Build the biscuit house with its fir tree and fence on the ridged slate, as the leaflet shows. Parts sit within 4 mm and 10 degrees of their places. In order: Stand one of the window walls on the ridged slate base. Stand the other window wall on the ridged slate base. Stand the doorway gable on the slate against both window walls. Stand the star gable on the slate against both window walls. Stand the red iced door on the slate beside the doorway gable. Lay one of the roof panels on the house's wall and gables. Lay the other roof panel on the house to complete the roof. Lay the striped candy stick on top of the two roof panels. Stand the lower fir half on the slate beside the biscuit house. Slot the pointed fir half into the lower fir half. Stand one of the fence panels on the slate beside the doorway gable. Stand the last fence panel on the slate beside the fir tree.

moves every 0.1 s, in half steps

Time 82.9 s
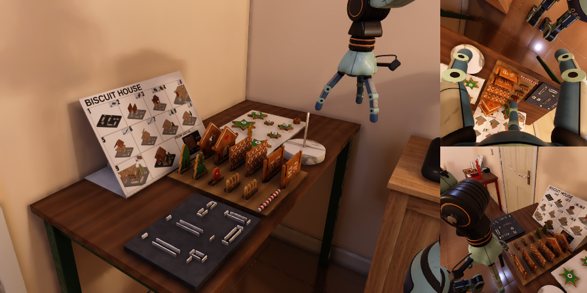C525 R590576471500600501441500419142t500418647i571541647m429541647e615484392

hold
B505502500
B516506500
B531511500
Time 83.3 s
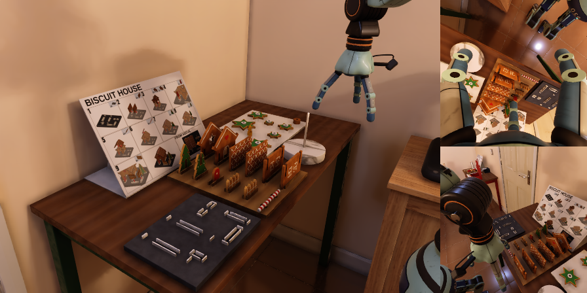C525 R586576472499600501441500419142t500418647i571541647m429541647e612484393

B543515500
B550517500
B550517499
B544515499
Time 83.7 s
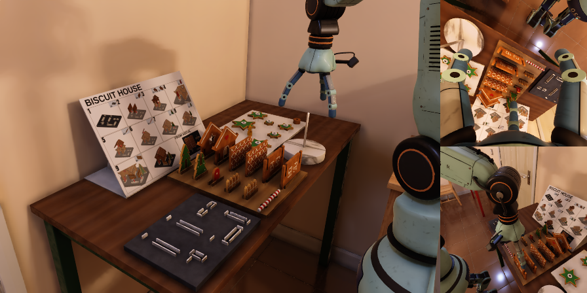C525 R564576479500600501441500419142t500418647i571541647m429541647e592484400

B533512500
B517506500
hold
hold
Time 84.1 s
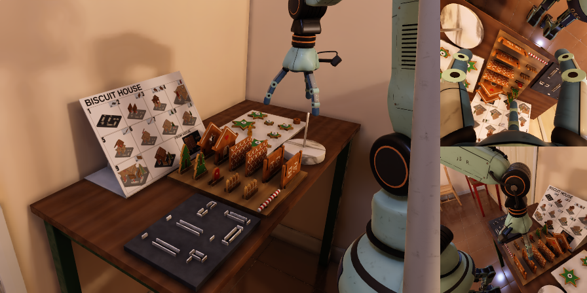C525 R557576481500600501441500419142t500418647i571541647m429541647e582484403

hold
hold
hold
hold
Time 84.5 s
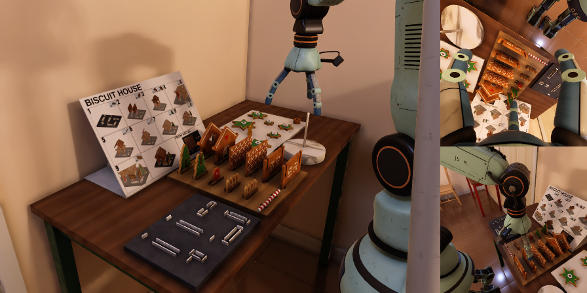C525 R558576481500600501441500419142t500418647i571541647m429541647e583484402

hold
R500492500500502500500t500512500i490494500m510494500
R500488500500504500500
R500496500500512500500t500511500i491495500m509495500
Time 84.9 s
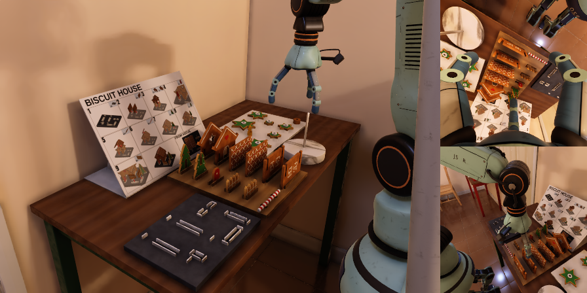C525 R558575481500600501439500421126t500429647i562535647m438535647e583484402

R500510500500520500500t500507499i491495499m509495499
R500520500500526500500t500506500i491495500m509495500
R500524500500530500500t500505500i491495500m509495500
R500526500500532500500t500506500i490494500m510494500
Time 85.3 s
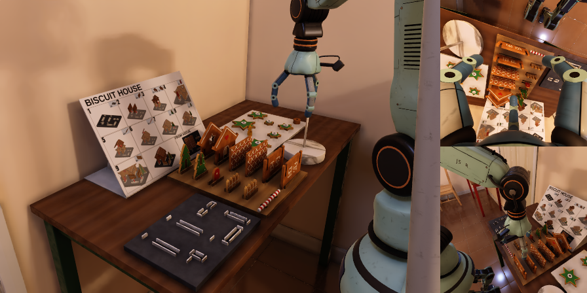C525 R558579481500600500424500435107t500436647i552530647m448530647e583484403

R500526500500534500500t500507500i490494500m510494500
R500526500500534500500t500508500i490494500m510494500
R500526500500532500500t500508500i490494500m510494500
R500526500500532500500t500508500i490494500m510494500
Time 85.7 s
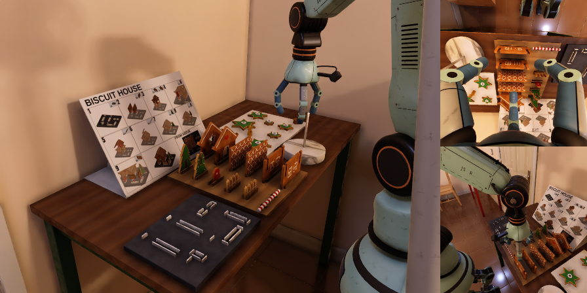C525 R558584481500600500411500454085t500444647i542524647m458524647e582484406

R500524500500532500500t500508500i490494500m510494500
R500526500500532500500t500508500i489494500m511494500
R500526500500530500500t500511500i489494500m511494500
R500524500500530500500t500512500i490495500m510495500
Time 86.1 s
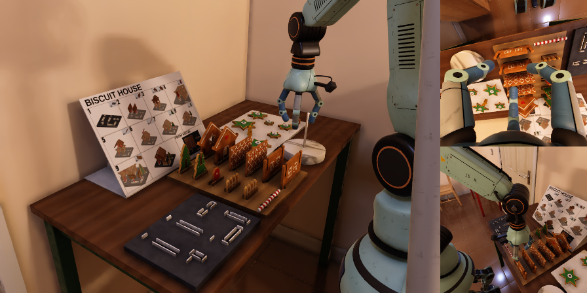C525 R557591481500600500402500479056t500457647i528516647m472516647e581485408

R500524500500532500500t500512500i495497500m505497500
R500526498500532500500t500512500i497498500m503498500
R498526500500532500500t500502499i497498499m503498499
R498524500500532500500t500505498i491495497m509495497
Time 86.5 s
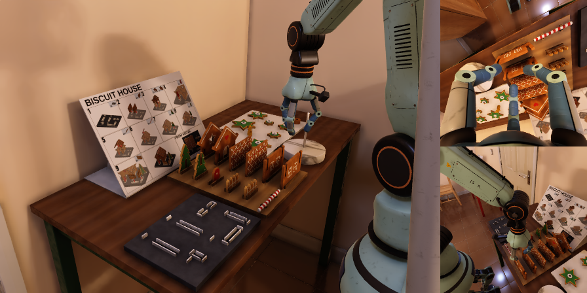C525 R557596481500600500400500500042t500468647i524514647m476514647e580486411

R500526500500532500500t500502499i498499499m502499499
R500526500500532500500t500508499i494496498m506496498
R500524500500532500500t500511497i490494495m510494495
R500524500500532500500t500500501i503502501m497502501
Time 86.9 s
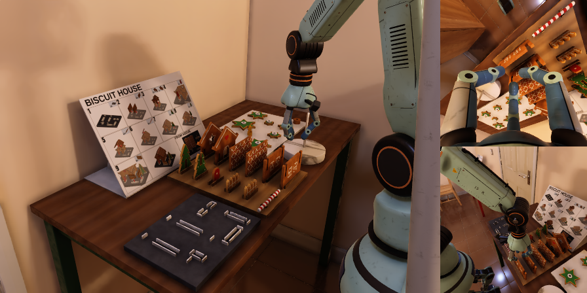C525 R557602481500600500404500528021t500477644i514508643m486508643e578486414

R500526500502532500500t500498502i507504503m493504503
R500526500500532500500
R500524500500532500500
R500522500500528500500i502501500m498501500
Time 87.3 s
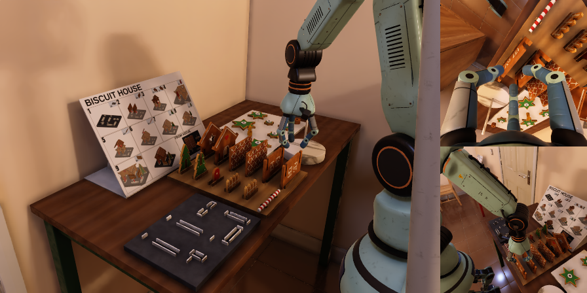C525 R557607481500600500413500550037t500473647i523513647m477513647e577488418

R500520500500522500500
R500520500500514500500
R500520500
R500512500
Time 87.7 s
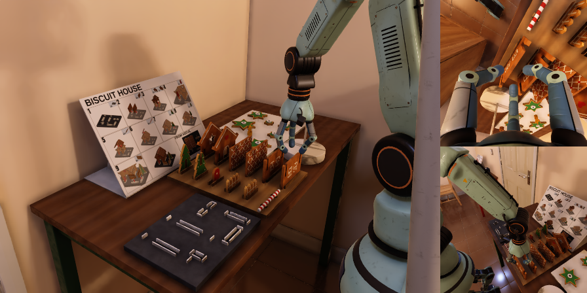C525 R557612481500600500418500557038t500473647i523513647m477513647e576489421

R500504500
R502502500
hold
R500500500
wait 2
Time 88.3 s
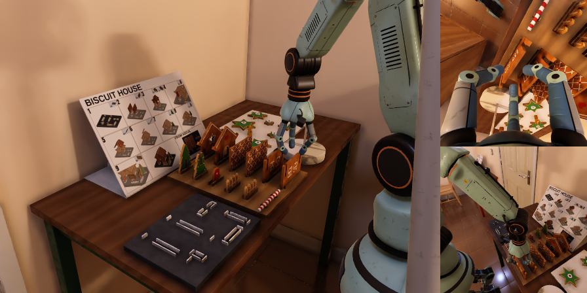C525 R557612481500600500418500557038t500473647i523513647m477513647e576489421

R500508500
R502520500
R502534500
R500542502502500502500
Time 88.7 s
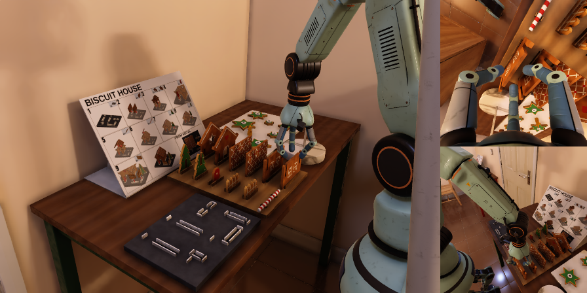C525 R558616481500600500418500557038t500473647i523513647m477513647e575490424

R500538500
R500524500
R500512500
hold
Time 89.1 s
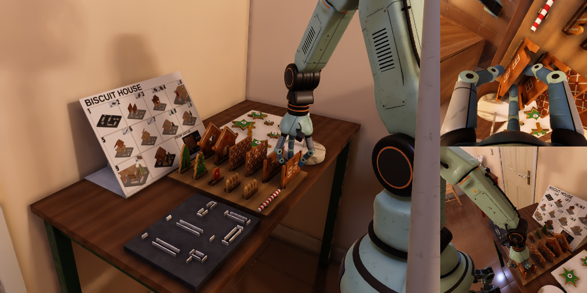C525 R557622481499600501418499557038t500473647i523513647m477513647e573492428

hold
hold
Rt500505501i496498501m504498501
hold
Rt500505501
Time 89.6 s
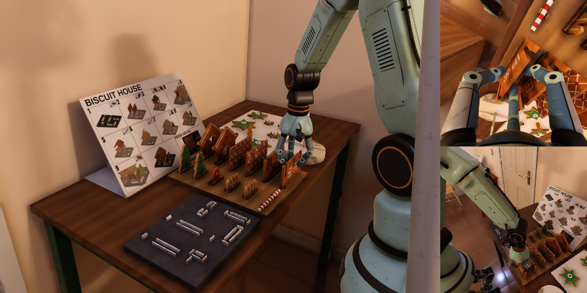C525 R557622481499600501418499557032t500477648i521512648m479512647e573492428

Rt500505501i496498501m504498501
Rt500505501i496498501m504498501
Rt500506500
Rt500508499i495497499m505497499
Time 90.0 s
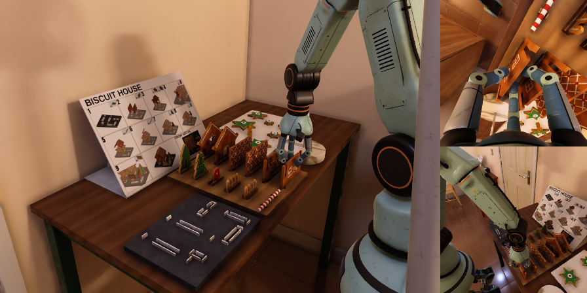C525 R557622481499600501418499557022t500483648i517510649m483510649e573492428

Rt500509498i494497499m506497499
Rt500509497i494496498m506496498
Rt500509498i495497499
Rt500510497i494495498m506495498
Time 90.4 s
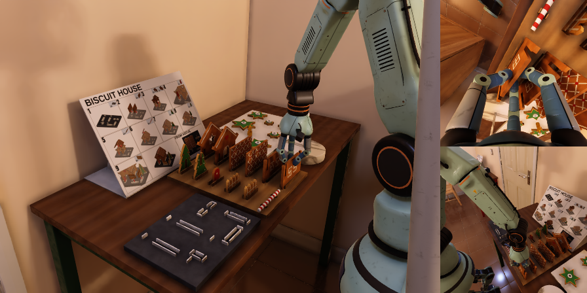C525 R557622481499600501418499557012t500490648i513509648m487509648e573492428

Rt500510496i494494497m506495497
R500498500t500513494i494492496m506493497
R500490500t500514492i495491496m506491496
R500476500i495490496m505490496
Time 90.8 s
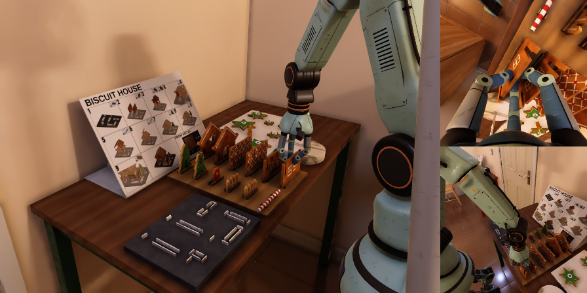C525 R557621481499600501418499557010t500491647i512509648m488509648e574491427

R500454500
R500434498
R492412491500498500500
R483406483498492500500
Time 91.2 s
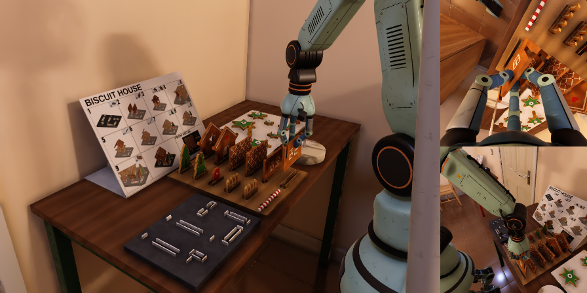C525 R557607481499600501418499557010t500491647i512509648m488509648e577487417

R463426464498478498500
R442452448500468500500
R432482437500464500500
R429504434498462500500
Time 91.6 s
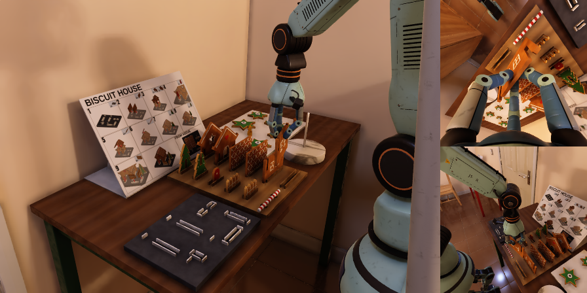C525 R544596468500600501406499535010t500491647i512509648m488509648e581484406

R427514434498460500500
R427516434498460502500
R428516432498460502500
R429516434498462502500
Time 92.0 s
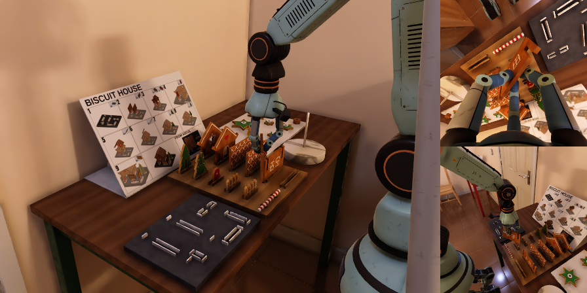C525 R528599454500600501400500506010t500491647i512509648m488509648e581485405

R427516434498460502500
R427516434498460502500
R427518434496460503500
R427518434498460502500
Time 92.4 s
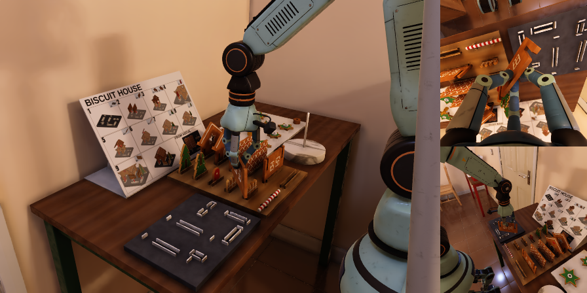C525 R513602440499600500403499477010t500491647i512509648m488509648e575486408

R427516434498462502500
R426516432498462502500
R429516434498462502500
R428516432498460502500
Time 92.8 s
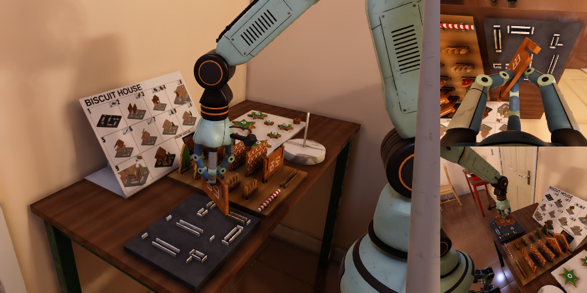C525 R497605425499600500413499450010t500491647i512509648m488509648e566489409

R426516432498460502500
R427518434498462502500
R427518434498460500500
R429518436498462500500
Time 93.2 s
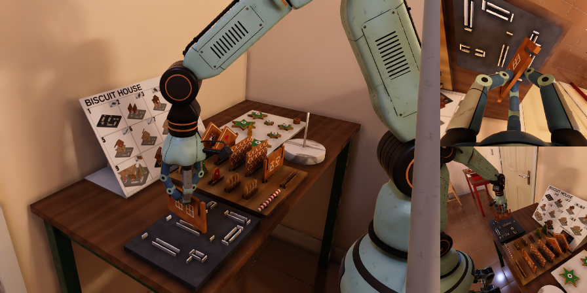C525 R481609410499600499432499427010t500491647i512509648m488509648e553494407

R441524446498468502500
R458532461498476502500
R476532478498488502500
R490524492498496502500
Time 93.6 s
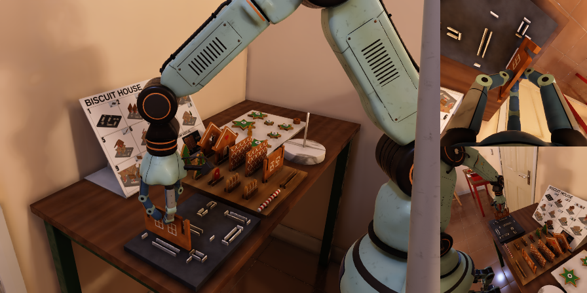C525 R473615403498600498443498418010t500491647i512509648m488509648e544499405

R500512500
R502506502
hold
hold
hold
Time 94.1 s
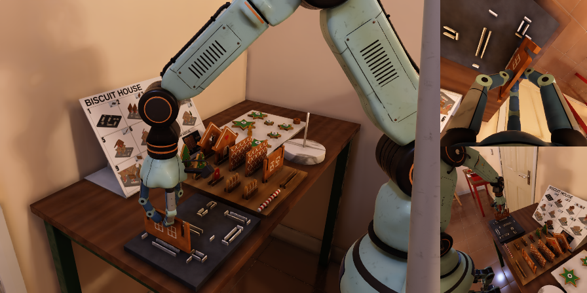C525 R473616403498600498443497418010t500491647i512509648m488509648e543499405

R498506498498500500500
R495510497496500503500
R496512499
R500512500
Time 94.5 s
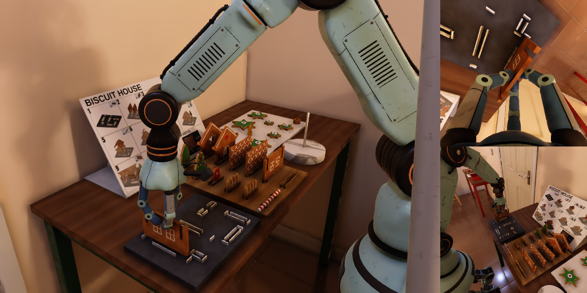C525 R472618403497600496443495418010t500491647i512509648m488509648e542500405

R500512500
R500510500
R500510500
R500508500
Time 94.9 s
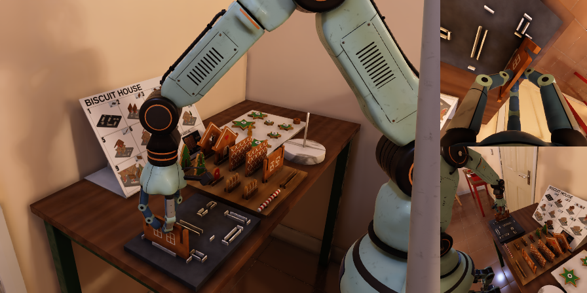C525 R472621403497600496443495418010t500491647i512509648m488509648e541501405

R500504500
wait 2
Rt500507496i497495498m503495498
Rt500500501i499500500m501500500
Rt500498500i502501500m498501500
Rt500496500i504502500m496502500
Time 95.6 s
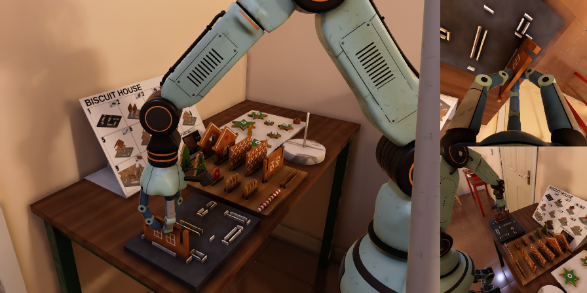C525 R472621403496600496443495418012t500489648i512510648m488510648e541501405

Rt500488499i509504499m490504499
Rt500487499i509503499
Rt500492499i504500499m496501499
Rt500499499i500499499m500499499
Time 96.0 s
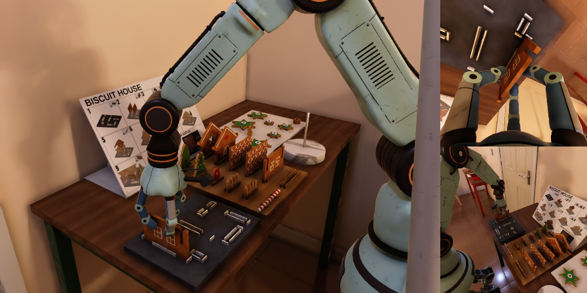C525 R472621403497600496443495418031t500477647i520512647m479513647e540501405

Rm502498500
Ri498499500m502498500
Ri499499500
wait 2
R500492500t500494501i505503500m495503500
R500478500
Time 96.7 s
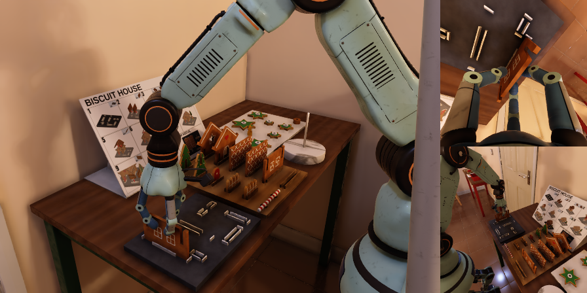C525 R472621403497600496443495418028t500478646i519511647m481511647e541501405

R500458500t500495500
R503442504500504500500
R518436521500512500500
R536440540500520498500
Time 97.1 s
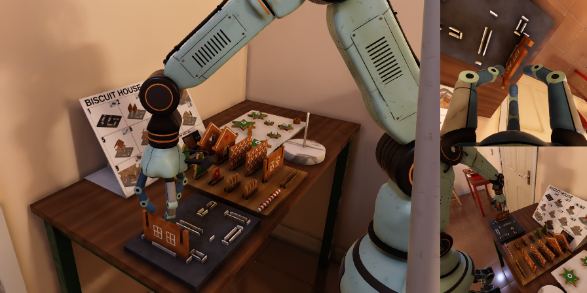C525 R474609404496600497440495420038t500473646i523514647m477514647e548496405

R549462558500530498500
R555490565500534498500
R557504569500536498500
R558506571502536498500
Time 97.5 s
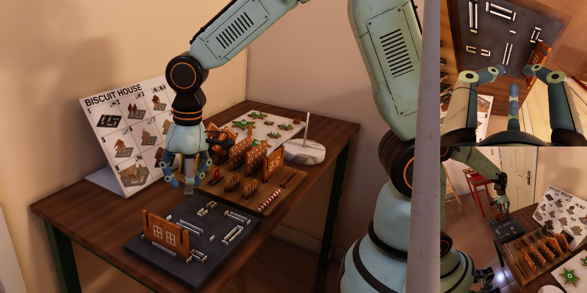C525 R485605418496600497422495437038t500473646i523514647m477514647e558492408

R557506569502536498500
R557506569502536498500
R559506568502538498500
R559506568502536498500
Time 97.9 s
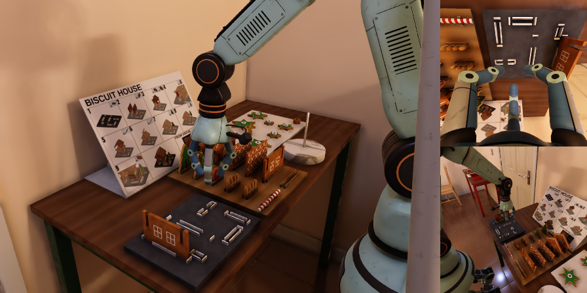C525 R498606434496600498408496461038t500473646i523514647m477514647e565489411

R557508569502536498500
R558508571502536498500
R557506569502536498500
R557504569502536498500
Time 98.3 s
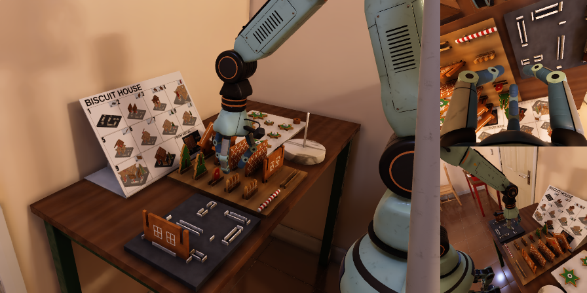C525 R511608449497600499401497487038t500473646i523514647m477514647e569489413

R557506569502536498500
R557506569502536498500
R557506569502536498500
R557506569502538498500
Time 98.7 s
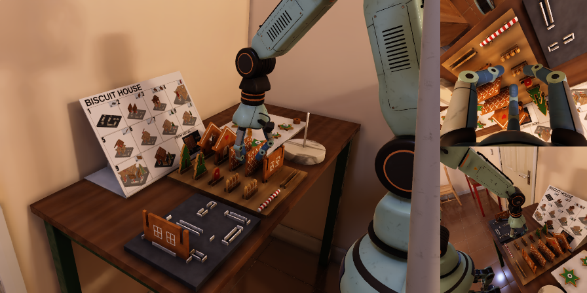C525 R524609464497600500401497515038t500473646i523514647m477514647e570489416

R555508569501536496500
R558508571501536496500
R556506571502536498500
R555506565502534498500
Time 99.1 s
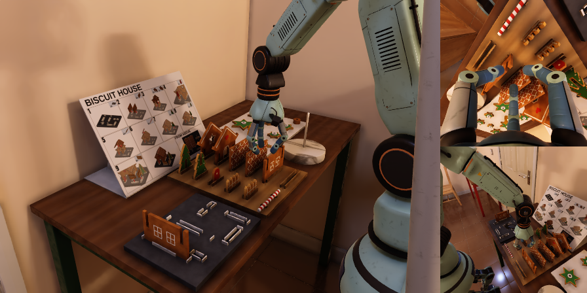C525 R537610480499600500409499542038t500473646i523514647m477514647e571491423

R547506556502530498500
R537506546502524498500
R522512529502514500500
R508516509
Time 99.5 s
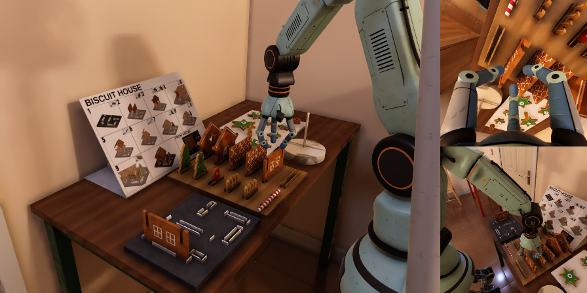C525 R545612490499600500418499557038t500473646i523514647m477514647e571493428

R502512500
R500504500500500498500
hold
hold
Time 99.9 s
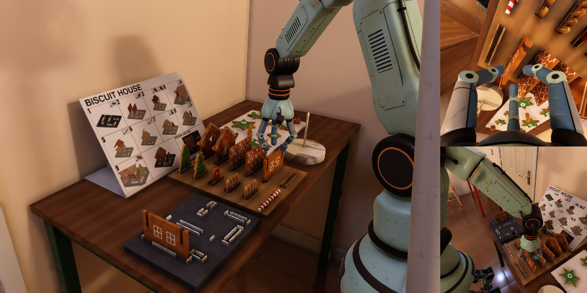C525 R545614490500600500418500557038t500473646i523514647m477514647e570493429

hold
R500508500
R500518500500502500500
R500530500
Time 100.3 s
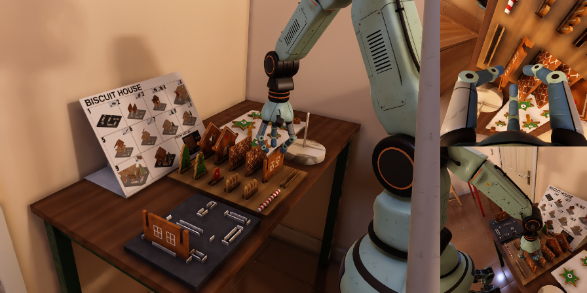C525 R545616490500600500418500558038t500473646i523514647m477514647e570494430

R502536500
R500532500
R500522500
hold
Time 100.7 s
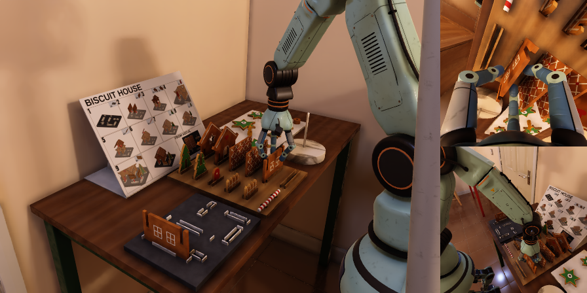C525 R545622490500600500418500558038t500473646i523514647m477514647e568496434

hold
hold
Rt500505502i497498501m503498501
hold
Ri496498501m504498501
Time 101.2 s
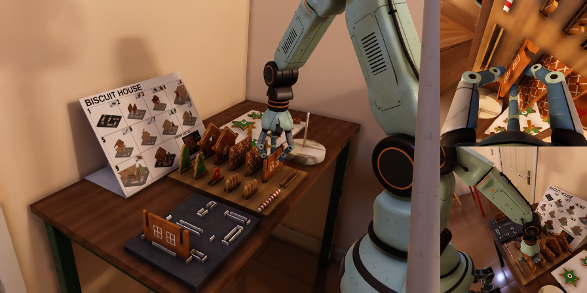C525 R545622490500600500418500558034t500476648i522513648m478513648e568496434

Rt500505501i496498501m504498501
Rt500506500
Rt500507500i496497500m504497500
Rt500508498i495497499m505497499
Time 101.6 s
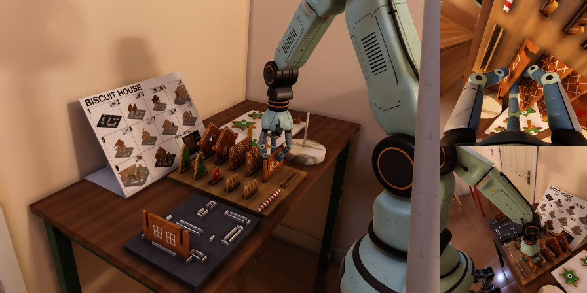C525 R545622490500600500418500558023t500483649i518511648m482511649e568496434

Rt500509498i495497499m506497499
Rt500509498i494497499m506497499
Rt500509497i495497498m506496498
Rt500510496i495496498m506495497
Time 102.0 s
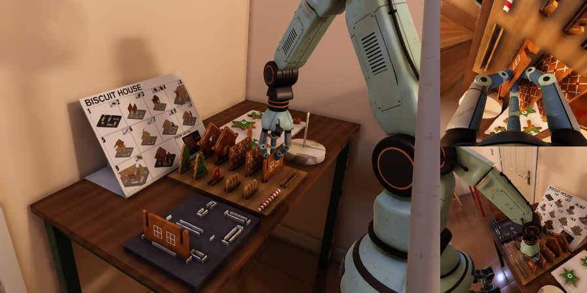C525 R545622490500600500418500558012t500490648i514509648m487509648e568496434

Rt500512494i495494497m507493496
Rt500513493i495493497m506492496
R500492500t500514492i496491497m505490496
R500478500t500514492i496490497
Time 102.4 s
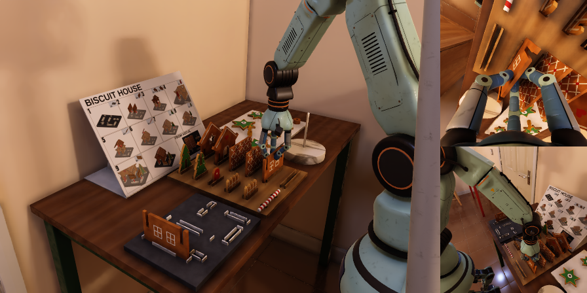C525 R545622490500600500418500558011t500491647i513509648m488509648e568496434

R500458500
R500438500
R495418497500496500500
R490410490500492500500
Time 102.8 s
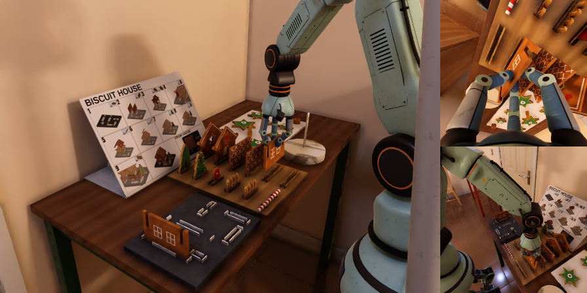C525 R545611490500600501418500558011t500492647i513509648m488509648e572492426

R477418474500482500500
R463438456498472500500
R456468447498466500500
R454494448498464500500
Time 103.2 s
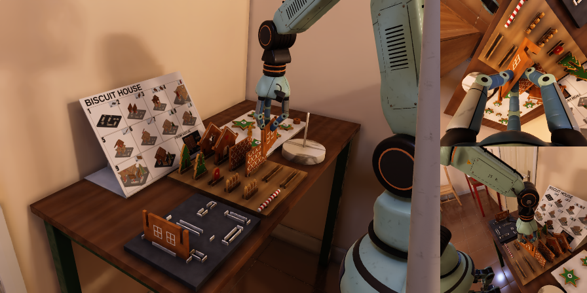C525 R538595481500600501409499540011t500492647i513509648m488509648e575487416

R451508446498464500500
R451510444498464502500
R451510444500464502500
R453510446500464502500
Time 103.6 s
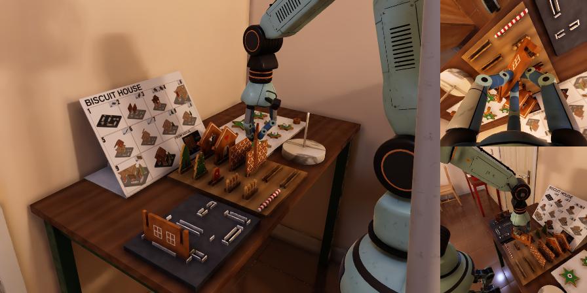C525 R527597469499600501401499514011t500492647i513509648m488509648e575487413

R451510446498464500500
R451510444498464500500
R451510444498462502500
R453510446498464502500
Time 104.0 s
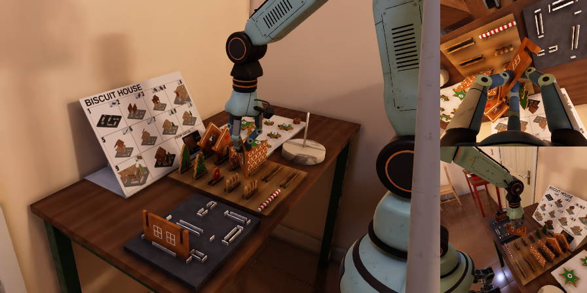C525 R516599457499600500401499486011t500492647i513509648m488509648e573487411

R453510446498464502500
R451510444498464502500
R451510442498464502500
R451510444498462500500
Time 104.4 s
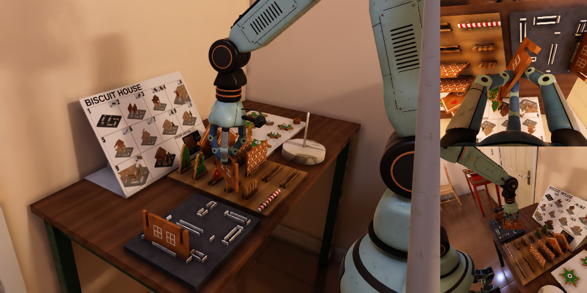C525 R505602444499600500408499460011t500492647i513509648m488509648e569488411

R451510446498462500500
R451510446498464502500
R451510446498464502500
R451512444500464502500
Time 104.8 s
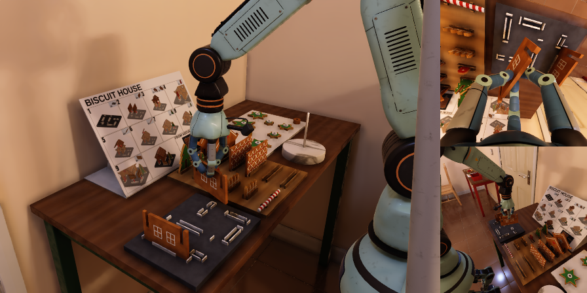C525 R496603434499600499421498439011t500492647i513509648m488509648e563490411

R451516444500464502500
R456524449498466502500
R469540463498476500500
R480552479498486500500
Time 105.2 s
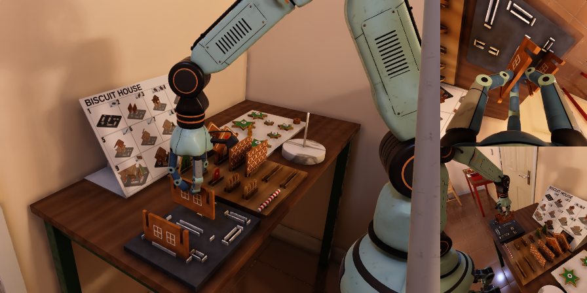C525 R486610421499600499441498420011t500492647i513509648m488509648e554494410

R490544490
R497528496500498502500
R502514500
hold
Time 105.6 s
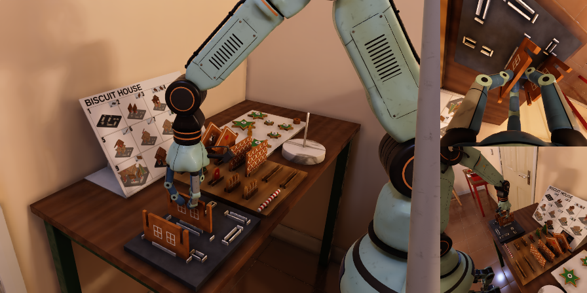C525 R484617420498600498443498418011t500492647i513509648m488509648e550496410

hold
hold
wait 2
R500502500496500501500
R500502502494502503500
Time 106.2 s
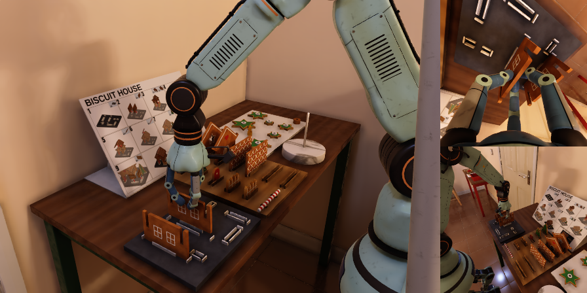C525 R484617420498600497443497418011t500492647i513509648m488509648e550496410

R500502502494502503500
R500504502494500503500
R500506502496500501500
R500508500
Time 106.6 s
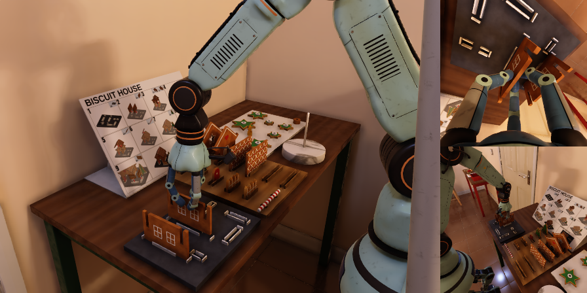C525 R485618420496600494443493419011t500492647i513509648m488509648e550496411

R500510500
R502512500
R502512500
R500510500
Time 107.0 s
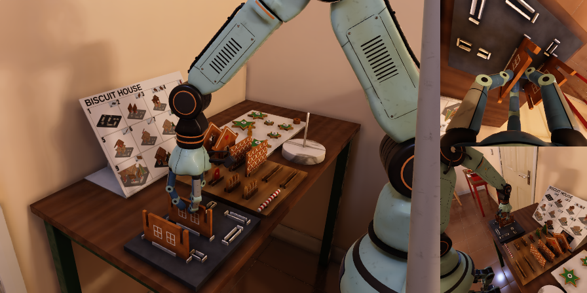C525 R485620420496600493442493419011t500492647i513509648m488509648e549497412

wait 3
Rt500507496i498495498m503495498
Rt500501500i499500500m501500500
Rt500498500i502501500m498501500
Rt500496500i504502500m496502500
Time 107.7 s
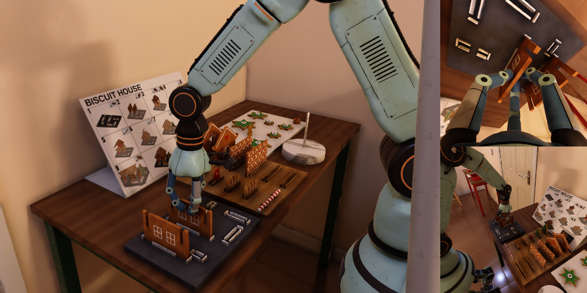C525 R485621420496600494442493419013t500490647i513510648m487510648e548497412

Rt500488499i509504499m491504499
Rt500487499i508503499m492502499
Rt500492500i503500499m497500499
Rt500498500i499498499m500498499
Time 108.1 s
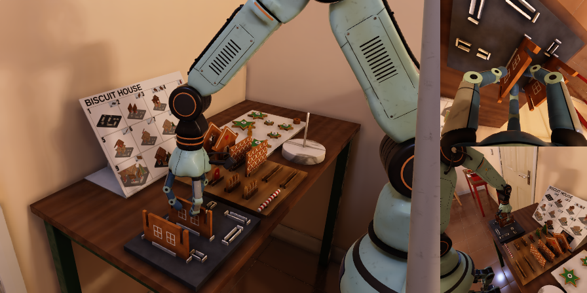C525 R485621420496600494442493419031t500478646i521513647m480513647e548497412

hold
Rt500501500m501499500
Rm501499500
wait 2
R500490500t500494500i505503500m495503500
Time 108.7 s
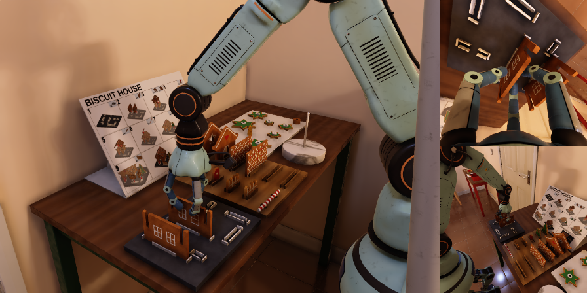C525 R485621420496600494442493419027t500479647i519511647m482511647e548497412

R500478500
R500460500i504502500
R501444504500502500500
R506432523500512500500
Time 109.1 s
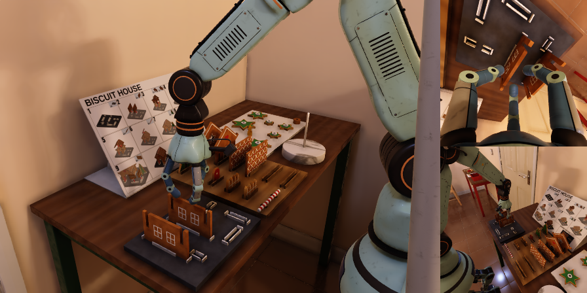C525 R485611421496600494441493420038t500473647i523513647m477514647e553494411

R510434545502522500500
R516456562502530498500
R517484572500534498500
R518496576500536498500
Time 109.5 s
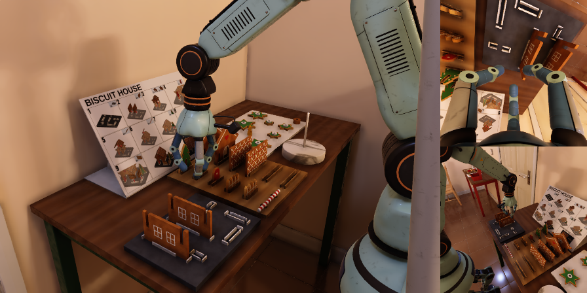C525 R488603435495600495424493435038t500473647i523513647m476514647e559492412

R518498576502536498500
R518498574502536498500
R518498576502536498500
R518498576502536498500
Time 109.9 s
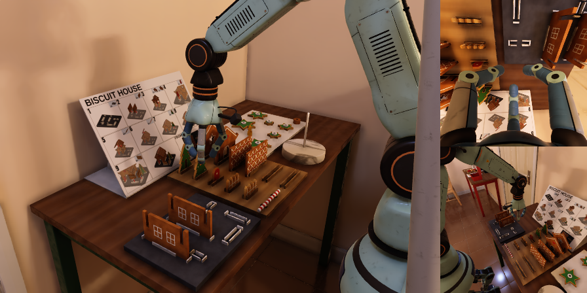C525 R492602450496600496411494455038t500473647i523513647m476514647e559493417

R520498576502536498500
R518498576502536498500
R518498576502536498500
R518498576502536498500
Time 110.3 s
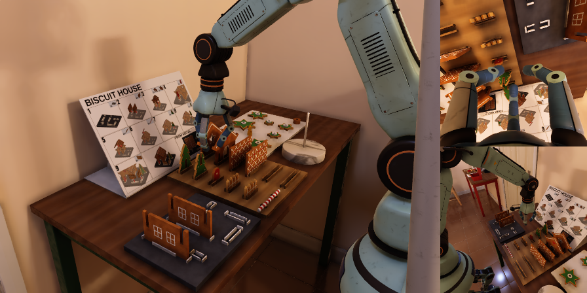C525 R497602469496600497401496485038t500473647i523513647m476514647e558495422

R518498576502536498500
R518498574502536498500
R518498576502536498500
R518498576502536498500
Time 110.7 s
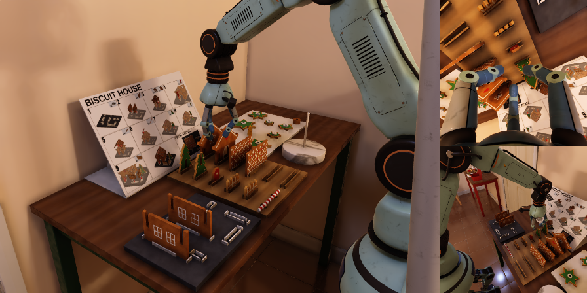C525 R500601483497600498400497509038t500473647i523513647m476514647e557499429

R518498576502536498500
R518498576502536498500
R518498576502536498500
R520498576502536498500
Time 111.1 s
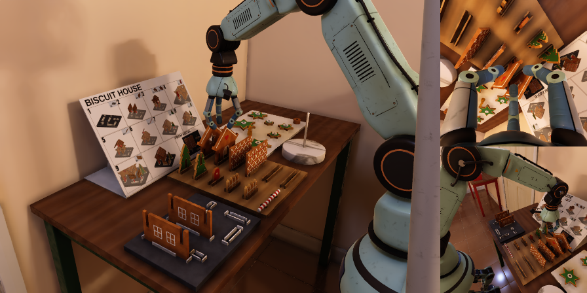C525 R504601500499600499407499536038t500473647i523513647m476514647e555504438

R517498572502532498500
R516500562502530498500
R511502549502524500500
R507508529502514500500
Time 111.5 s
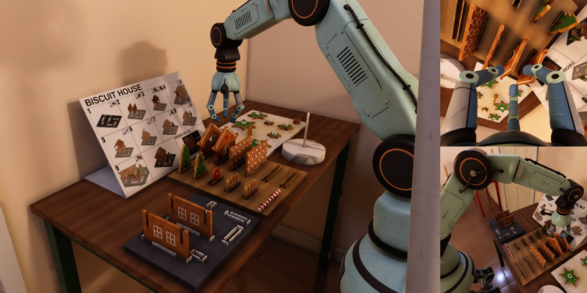C525 R508601515500600500418500557038t500473647i523513647m476514647e555510446

R502514510
R500512502
hold
hold
R500500500
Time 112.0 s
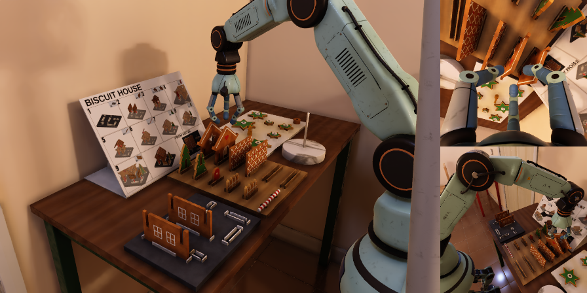C525 R508603515500600500418500557038t500473647i523513647m476514647e554511447

hold
hold
R500510500500502500500
R502520500
R502534502
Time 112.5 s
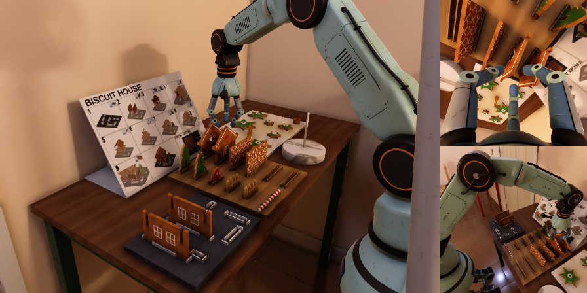C525 R508605515500600500418500558038t500473647i523513647m476514647e554511447

R500544502500500502500
R500542500
R500528500
R500512500
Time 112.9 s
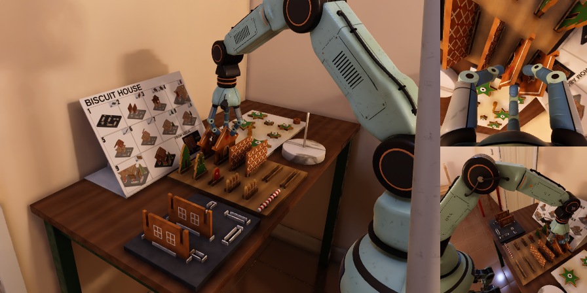C525 R508613516499600500418499558038t500473647i523513647m476514647e553514449

hold
hold
Rt500505502i496498501m504498501
hold
hold
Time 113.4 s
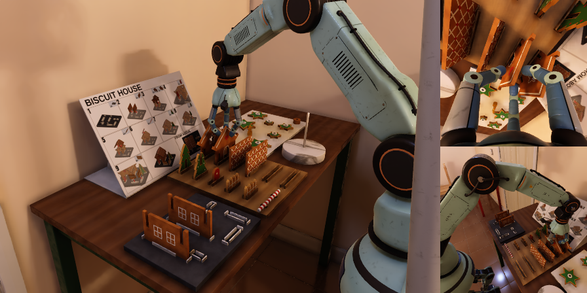C525 R509613516499600500418499558031t500477648i521512648m479512648e553514449

Rt500505501i496498501m503498501
Rt500506500i496498501m503498501
Rt500507499i496498500m504498500
Rt500509498i495497499m505497499
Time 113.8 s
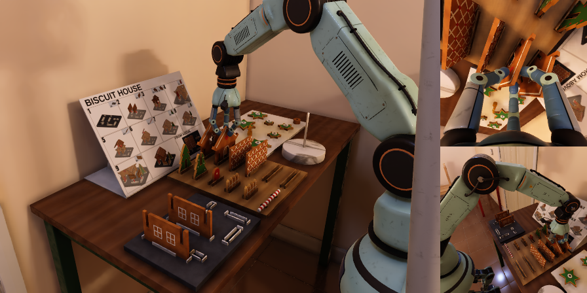C525 R509613516499600500418499558021t500484648i517510648m483510648e553514449

Rt500509498i494496499m506497499
Rt500509498i494497499m505497499
Rt500509497i494496498m505497499
Rt500511496i493495497m505495498
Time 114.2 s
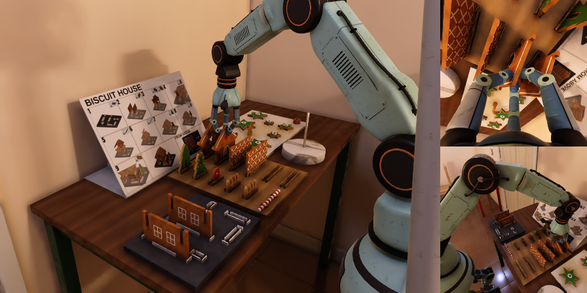C525 R509613516499600500418499558012t500490647i513509648m487509648e553514449

Rt500512494i493493496m506494497
R500498500t500513493i494491496m506492496
R500490500t500514492i495490496m505491496
R500478500t500514492m505490496
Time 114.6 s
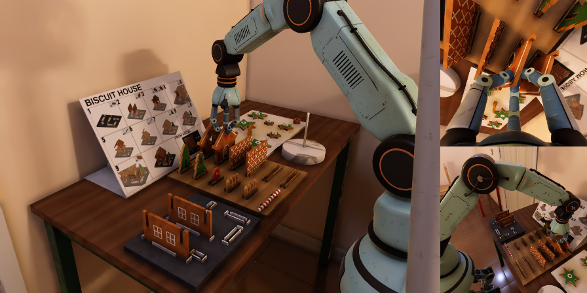C525 R508612516499600500418499558010t500492647i512509648m487509648e553514449

R500458500
R500436498
R499418492
R496408480500500498500
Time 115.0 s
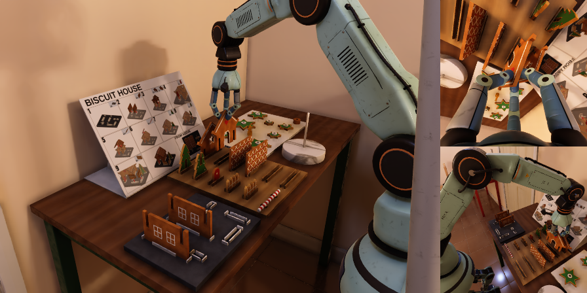C525 R508597514499600501418499558010t500492647i512509648m487509648e555509446

R492416455
R487436427
R485462407
R483486399500498500500
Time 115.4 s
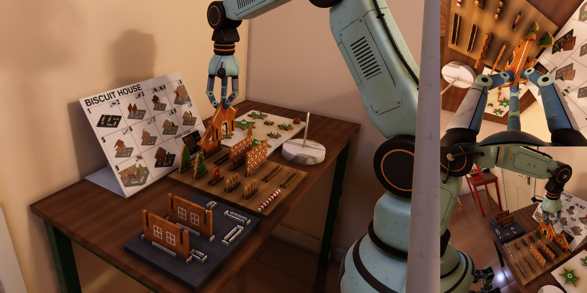C525 R505585498500600501418499558010t500492647i512509648m487509648e559500434

R481500396
R481504396
R482504393
R483502397
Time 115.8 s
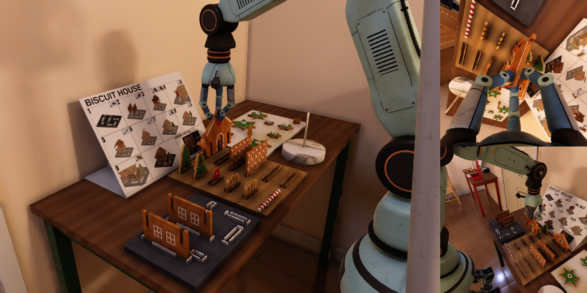C525 R501586475500600502418499557010t500492647i512509648m487509648e563493422

R483502395498500502500
R481504396
R481504396
R481502396
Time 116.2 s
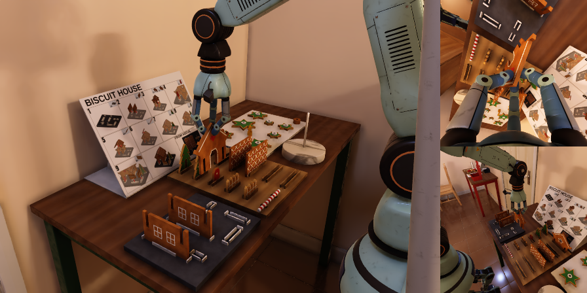C525 R497587452499600502418498557010t500492647i512509648m487509648e567489413

R483502397
R483504397
R481504396
R481502396500500502500
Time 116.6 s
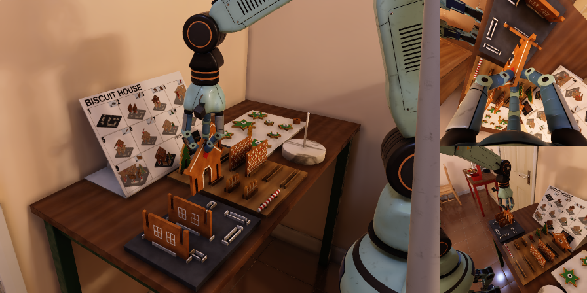C525 R494587431498600502418498557010t500492647i512509648m487509648e570487408

R481504398
R482504402
R484502413
R487502431
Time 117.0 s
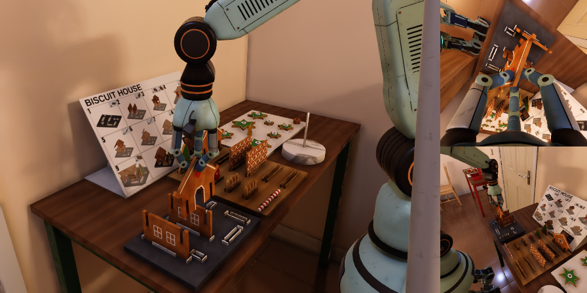C525 R490588408498600503418497557010t500492647i512509648m487509648e570487405

R490508457
R494514481
R499510496
R500504500
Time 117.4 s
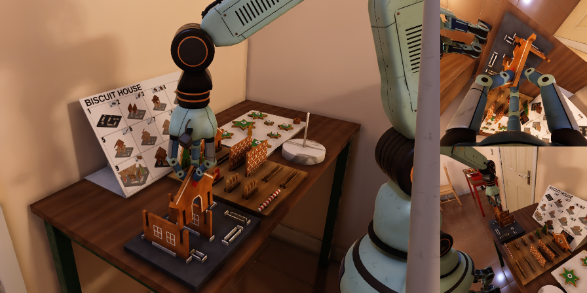C525 R489590404498600502418497557010t500492647i512509648m487509648e568487404

hold
hold
R500500500
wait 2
R500502500500498502500
R502502500501498506500
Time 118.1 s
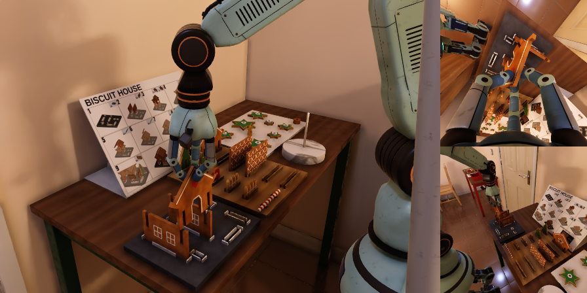C525 R489591404497600502418497557010t500492647i512509648m487509648e568487404

R502502500503500508500
R504504499503500506500
R502506500
R500508500
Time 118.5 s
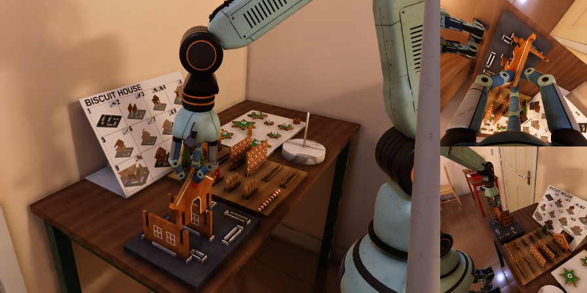C525 R489591404493600503418492556010t500492647i512509648m487509648e570487404

R500512500
R500514500
R500518500
R500524500
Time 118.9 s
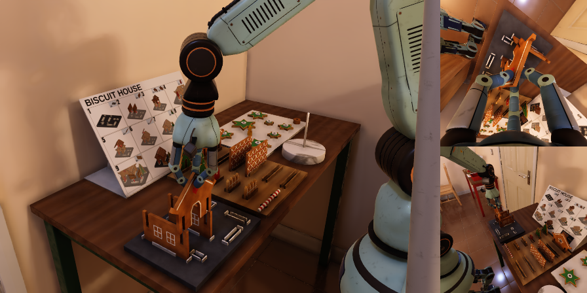C525 R489595404493600503418493556010t500492647i512509648m487509648e568487404

R500528500
R500528500
R500524500
R500520500
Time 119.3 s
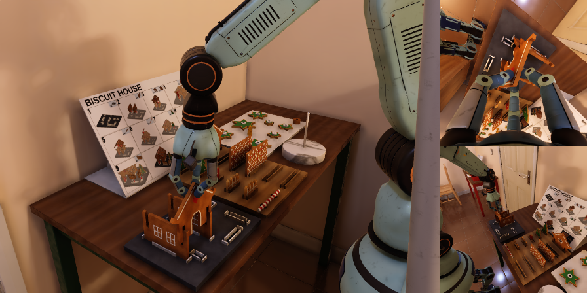C525 R489600404493600503418493556010t500492647i512509648m487509648e565488404

R500518500
R500516500
R500520500
R500524500
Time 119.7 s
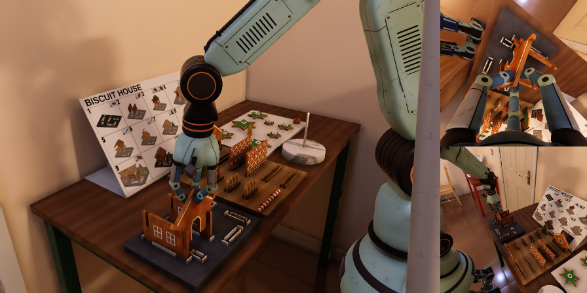C525 R489605404493600503418492556010t500492647i512509648m487509648e562489404

R500526500
R500526500
R500522500
R500518500
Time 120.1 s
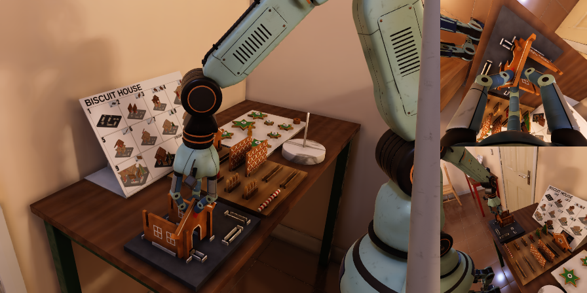C525 R489610404493600503418493556010t500492647i512509648m487509648e559491404

R500512500
R500508500
hold
hold
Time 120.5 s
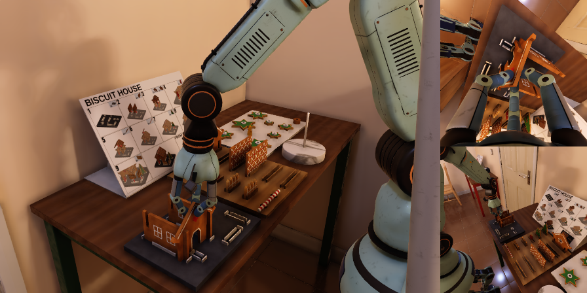C525 R489612404493600503418492556010t500492647i512509648m487509648e558491404

hold
Rt500507496i497495498m502495498
Rt500499500i499500500m501500500
Rt500498500i502501500m498501500
Rt500496500i504502500m496502500
Rt500489499i509504499m491504499
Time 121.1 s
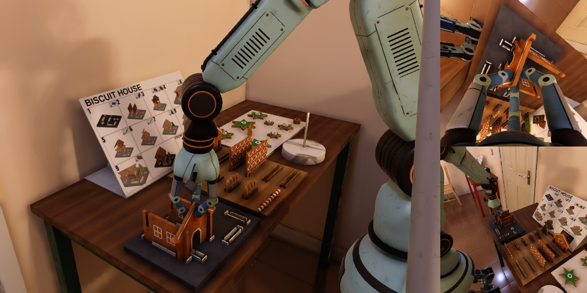C525 R489612404493600503418492556015t500489647i513511648m486511648e558491404

Rt500488499i508502499m492503499
Rt500492500i504500499m497500499
Rt500498500i500498499m501498499
hold
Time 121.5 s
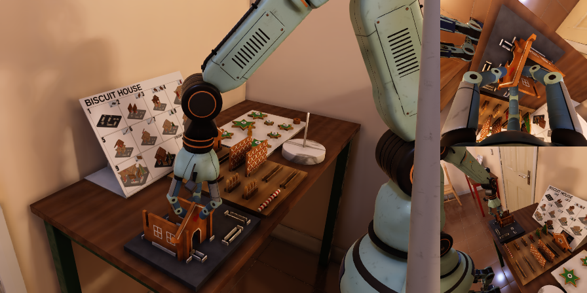C525 R489612404493600503418492556030t500478647i520512647m480512647e558491404

hold
R500490500t500494500i504502500m496502500
R500478500t500494500
R500458500
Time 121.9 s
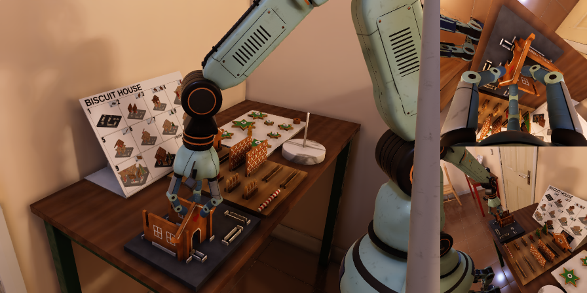C525 R489610404493600503418492556034t500474647i521512647m479512647e559490404

R501442506
R504444532
R504456564500502498500
R504476589
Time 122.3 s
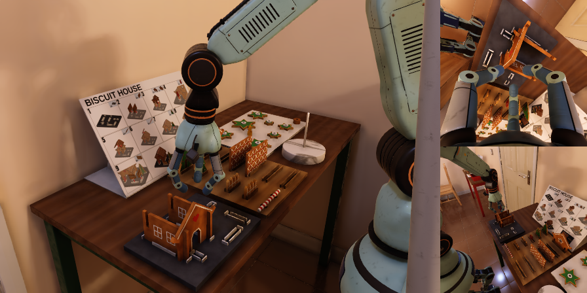C525 R490598411493600503418493557038t500473647i523513647m477513647e567488405

R506496599499500496500
R505502603
R505504605
R505504607
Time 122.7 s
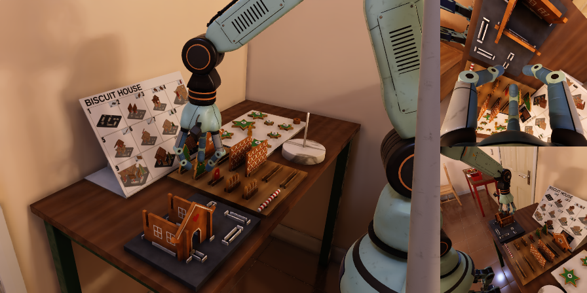C525 R491598434495600502418495557038t500473647i523513647m477513647e565489410

R507504604502500498500
R505502607
R505504605500500498500
R505504605
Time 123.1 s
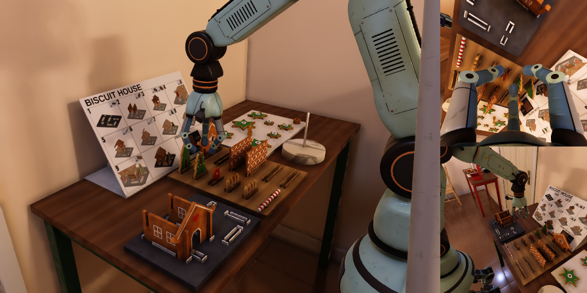C525 R492599457496600501418496557038t500473647i523513647m477513647e560493417

R505504605
R505502607502502498500
R505502605
R505504605
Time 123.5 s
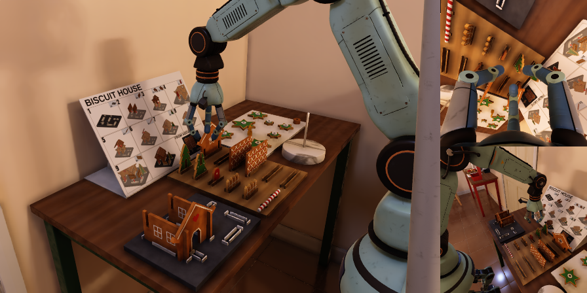C525 R494599480498600501418497557038t500473647i523513647m477513647e555499428

R505504605
R505504603500500498500
R505504605
R505504603
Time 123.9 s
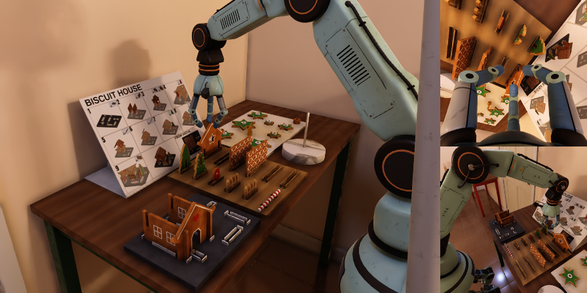C525 R495600500499600500418499557038t500473647i523513647m477513647e550509441

R506502601502500500500
R506504586502500498500
R503506571
R502510542
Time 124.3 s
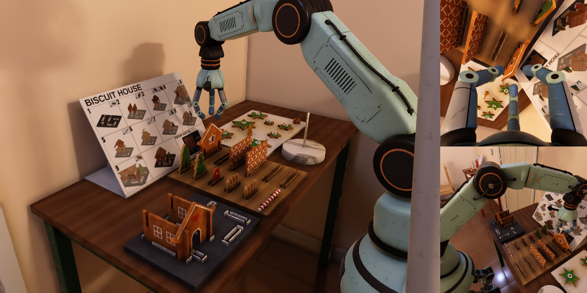C525 R496601522500600500418500557038t500473647i523513647m477513647e547522453

R501514516
R500510502
R500506500
hold
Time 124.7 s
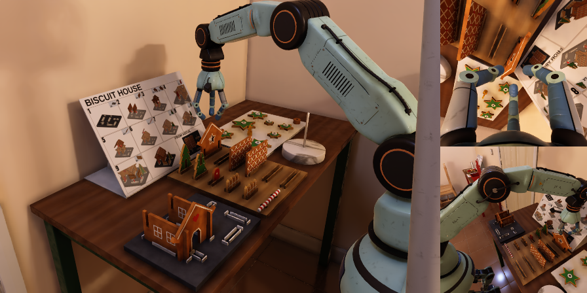C525 R496603524500600501418500557038t500473647i523513647m477513647e547524455

hold
hold
R498510500
R498522500
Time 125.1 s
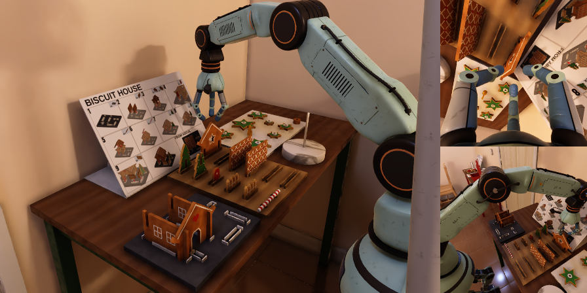C525 R496604524500600501418499557038t500473647i523513647m477513647e547524455

R500536500498500500500
R502546500
R500538500
R500526498
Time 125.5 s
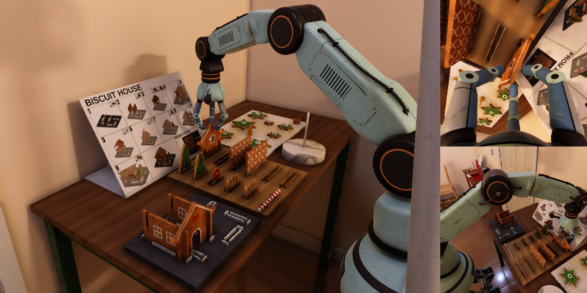C525 R496613524500600500418500557038t500473647i523513647m477513647e546526456

R500514500
R500504500
hold
hold
Rt500505502i496498501m504498501
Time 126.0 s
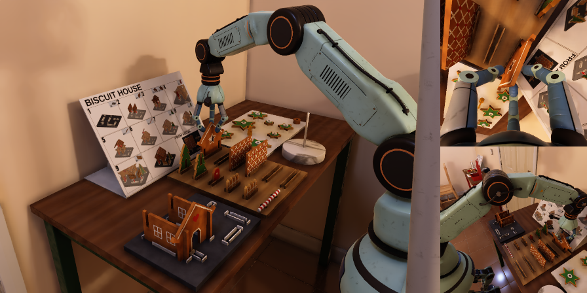C525 R496614524500600500418500557038t500473647i523513647m477513647e546527456

hold
hold
Rt500505501i496498501m504498501
Rt500506500i496498501m504498501
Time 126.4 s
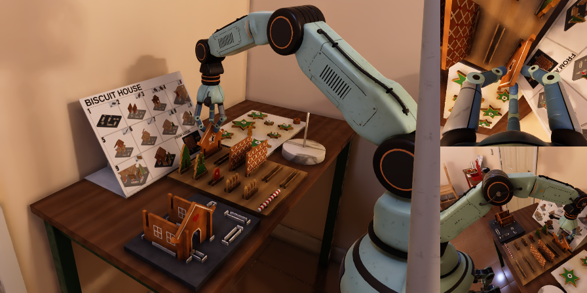C525 R496614524500600500418500557027t500479649i519511648m481511648e546527456

Rt500507499i496497500m504498500
Rt500509498i494497499m505497499
Rt500509498i494496498m506496498
Rt500509498m506496499
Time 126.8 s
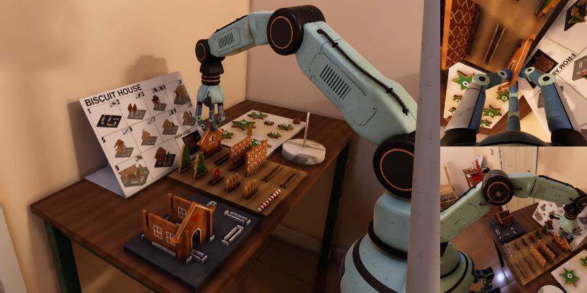C525 R496614524500600500418500557013t500488648i513508648m486508648e546527456

Rt500509497i494496498m505497498
Rt500511496i494495497m506496498
Rt500512495i494494497m506494497
R500498500t500513493i494492496m506492496
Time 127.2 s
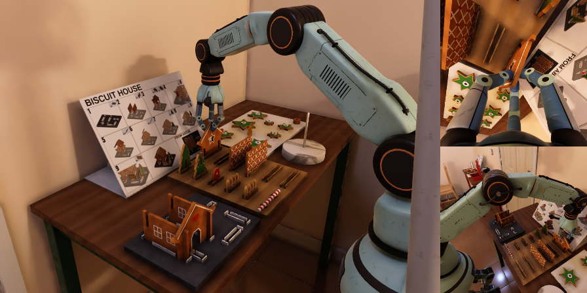C525 R496614524500600500418500557010t500491648i512509648m488509648e546527456

R500490500t500514492i495490496m505490496
R500478500
R500456498
R498436490
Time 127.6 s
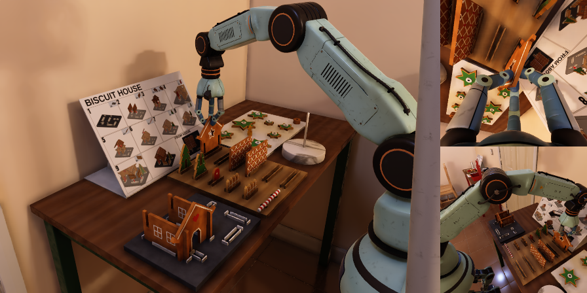C525 R496607524500600500418500557010t500491647i512509648m488509648e546525455

R493422471
R487420450
R480440424
R476462405500500500500
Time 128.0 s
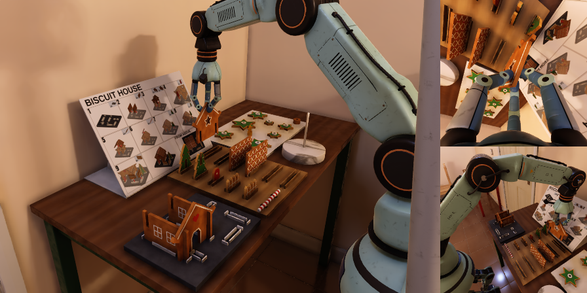C525 R493592510499600500418499557010t500491647i512509648m488509648e548515447

R473480397
R473488395500500500500
R473492395
R473492395
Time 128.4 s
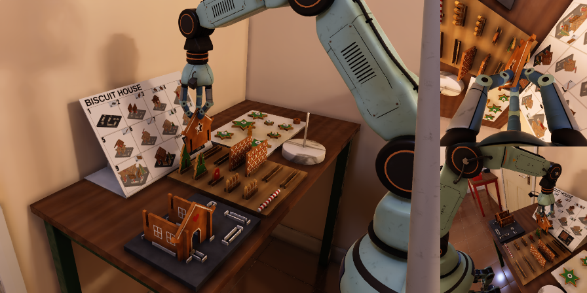C525 R487590488499600501418499557010t500491647i512509648m488509648e550504433

R473492397
R473492395
R472492393
R473490395500498502500
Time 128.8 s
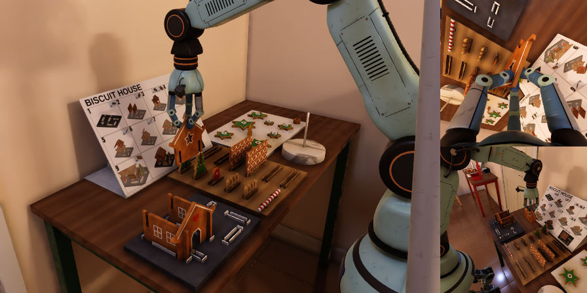C525 R480588464499600501418498557010t500491647i512509648m488509648e552498423

R473492395
R473492397
R473492397
R473492395
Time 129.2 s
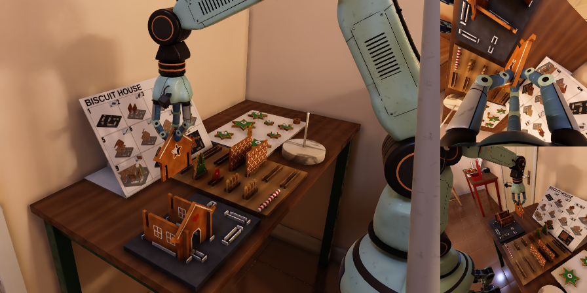C525 R475586444498600502418497557010t500491647i512509648m488509648e553495414

R473492397
R473494399498500502500
R478506417
R484518438
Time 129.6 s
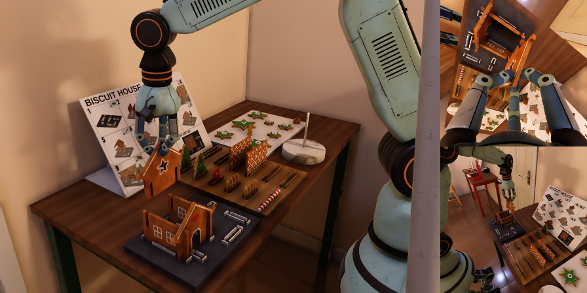C525 R469586421497600502418497557010t500491647i512509648m488509648e553494409

R490522467
R496520489
R500514498
hold
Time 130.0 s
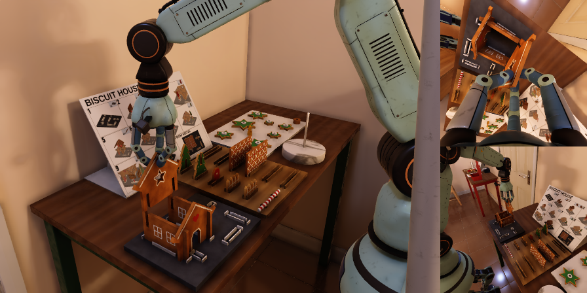C525 R468590418497600501418497557010t500491647i512509648m488509648e551495408

hold
R500500502
hold
R500500500
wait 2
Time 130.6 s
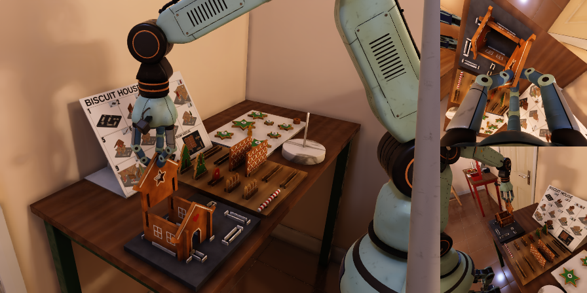C525 R468590419497600501418497557010t500491647i512509648m488509648e551495408

R500504500502502502500
R502506500503502504500
R502508498
R502510500
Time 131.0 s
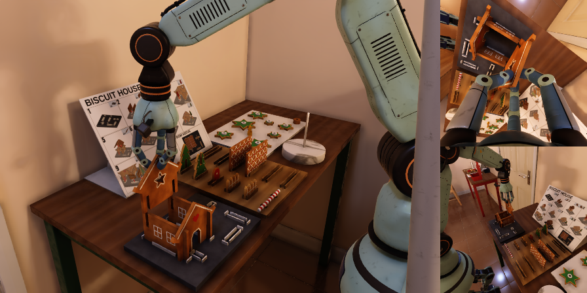C525 R468592418496600502418495557010t500491647i512509648m488509648e551495407

R500512500
R498512500
R500518500
R500524500
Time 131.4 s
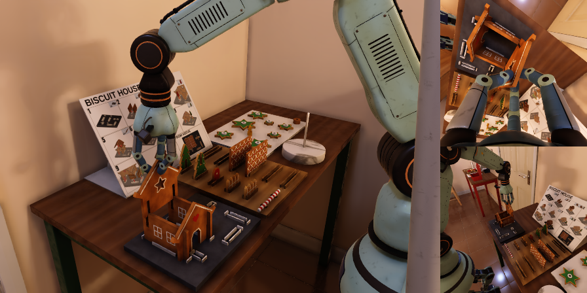C525 R468595418496600502418495557010t500491647i512509648m488509648e550496408

R500528500
R500528500
R500524500
R500520500
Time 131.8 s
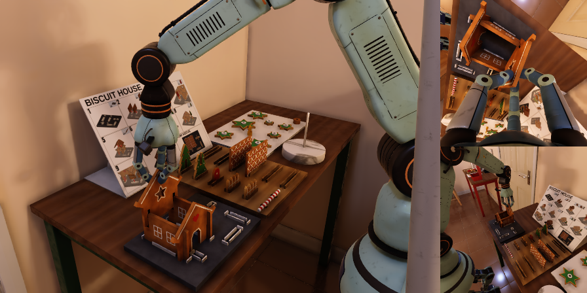C525 R468601418496600502418495557010t500491647i512509648m488509648e548497408

R500516500
R500516500
R500520500
R500526500
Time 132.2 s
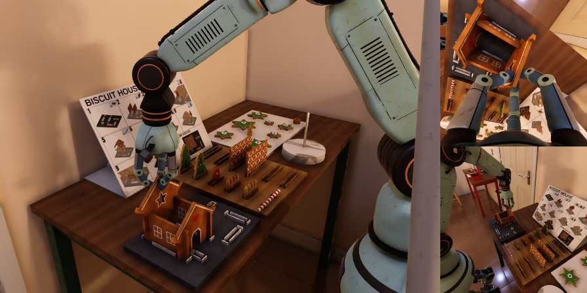C525 R468605418496600502418495557010t500491647i512509648m488509648e546498408

R500528500
R500526500
R500522500
R500518500
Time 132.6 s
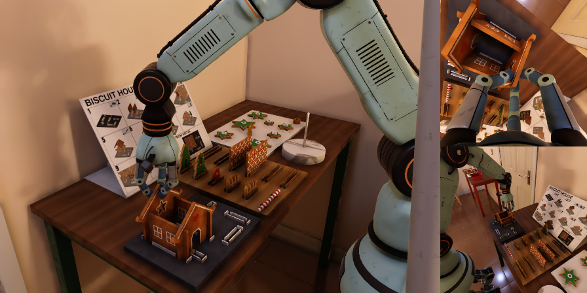C525 R468611418496600502418495557010t500491647i512509648m488509648e543500409

R500512500
R500506500
hold
hold
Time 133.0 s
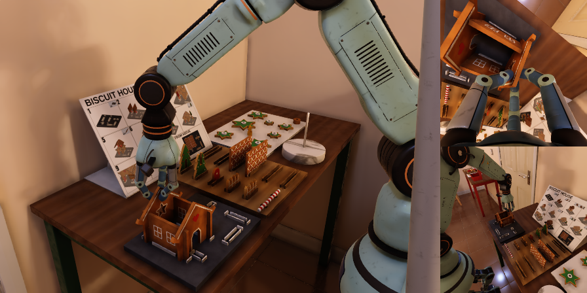C525 R468612418496600502418495557010t500491647i512509648m488509648e543500409

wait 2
R500500500t500507496i497495498m502495498
Rt500501500i499500500m501500500
Rt500498500i502501500m498501500
Rt500496500i504502500m496502500
Rt500488499i509504499m491504499
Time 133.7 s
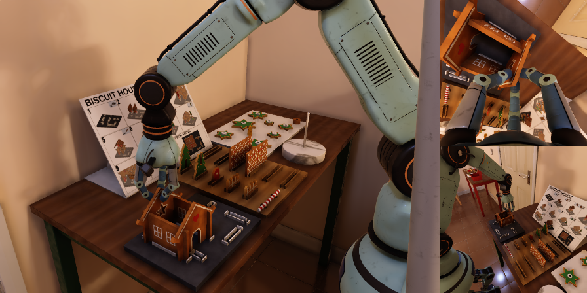C525 R468612418496600502418495557016t500488647i514511648m486511648e543500409

Rt500487499i509503499m491503499
Rt500492499i504500499m496500499
Rt500498500i500498500m500498500
Ri498498500m502498500
Rt500501500
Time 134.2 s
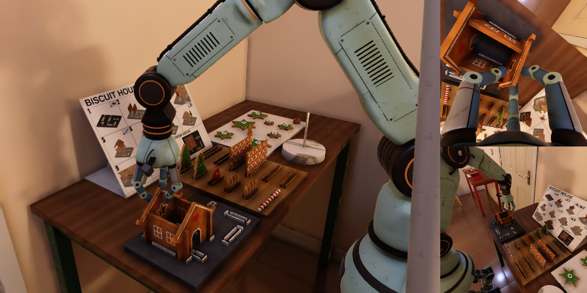C525 R468612418496600502418495557028t500478647i519511647m481511647e543500409

Rt500501500
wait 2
R502492500t500499500i501500500m499500500
R502480500
R500458500
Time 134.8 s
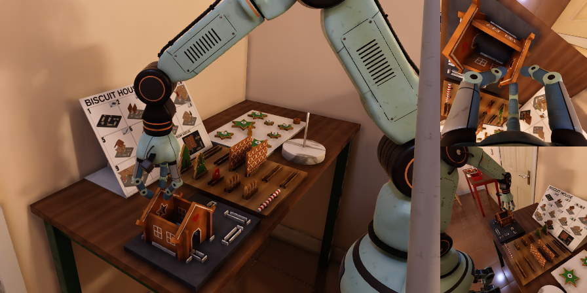C525 R468610418496600502418495557028t500478647i519511647m481511647e544500409

R500444502500502500500
R509450515502512500500
R518466529502524500500
R521488539504532501500
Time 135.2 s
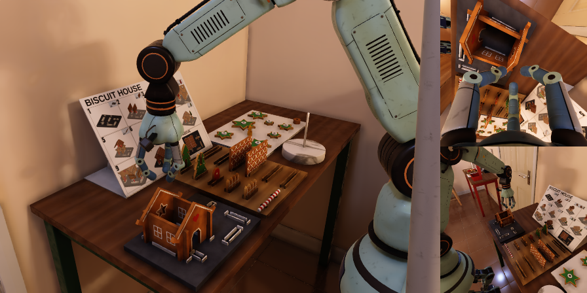C525 R471600423496600504426494567028t500478647i519511647m481511647e549496409

R522508543504534501500
R522518545504536499500
R524518544504536499500
R522518545504536501500
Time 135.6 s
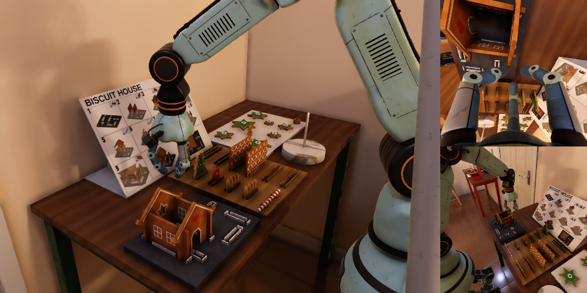C525 R476603433497600508447492584028t500478647i519511647m481511647e551496411

R524518544506536501500
R524518542506534499500
R522516543504534499500
R522518545504536501500
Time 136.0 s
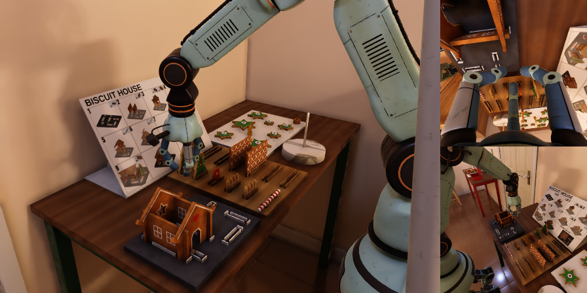C525 R481607443499599511471489595028t500478647i519511647m481511647e551496413

R524518544504536501500
R524516544504536501500
R522516545506536501500
R522518545506536499500
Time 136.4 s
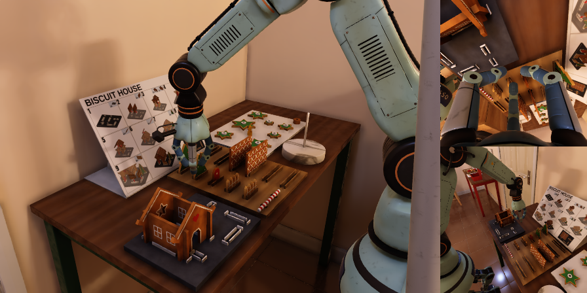C525 R486611453502599515498485599028t500478647i519511647m481511647e551497417

R522518543504536499500
R522518543504534501500
R524518544504536501500
R522516545504536499500
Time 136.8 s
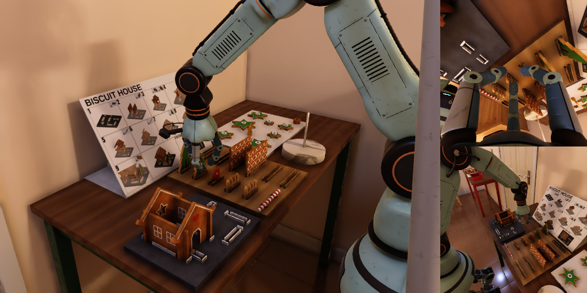C525 R492615462506599516525483595028t500478647i519511647m481511647e550499420

R522516545506536499500
R522518545506534501500
R522518543504534501500
R519516537504530499500
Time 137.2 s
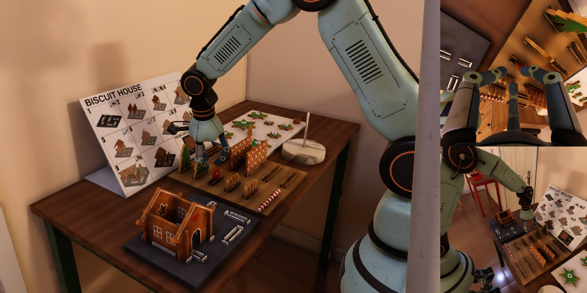C525 R497619472510598517549481585028t500478647i519511647m481511647e548502425

R516514530504524499500
R509514517502514502500
R503516506
R500512500
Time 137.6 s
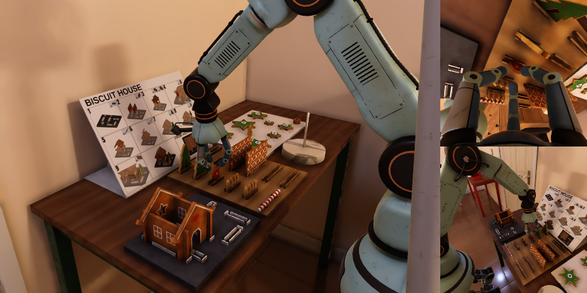C525 R498622475511598517556480580028t500478647i519511647m481511647e547504427

hold
R500502500
hold
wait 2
R500506502502500500500
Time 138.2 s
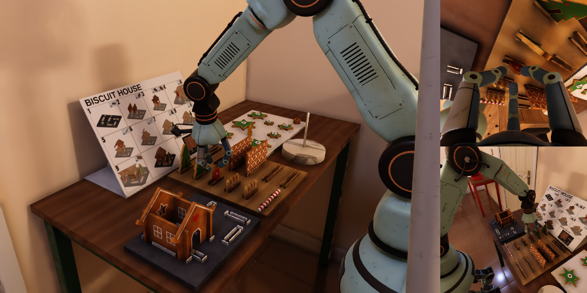C525 R498622475511598517556480580028t500478647i519511647m481511647e546504428

R500514502
R500526500
R502534500
R502530502
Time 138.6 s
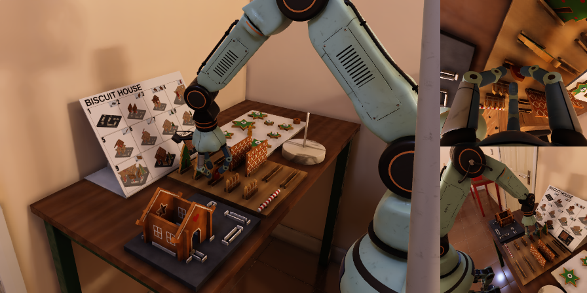C525 R498628475511598518556479580028t500478647i519511647m481511647e544506429

R500520502
R500510500
hold
hold
Ri496498501m504498501
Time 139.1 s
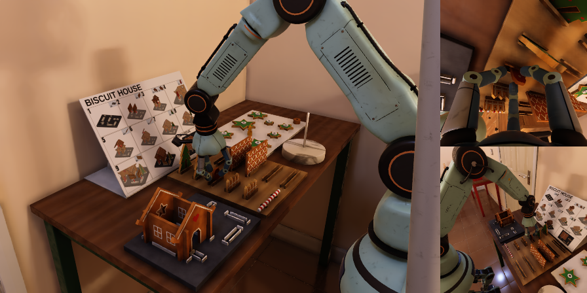C525 R498630475511598518556479580028t500478647i519511647m481511647e543507430

hold
hold
Ri496498500m504498500
Ri496498500m504498500
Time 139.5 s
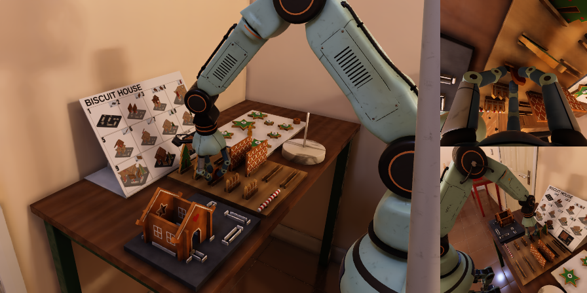C525 R498630475511598518556479580023t500478647i515509648m484509648e543507430

Ri496498500m504498500
Ri496497500m504497500
Ri495497499m505497499
Ri495497498m505497498
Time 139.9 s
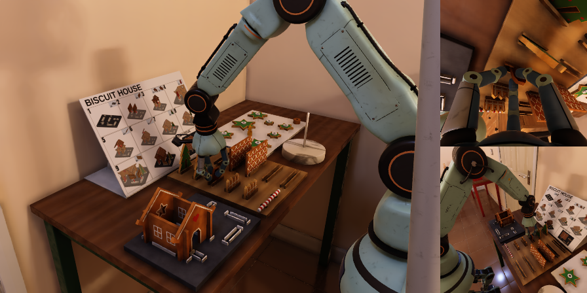C525 R498630475511598518556479580016t500478647i511506648m489506648e543507430

hold
Ri493497497m507497497
hold
Ri492499497m508499497
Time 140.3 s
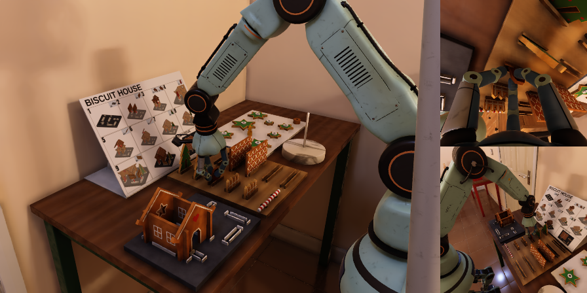C525 R498630475511598518556479580012t500478647i509504647m490504647e543507430

R500490500i491500497m509500497
R500478498i490501497m510501497
R499456496500498498500i490502496m510501496
R500438490500494498500
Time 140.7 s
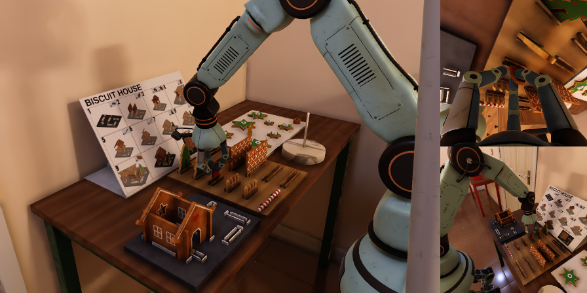C525 R498623475512598518555479581013t500478647i509506648m491506648e545505428

R498430470500484500500
R497432450498474500500
R497448438498466500500
R496466434500464500500
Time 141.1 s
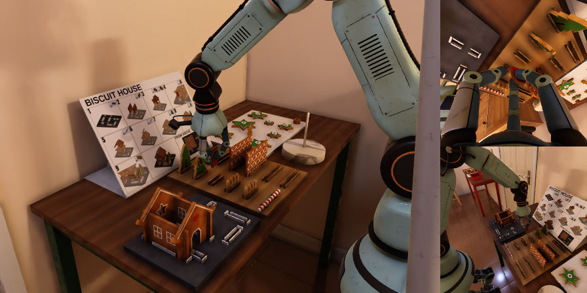C525 R498611465508598519540479589014t500478647i509506648m491506648e553497420

R496474434500462498500
R497474431500462498500
R498476433498462500500
R496474434498462500500
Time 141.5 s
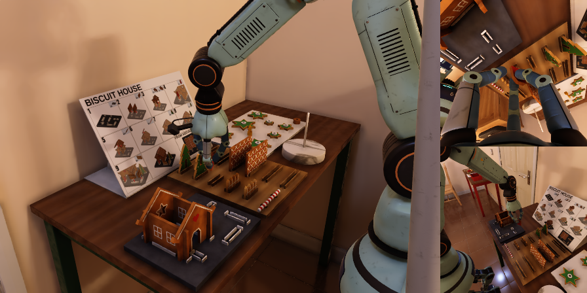C525 R497605449501598521510479597014t500478647i509506648m491506648e560491412

R496474434498462500500
R498474433498464500500
R497474431500462500500
R496474434500462498500
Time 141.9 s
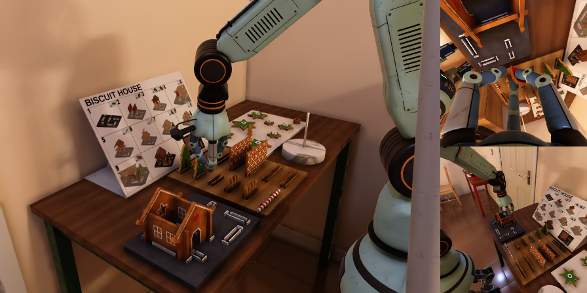C525 R496599436496598521485478596014t500478647i509506648m491506648e568488407

R496474434498462498500
R496474434498462500500
R496474434498462500500
R496474434498462500500
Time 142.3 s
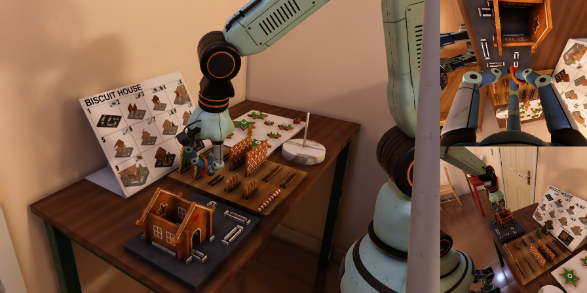C525 R495593419490598519455478586014t500478647i509506648m491506648e574486404

R496476436498464500500
R496476434500464498500
R496476434500462498500
R496484436498462500500
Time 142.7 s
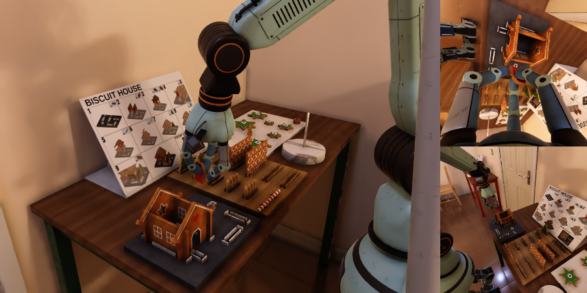C525 R494588404485598516432478570014t500478647i509506648m491506648e579485403

R497512438498464500500
R496546446498468500500
R497574464498480500500
R499590484498492500500
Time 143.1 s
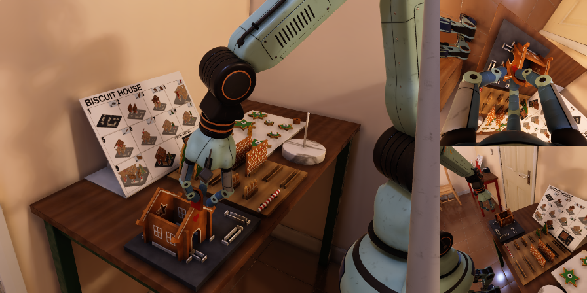C525 R493599394482598512420479556014t500478647i509506648m491506648e574485402

R501592496
R502590500
R500584502500500500500
R500572500
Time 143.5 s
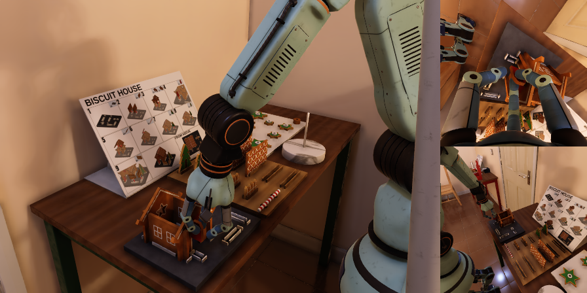C525 R493619394483598512420479556014t500478647i509506648m491506648e560490400

R502550500
R502528500
R500514500
hold
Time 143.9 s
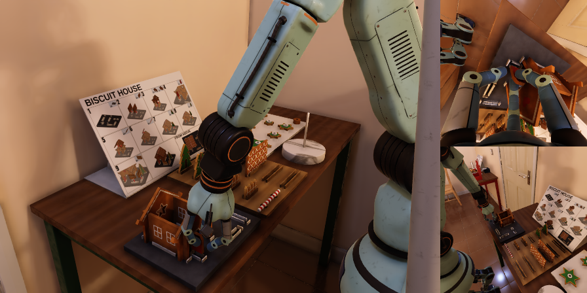C525 R493624394483598512420479556014t500478647i509506648m491506648e554493400

hold
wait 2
R500504500500498500500
R500510500500496500500
R500512500
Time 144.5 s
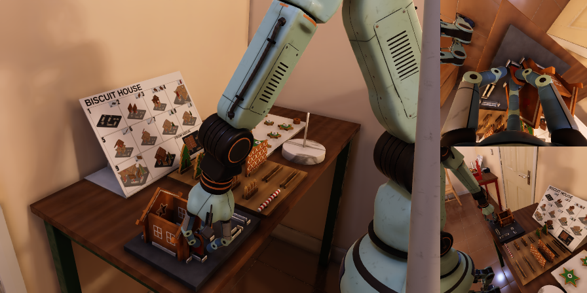C525 R493625394482598512419479554014t500478647i509506648m491506648e553493400

R500510502
R502510502
R502512500
R500512500
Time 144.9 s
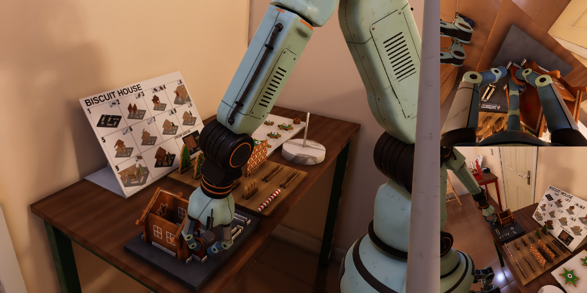C525 R493628394482598512419479554014t500478647i509506648m491506648e551494400

R498508500
R500504500
hold
hold
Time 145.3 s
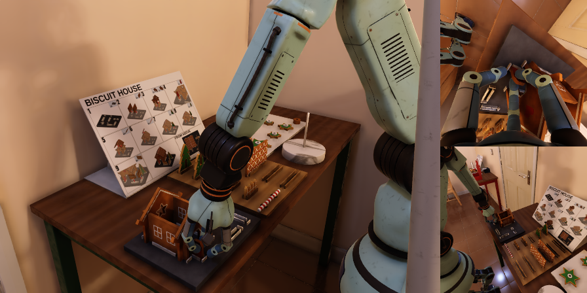C525 R493629394482598512419479554014t500478647i509506648m491506648e550494399

hold
Ri504502500m496502500
hold
hold
Ri504502500m496502500
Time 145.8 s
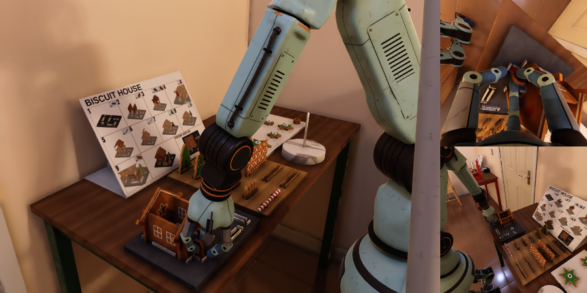C525 R493629394482598512419479554018t500478647i512508648m488508648e550494399

Ri504502500m496502500
hold
Ri502500499m498501499
Ri501500499m499500499
hold
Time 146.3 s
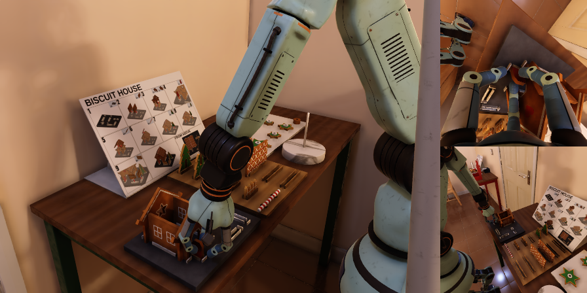C525 R493629394482598512419479554024t500478647i516510647m484510647e550494399

hold
hold
R500492500t500495500i507504500m493504500
R500478500
R500456500
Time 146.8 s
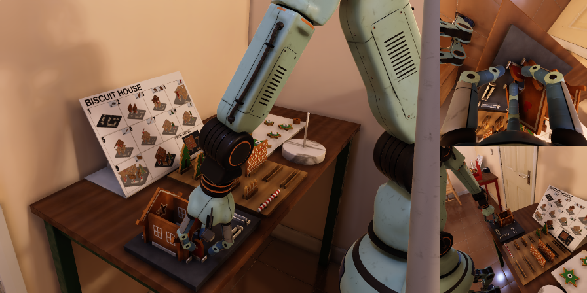C525 R493625394482598512419479554035t500474647i521513647m479512647e552493400

R500436500
R503418504
R504406511i501500500
R515412536499500496500
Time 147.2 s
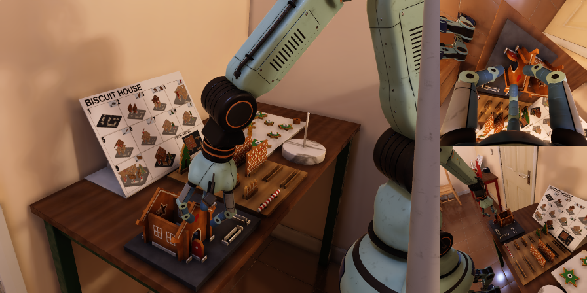C525 R494607396482598511419479554038t500473647i523513647m477513647e567487402

R524434563
R530462584497500494500
R534490595497502494500
R537506601497502494500
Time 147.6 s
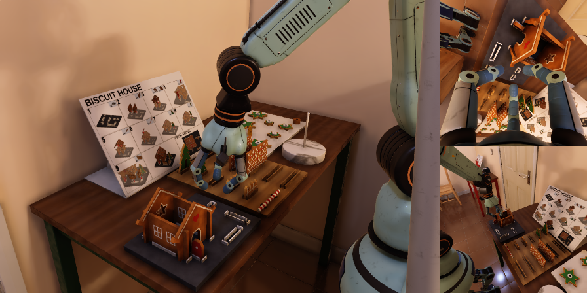C525 R501600415485599509418483555038t500473647i523513647m477513647e579485404

R537512599499500494500
R539512603499500494500
R537512603499502494500
R537514601499502494500
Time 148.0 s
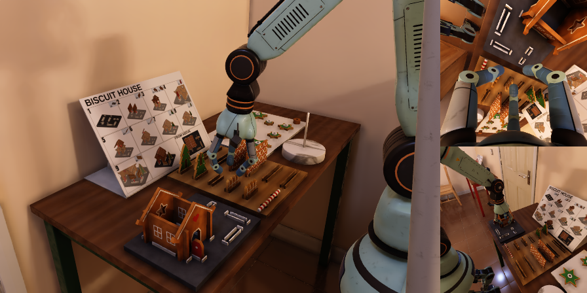C525 R509602434489599507418487555038t500473647i523513647m477513647e578485405

R537514599499502494500
R537514601499502494500
R539514601499500494500
R537514603499500494500
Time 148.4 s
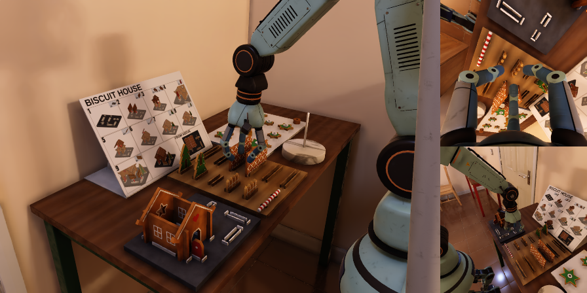C525 R518605459493600504418492556038t500473647i523513647m477513647e574487411

R537514603499502494500
R537514601499502494500
R537514601499502494500
R537514603499502494500
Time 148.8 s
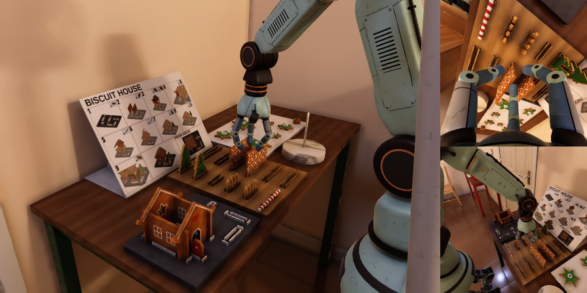C525 R526608480496600501418496557038t500473647i523513647m477513647e569491422

R537514599499500494500
R532512588
R525512569501500496500
R515516540
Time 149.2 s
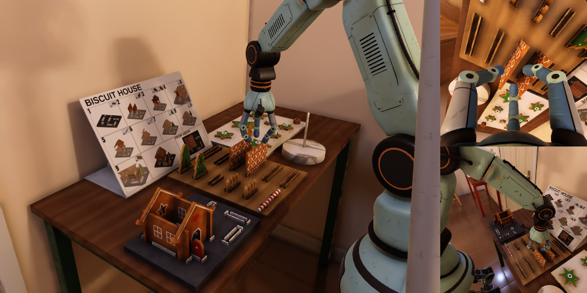C525 R532610498499600500418499557038t500473647i523513647m477513647e566497433

R507518515
R500512502
hold
R500502500
hold
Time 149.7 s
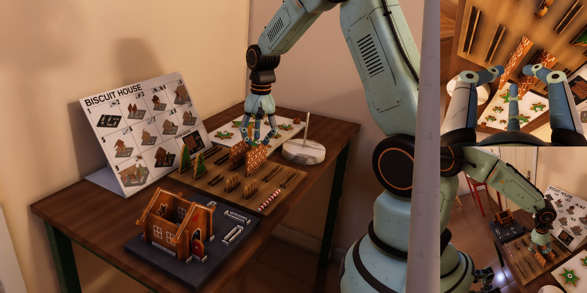C525 R533613498500600501418499557038t500473647i523513647m477513647e565498435

hold
hold
R500506500498502500500
R500514500
R500526500
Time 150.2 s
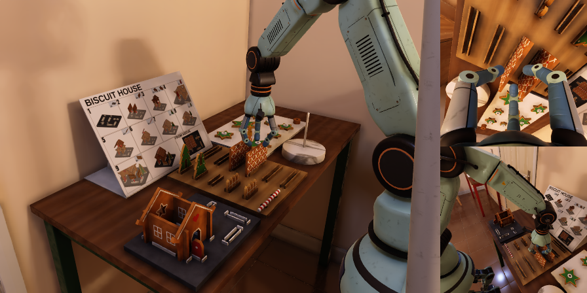C525 R533614498499600500418499558038t500473647i523513647m477513647e565499436

R500532500
R500528500
R500518500
R500510500
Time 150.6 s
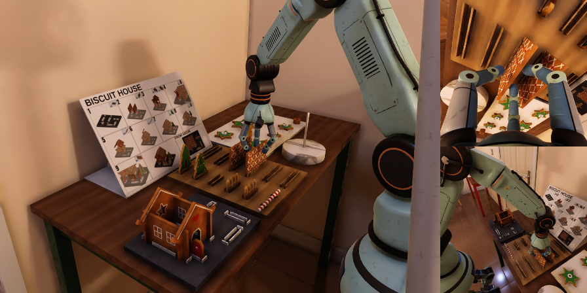C525 R533620498499600500418500558038t500473647i523513647m477513647e563501439

hold
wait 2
Rt500505501i496498501m503498501
hold
Rt500505501m503498501
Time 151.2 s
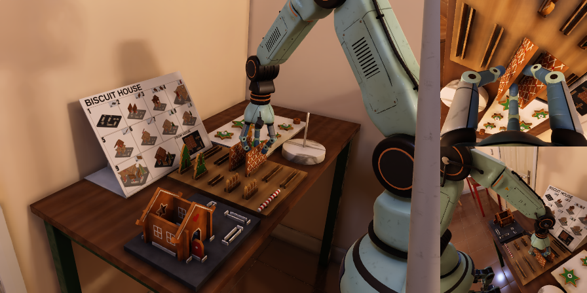C525 R533620498499600500418500558033t500476647i521512647m479513648e563501439

Rt500505501i496498501m504498501
Rt500505501i496498501m504498501
Rt500506500m504498500
Rt500507499i495497499m505497499
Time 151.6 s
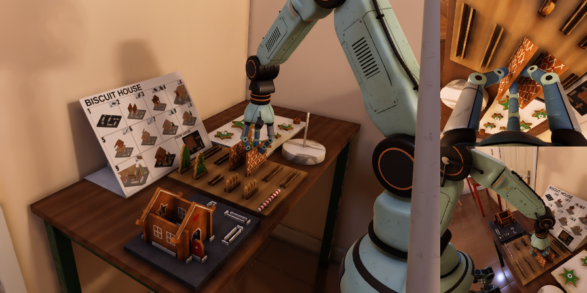C525 R533620498499600500418499558023t500482649i517510649m482510649e563501439

Rt500508498i494496498m506496498
Rt500508498i494496498m506497498
Rt500508498m505497499
Rt500509498i495496499m505496499
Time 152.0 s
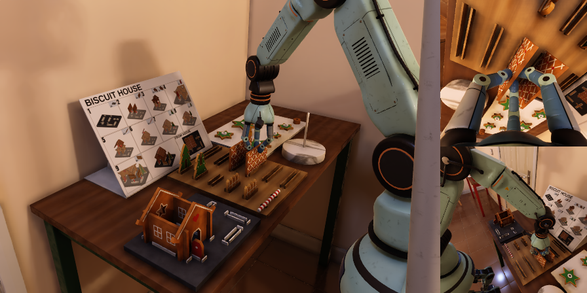C525 R533620498499600500418499558012t500489647i513508648m487509647e563501439

Rt500510497
R500498500t500511495i495494498m505493498
R500492500t500514493i494492496m506491496
R500480500t500514492i494491496m505490496
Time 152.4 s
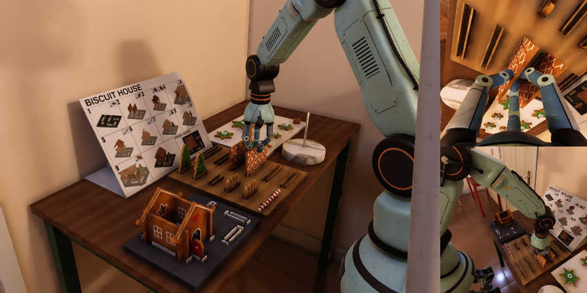C525 R533620498499600500418500558010t500491648i512509648m488509649e563501439

R500458498500498498500i495490496
R495442493501496496500
R483438473502488491500
R471448454502478487500
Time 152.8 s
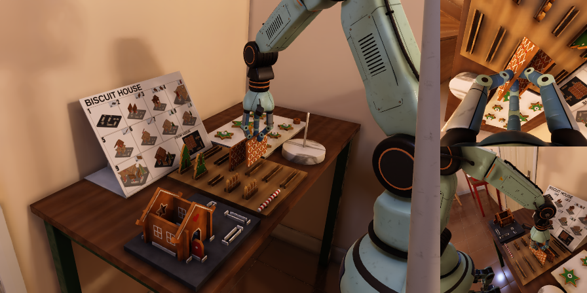C525 R531609496503600501416502554010t500491647i512509648m488509648e565496433

R463466442503470483500
R460486438502470479500
R460494438502470479500
R458496439503468481500
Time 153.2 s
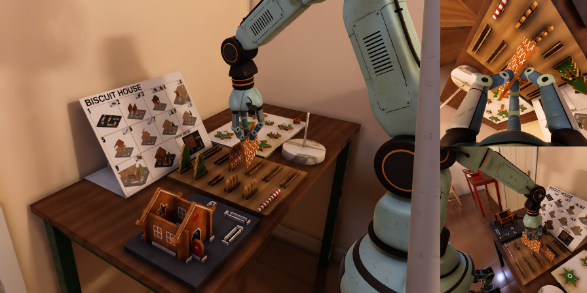C525 R523604483516599506407513534010t500491647i512509648m488509648e563494425

R460496436503468481500
R460496436503470481500
R460496436502470479500
R460496436502470479500
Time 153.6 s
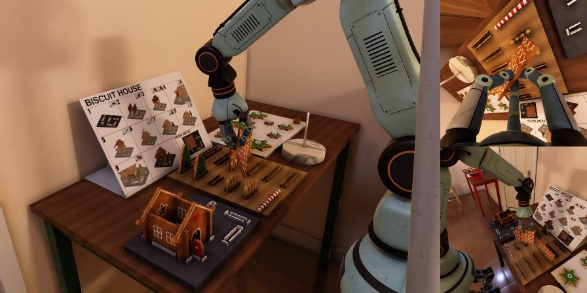C525 R515603469528595514404527512010t500491647i512509648m488509648e558495420

R460496436503468481500
R460496436503468481500
R460496436503470481500
R460498438503470481500
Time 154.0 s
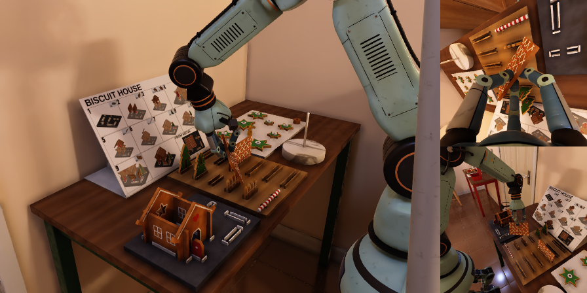C525 R506602455537590524409540491010t500491647i512509648m488509648e551497416

R460496436502470479500
R460496436502470479500
R460496436503468481500
R462498438503470481500
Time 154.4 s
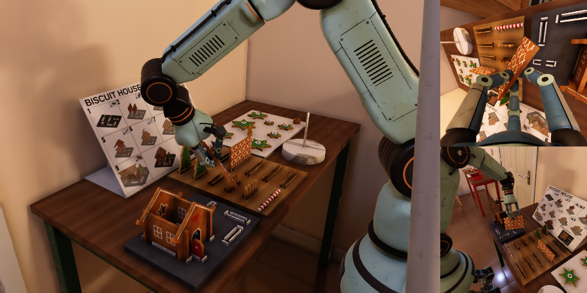C525 R498601443543584534419552474010t500491647i512509648m488509648e543500410

R462498436503470481500
R460498436503470481500
R460496436503468481500
R462496436502468479500
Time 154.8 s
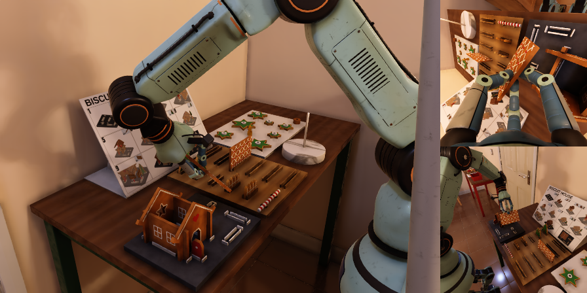C525 R489600428545575548437565457010t500491647i512509648m488509648e534506402

R462496436502470479500
R462500440503472481500
R468510449503474485500
R477522464502482489500
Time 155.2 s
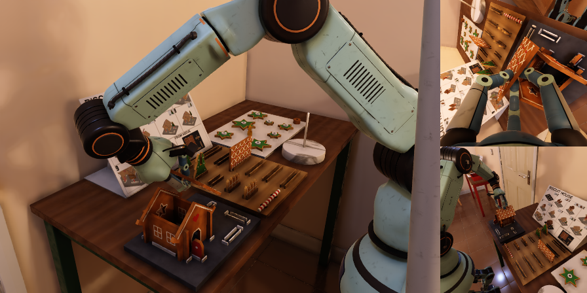C525 R481600415543568559458573447010t500491647i512509648m488509648e527512393

R489524482501490494500
R497522494
R500514500
hold
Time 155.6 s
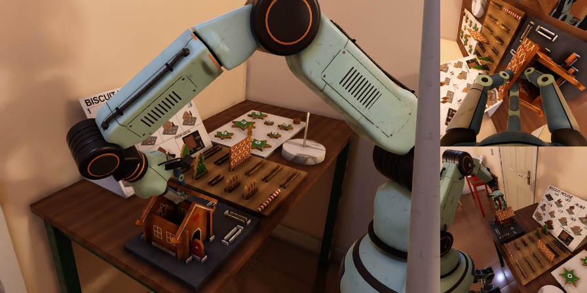C525 R480604412543566561462575445010t500491647i512509648m488509648e524515391

hold
hold
hold
R500504500498502502500
R502506498497502505500
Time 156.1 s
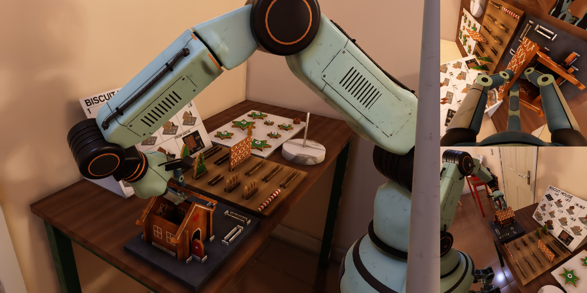C525 R480605412542568560461574445010t500491647i512509648m488509648e524515391

R502508498
R500508500
R498510500
R500510500
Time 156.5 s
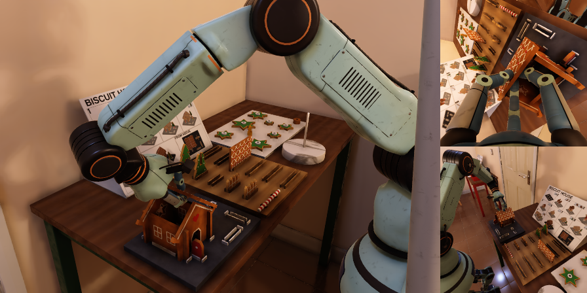C525 R480607412542568560460573444010t500491647i512509648m488509648e524515391

R500510500
R500508500
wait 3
Rt500507496i497495498m502495498
Rt500501500i499500500m501500500
Rt500498500i502501500m498501500
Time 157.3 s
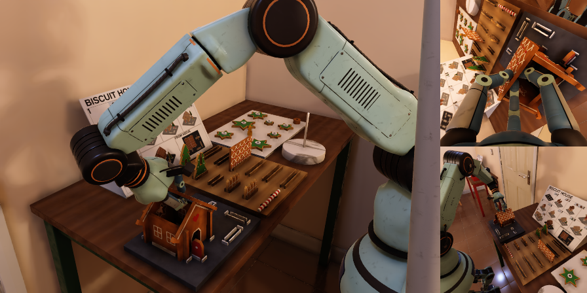C525 R480608412542568560460573444010t500490648i512509648m488509648e524516391

Rt500496500i504502500m496502500
Rt500489499i509504499m491504499
Rt500488498i509503498m491503498
Rt500492499i505501499m495501499
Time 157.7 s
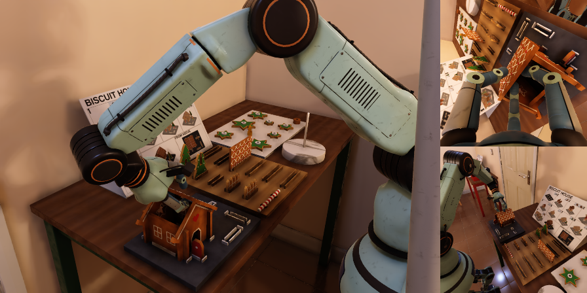C525 R480608412542568560460573444029t500479647i520512647m481513647e524516391

Rt500498499i500499499m500499499
Rt500501500m502498500
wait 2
Ri499499500
hold
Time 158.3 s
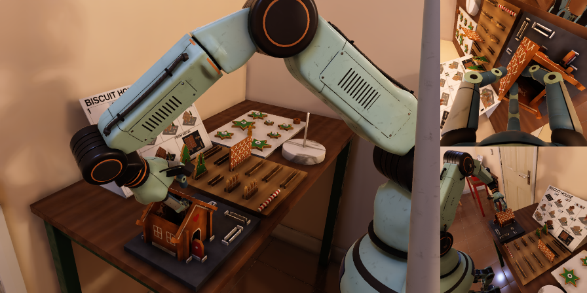C525 R480608412542568560460573444027t500479646i519511647m482511647e524516391

R497496496t500494500i504502500m495502500
R494490491
R489478482
R483462475
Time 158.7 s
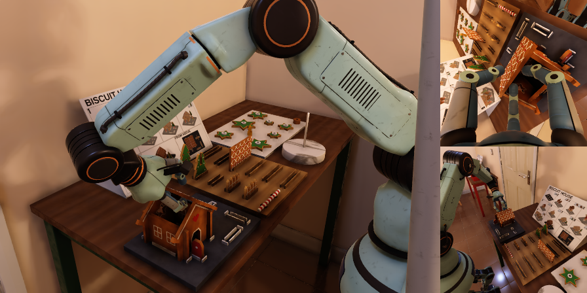C525 R478606410542568560460573444036t500473646i522513647m478513647e524516390

R488446488500502502500
R503432516499510506500
R519442545498520511500
R528476564499526516500
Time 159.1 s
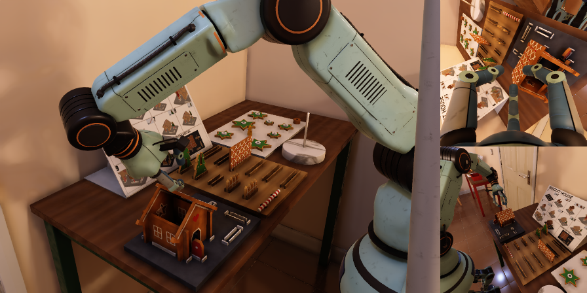C525 R479593413543571556453570447038t500473646i523513647m477513647e529511393

R532502573497530519500
R534512575497532519500
R535514577495532519500
R534514575495532519500
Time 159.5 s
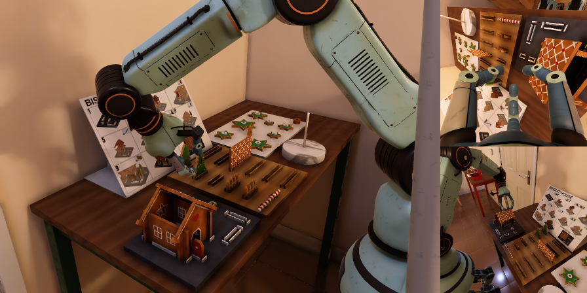C525 R486595429544578544432561459038t500473646i523513647m477513647e535505403

R534512575497532519500
R534512575497532519500
R534512575497532519500
R534512573497530519500
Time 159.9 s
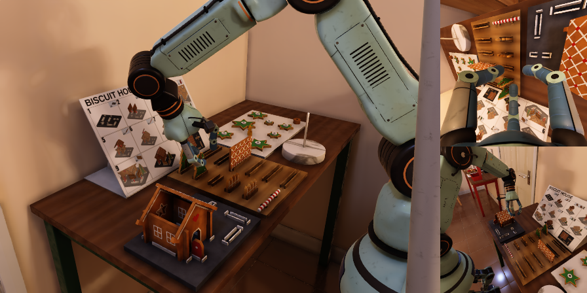C525 R492598443542585533418551474038t500473646i523513647m477513647e542502412

R532514575496530521500
R534514575496532521500
R534514575497532519500
R534512573497530519500
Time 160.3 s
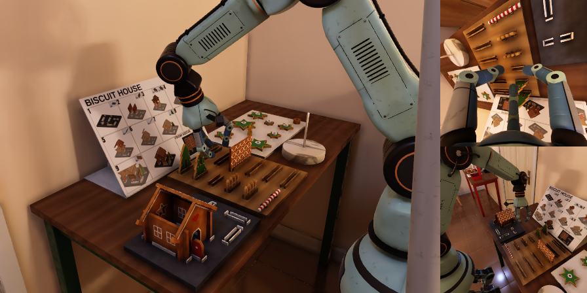C525 R500602461534592520407535497038t500473646i523513647m477513647e548500419

R534512575497530519500
R534514575497530519500
R534514575497532519500
R534514575498532521500
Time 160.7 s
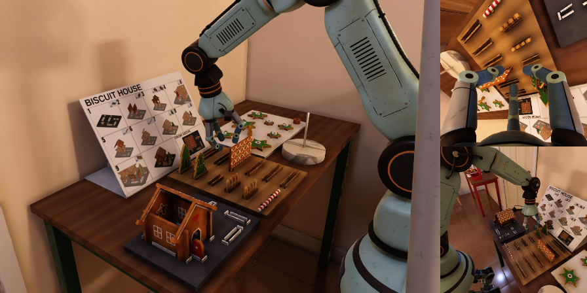C525 R508605478524596510404522519038t500473646i523513647m477513647e552500426

R534514575498532521500
R534514575497530519500
R534514575497530519500
R533514571497530519500
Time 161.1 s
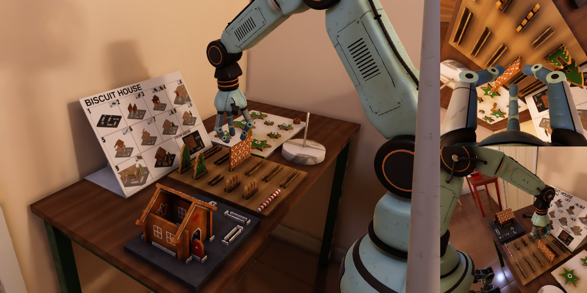C525 R514607492513599504408510538038t500473646i523513647m477513647e556501434

R531512568499528516500
R527512558499526514500
R520514541498518513500
R510516519
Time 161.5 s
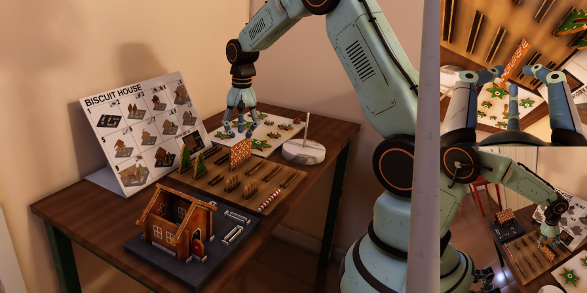C525 R520610506501600500417501556038t500473646i523513647m477513647e559504442

R503514504
R500510500502500500500
hold
hold
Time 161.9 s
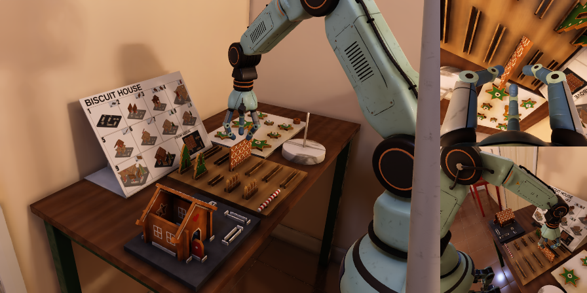C525 R521613507500600501418499557038t500473646i523513647m477513647e559505442

hold
hold
R500506500500502500500
R500514500
R500524500
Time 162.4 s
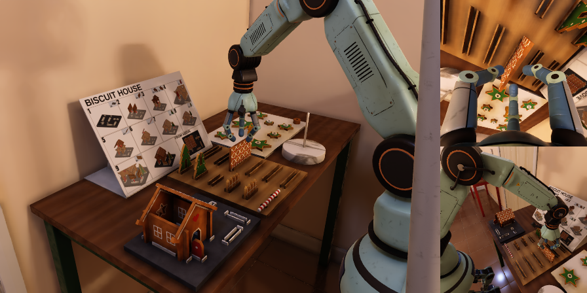C525 R521614507500600501418499558038t500473646i523513647m477513647e559505443

R500530500
R500526500
R500518500
R500508500
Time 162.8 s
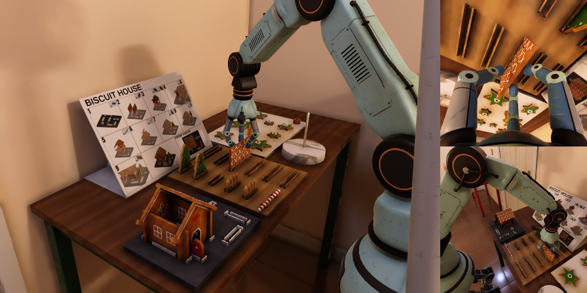C525 R521620507500600501418499558038t500473646i523513647m477513647e558507445

hold
hold
Rt500505501i496498501m504498501
hold
hold
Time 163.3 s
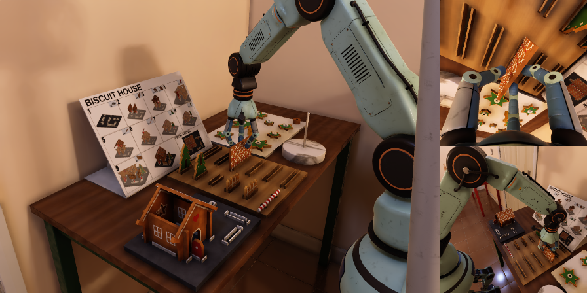C525 R521620507500600501418499558031t500477647i520512648m479512648e557507445

Rt500505501i496498501m504498501
Rt500505501i496498501m504498500
Rt500505501i496498500m505497500
Rt500506500i495497499m506497499
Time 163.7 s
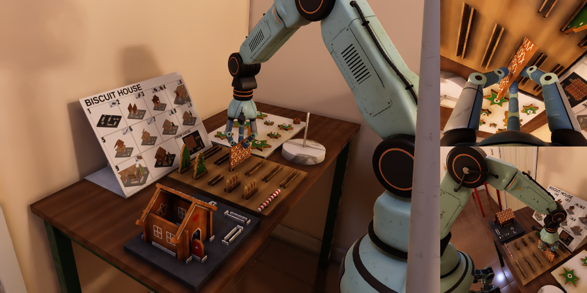C525 R521620507500600501418499558021t500482648i516510648m484509648e557507445

Rt500508499i494496499m506497499
Rt500509498i494497499m505497499
Rt500508498i496498499m503498499
Rt500511496i495497498m504496498
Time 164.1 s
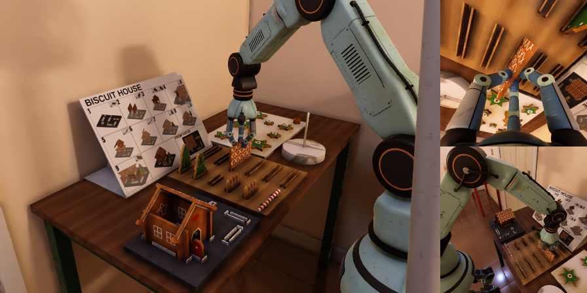C525 R521620507500600501418499558011t500489648i512508648m488508648e557507445

Rt500512494i495495496m506494496
Rt500513493i495493496m506492496
R500490500t500514492i495490496m506491496
R500478500t500514492m505490496
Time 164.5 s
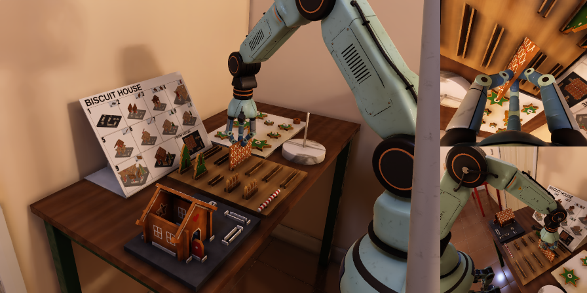C525 R521619507500600501418499558009t500491647i511509647m489509648e558507445

R498456498
R494438491498504500500
R486432468494514499500
R476438446489524498500
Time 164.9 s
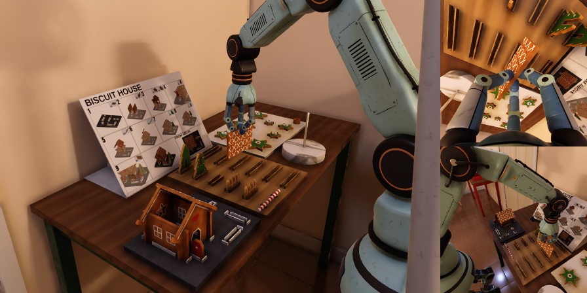C525 R519607504500600499421500562009t500491647i511509648m488508648e560502439

R467454433487530496500
R464468425487534496500
R465478421486534499500
R465478421486534499500
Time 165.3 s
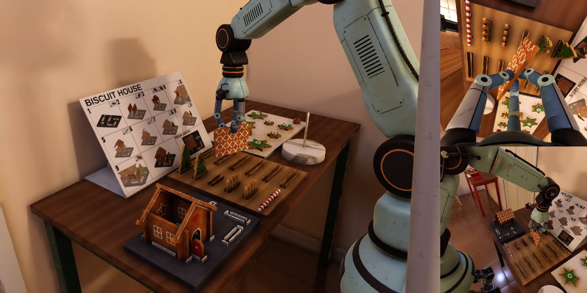C525 R511599486500599489441509580009t500491647i511509648m488508648e560498432

R463476421486536499500
R463478421486536499500
R465478423486534499500
R465478423485534497500
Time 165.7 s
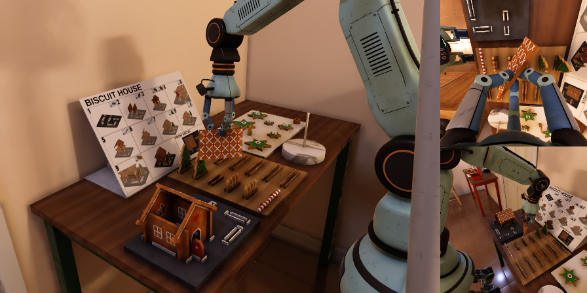C525 R504594470497598480461517590009t500491647i511509648m488508648e561495426

R463478421485534497500
R463478421486536499500
R465478423486534499500
R465476423486534499500
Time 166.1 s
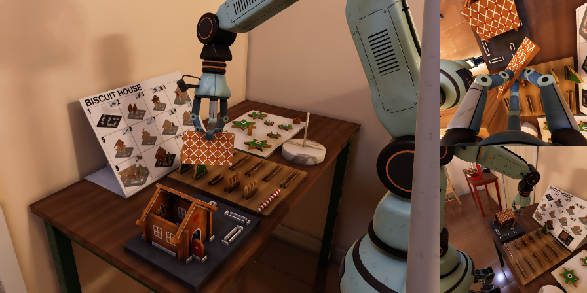C525 R496589453493596472486527595009t500491647i511509648m488508648e562493420

R465478421486536499500
R465478423487536498500
R465478421486534499500
R465476423486534499500
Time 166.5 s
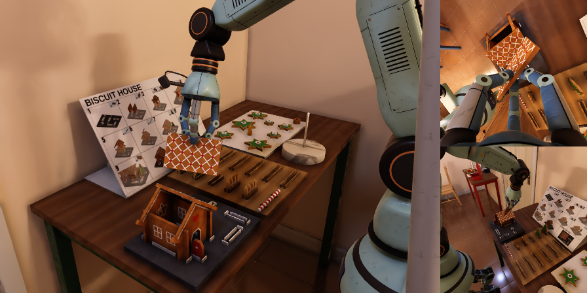C525 R488584435486593465512536592009t500491647i511509648m488508648e565490415

R465478423486536499500
R465478421486536501500
R465488423488534500500
R466500427487532498500
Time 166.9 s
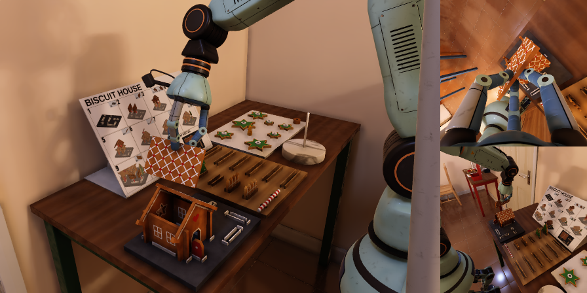C525 R479580415476589461538545581009t500491647i511509648m489508648e568488410

R470536436487528498500
R477568453492522499500
R489580474494514501500
R496572491
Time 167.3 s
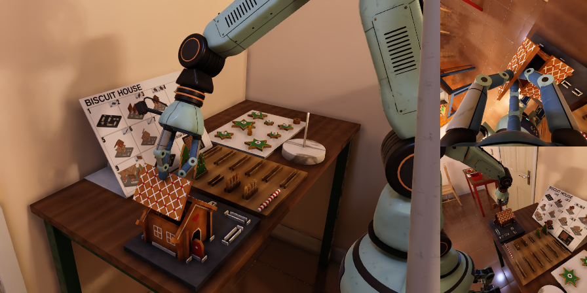C525 R475592407472587460549549572009t500491647i511509648m489508648e563490410

R500548500
R502530502
R500514500
R500506500
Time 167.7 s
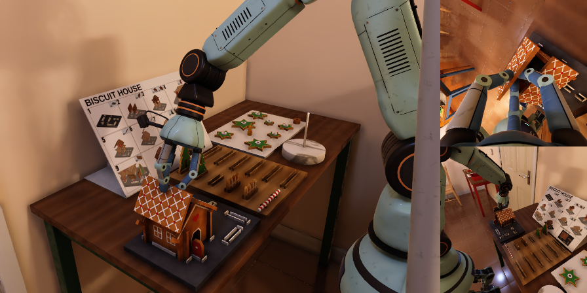C525 R475599406471587459549550571009t500491647i511509648m489508648e559492411

hold
hold
hold
R500506500502498500500
R500510500
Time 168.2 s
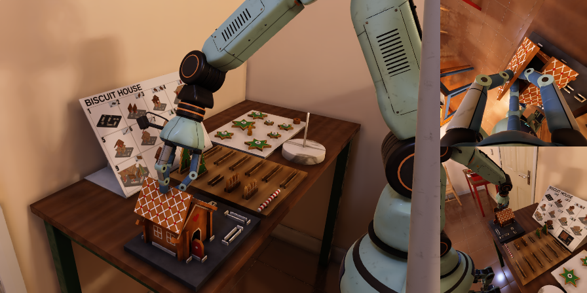C525 R475600407471587460548549572009t500491647i511509648m489508648e559492411

R500510500502498500500
R500510502
R500510500
R500510500
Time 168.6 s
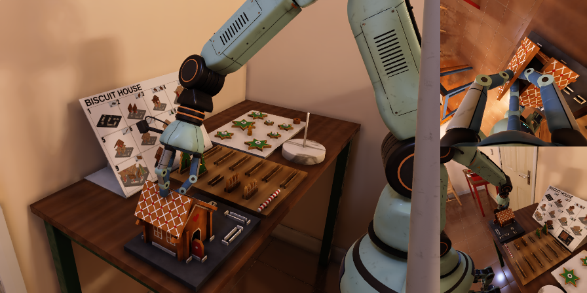C525 R475603407472587460548549573009t500491647i511509648m489508648e557493412

R500508500
R500506500
R500504500
hold
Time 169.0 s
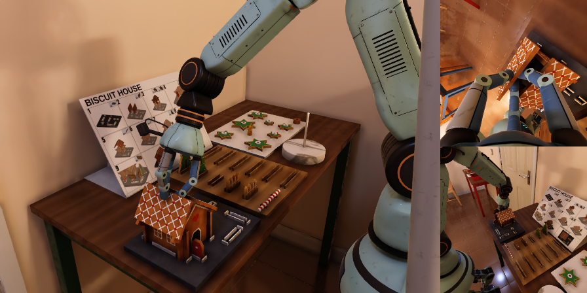C525 R475604407472587460548549573009t500491647i511509648m489508648e557493412

hold
Rt500510494i496494497m504494497
Rt500504498i499497499m501497499
Rt500499500i501500500m499500500
Rt500497500i503502500m497502500
Rt500495500i505502500m495502500
Rt500488499i510504499m491504499
Rt500490499i507502499m493502499
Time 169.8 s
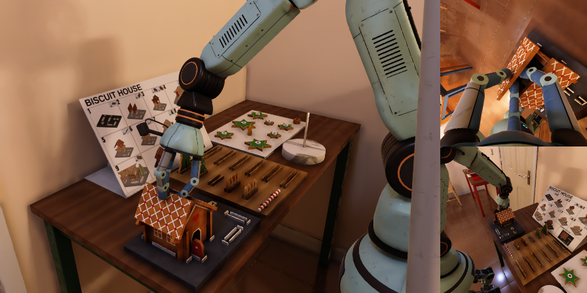C525 R475604407472587460548549573020t500484647i516511647m484511647e557493412

Rt500494499i504501499m496501499
Rt500499500i501499500m500499500
hold
hold
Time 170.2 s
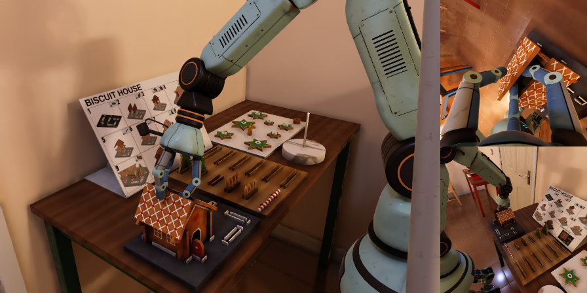C525 R475604407472587460548549573029t500478646i520512647m481511647e557493412

R502500502502502498500t500501500m501499500
R505500505506502497500
R505500507509502494500i499499500
R505500507513500492500
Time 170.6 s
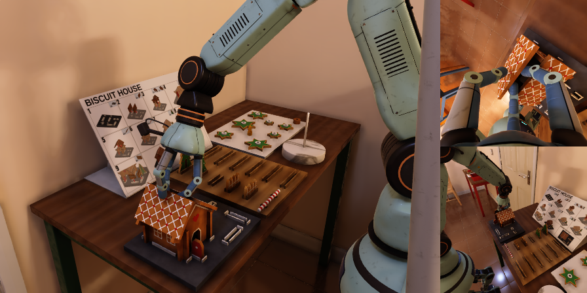C525 R476604408474590465551543574027t500479646i519511647m482511647e557493412

R505498507513500492500
R503496508509500494500
R503494506506500497500
R505496505
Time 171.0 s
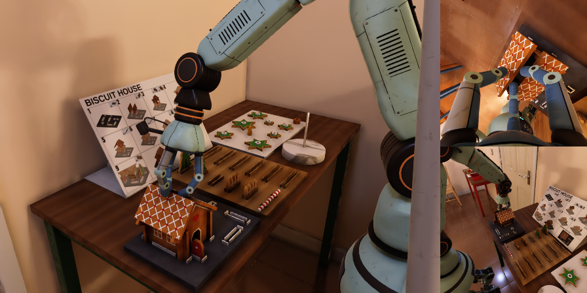C525 R477603410478593470552537577027t500479646i519511647m482511647e558492411

R505496505
R503496504
R503496504
R503496506i499500500
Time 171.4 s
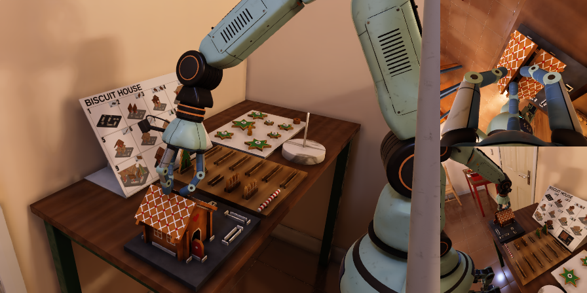C525 R478602410478593470552537577027t500479646i519511647m482511647e559492411

hold
R500498502
hold
hold
R500490500i499499499m502499499
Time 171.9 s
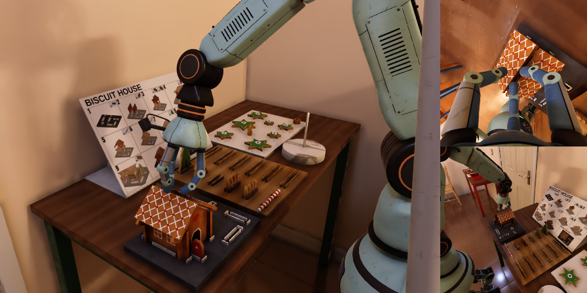C525 R478602411478593470552537577026t500479646i518511647m482511647e559491411

R502480500i500499500m501500500
R509474506500492500500
R521474514502482500500
R533494522506474501500
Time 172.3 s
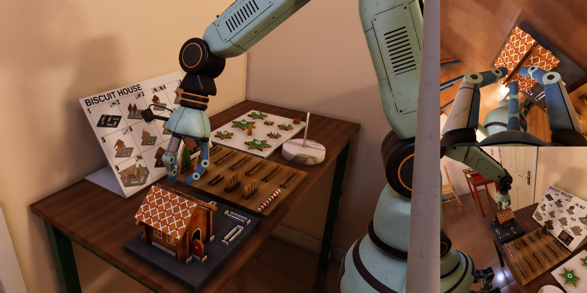C525 R481597413480593470545536582025t500479646i518510647m482511647e563490410

R542516529508468501500
R547526534510464500500
R547528534510464500500
R547528534510464500500
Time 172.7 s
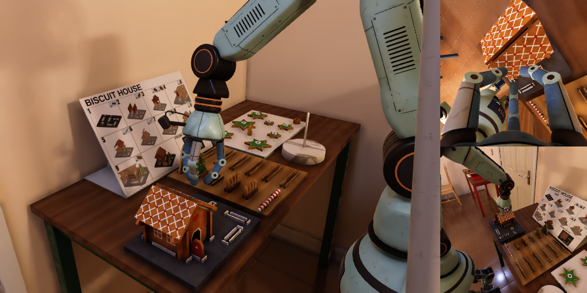C525 R491602420487595472522530593025t500479646i518510647m482511647e564490411

R547528534511464502500
R547528532511464502500
R547526532510464500500
R547526532510464500500
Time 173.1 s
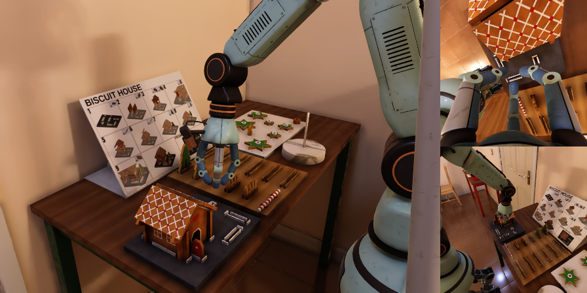C525 R502608428493597477495523597025t500479646i518510647m483511647e565490413

R549528534510464500500
R547528534511464502500
R547528532511464502500
R547526532512464500500
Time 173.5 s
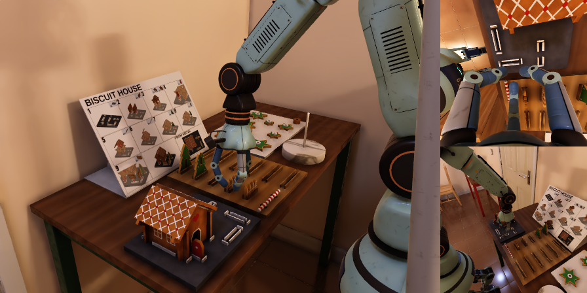C525 R512615435497598483468515593025t500479646i518510647m483511647e566490414

R547526532512464500500
R547526532510464500500
R549528534511464502500
R547528534511464502500
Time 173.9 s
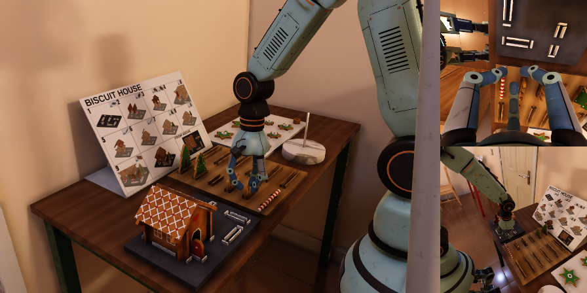C525 R523621443499599490443508582025t500479646i518510647m483511647e566490416

R547528532510464500500
R547526532512464500500
R547526532513466502500
R542524527509470502500
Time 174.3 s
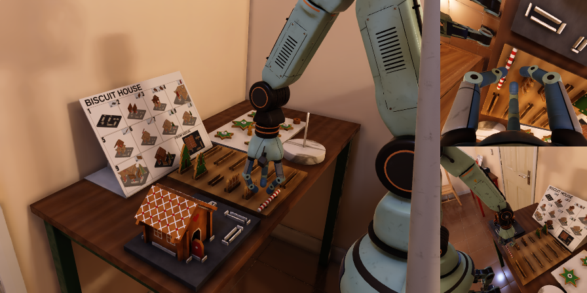C525 R533626450499600497424501565025t500479646i518510647m483511647e567490418

R532520520506476501500
R519520513506484499500
R509520504
R502512502
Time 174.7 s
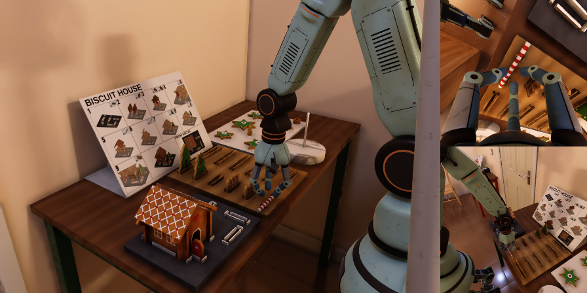C525 R536630453499600500418499557025t500479646i518510647m483511647e566492421

R500504500
hold
hold
hold
R500506500
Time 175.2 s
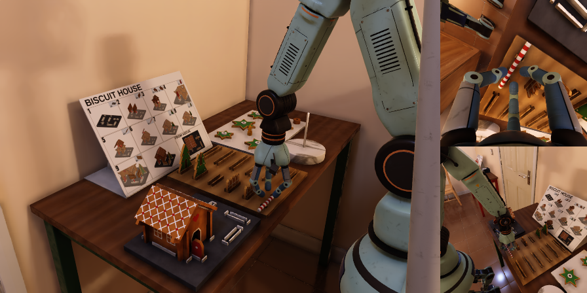C525 R536631453500600501418499557025t500479646i518510647m483511647e565492421

R500512500
R500518500
R500522500
R498520500
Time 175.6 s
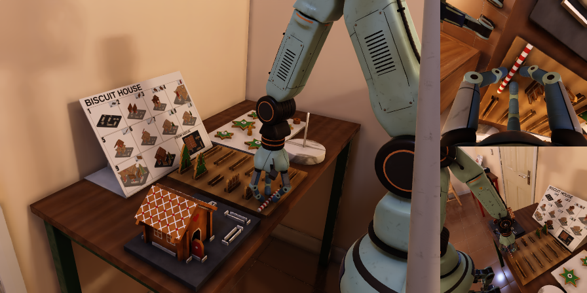C525 R536635453500600500418500557025t500479646i518510647m483511647e563494424

R500514500
R500508500
hold
Ri500501500
hold
Rt500505500i496498500m504497500
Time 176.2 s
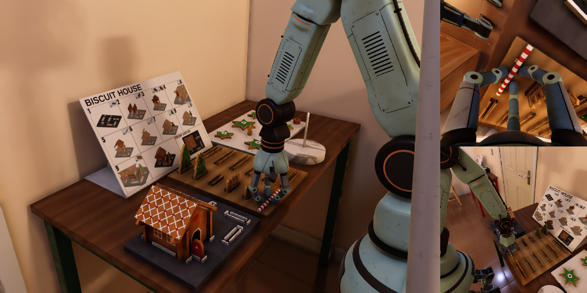C525 R536636453499600501418499557025t500479646i518510646m483510646e561495425

R500502500t500510500
Rt500505500i496498500
Rt500505500i496498500m504497500
Rt500499500i496498500m504498500
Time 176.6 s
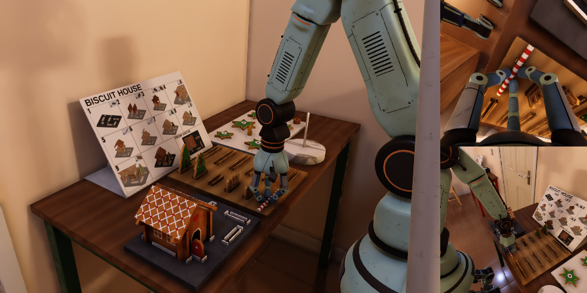C525 R536636453500600501418499557014t500486647i514508647m487508647e561495425

Ri496498500m504498500
Rt500503499i497499499m503498499
Rt500507497i494497496m506496496
R502502500
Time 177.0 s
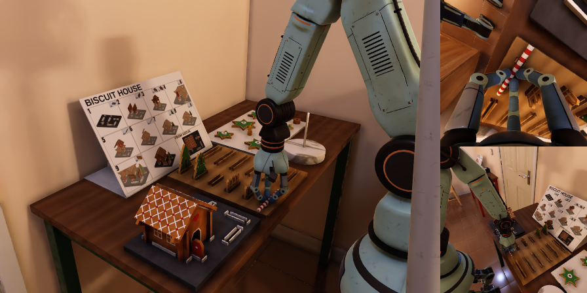C525 R536636453500600501418499557009t500487646i510507645m490507646e561495425

Rt500507497i495496497m506496496
Rt500506498
Rm503497498
hold
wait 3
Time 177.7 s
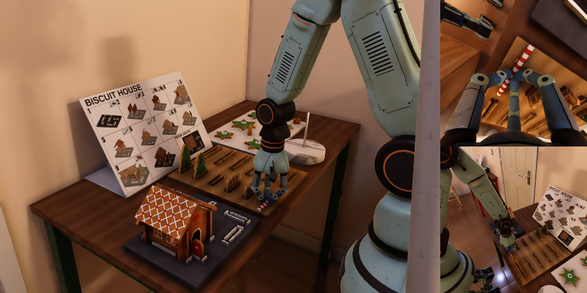C525 R536636453500600500418499557006t500487646i508506645m492506644e561495425

R500492500
R500480500
R498460498500498500500
R495442497500496500500
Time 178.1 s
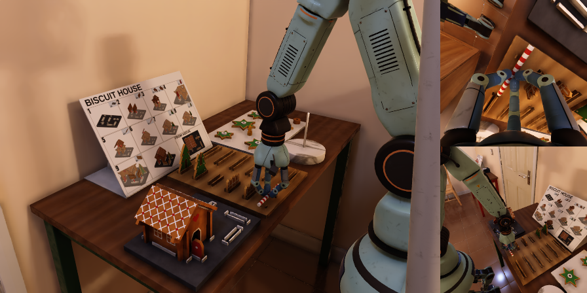C525 R536630452500600501417499556006t500487647i508506645m492507644e565492422

R483432487500486500500
R469434477500476500500
R458452471500468500500
R453470468498464500500
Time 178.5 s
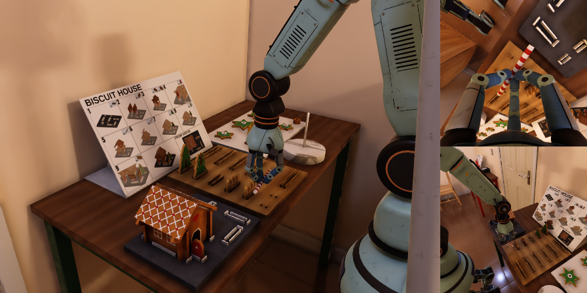C525 R530618448499600501410499543006t500487647i508506645m492507644e572487412

R453478468498464500500
R453480468500466500500
R453480468500464500500
R453480468498462500500
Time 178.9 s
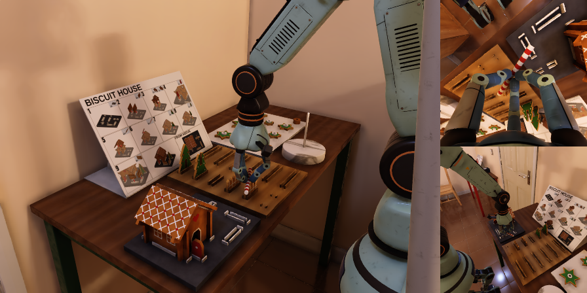C525 R520613441500600501401499517006t500487647i508506645m492507644e572487410

R453480466498462500500
R453480468500464500500
R453478466500464500500
R453480466498464500500
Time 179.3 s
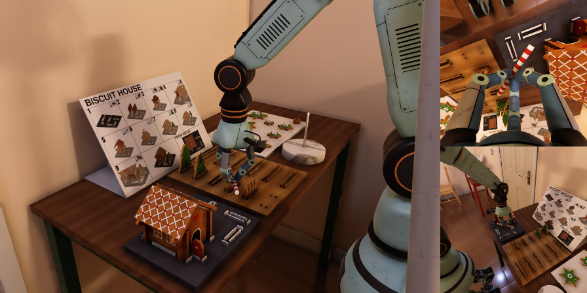C525 R509608433500600501401500485006t500487647i508506645m492507644e570487409

R451480468498464500500
R453480468498464500500
R453478466498464502500
R453480468500464502500
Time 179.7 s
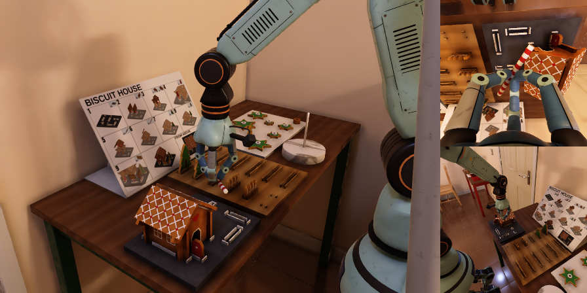C525 R498604425499600500409499459006t500487647i508506645m492507644e567488408

R453480468500464500500
R453480468500464500500
R453480468498464500500
R453480466498464500500
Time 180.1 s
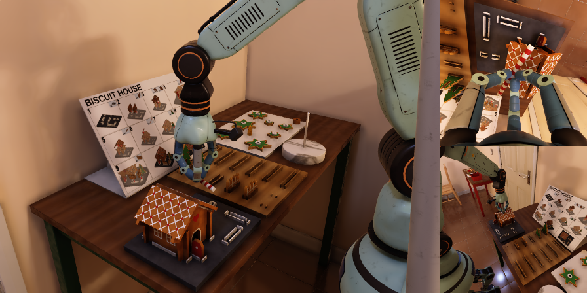C525 R488599418500600500423500436006t500487647i508506645m492507644e562490407

R453478466500464500500
R458482469500466500500
R463496474498472500500
R470512481498478500500
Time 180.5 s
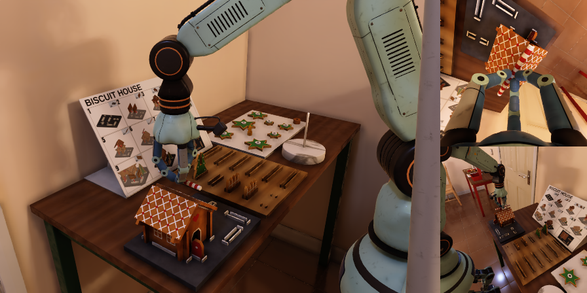C525 R479597412500600500440500420006t500487647i508506645m492507644e556492406

R484518491500488502500
R495518497
R502512500
R500506500
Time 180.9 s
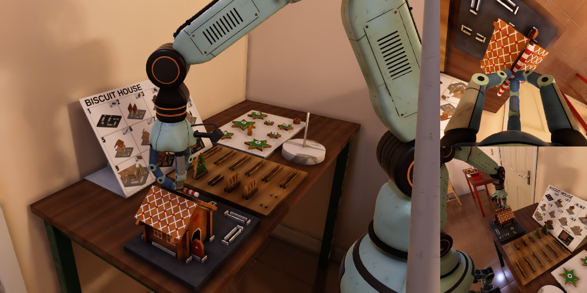C525 R478600411499600500443500418006t500487647i508506645m492507644e554493406

hold
hold
hold
R502504500
R502510500500502500500
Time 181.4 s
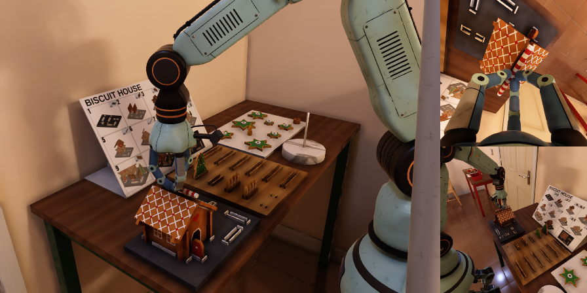C525 R478601411499600500443500418006t500487647i508506645m492507644e554493406

R502512500
R502510500
R502510500
R500508500
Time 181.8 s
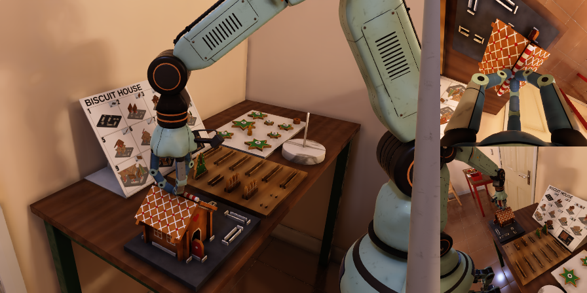C525 R478603411499600500442500418006t500487647i508506645m492507644e553494406

R500506500
R500504500
R500504500
hold
hold
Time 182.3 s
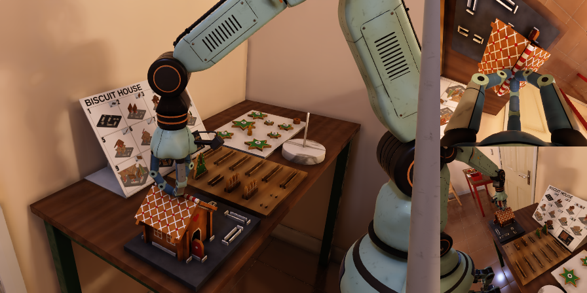C525 R478604411499600500442500418006t500487647i508506644m492507644e552494406

hold
Rt500502498i501499500m499498500
Rt500496499i507502501m494502501
Rt500492500i510504502m490504502
Rt500492501i511504503m489504503
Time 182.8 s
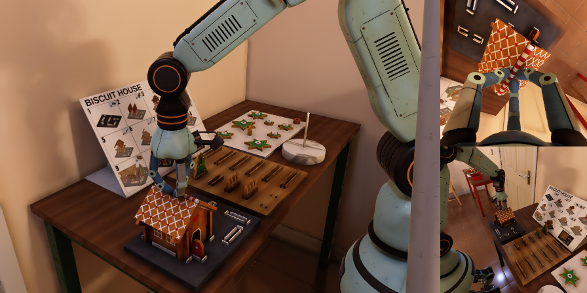C525 R478604411499600500442500418015t500482646i512507644m488508645e552494406

Ri510505503m489505503
Rt500498500i508504502m492504502
R500500500m494502501
Ri502500501m497501501
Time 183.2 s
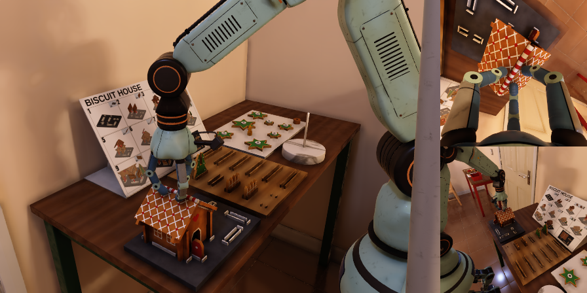C525 R478604411499600500442500418031t500479646i521512647m479512647e552494406

Ri498499500m500499500
R500498500m503498499
Ri497498499
R500498500i498499499
R500496500
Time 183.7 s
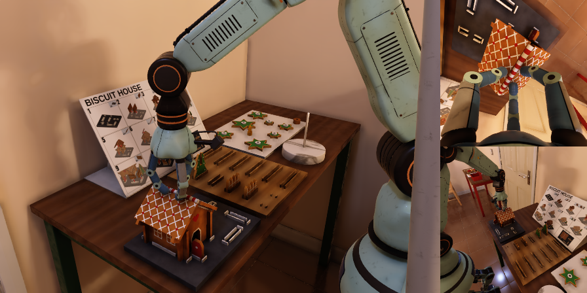C525 R478604411499600500442500418028t500479646i519511647m481511647e552494406

R500496500m501500500
hold
hold
R498488500t500494500i505503500m495503500
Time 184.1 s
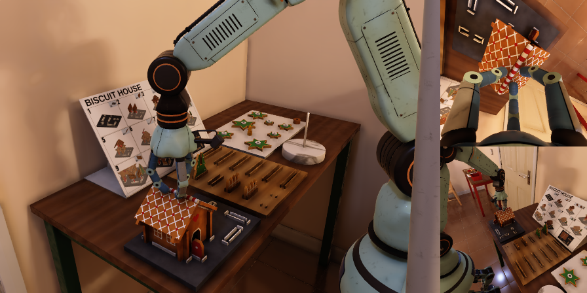C525 R478603411499600500442500418026t500479646i518511647m482511646e553494406

R498476500
R501456504500502498500
R502442512500508498500
R504452532500520500500
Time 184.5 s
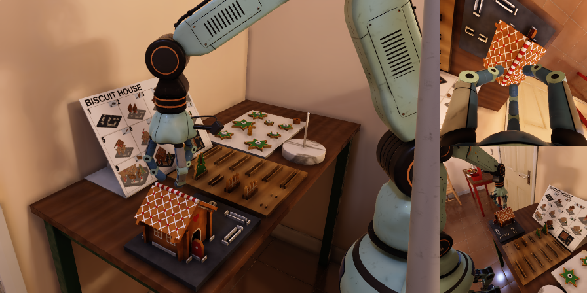C525 R478594412500600500440500420038t500473646i523513647m477513646e556492406

R506474552500530500500
R508496564500536500500
R508512566500538500500
R510520563500538500500
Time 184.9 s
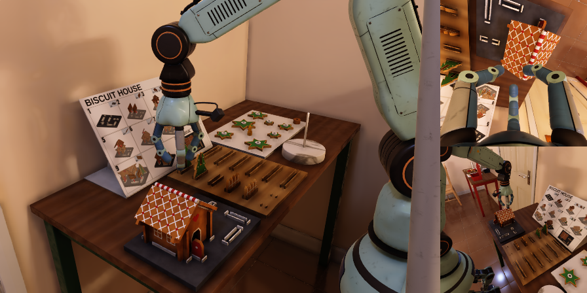C525 R480592425499600500422499438038t500473646i523513647m476514646e557492409

R507520562500538500500
R508520564502538500500
R508520564502538500500
R508520566500538500500
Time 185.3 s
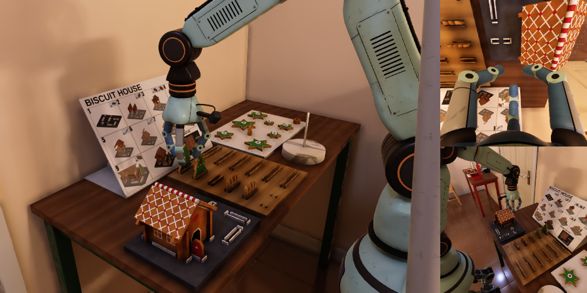C525 R481596437500600500409500459038t500473646i523513647m476514646e555494413

R510518563500538500500
R510520565502538500500
R508520564502538500500
R507520562502538500500
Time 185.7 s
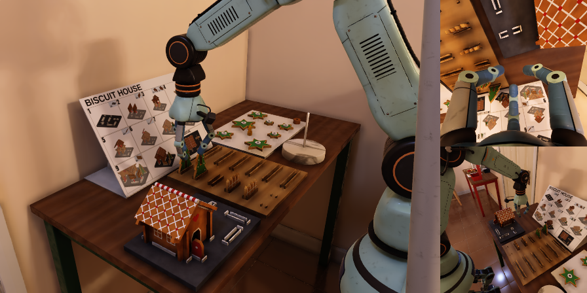C525 R484601453500600500400499491038t500473646i523513647m476514646e553497419

R508520564502538500500
R508520566500538500500
R510518563500536500500
R508520564502538500500
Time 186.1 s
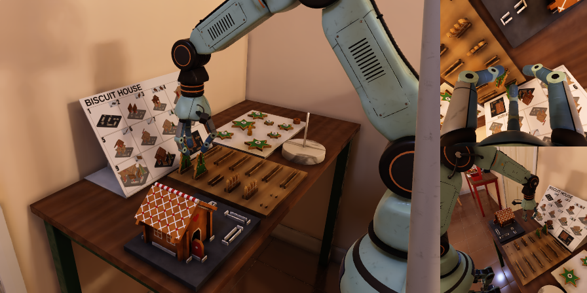C525 R485605467500600499402500519038t500473646i523513647m476514646e550501425

R508520564502538500500
R508520564500538502500
R509518561500536502500
R508516553502532500500
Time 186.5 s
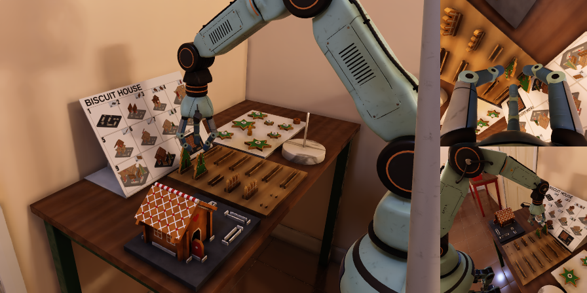C525 R487609479499600500410499543038t500473646i523513647m476514646e547505432

R506516544502526500500
R503518526502514500500
R500518510500506500500
R500512502500502500500
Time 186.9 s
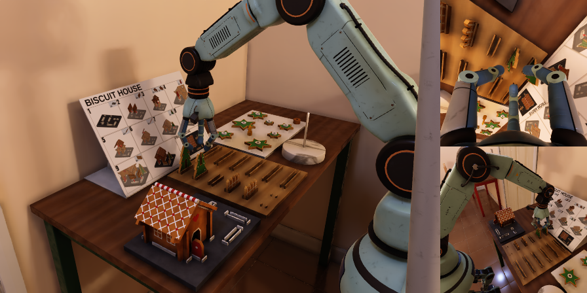C525 R488613487500600500418500557038t500473646i523513647m476514646e546509436

hold
R500500500
hold
R500502500
hold
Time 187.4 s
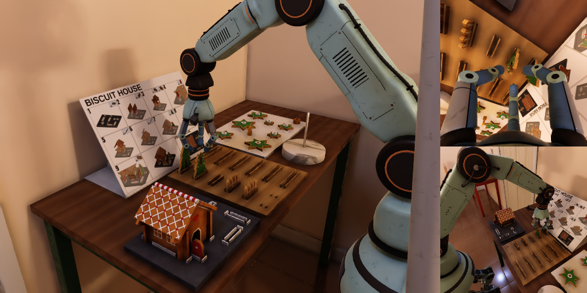C525 R488614487500600500418500557038t500473646i523513647m476514646e546509436

R500500500
hold
R500500500
R500508500
R500518500
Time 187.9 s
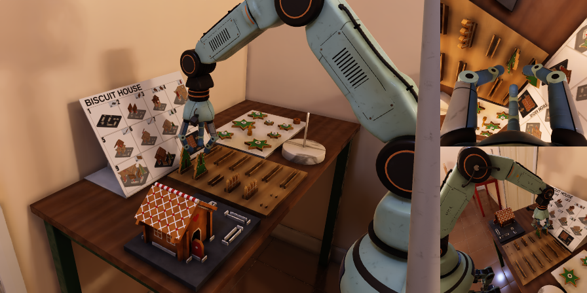C525 R488615487500600500418499557038t500473646i523513647m476514646e545509436

R500534500
R500546500
R500552500
R500550500
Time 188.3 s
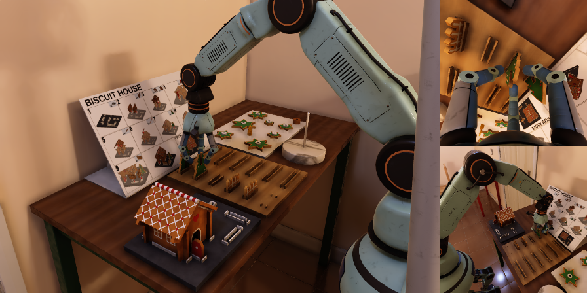C525 R488624487500600500418500557038t500473646i523513647m476514646e543513439

R500538500
R500524500
hold
R500502500
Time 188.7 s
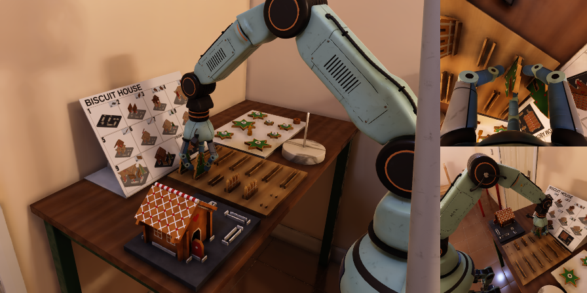C525 R488630487500600500418500557038t500473646i523513647m476514646e541515440

hold
hold
Rt500505502i496498501m504498501
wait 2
Rt500505501i496498501m504498501
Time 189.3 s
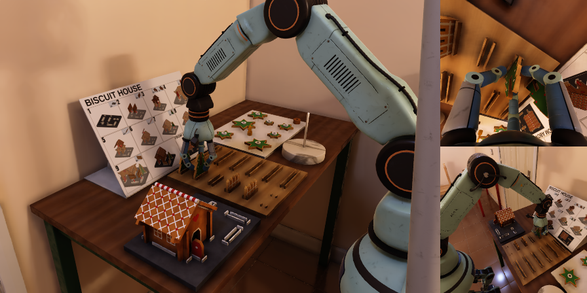C525 R488630487500600500418500557030t500478648i520512648m480512647e541515440

Rt500506501i496498501m504498501
Rt500507500
Rt500509498i495497499m505497499
Rt500510497i494496499m505497499
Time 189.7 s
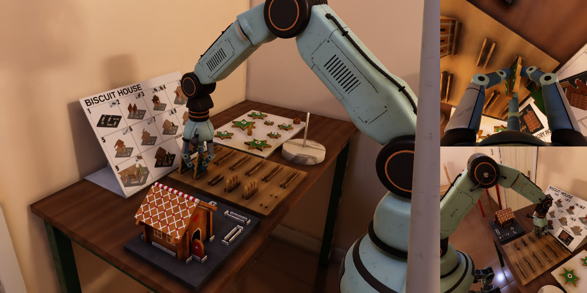C525 R488630487500600500418500557017t500487648i515509648m484509648e541515440

Rt500509497i494496498m506497498
Rt500509497i494496498m505497499
Rt500511496i493495497m505495499
Rt500511495i493494496m504494498
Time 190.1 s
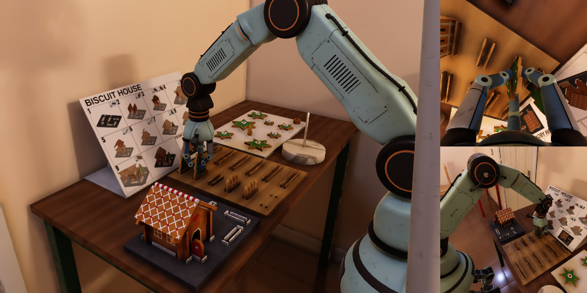C525 R488630487500600500418500557011t500491647i512509648m487509648e541515440

Rt500512494i494492496m505492497
R500492500t500514492i495490496m505490496
R500480500
R500460500t500514492i495490496m505490496
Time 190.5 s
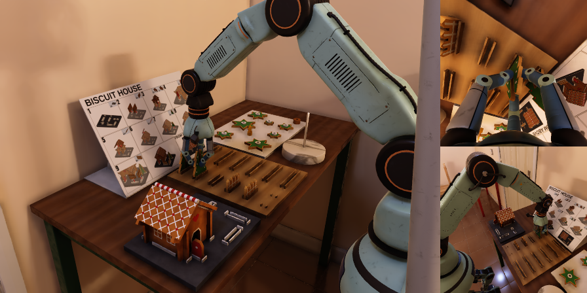C525 R488627487499600500418499557010t500492647i512509648m487509648e542514440

R501446496
R505444473
R508456446500500500500
R510480423
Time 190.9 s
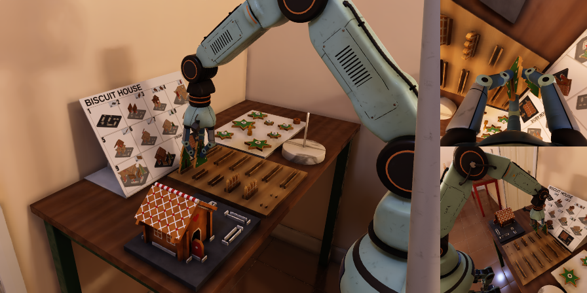C525 R489617481499600501418499557010t500492647i512509648m487509648e546507434

R513504406500500500500
R514516402500500502500
R514516400
R514514402
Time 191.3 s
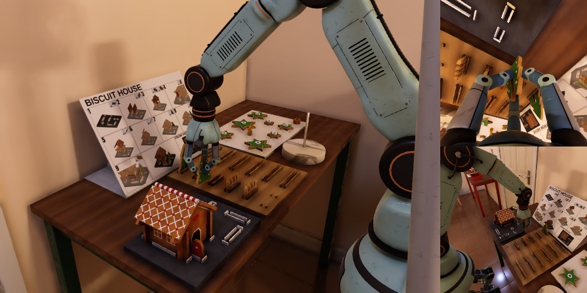C525 R492619457498600501418498557010t500492647i512509648m487509648e550500424

R513516404500498500500
R512514421
R511512437
R505512462
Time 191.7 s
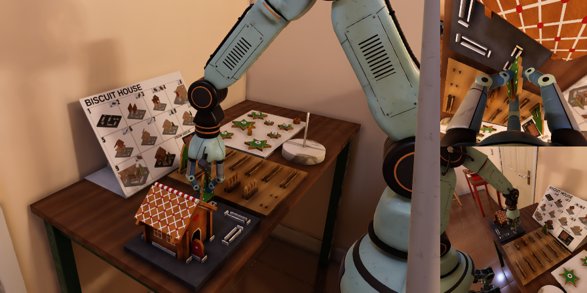C525 R494622441498600502418497556010t500492647i512509648m487509648e552497417

R501514484500500502500
R501510496
R500504500498500500500
hold
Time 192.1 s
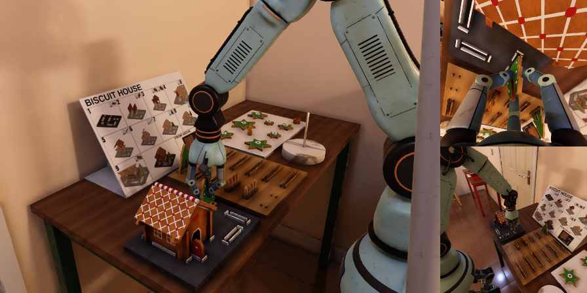C525 R494624440497600502418497557010t500492647i512509648m487509648e551497417

R500502500
hold
R500500500
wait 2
R500502498504500501500
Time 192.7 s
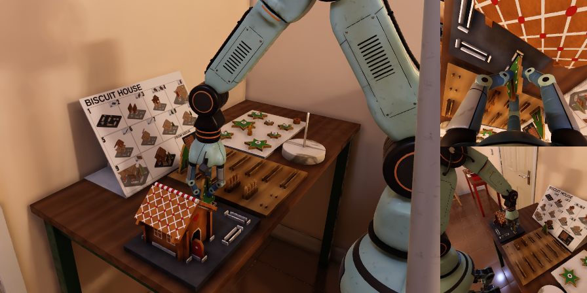C525 R494624440497600501418497557010t500492647i512509648m487509648e551497417

R502502498507500505500
R502502498507498505500
R502504498507498503500
R500508500505500503500
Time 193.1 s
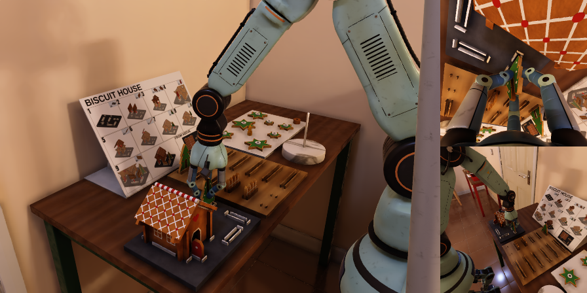C525 R495625440494600506417492556010t500492647i512509648m487509648e552496416

R500510500
R502510500
R500510500
R500512500
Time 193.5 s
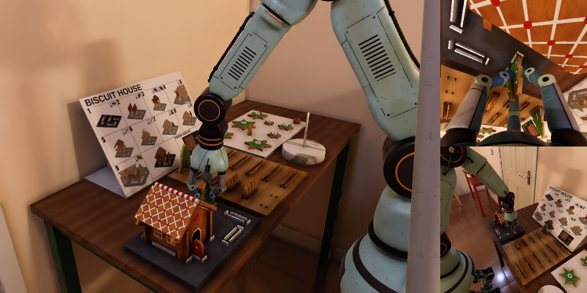C525 R495627440493600507418491556010t500492647i512509648m487509648e551497416

R500510500
hold
hold
hold
Rt500507496i497495498m503495498
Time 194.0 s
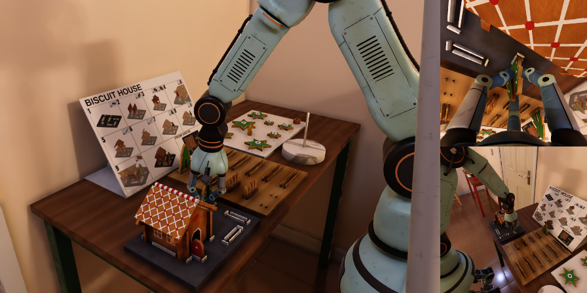C525 R495628440494600507418491556010t500492647i512509648m487509648e550498417

Rt500501500i499500500m501500500
Rt500498500i502501500m498501500
Rt500496500i504502500m496502500
Rt500488499i509504499m491504499
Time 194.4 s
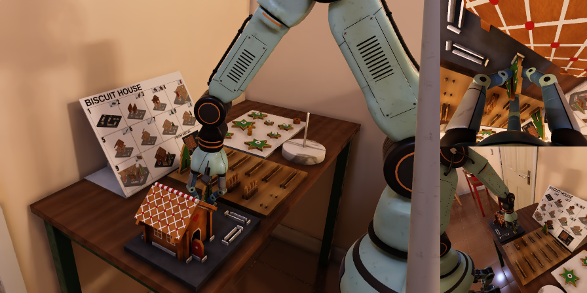C525 R495628440493600507418491556016t500488647i514511648m485511648e550498417

Rt500487499i509503499m492503499
Rt500492500i504500499m497500499
Rt500498500i500498500m501498499
Ri498498500
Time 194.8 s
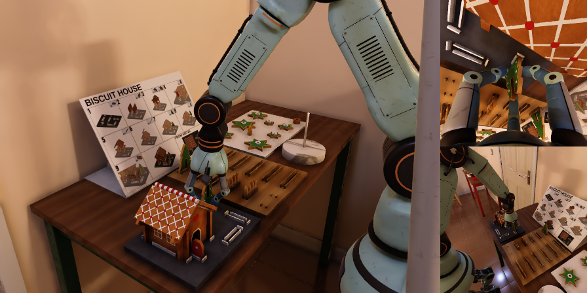C525 R495628440493600507418491556029t500478647i520512647m481512647e550498417

Ri498498500
hold
hold
hold
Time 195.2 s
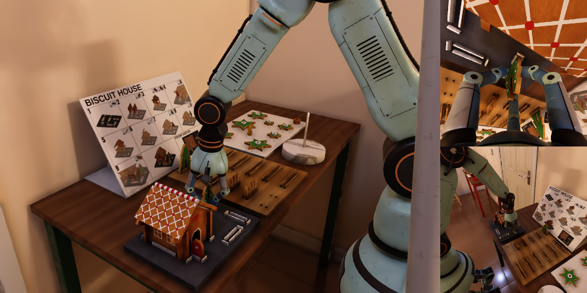C525 R495628440493600507418491556027t500478647i518511647m481511647e550498417

hold
R500492500t500498500i503501500m498501500
R500480500
R500460500t500498500
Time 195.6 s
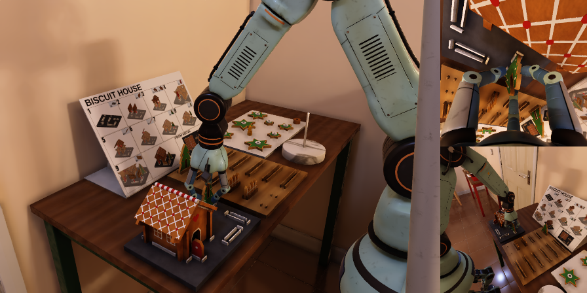C525 R495625440494600507418491556030t500477647i520511647m480512647e551497416

R500438500i501501500
R500418500
R500412502500502498500
R495428515498512498500
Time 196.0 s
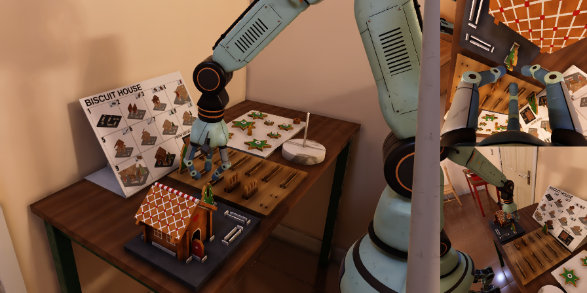C525 R495608440494600507419491557032t500476647i521512647m480512647e561491412

R489456530498526498500
R485482539498532498500
R484498544498534500500
R484504544498536500500
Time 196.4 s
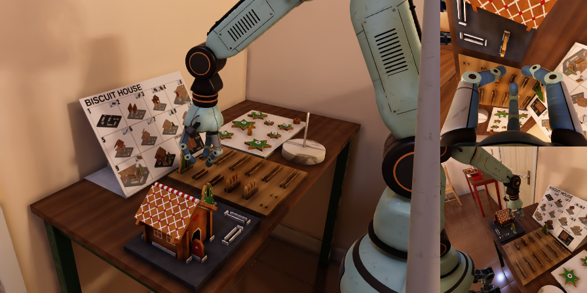C525 R492604449495600506435492575032t500476647i521512647m480512647e560492414

R486504543498538500500
R484504544498538500500
R484504544498536500500
R483504542498536500500
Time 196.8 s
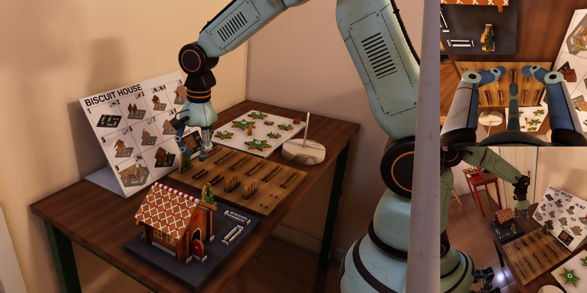C525 R488605457497600505455494589032t500476647i521512647m480512647e555495419

R485502541500536500500
R484504544500536500500
R486504543498534500500
R483504542498536502500
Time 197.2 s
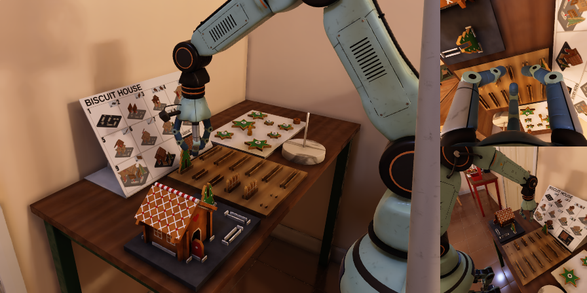C525 R485605468498600504484496599032t500476647i521512647m480512647e551500424

R484502544498536500500
R486502543498536500500
R486504543498536500500
R483504542500536500500
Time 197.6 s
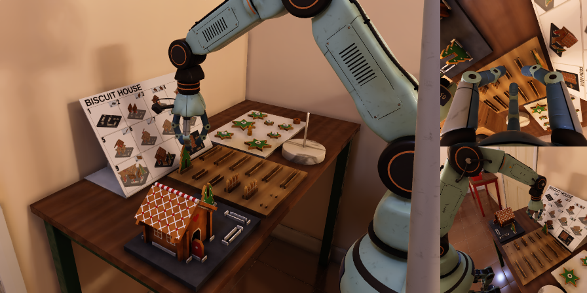C525 R481606477499600503512497599032t500476647i521512647m480512647e546505429

R483504542500536500500
R486504543498534500500
R486502543498534502500
R485502541498536502500
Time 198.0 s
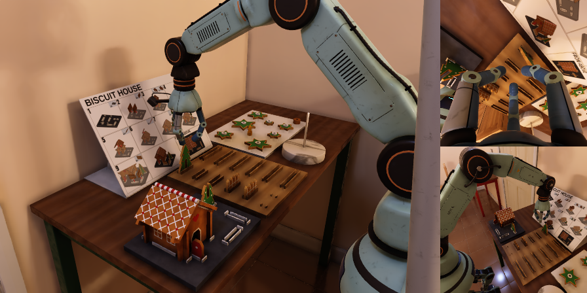C525 R478607487499600501538499592032t500476647i521512647m480512647e542511435

R485504541498534500500
R487504537500530500500
R489506528500524500500
R495510515500514500500
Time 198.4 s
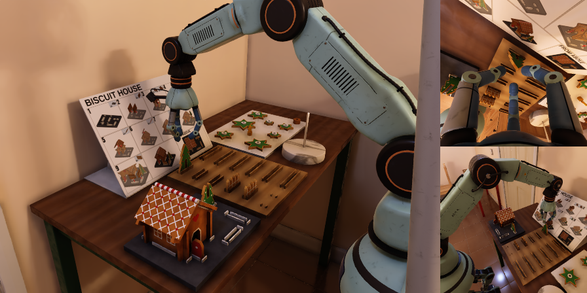C525 R476608494500600500557500582032t500476647i521512647m480512647e539517440

R497514507
R498512502
hold
hold
hold
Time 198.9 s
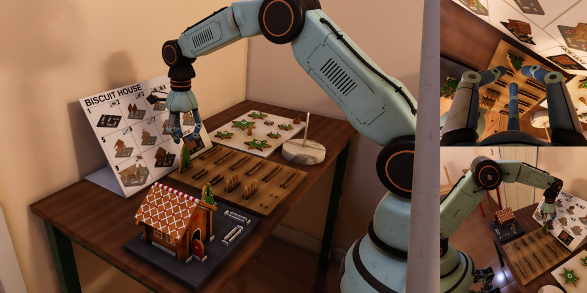C525 R475610494500600501557500582032t500476647i521512647m480512647e539518441

hold
R500506500
R502514500
R502524500
R500528500
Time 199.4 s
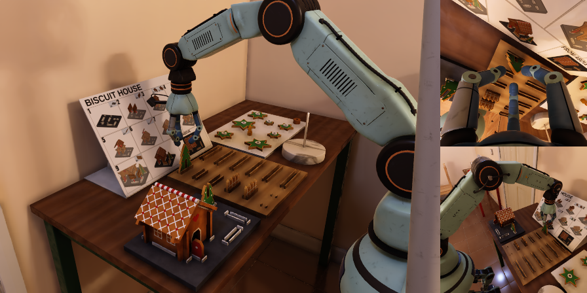C525 R476613494500600501557500582032t500476647i521512647m480512647e538519441

R500524500
R500518500500500502500
hold
hold
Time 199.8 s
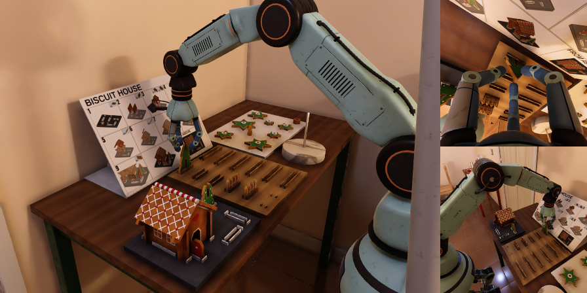C525 R476616494499600501557500582032t500476647i521512647m480512647e538520442

hold
hold
Ri496498501m503498501
hold
Rm503498501
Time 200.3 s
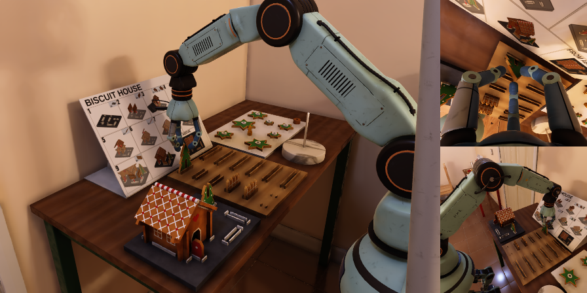C525 R476616494499600501557500582028t500476647i518511648m482511648e538520442

Ri496498501m504498501
Ri496498501m504498501
hold
Ri495497499m505497499
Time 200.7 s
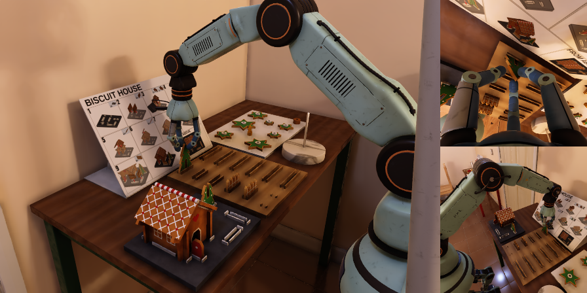C525 R476616494499600501557500582023t500476647i515509649m485509649e538520442

Ri494496499m505497499
Ri494496498m506496498
Ri495497498m505497498
Ri495498498m506497498
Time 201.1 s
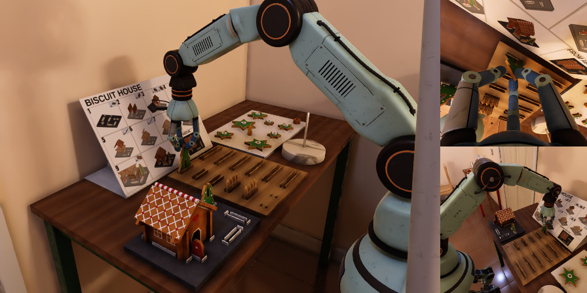C525 R476616494499600501557500582015t500476647i510505648m490505648e538520442

Ri493497497m506497498
Ri492497496m507498498
R500492500i491498496m508498497
R500480498i490499496m510499496
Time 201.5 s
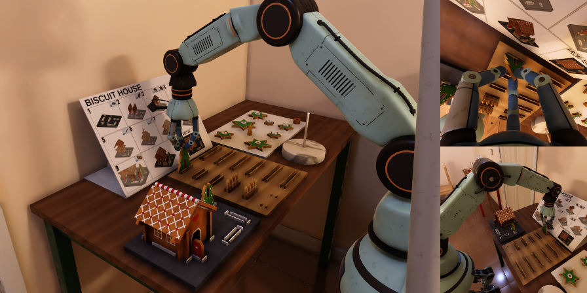C525 R475615494499600501557500582013t500476647i509504647m490504648e538520442

R500458498500498500500i489500496m511500496
R501442494500496498500
R507436482500486498500
R511440470500474500500
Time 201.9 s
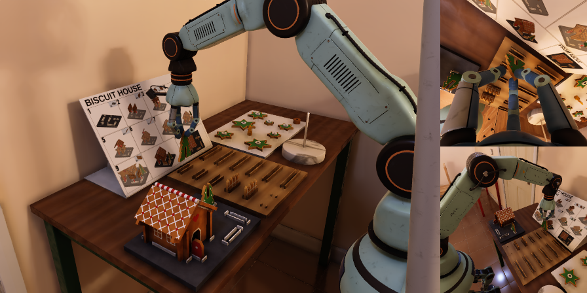C525 R476603491499600501551500586014t500476647i509505648m491505648e540515439

R515460461500468500500
R516478456500466500500
R514488457500464500500
R515488459498464498500
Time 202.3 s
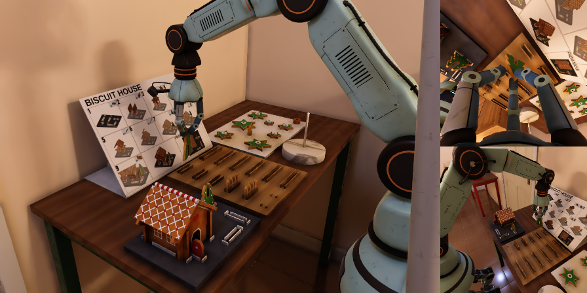C525 R480598482499600501526499597014t500476647i509505648m491505648e545507432

R517488458498464498500
R516490456500464500500
R516488456500464500500
R516488456500464500500
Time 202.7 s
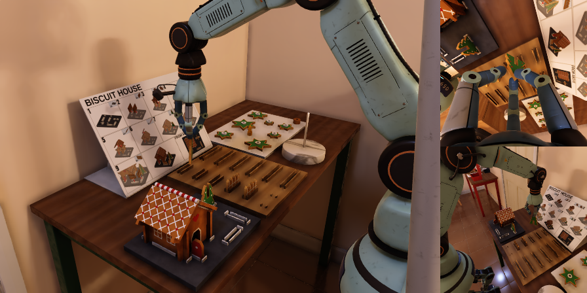C525 R483595473499600501499499600014t500476647i509505648m491505648e550501426

R516490456500464498500
R516488456500466498500
R515488459498466500500
R515488459498464500500
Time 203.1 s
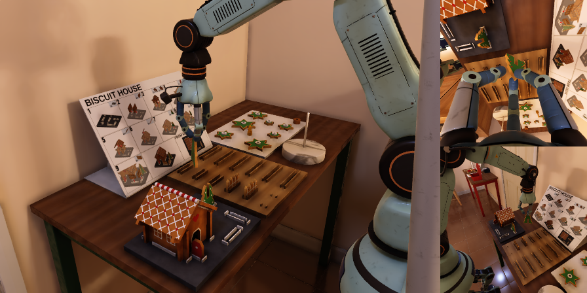C525 R487593463499600501472499596014t500476647i509505648m491505648e555496421

R516488456500464498500
R516490456500464498500
R516490456500464500500
R516488456498464500500
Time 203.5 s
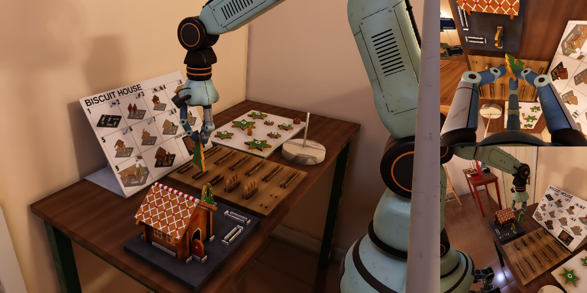C525 R490591453499600501447499585014t500476647i509505648m491505648e560492416

R516488456498464500500
R515488459500464500500
R514488457500464498500
R515492459500466498500
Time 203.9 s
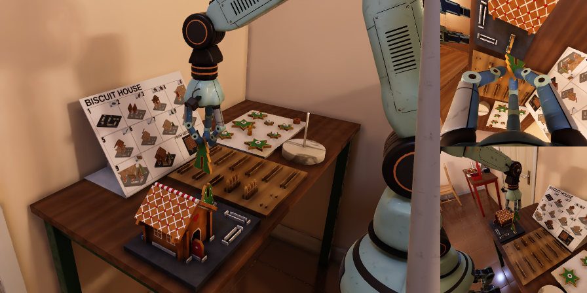C525 R493588445499600501428499570014t500476647i509505648m491505648e566489411

R514504465500472500500
R510516476498480500500
R506522487498488498500
R501520496
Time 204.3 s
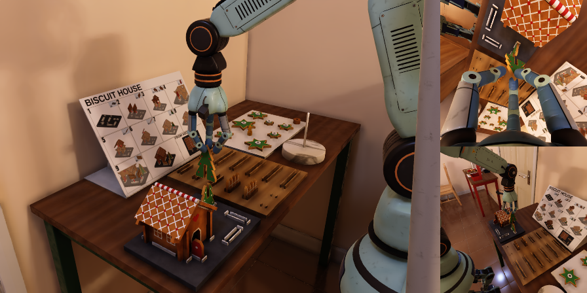C525 R495592439499600500418499557014t500476647i509505648m491505648e568488410

R500512500
hold
R500502500
hold
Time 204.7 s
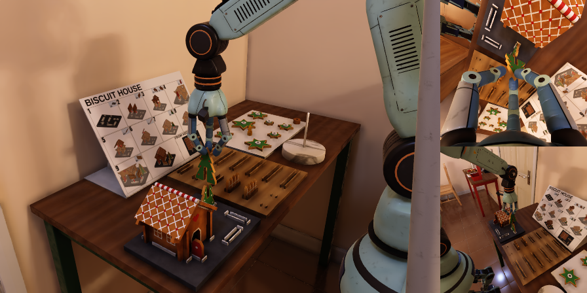C525 R495593439500600500418500557014t500476647i509505648m491505648e567489410

hold
hold
R500502500502502500500
R500504500
R500504500502502498500
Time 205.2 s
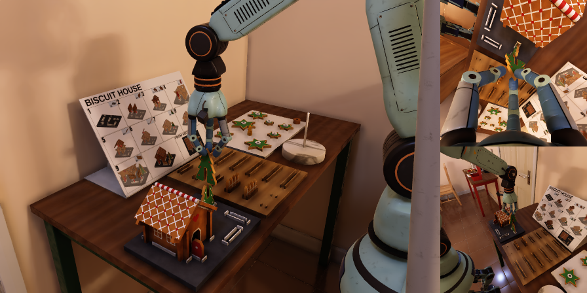C525 R495593439500600501418499557014t500476647i509505648m491505648e567489410

R500504500502504498500
R500506500502502498500
R500508500
R500512500
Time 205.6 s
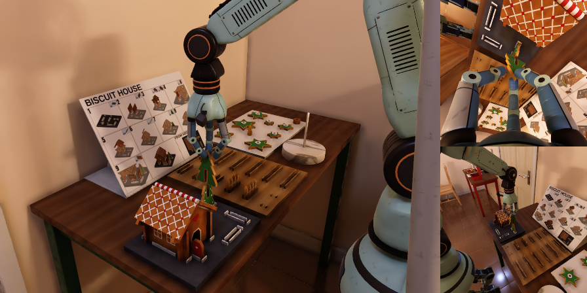C525 R495595439501600502419500559014t500476647i509505648m491505648e565489411

R500514500
R500520500
R500524500
R500528500
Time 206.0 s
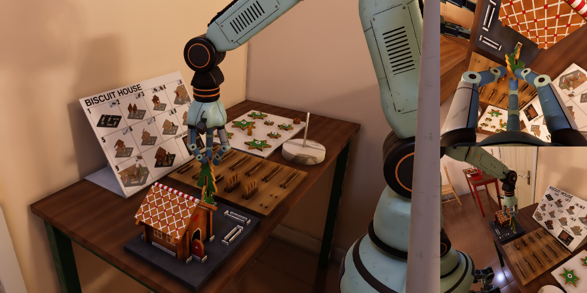C525 R495600439501600502419500559014t500476647i509505648m491505648e563490411

R500528500
R500524500
R500520500
R500516500
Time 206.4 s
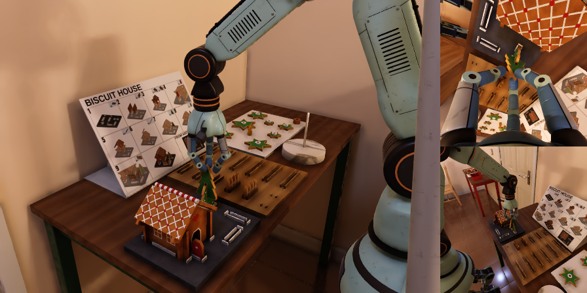C525 R495604439502600502419500559014t500476647i509505648m491505648e561491412

R500516500
R500520500
R500526500
R500528500
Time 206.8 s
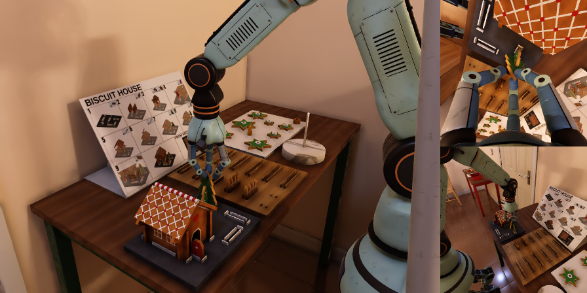C525 R495610439502600502419500559014t500476647i509505648m491505648e558492413

R500526500
R500522500
R500518500
R500512500
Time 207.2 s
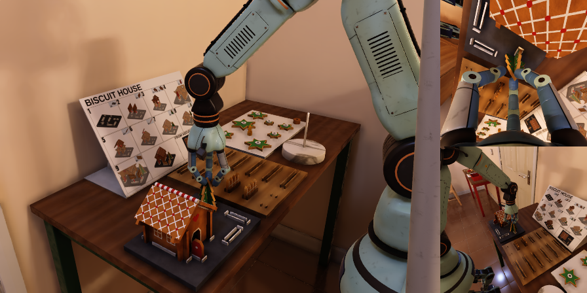C525 R495614440502600502419500559014t500476647i509505648m491505648e556494415

R500506500
hold
hold
Ri504502500m496502500
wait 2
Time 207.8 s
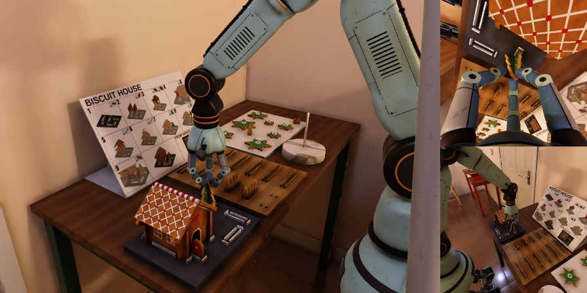C525 R495615440501600502419500559017t500476647i511506648m489506648e555494415

Ri504502500m496502500
Ri503502500m496502500
Ri503503500m497502500
Ri503502499m498502499
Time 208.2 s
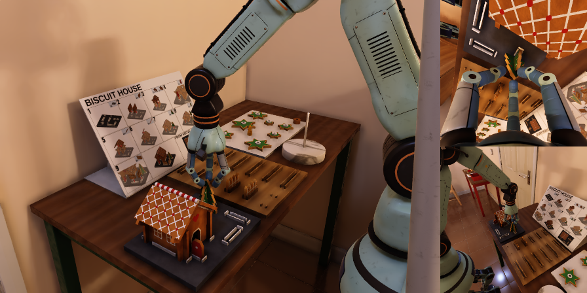C525 R495615440501600502419500559023t500476647i515508648m485509648e555494415

hold
hold
hold
hold
R500490500t500492500i511507500m489506500
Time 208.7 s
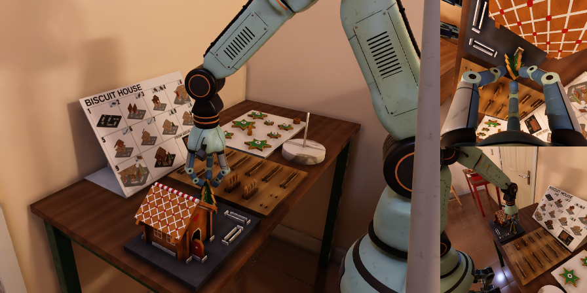C525 R495615440501600502419500559025t500476647i517509647m484510647e555494415

R500478500
R502456500500502500500
R504438501500506500500
R512448508498518500500
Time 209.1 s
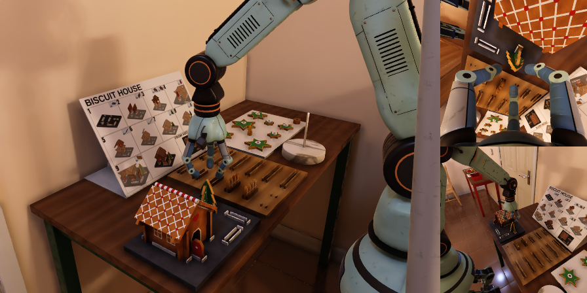C525 R496606440501600502420500560046t500468647i527516647m473515647e560491413

R519466513496530501500
R521492516496534499500
R523510516498538498500
R525518516498538498500
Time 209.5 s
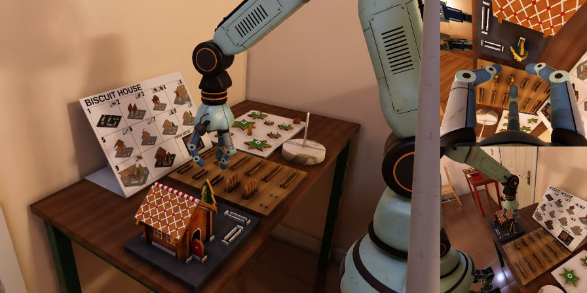C525 R500603443501600499437502578047t500468647i527516647m473516647e564490413

R523518516496538501500
R523518516496538501500
R523520516498538500500
R523518516498536500500
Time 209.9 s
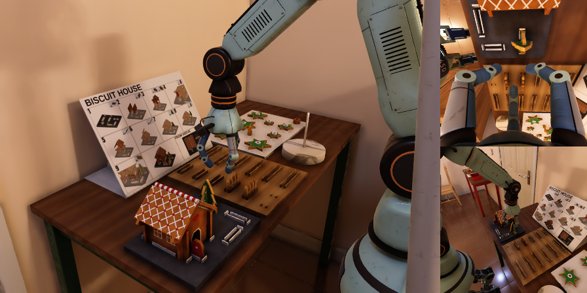C525 R505606446500600496459504591047t500468647i528516647m473516647e565490414

R525518516498538498500
R523518516498538500500
R523520516496538501500
R523518516496538501500
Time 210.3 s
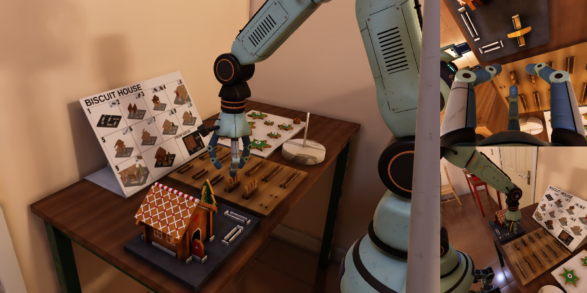C525 R511611450498600493490507599047t500468647i528516647m473516647e565491416

R523518516498538500500
R525518516498538498500
R523518516498538498500
R523518516496536501500
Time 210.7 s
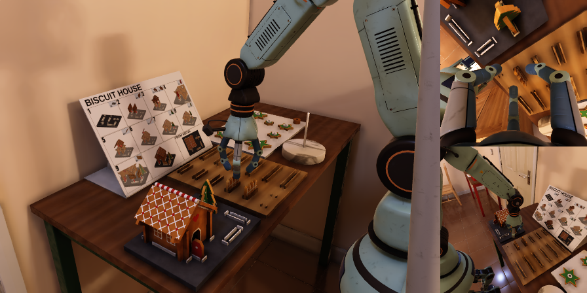C525 R516615453497600492519509598047t500468647i528516647m473516647e565491418

R523518516496538501500
R523518516498538500500
R523518514498536500500
R521516512498532500500
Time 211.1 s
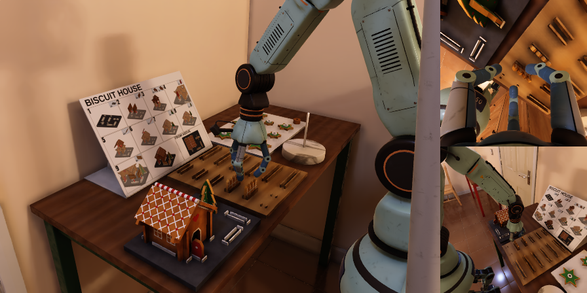C525 R521619457493599491546512588047t500468647i528516647m473516647e565492421

R516514511498524498500
R509516506500514498500
R504518501500506500500
R500512500
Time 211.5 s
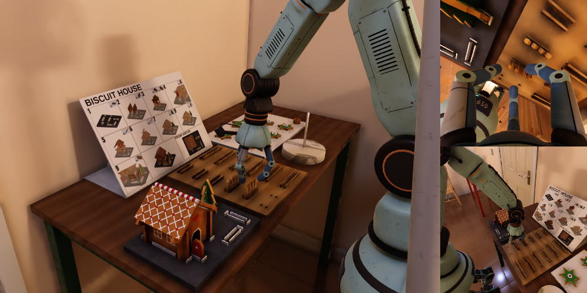C525 R523622458493599490556512582047t500468647i528516647m473516647e565493423

R500506500
R500502500
hold
hold
R500506502
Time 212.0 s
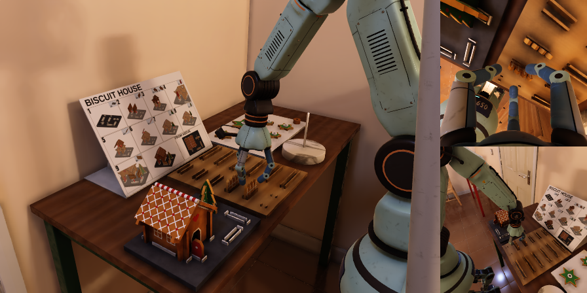C525 R523623458492599490556512582047t500468647i528516647m473516647e564493423

R500514502502502500500
R500526500
R500532500
R500528500
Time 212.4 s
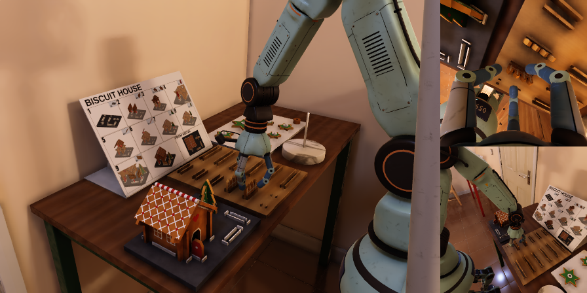C525 R523628458493599491557512581047t500468647i528516647m473516647e562495426

R500518500
R500508500
hold
hold
Ri496498501m505497500
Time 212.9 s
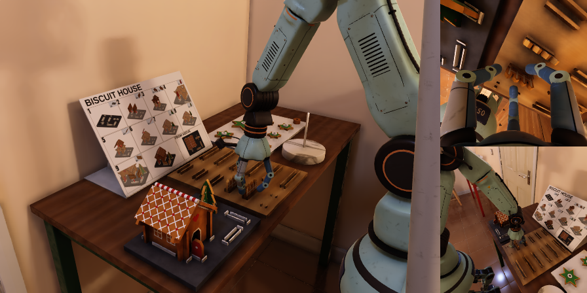C525 R523631458492599491557512581047t500468647i528516647m473516647e560496427

Ri497498501m503498501
Ri497498501m504498501
Ri497498501m504498501
Ri497498501
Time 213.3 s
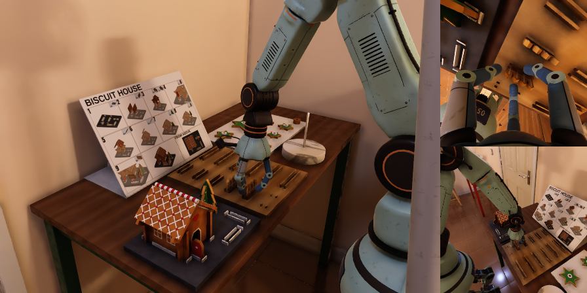C525 R523631458492599491557512581042t500468647i524514648m477513648e560496427

Ri497498501m504498501
Ri496498501m504498501
Ri496498501m504498501
Ri496498501m504497500
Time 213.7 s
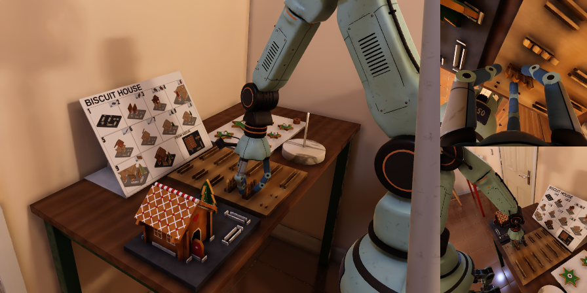C525 R523631458492599491557512581036t500468647i521512649m481511649e560496427

Ri496497500m505497499
Ri495497499m506497499
Ri494496499m506497499
Ri494496499m506497499
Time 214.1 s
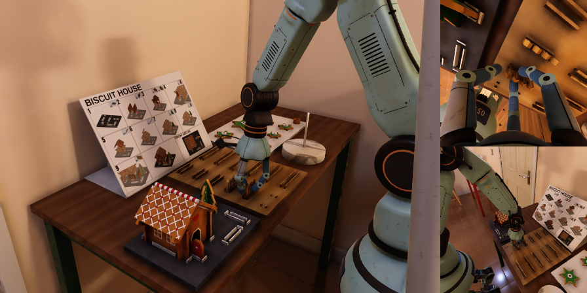C525 R523631458492599491557512581027t500468647i515509649m487508649e560496427

Ri494497498m506496498
Ri493496498
Ri494497498
Ri493496497m505497498
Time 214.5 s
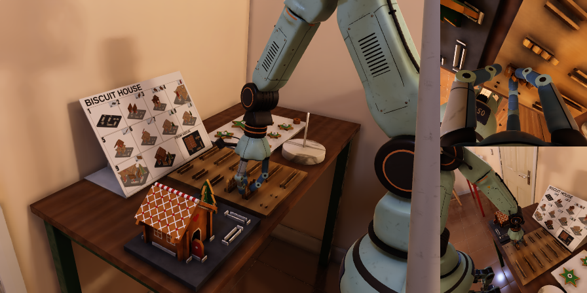C525 R523631458492599491557512581020t500468647i510505648m490505648e560496427

Ri491497496m508497496
Ri491497496m509498496
Ri490499496m510500496
R500492500i490500496m511501496
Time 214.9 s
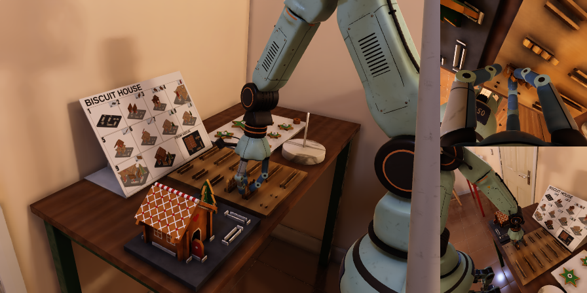C525 R523631458492599491557512581018t500468647i509504648m491503647e560496427

R500478500i489501496
R499456496
R495442487
R488440457498498500500
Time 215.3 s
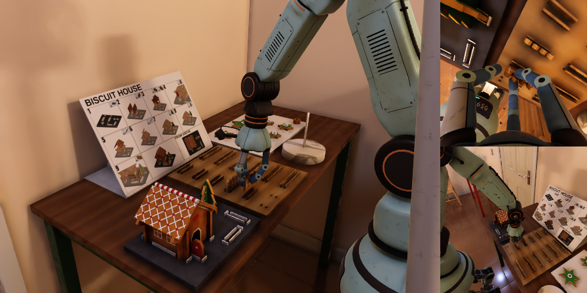C525 R523622457492599492557511581019t500468647i509506648m491505648e565492422

R479450431
R473470411
R470490402
R469498398
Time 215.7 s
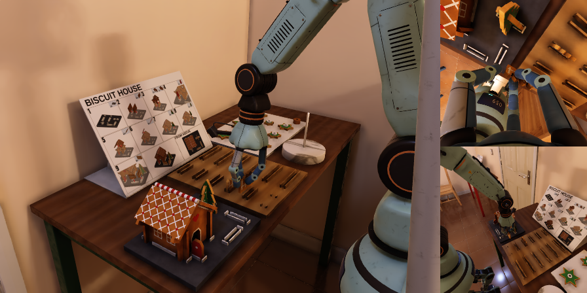C525 R517615439492599491556512582019t500468647i509506648m491505648e570488412

R469498398
R469504400
R470514406
R477532431
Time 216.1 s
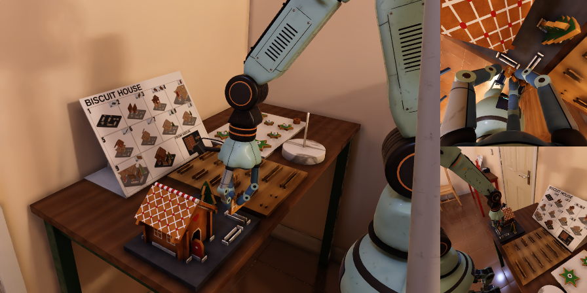C525 R511615419492599491556511582019t500468647i509506648m491505648e570487408

R486548460
R494544481
R499528494
R502514498
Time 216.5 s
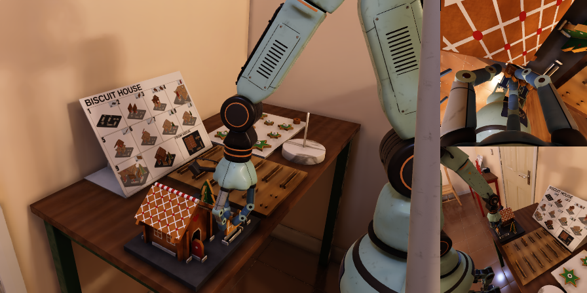C525 R509624411492599491557512582019t500468647i509506648m491505648e562490409

R500506500
hold
hold
hold
R500502500502498502500
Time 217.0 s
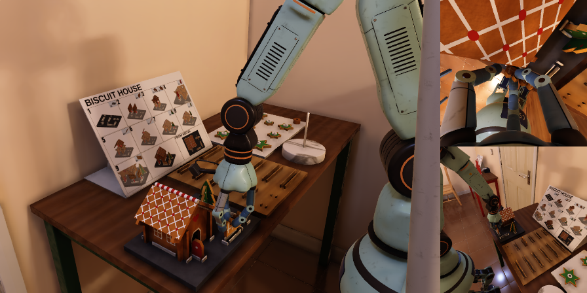C525 R509625411492599490556513582019t500468647i509506648m491505648e561490409

R500504498505496503500
R502506498505494503500
R502506498504494501500
R500508500504498501500
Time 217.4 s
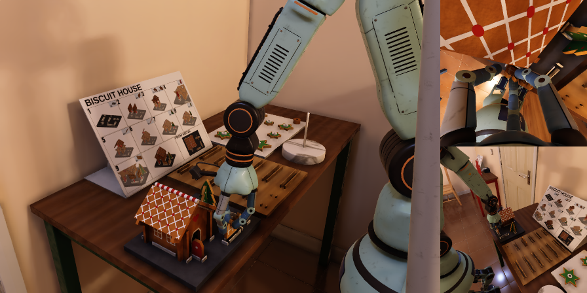C525 R509626411491599493553511584019t500468647i509506648m491505648e561490409

R500510500
R500510500
R500512500
R500512500
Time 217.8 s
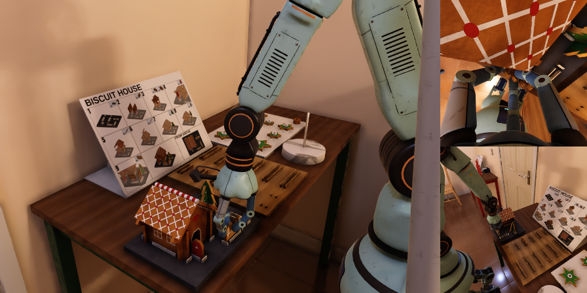C525 R508628411490599494553510584019t500468647i509506648m491505648e559491409

R500510500
hold
hold
Ri504502500m496502500
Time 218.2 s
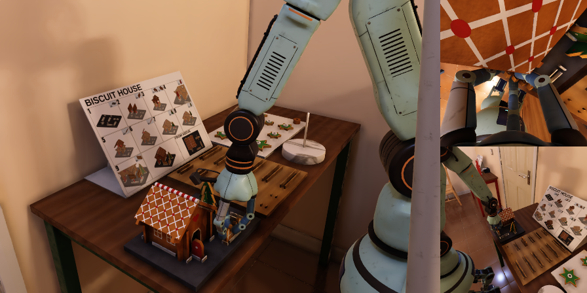C525 R509630411490599494553510584019t500468647i509506648m491505648e558492409

hold
hold
Ri504502500m496502500
Ri504502500m497502500
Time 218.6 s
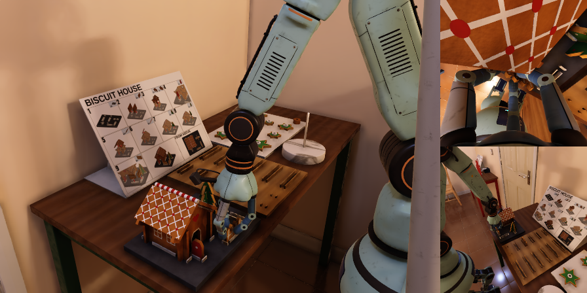C525 R509630411490599494553510584025t500468647i513508648m487507648e558492409

Rm497502500
Ri503501499m497502499
hold
Ri501500499m499501499
hold
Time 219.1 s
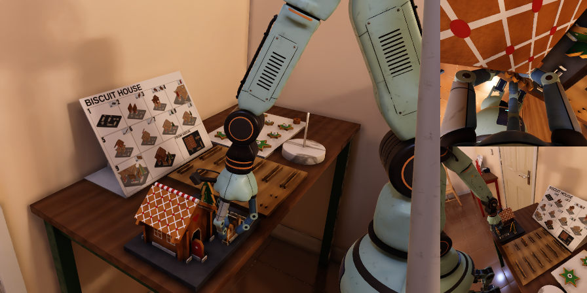C525 R508630411490599494553510584030t500468647i517509647m484509647e558492409

hold
R500490500t500505500i507504500m493504500
R500478500
R502460500m494504500
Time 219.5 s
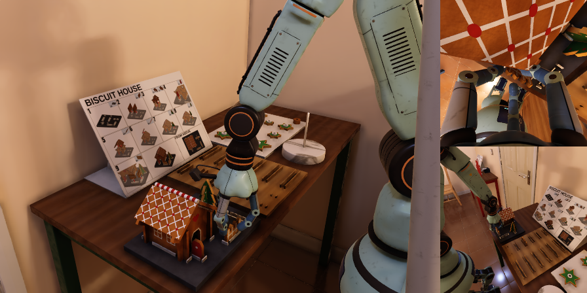C525 R508627411490599494553510584034t500472647i521512647m480512646e560491409

R501444504500496500500
R501434516500486500500
R502440530502478498500
R501462540502470498500
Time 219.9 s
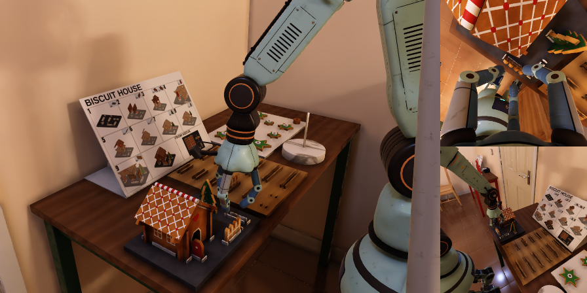C525 R509613416491599494543509590038t500473647i523513647m477514647e571487407

R502488544502464500500
R500500547504464499500
R500500547504464499500
R500500547504464499500
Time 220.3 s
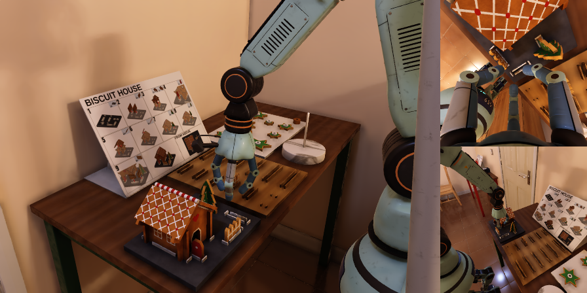C525 R509613426493600494516507598038t500473647i523513647m477514647e571487408

R502500546504464499500
R502500546504464499500
R502500546504464499500
R500498547504464499500
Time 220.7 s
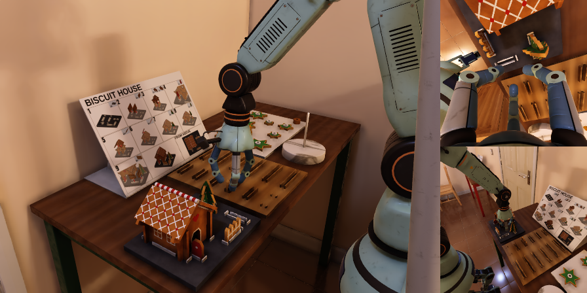C525 R510613436495600495489505599038t500473647i523513647m477514647e568488411

R502500546504464497500
R500500547504464499500
R500500547504464499500
R502500544504464499500
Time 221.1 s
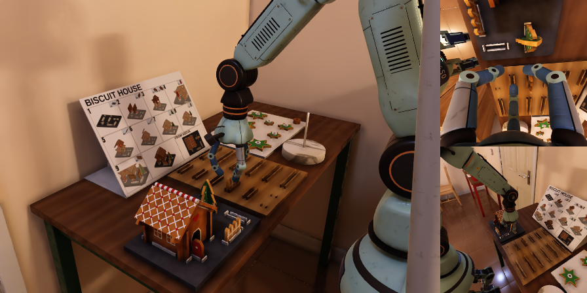C525 R510612445497600496466503594038t500473647i523513647m477514647e566490414

R502498546504464499500
R502498546504464499500
R500500547504464499500
R500500547504464499500
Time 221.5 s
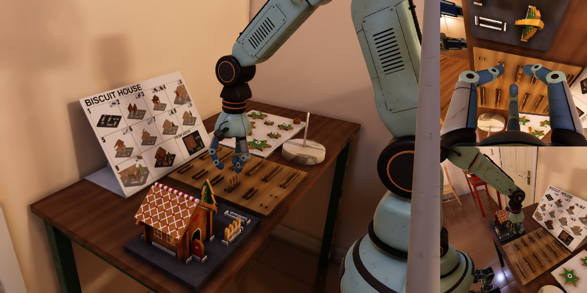C525 R511612456498600497441501581038t500473647i523513647m477514647e564491418

R502500546504464499500
R502506544504466499500
R502516542504466499500
R500536533504476499500
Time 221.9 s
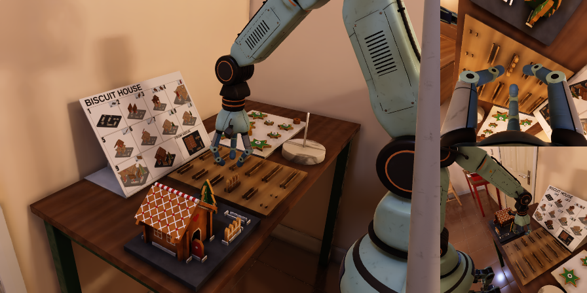C525 R511615466499600500420500561038t500473647i523513647m477514647e561494422

R501552518502486500500
R501544508
R500526502
R500512500
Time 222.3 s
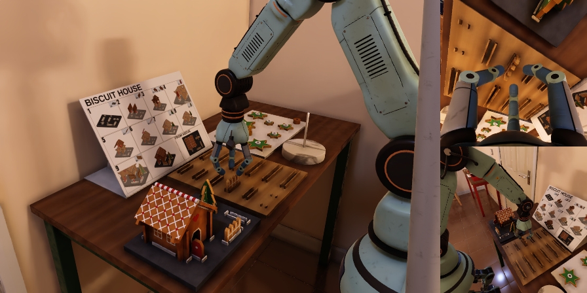C525 R511623468500600500418499557038t500473647i523513647m477514647e557498427

R500506498
hold
hold
hold
R500506500
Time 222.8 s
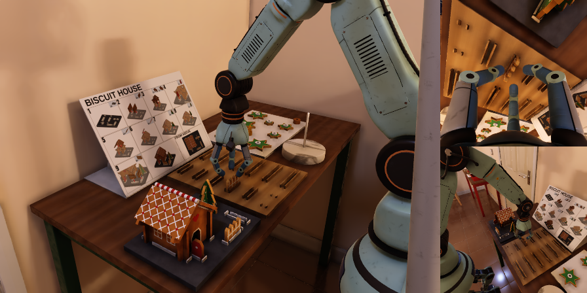C525 R511623468499600500418499557038t500473647i523513647m477514647e556498427

R500516500
R500526500
R500532500
R500528500
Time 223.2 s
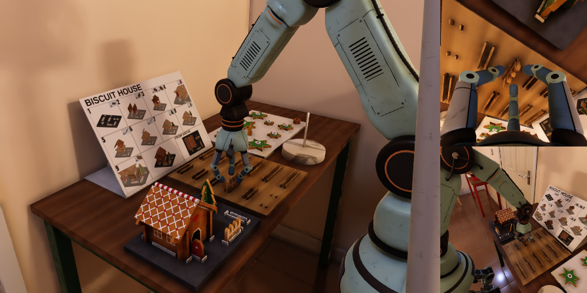C525 R511629468500600500418500557038t500473647i523513647m477514647e554500429

R500520500
hold
hold
hold
Rt500505501i496498501m503498501
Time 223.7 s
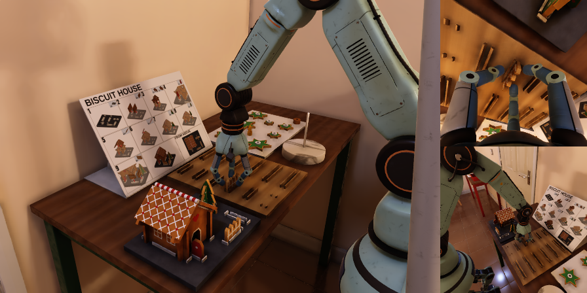C525 R511631468500600500418499557038t500473647i523513647m477514647e553501430

hold
Rt500505501m503498501
Rt500505501i496498501m504498501
Rt500505501i496498500m504498501
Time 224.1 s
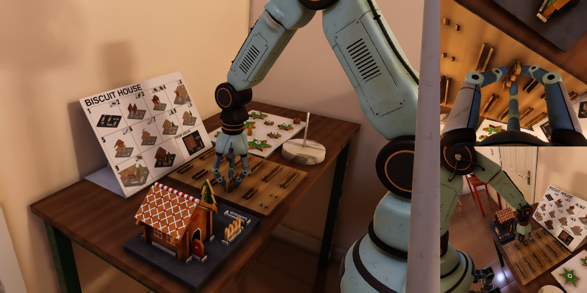C525 R511631468499600500418499557029t500479648i520511648m480512648e553501430

Rt500506500i495498500
Rt500508499i494497499m505497500
Rt500509498i494497499m506497499
Rt500509497i495497498m506496498
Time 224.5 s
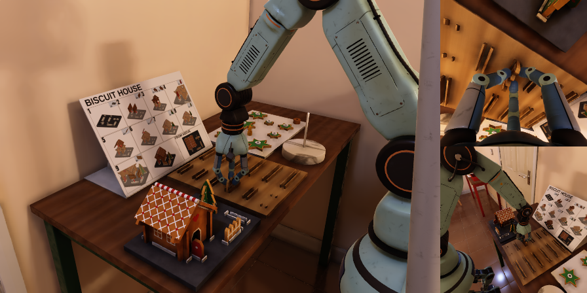C525 R511631468499600500418499557015t500487648i514508648m485509648e553501430

Rt500509497i495497498m506496498
Rt500511496i494495497m507495497
Rt500511495i495493497m507494496
Rt500512494i495491497m506492496
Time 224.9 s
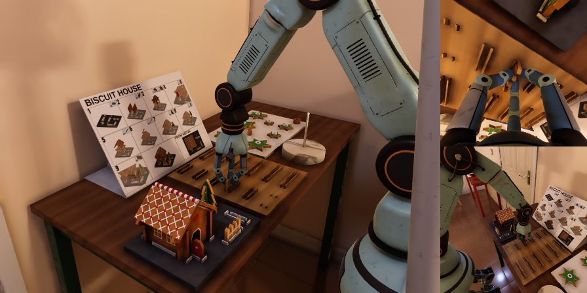C525 R511631468499600500418499557011t500491647i512509648m488509648e553501430

R500490500t500513493i496490496m505490496
R500476500t500514492i495490496
R500454498500498500500i495490496m505490496
R501438496500494500500
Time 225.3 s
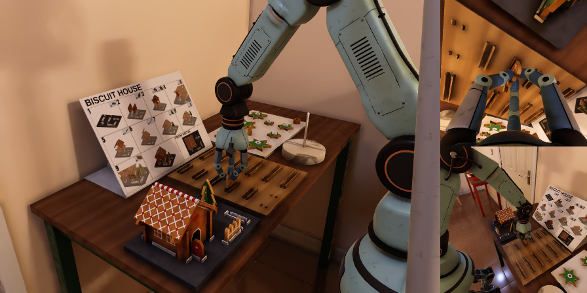C525 R511626468499600501418499557010t500491647i512509648m488509648e555499428

R501444486500482500500
R504460475500470500500
R504482469500464500500
R504498467500460500500
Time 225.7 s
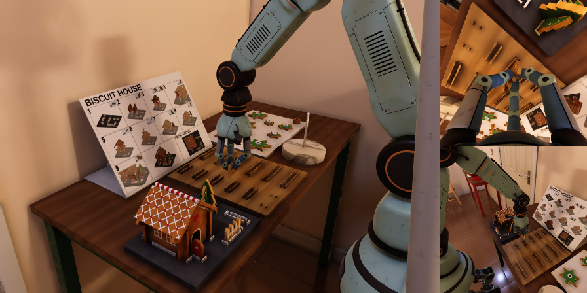C525 R512617463499600501408499540010t500491647i512509648m488509648e561494422

R502506467498460500500
R502508469498462500500
R504506469500464500500
R504506469500464500500
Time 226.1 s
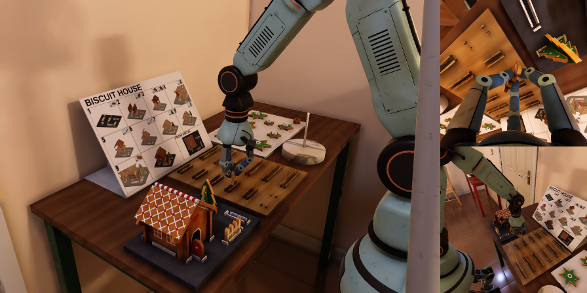C525 R513618456499600500401499512010t500491647i512509648m488509648e562493419

R502506467498462500500
R504506467498462500500
R504506469500462502500
R504508467500462502500
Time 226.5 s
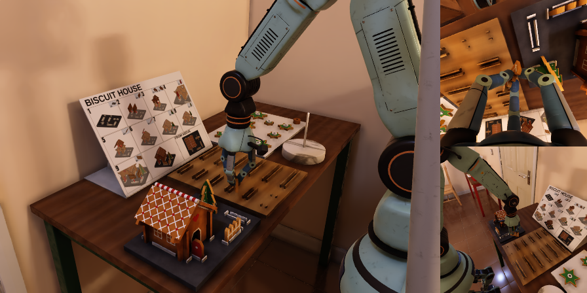C525 R513619449498600500402498482010t500491647i512509648m488509648e563491417

R502506469500462500500
R504506469500462500500
R504506469498462500500
R504506467498462500500
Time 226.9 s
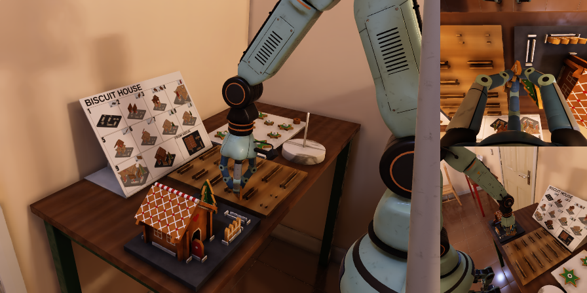C525 R514621442498600499411498455010t500491647i512509648m488509648e563491415

R502506467500462502500
R504506467500462502500
R504506469498462500500
R504506469498464500500
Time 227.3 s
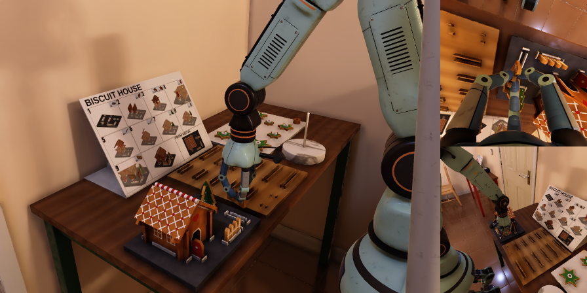C525 R515622434498600498428497431010t500491647i512509648m488509648e564490413

R501506473500468500500
R502506477500474500500
R501510486500484500500
R501512494500492500500
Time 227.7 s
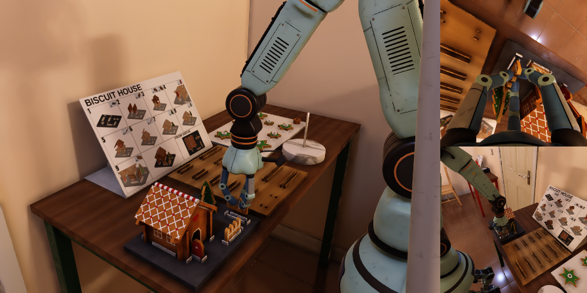C525 R515624430498600498442497419010t500491647i512509648m488509648e564490412

R500510498
hold
hold
hold
hold
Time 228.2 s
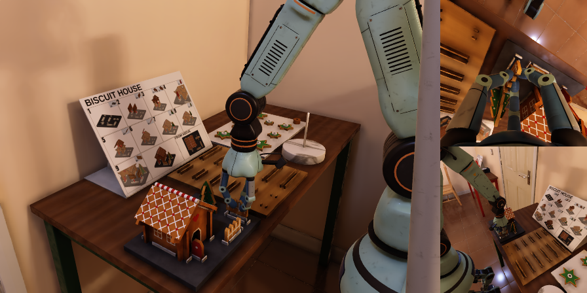C525 R515625429498600498443497418010t500491647i512509648m488509648e562491412

R502506500498500500500
R502512500498502500500
R502512502498502500500
R500510500
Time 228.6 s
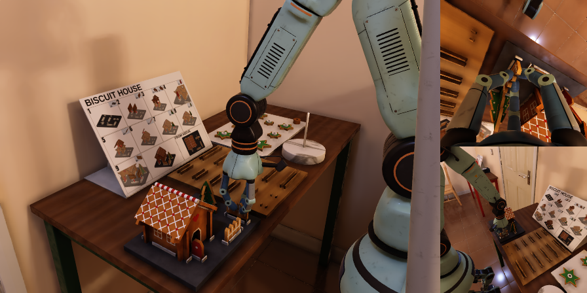C525 R516627429498600497442496418010t500491647i512509648m488509648e561491413

R500510500
R500512500
R500512500
R500510500
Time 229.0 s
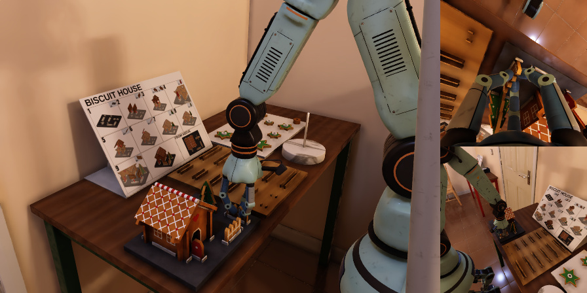C525 R515630429498600497442496418010t500491647i512509648m488509648e559492414

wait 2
Rt500510494i496494497m504494497
Rt500504498i499497499m501497499
Rt500499500i501501500m499501500
Rt500497500i503501500m497501500
Rt500495500i505502500m495502500
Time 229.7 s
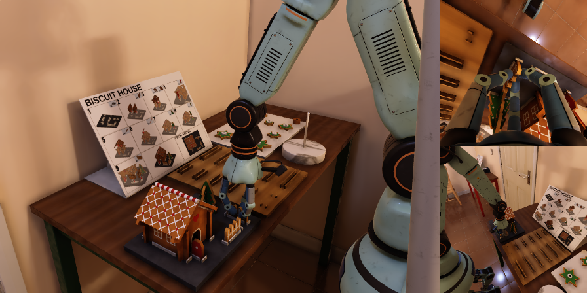C525 R515630429498600497442496418012t500490647i513510648m487510648e559493415

Rt500488499i509503499m491503499
Rt500489499i507502499m493502499
Rt500493499i502500499m498500499
Rt500499500
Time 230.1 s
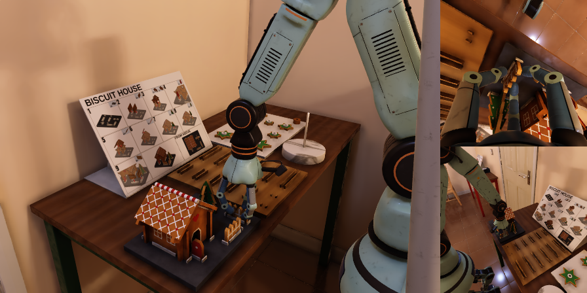C525 R516630429498600497442496418030t500478646i520512647m480512647e559493415

Rm502498500
Ri499499500
hold
hold
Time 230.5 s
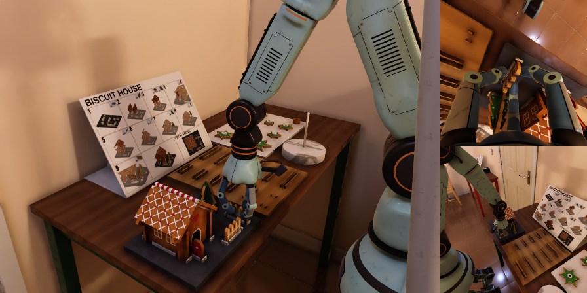C525 R515630429498600497442496418027t500479646i519511646m482511647e559493415

hold
R500492500t500494500i505503500m494503500
R500480500t500482500i516509500m484509500
R502462500t500480500i517510500m482510500
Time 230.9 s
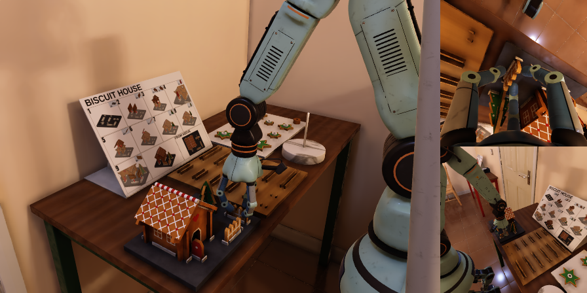C525 R515629429498600497442496418031t500476646i520512646m480512647e560492414

R502444502
R507426503m493504500
R518414507
R533412512500500500500
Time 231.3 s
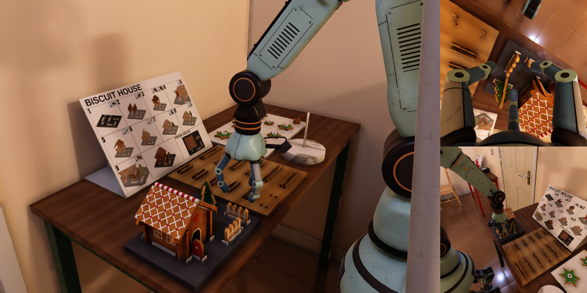C525 R517615430497600497442496418067t500458646i535521647m464521647e574486408

R546418516
R554422518
R559430520
R554440518
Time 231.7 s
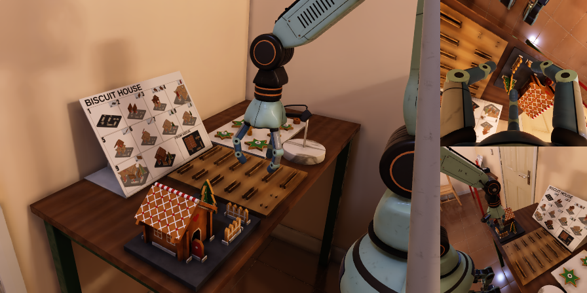C525 R529595434497600497442496418068t500458646i536521647m464521647e592483398

R544454516
R528470511
R518482507
hold
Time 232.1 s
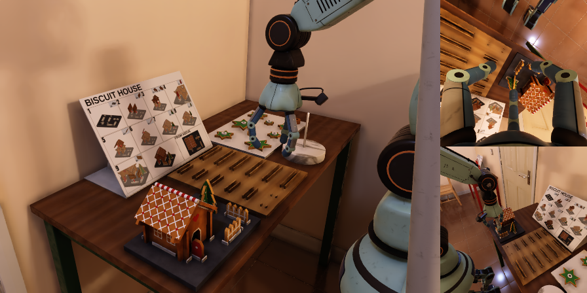C525 R536588437497600497442496418068t500458646i536521647m464521647e598483392

R502498502
hold
hold
hold
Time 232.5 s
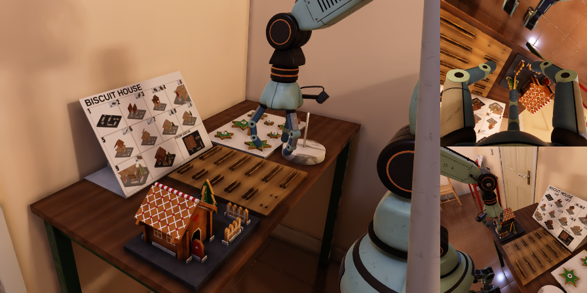C525 R536587437498600497442496418068t500458646i536521647m464521647e598483392

hold
hold
hold
hold
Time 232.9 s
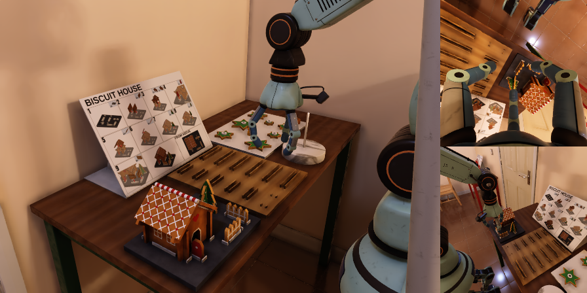C525 R536587437498600497442496418068t500458646i536521647m464521647e598483392

done
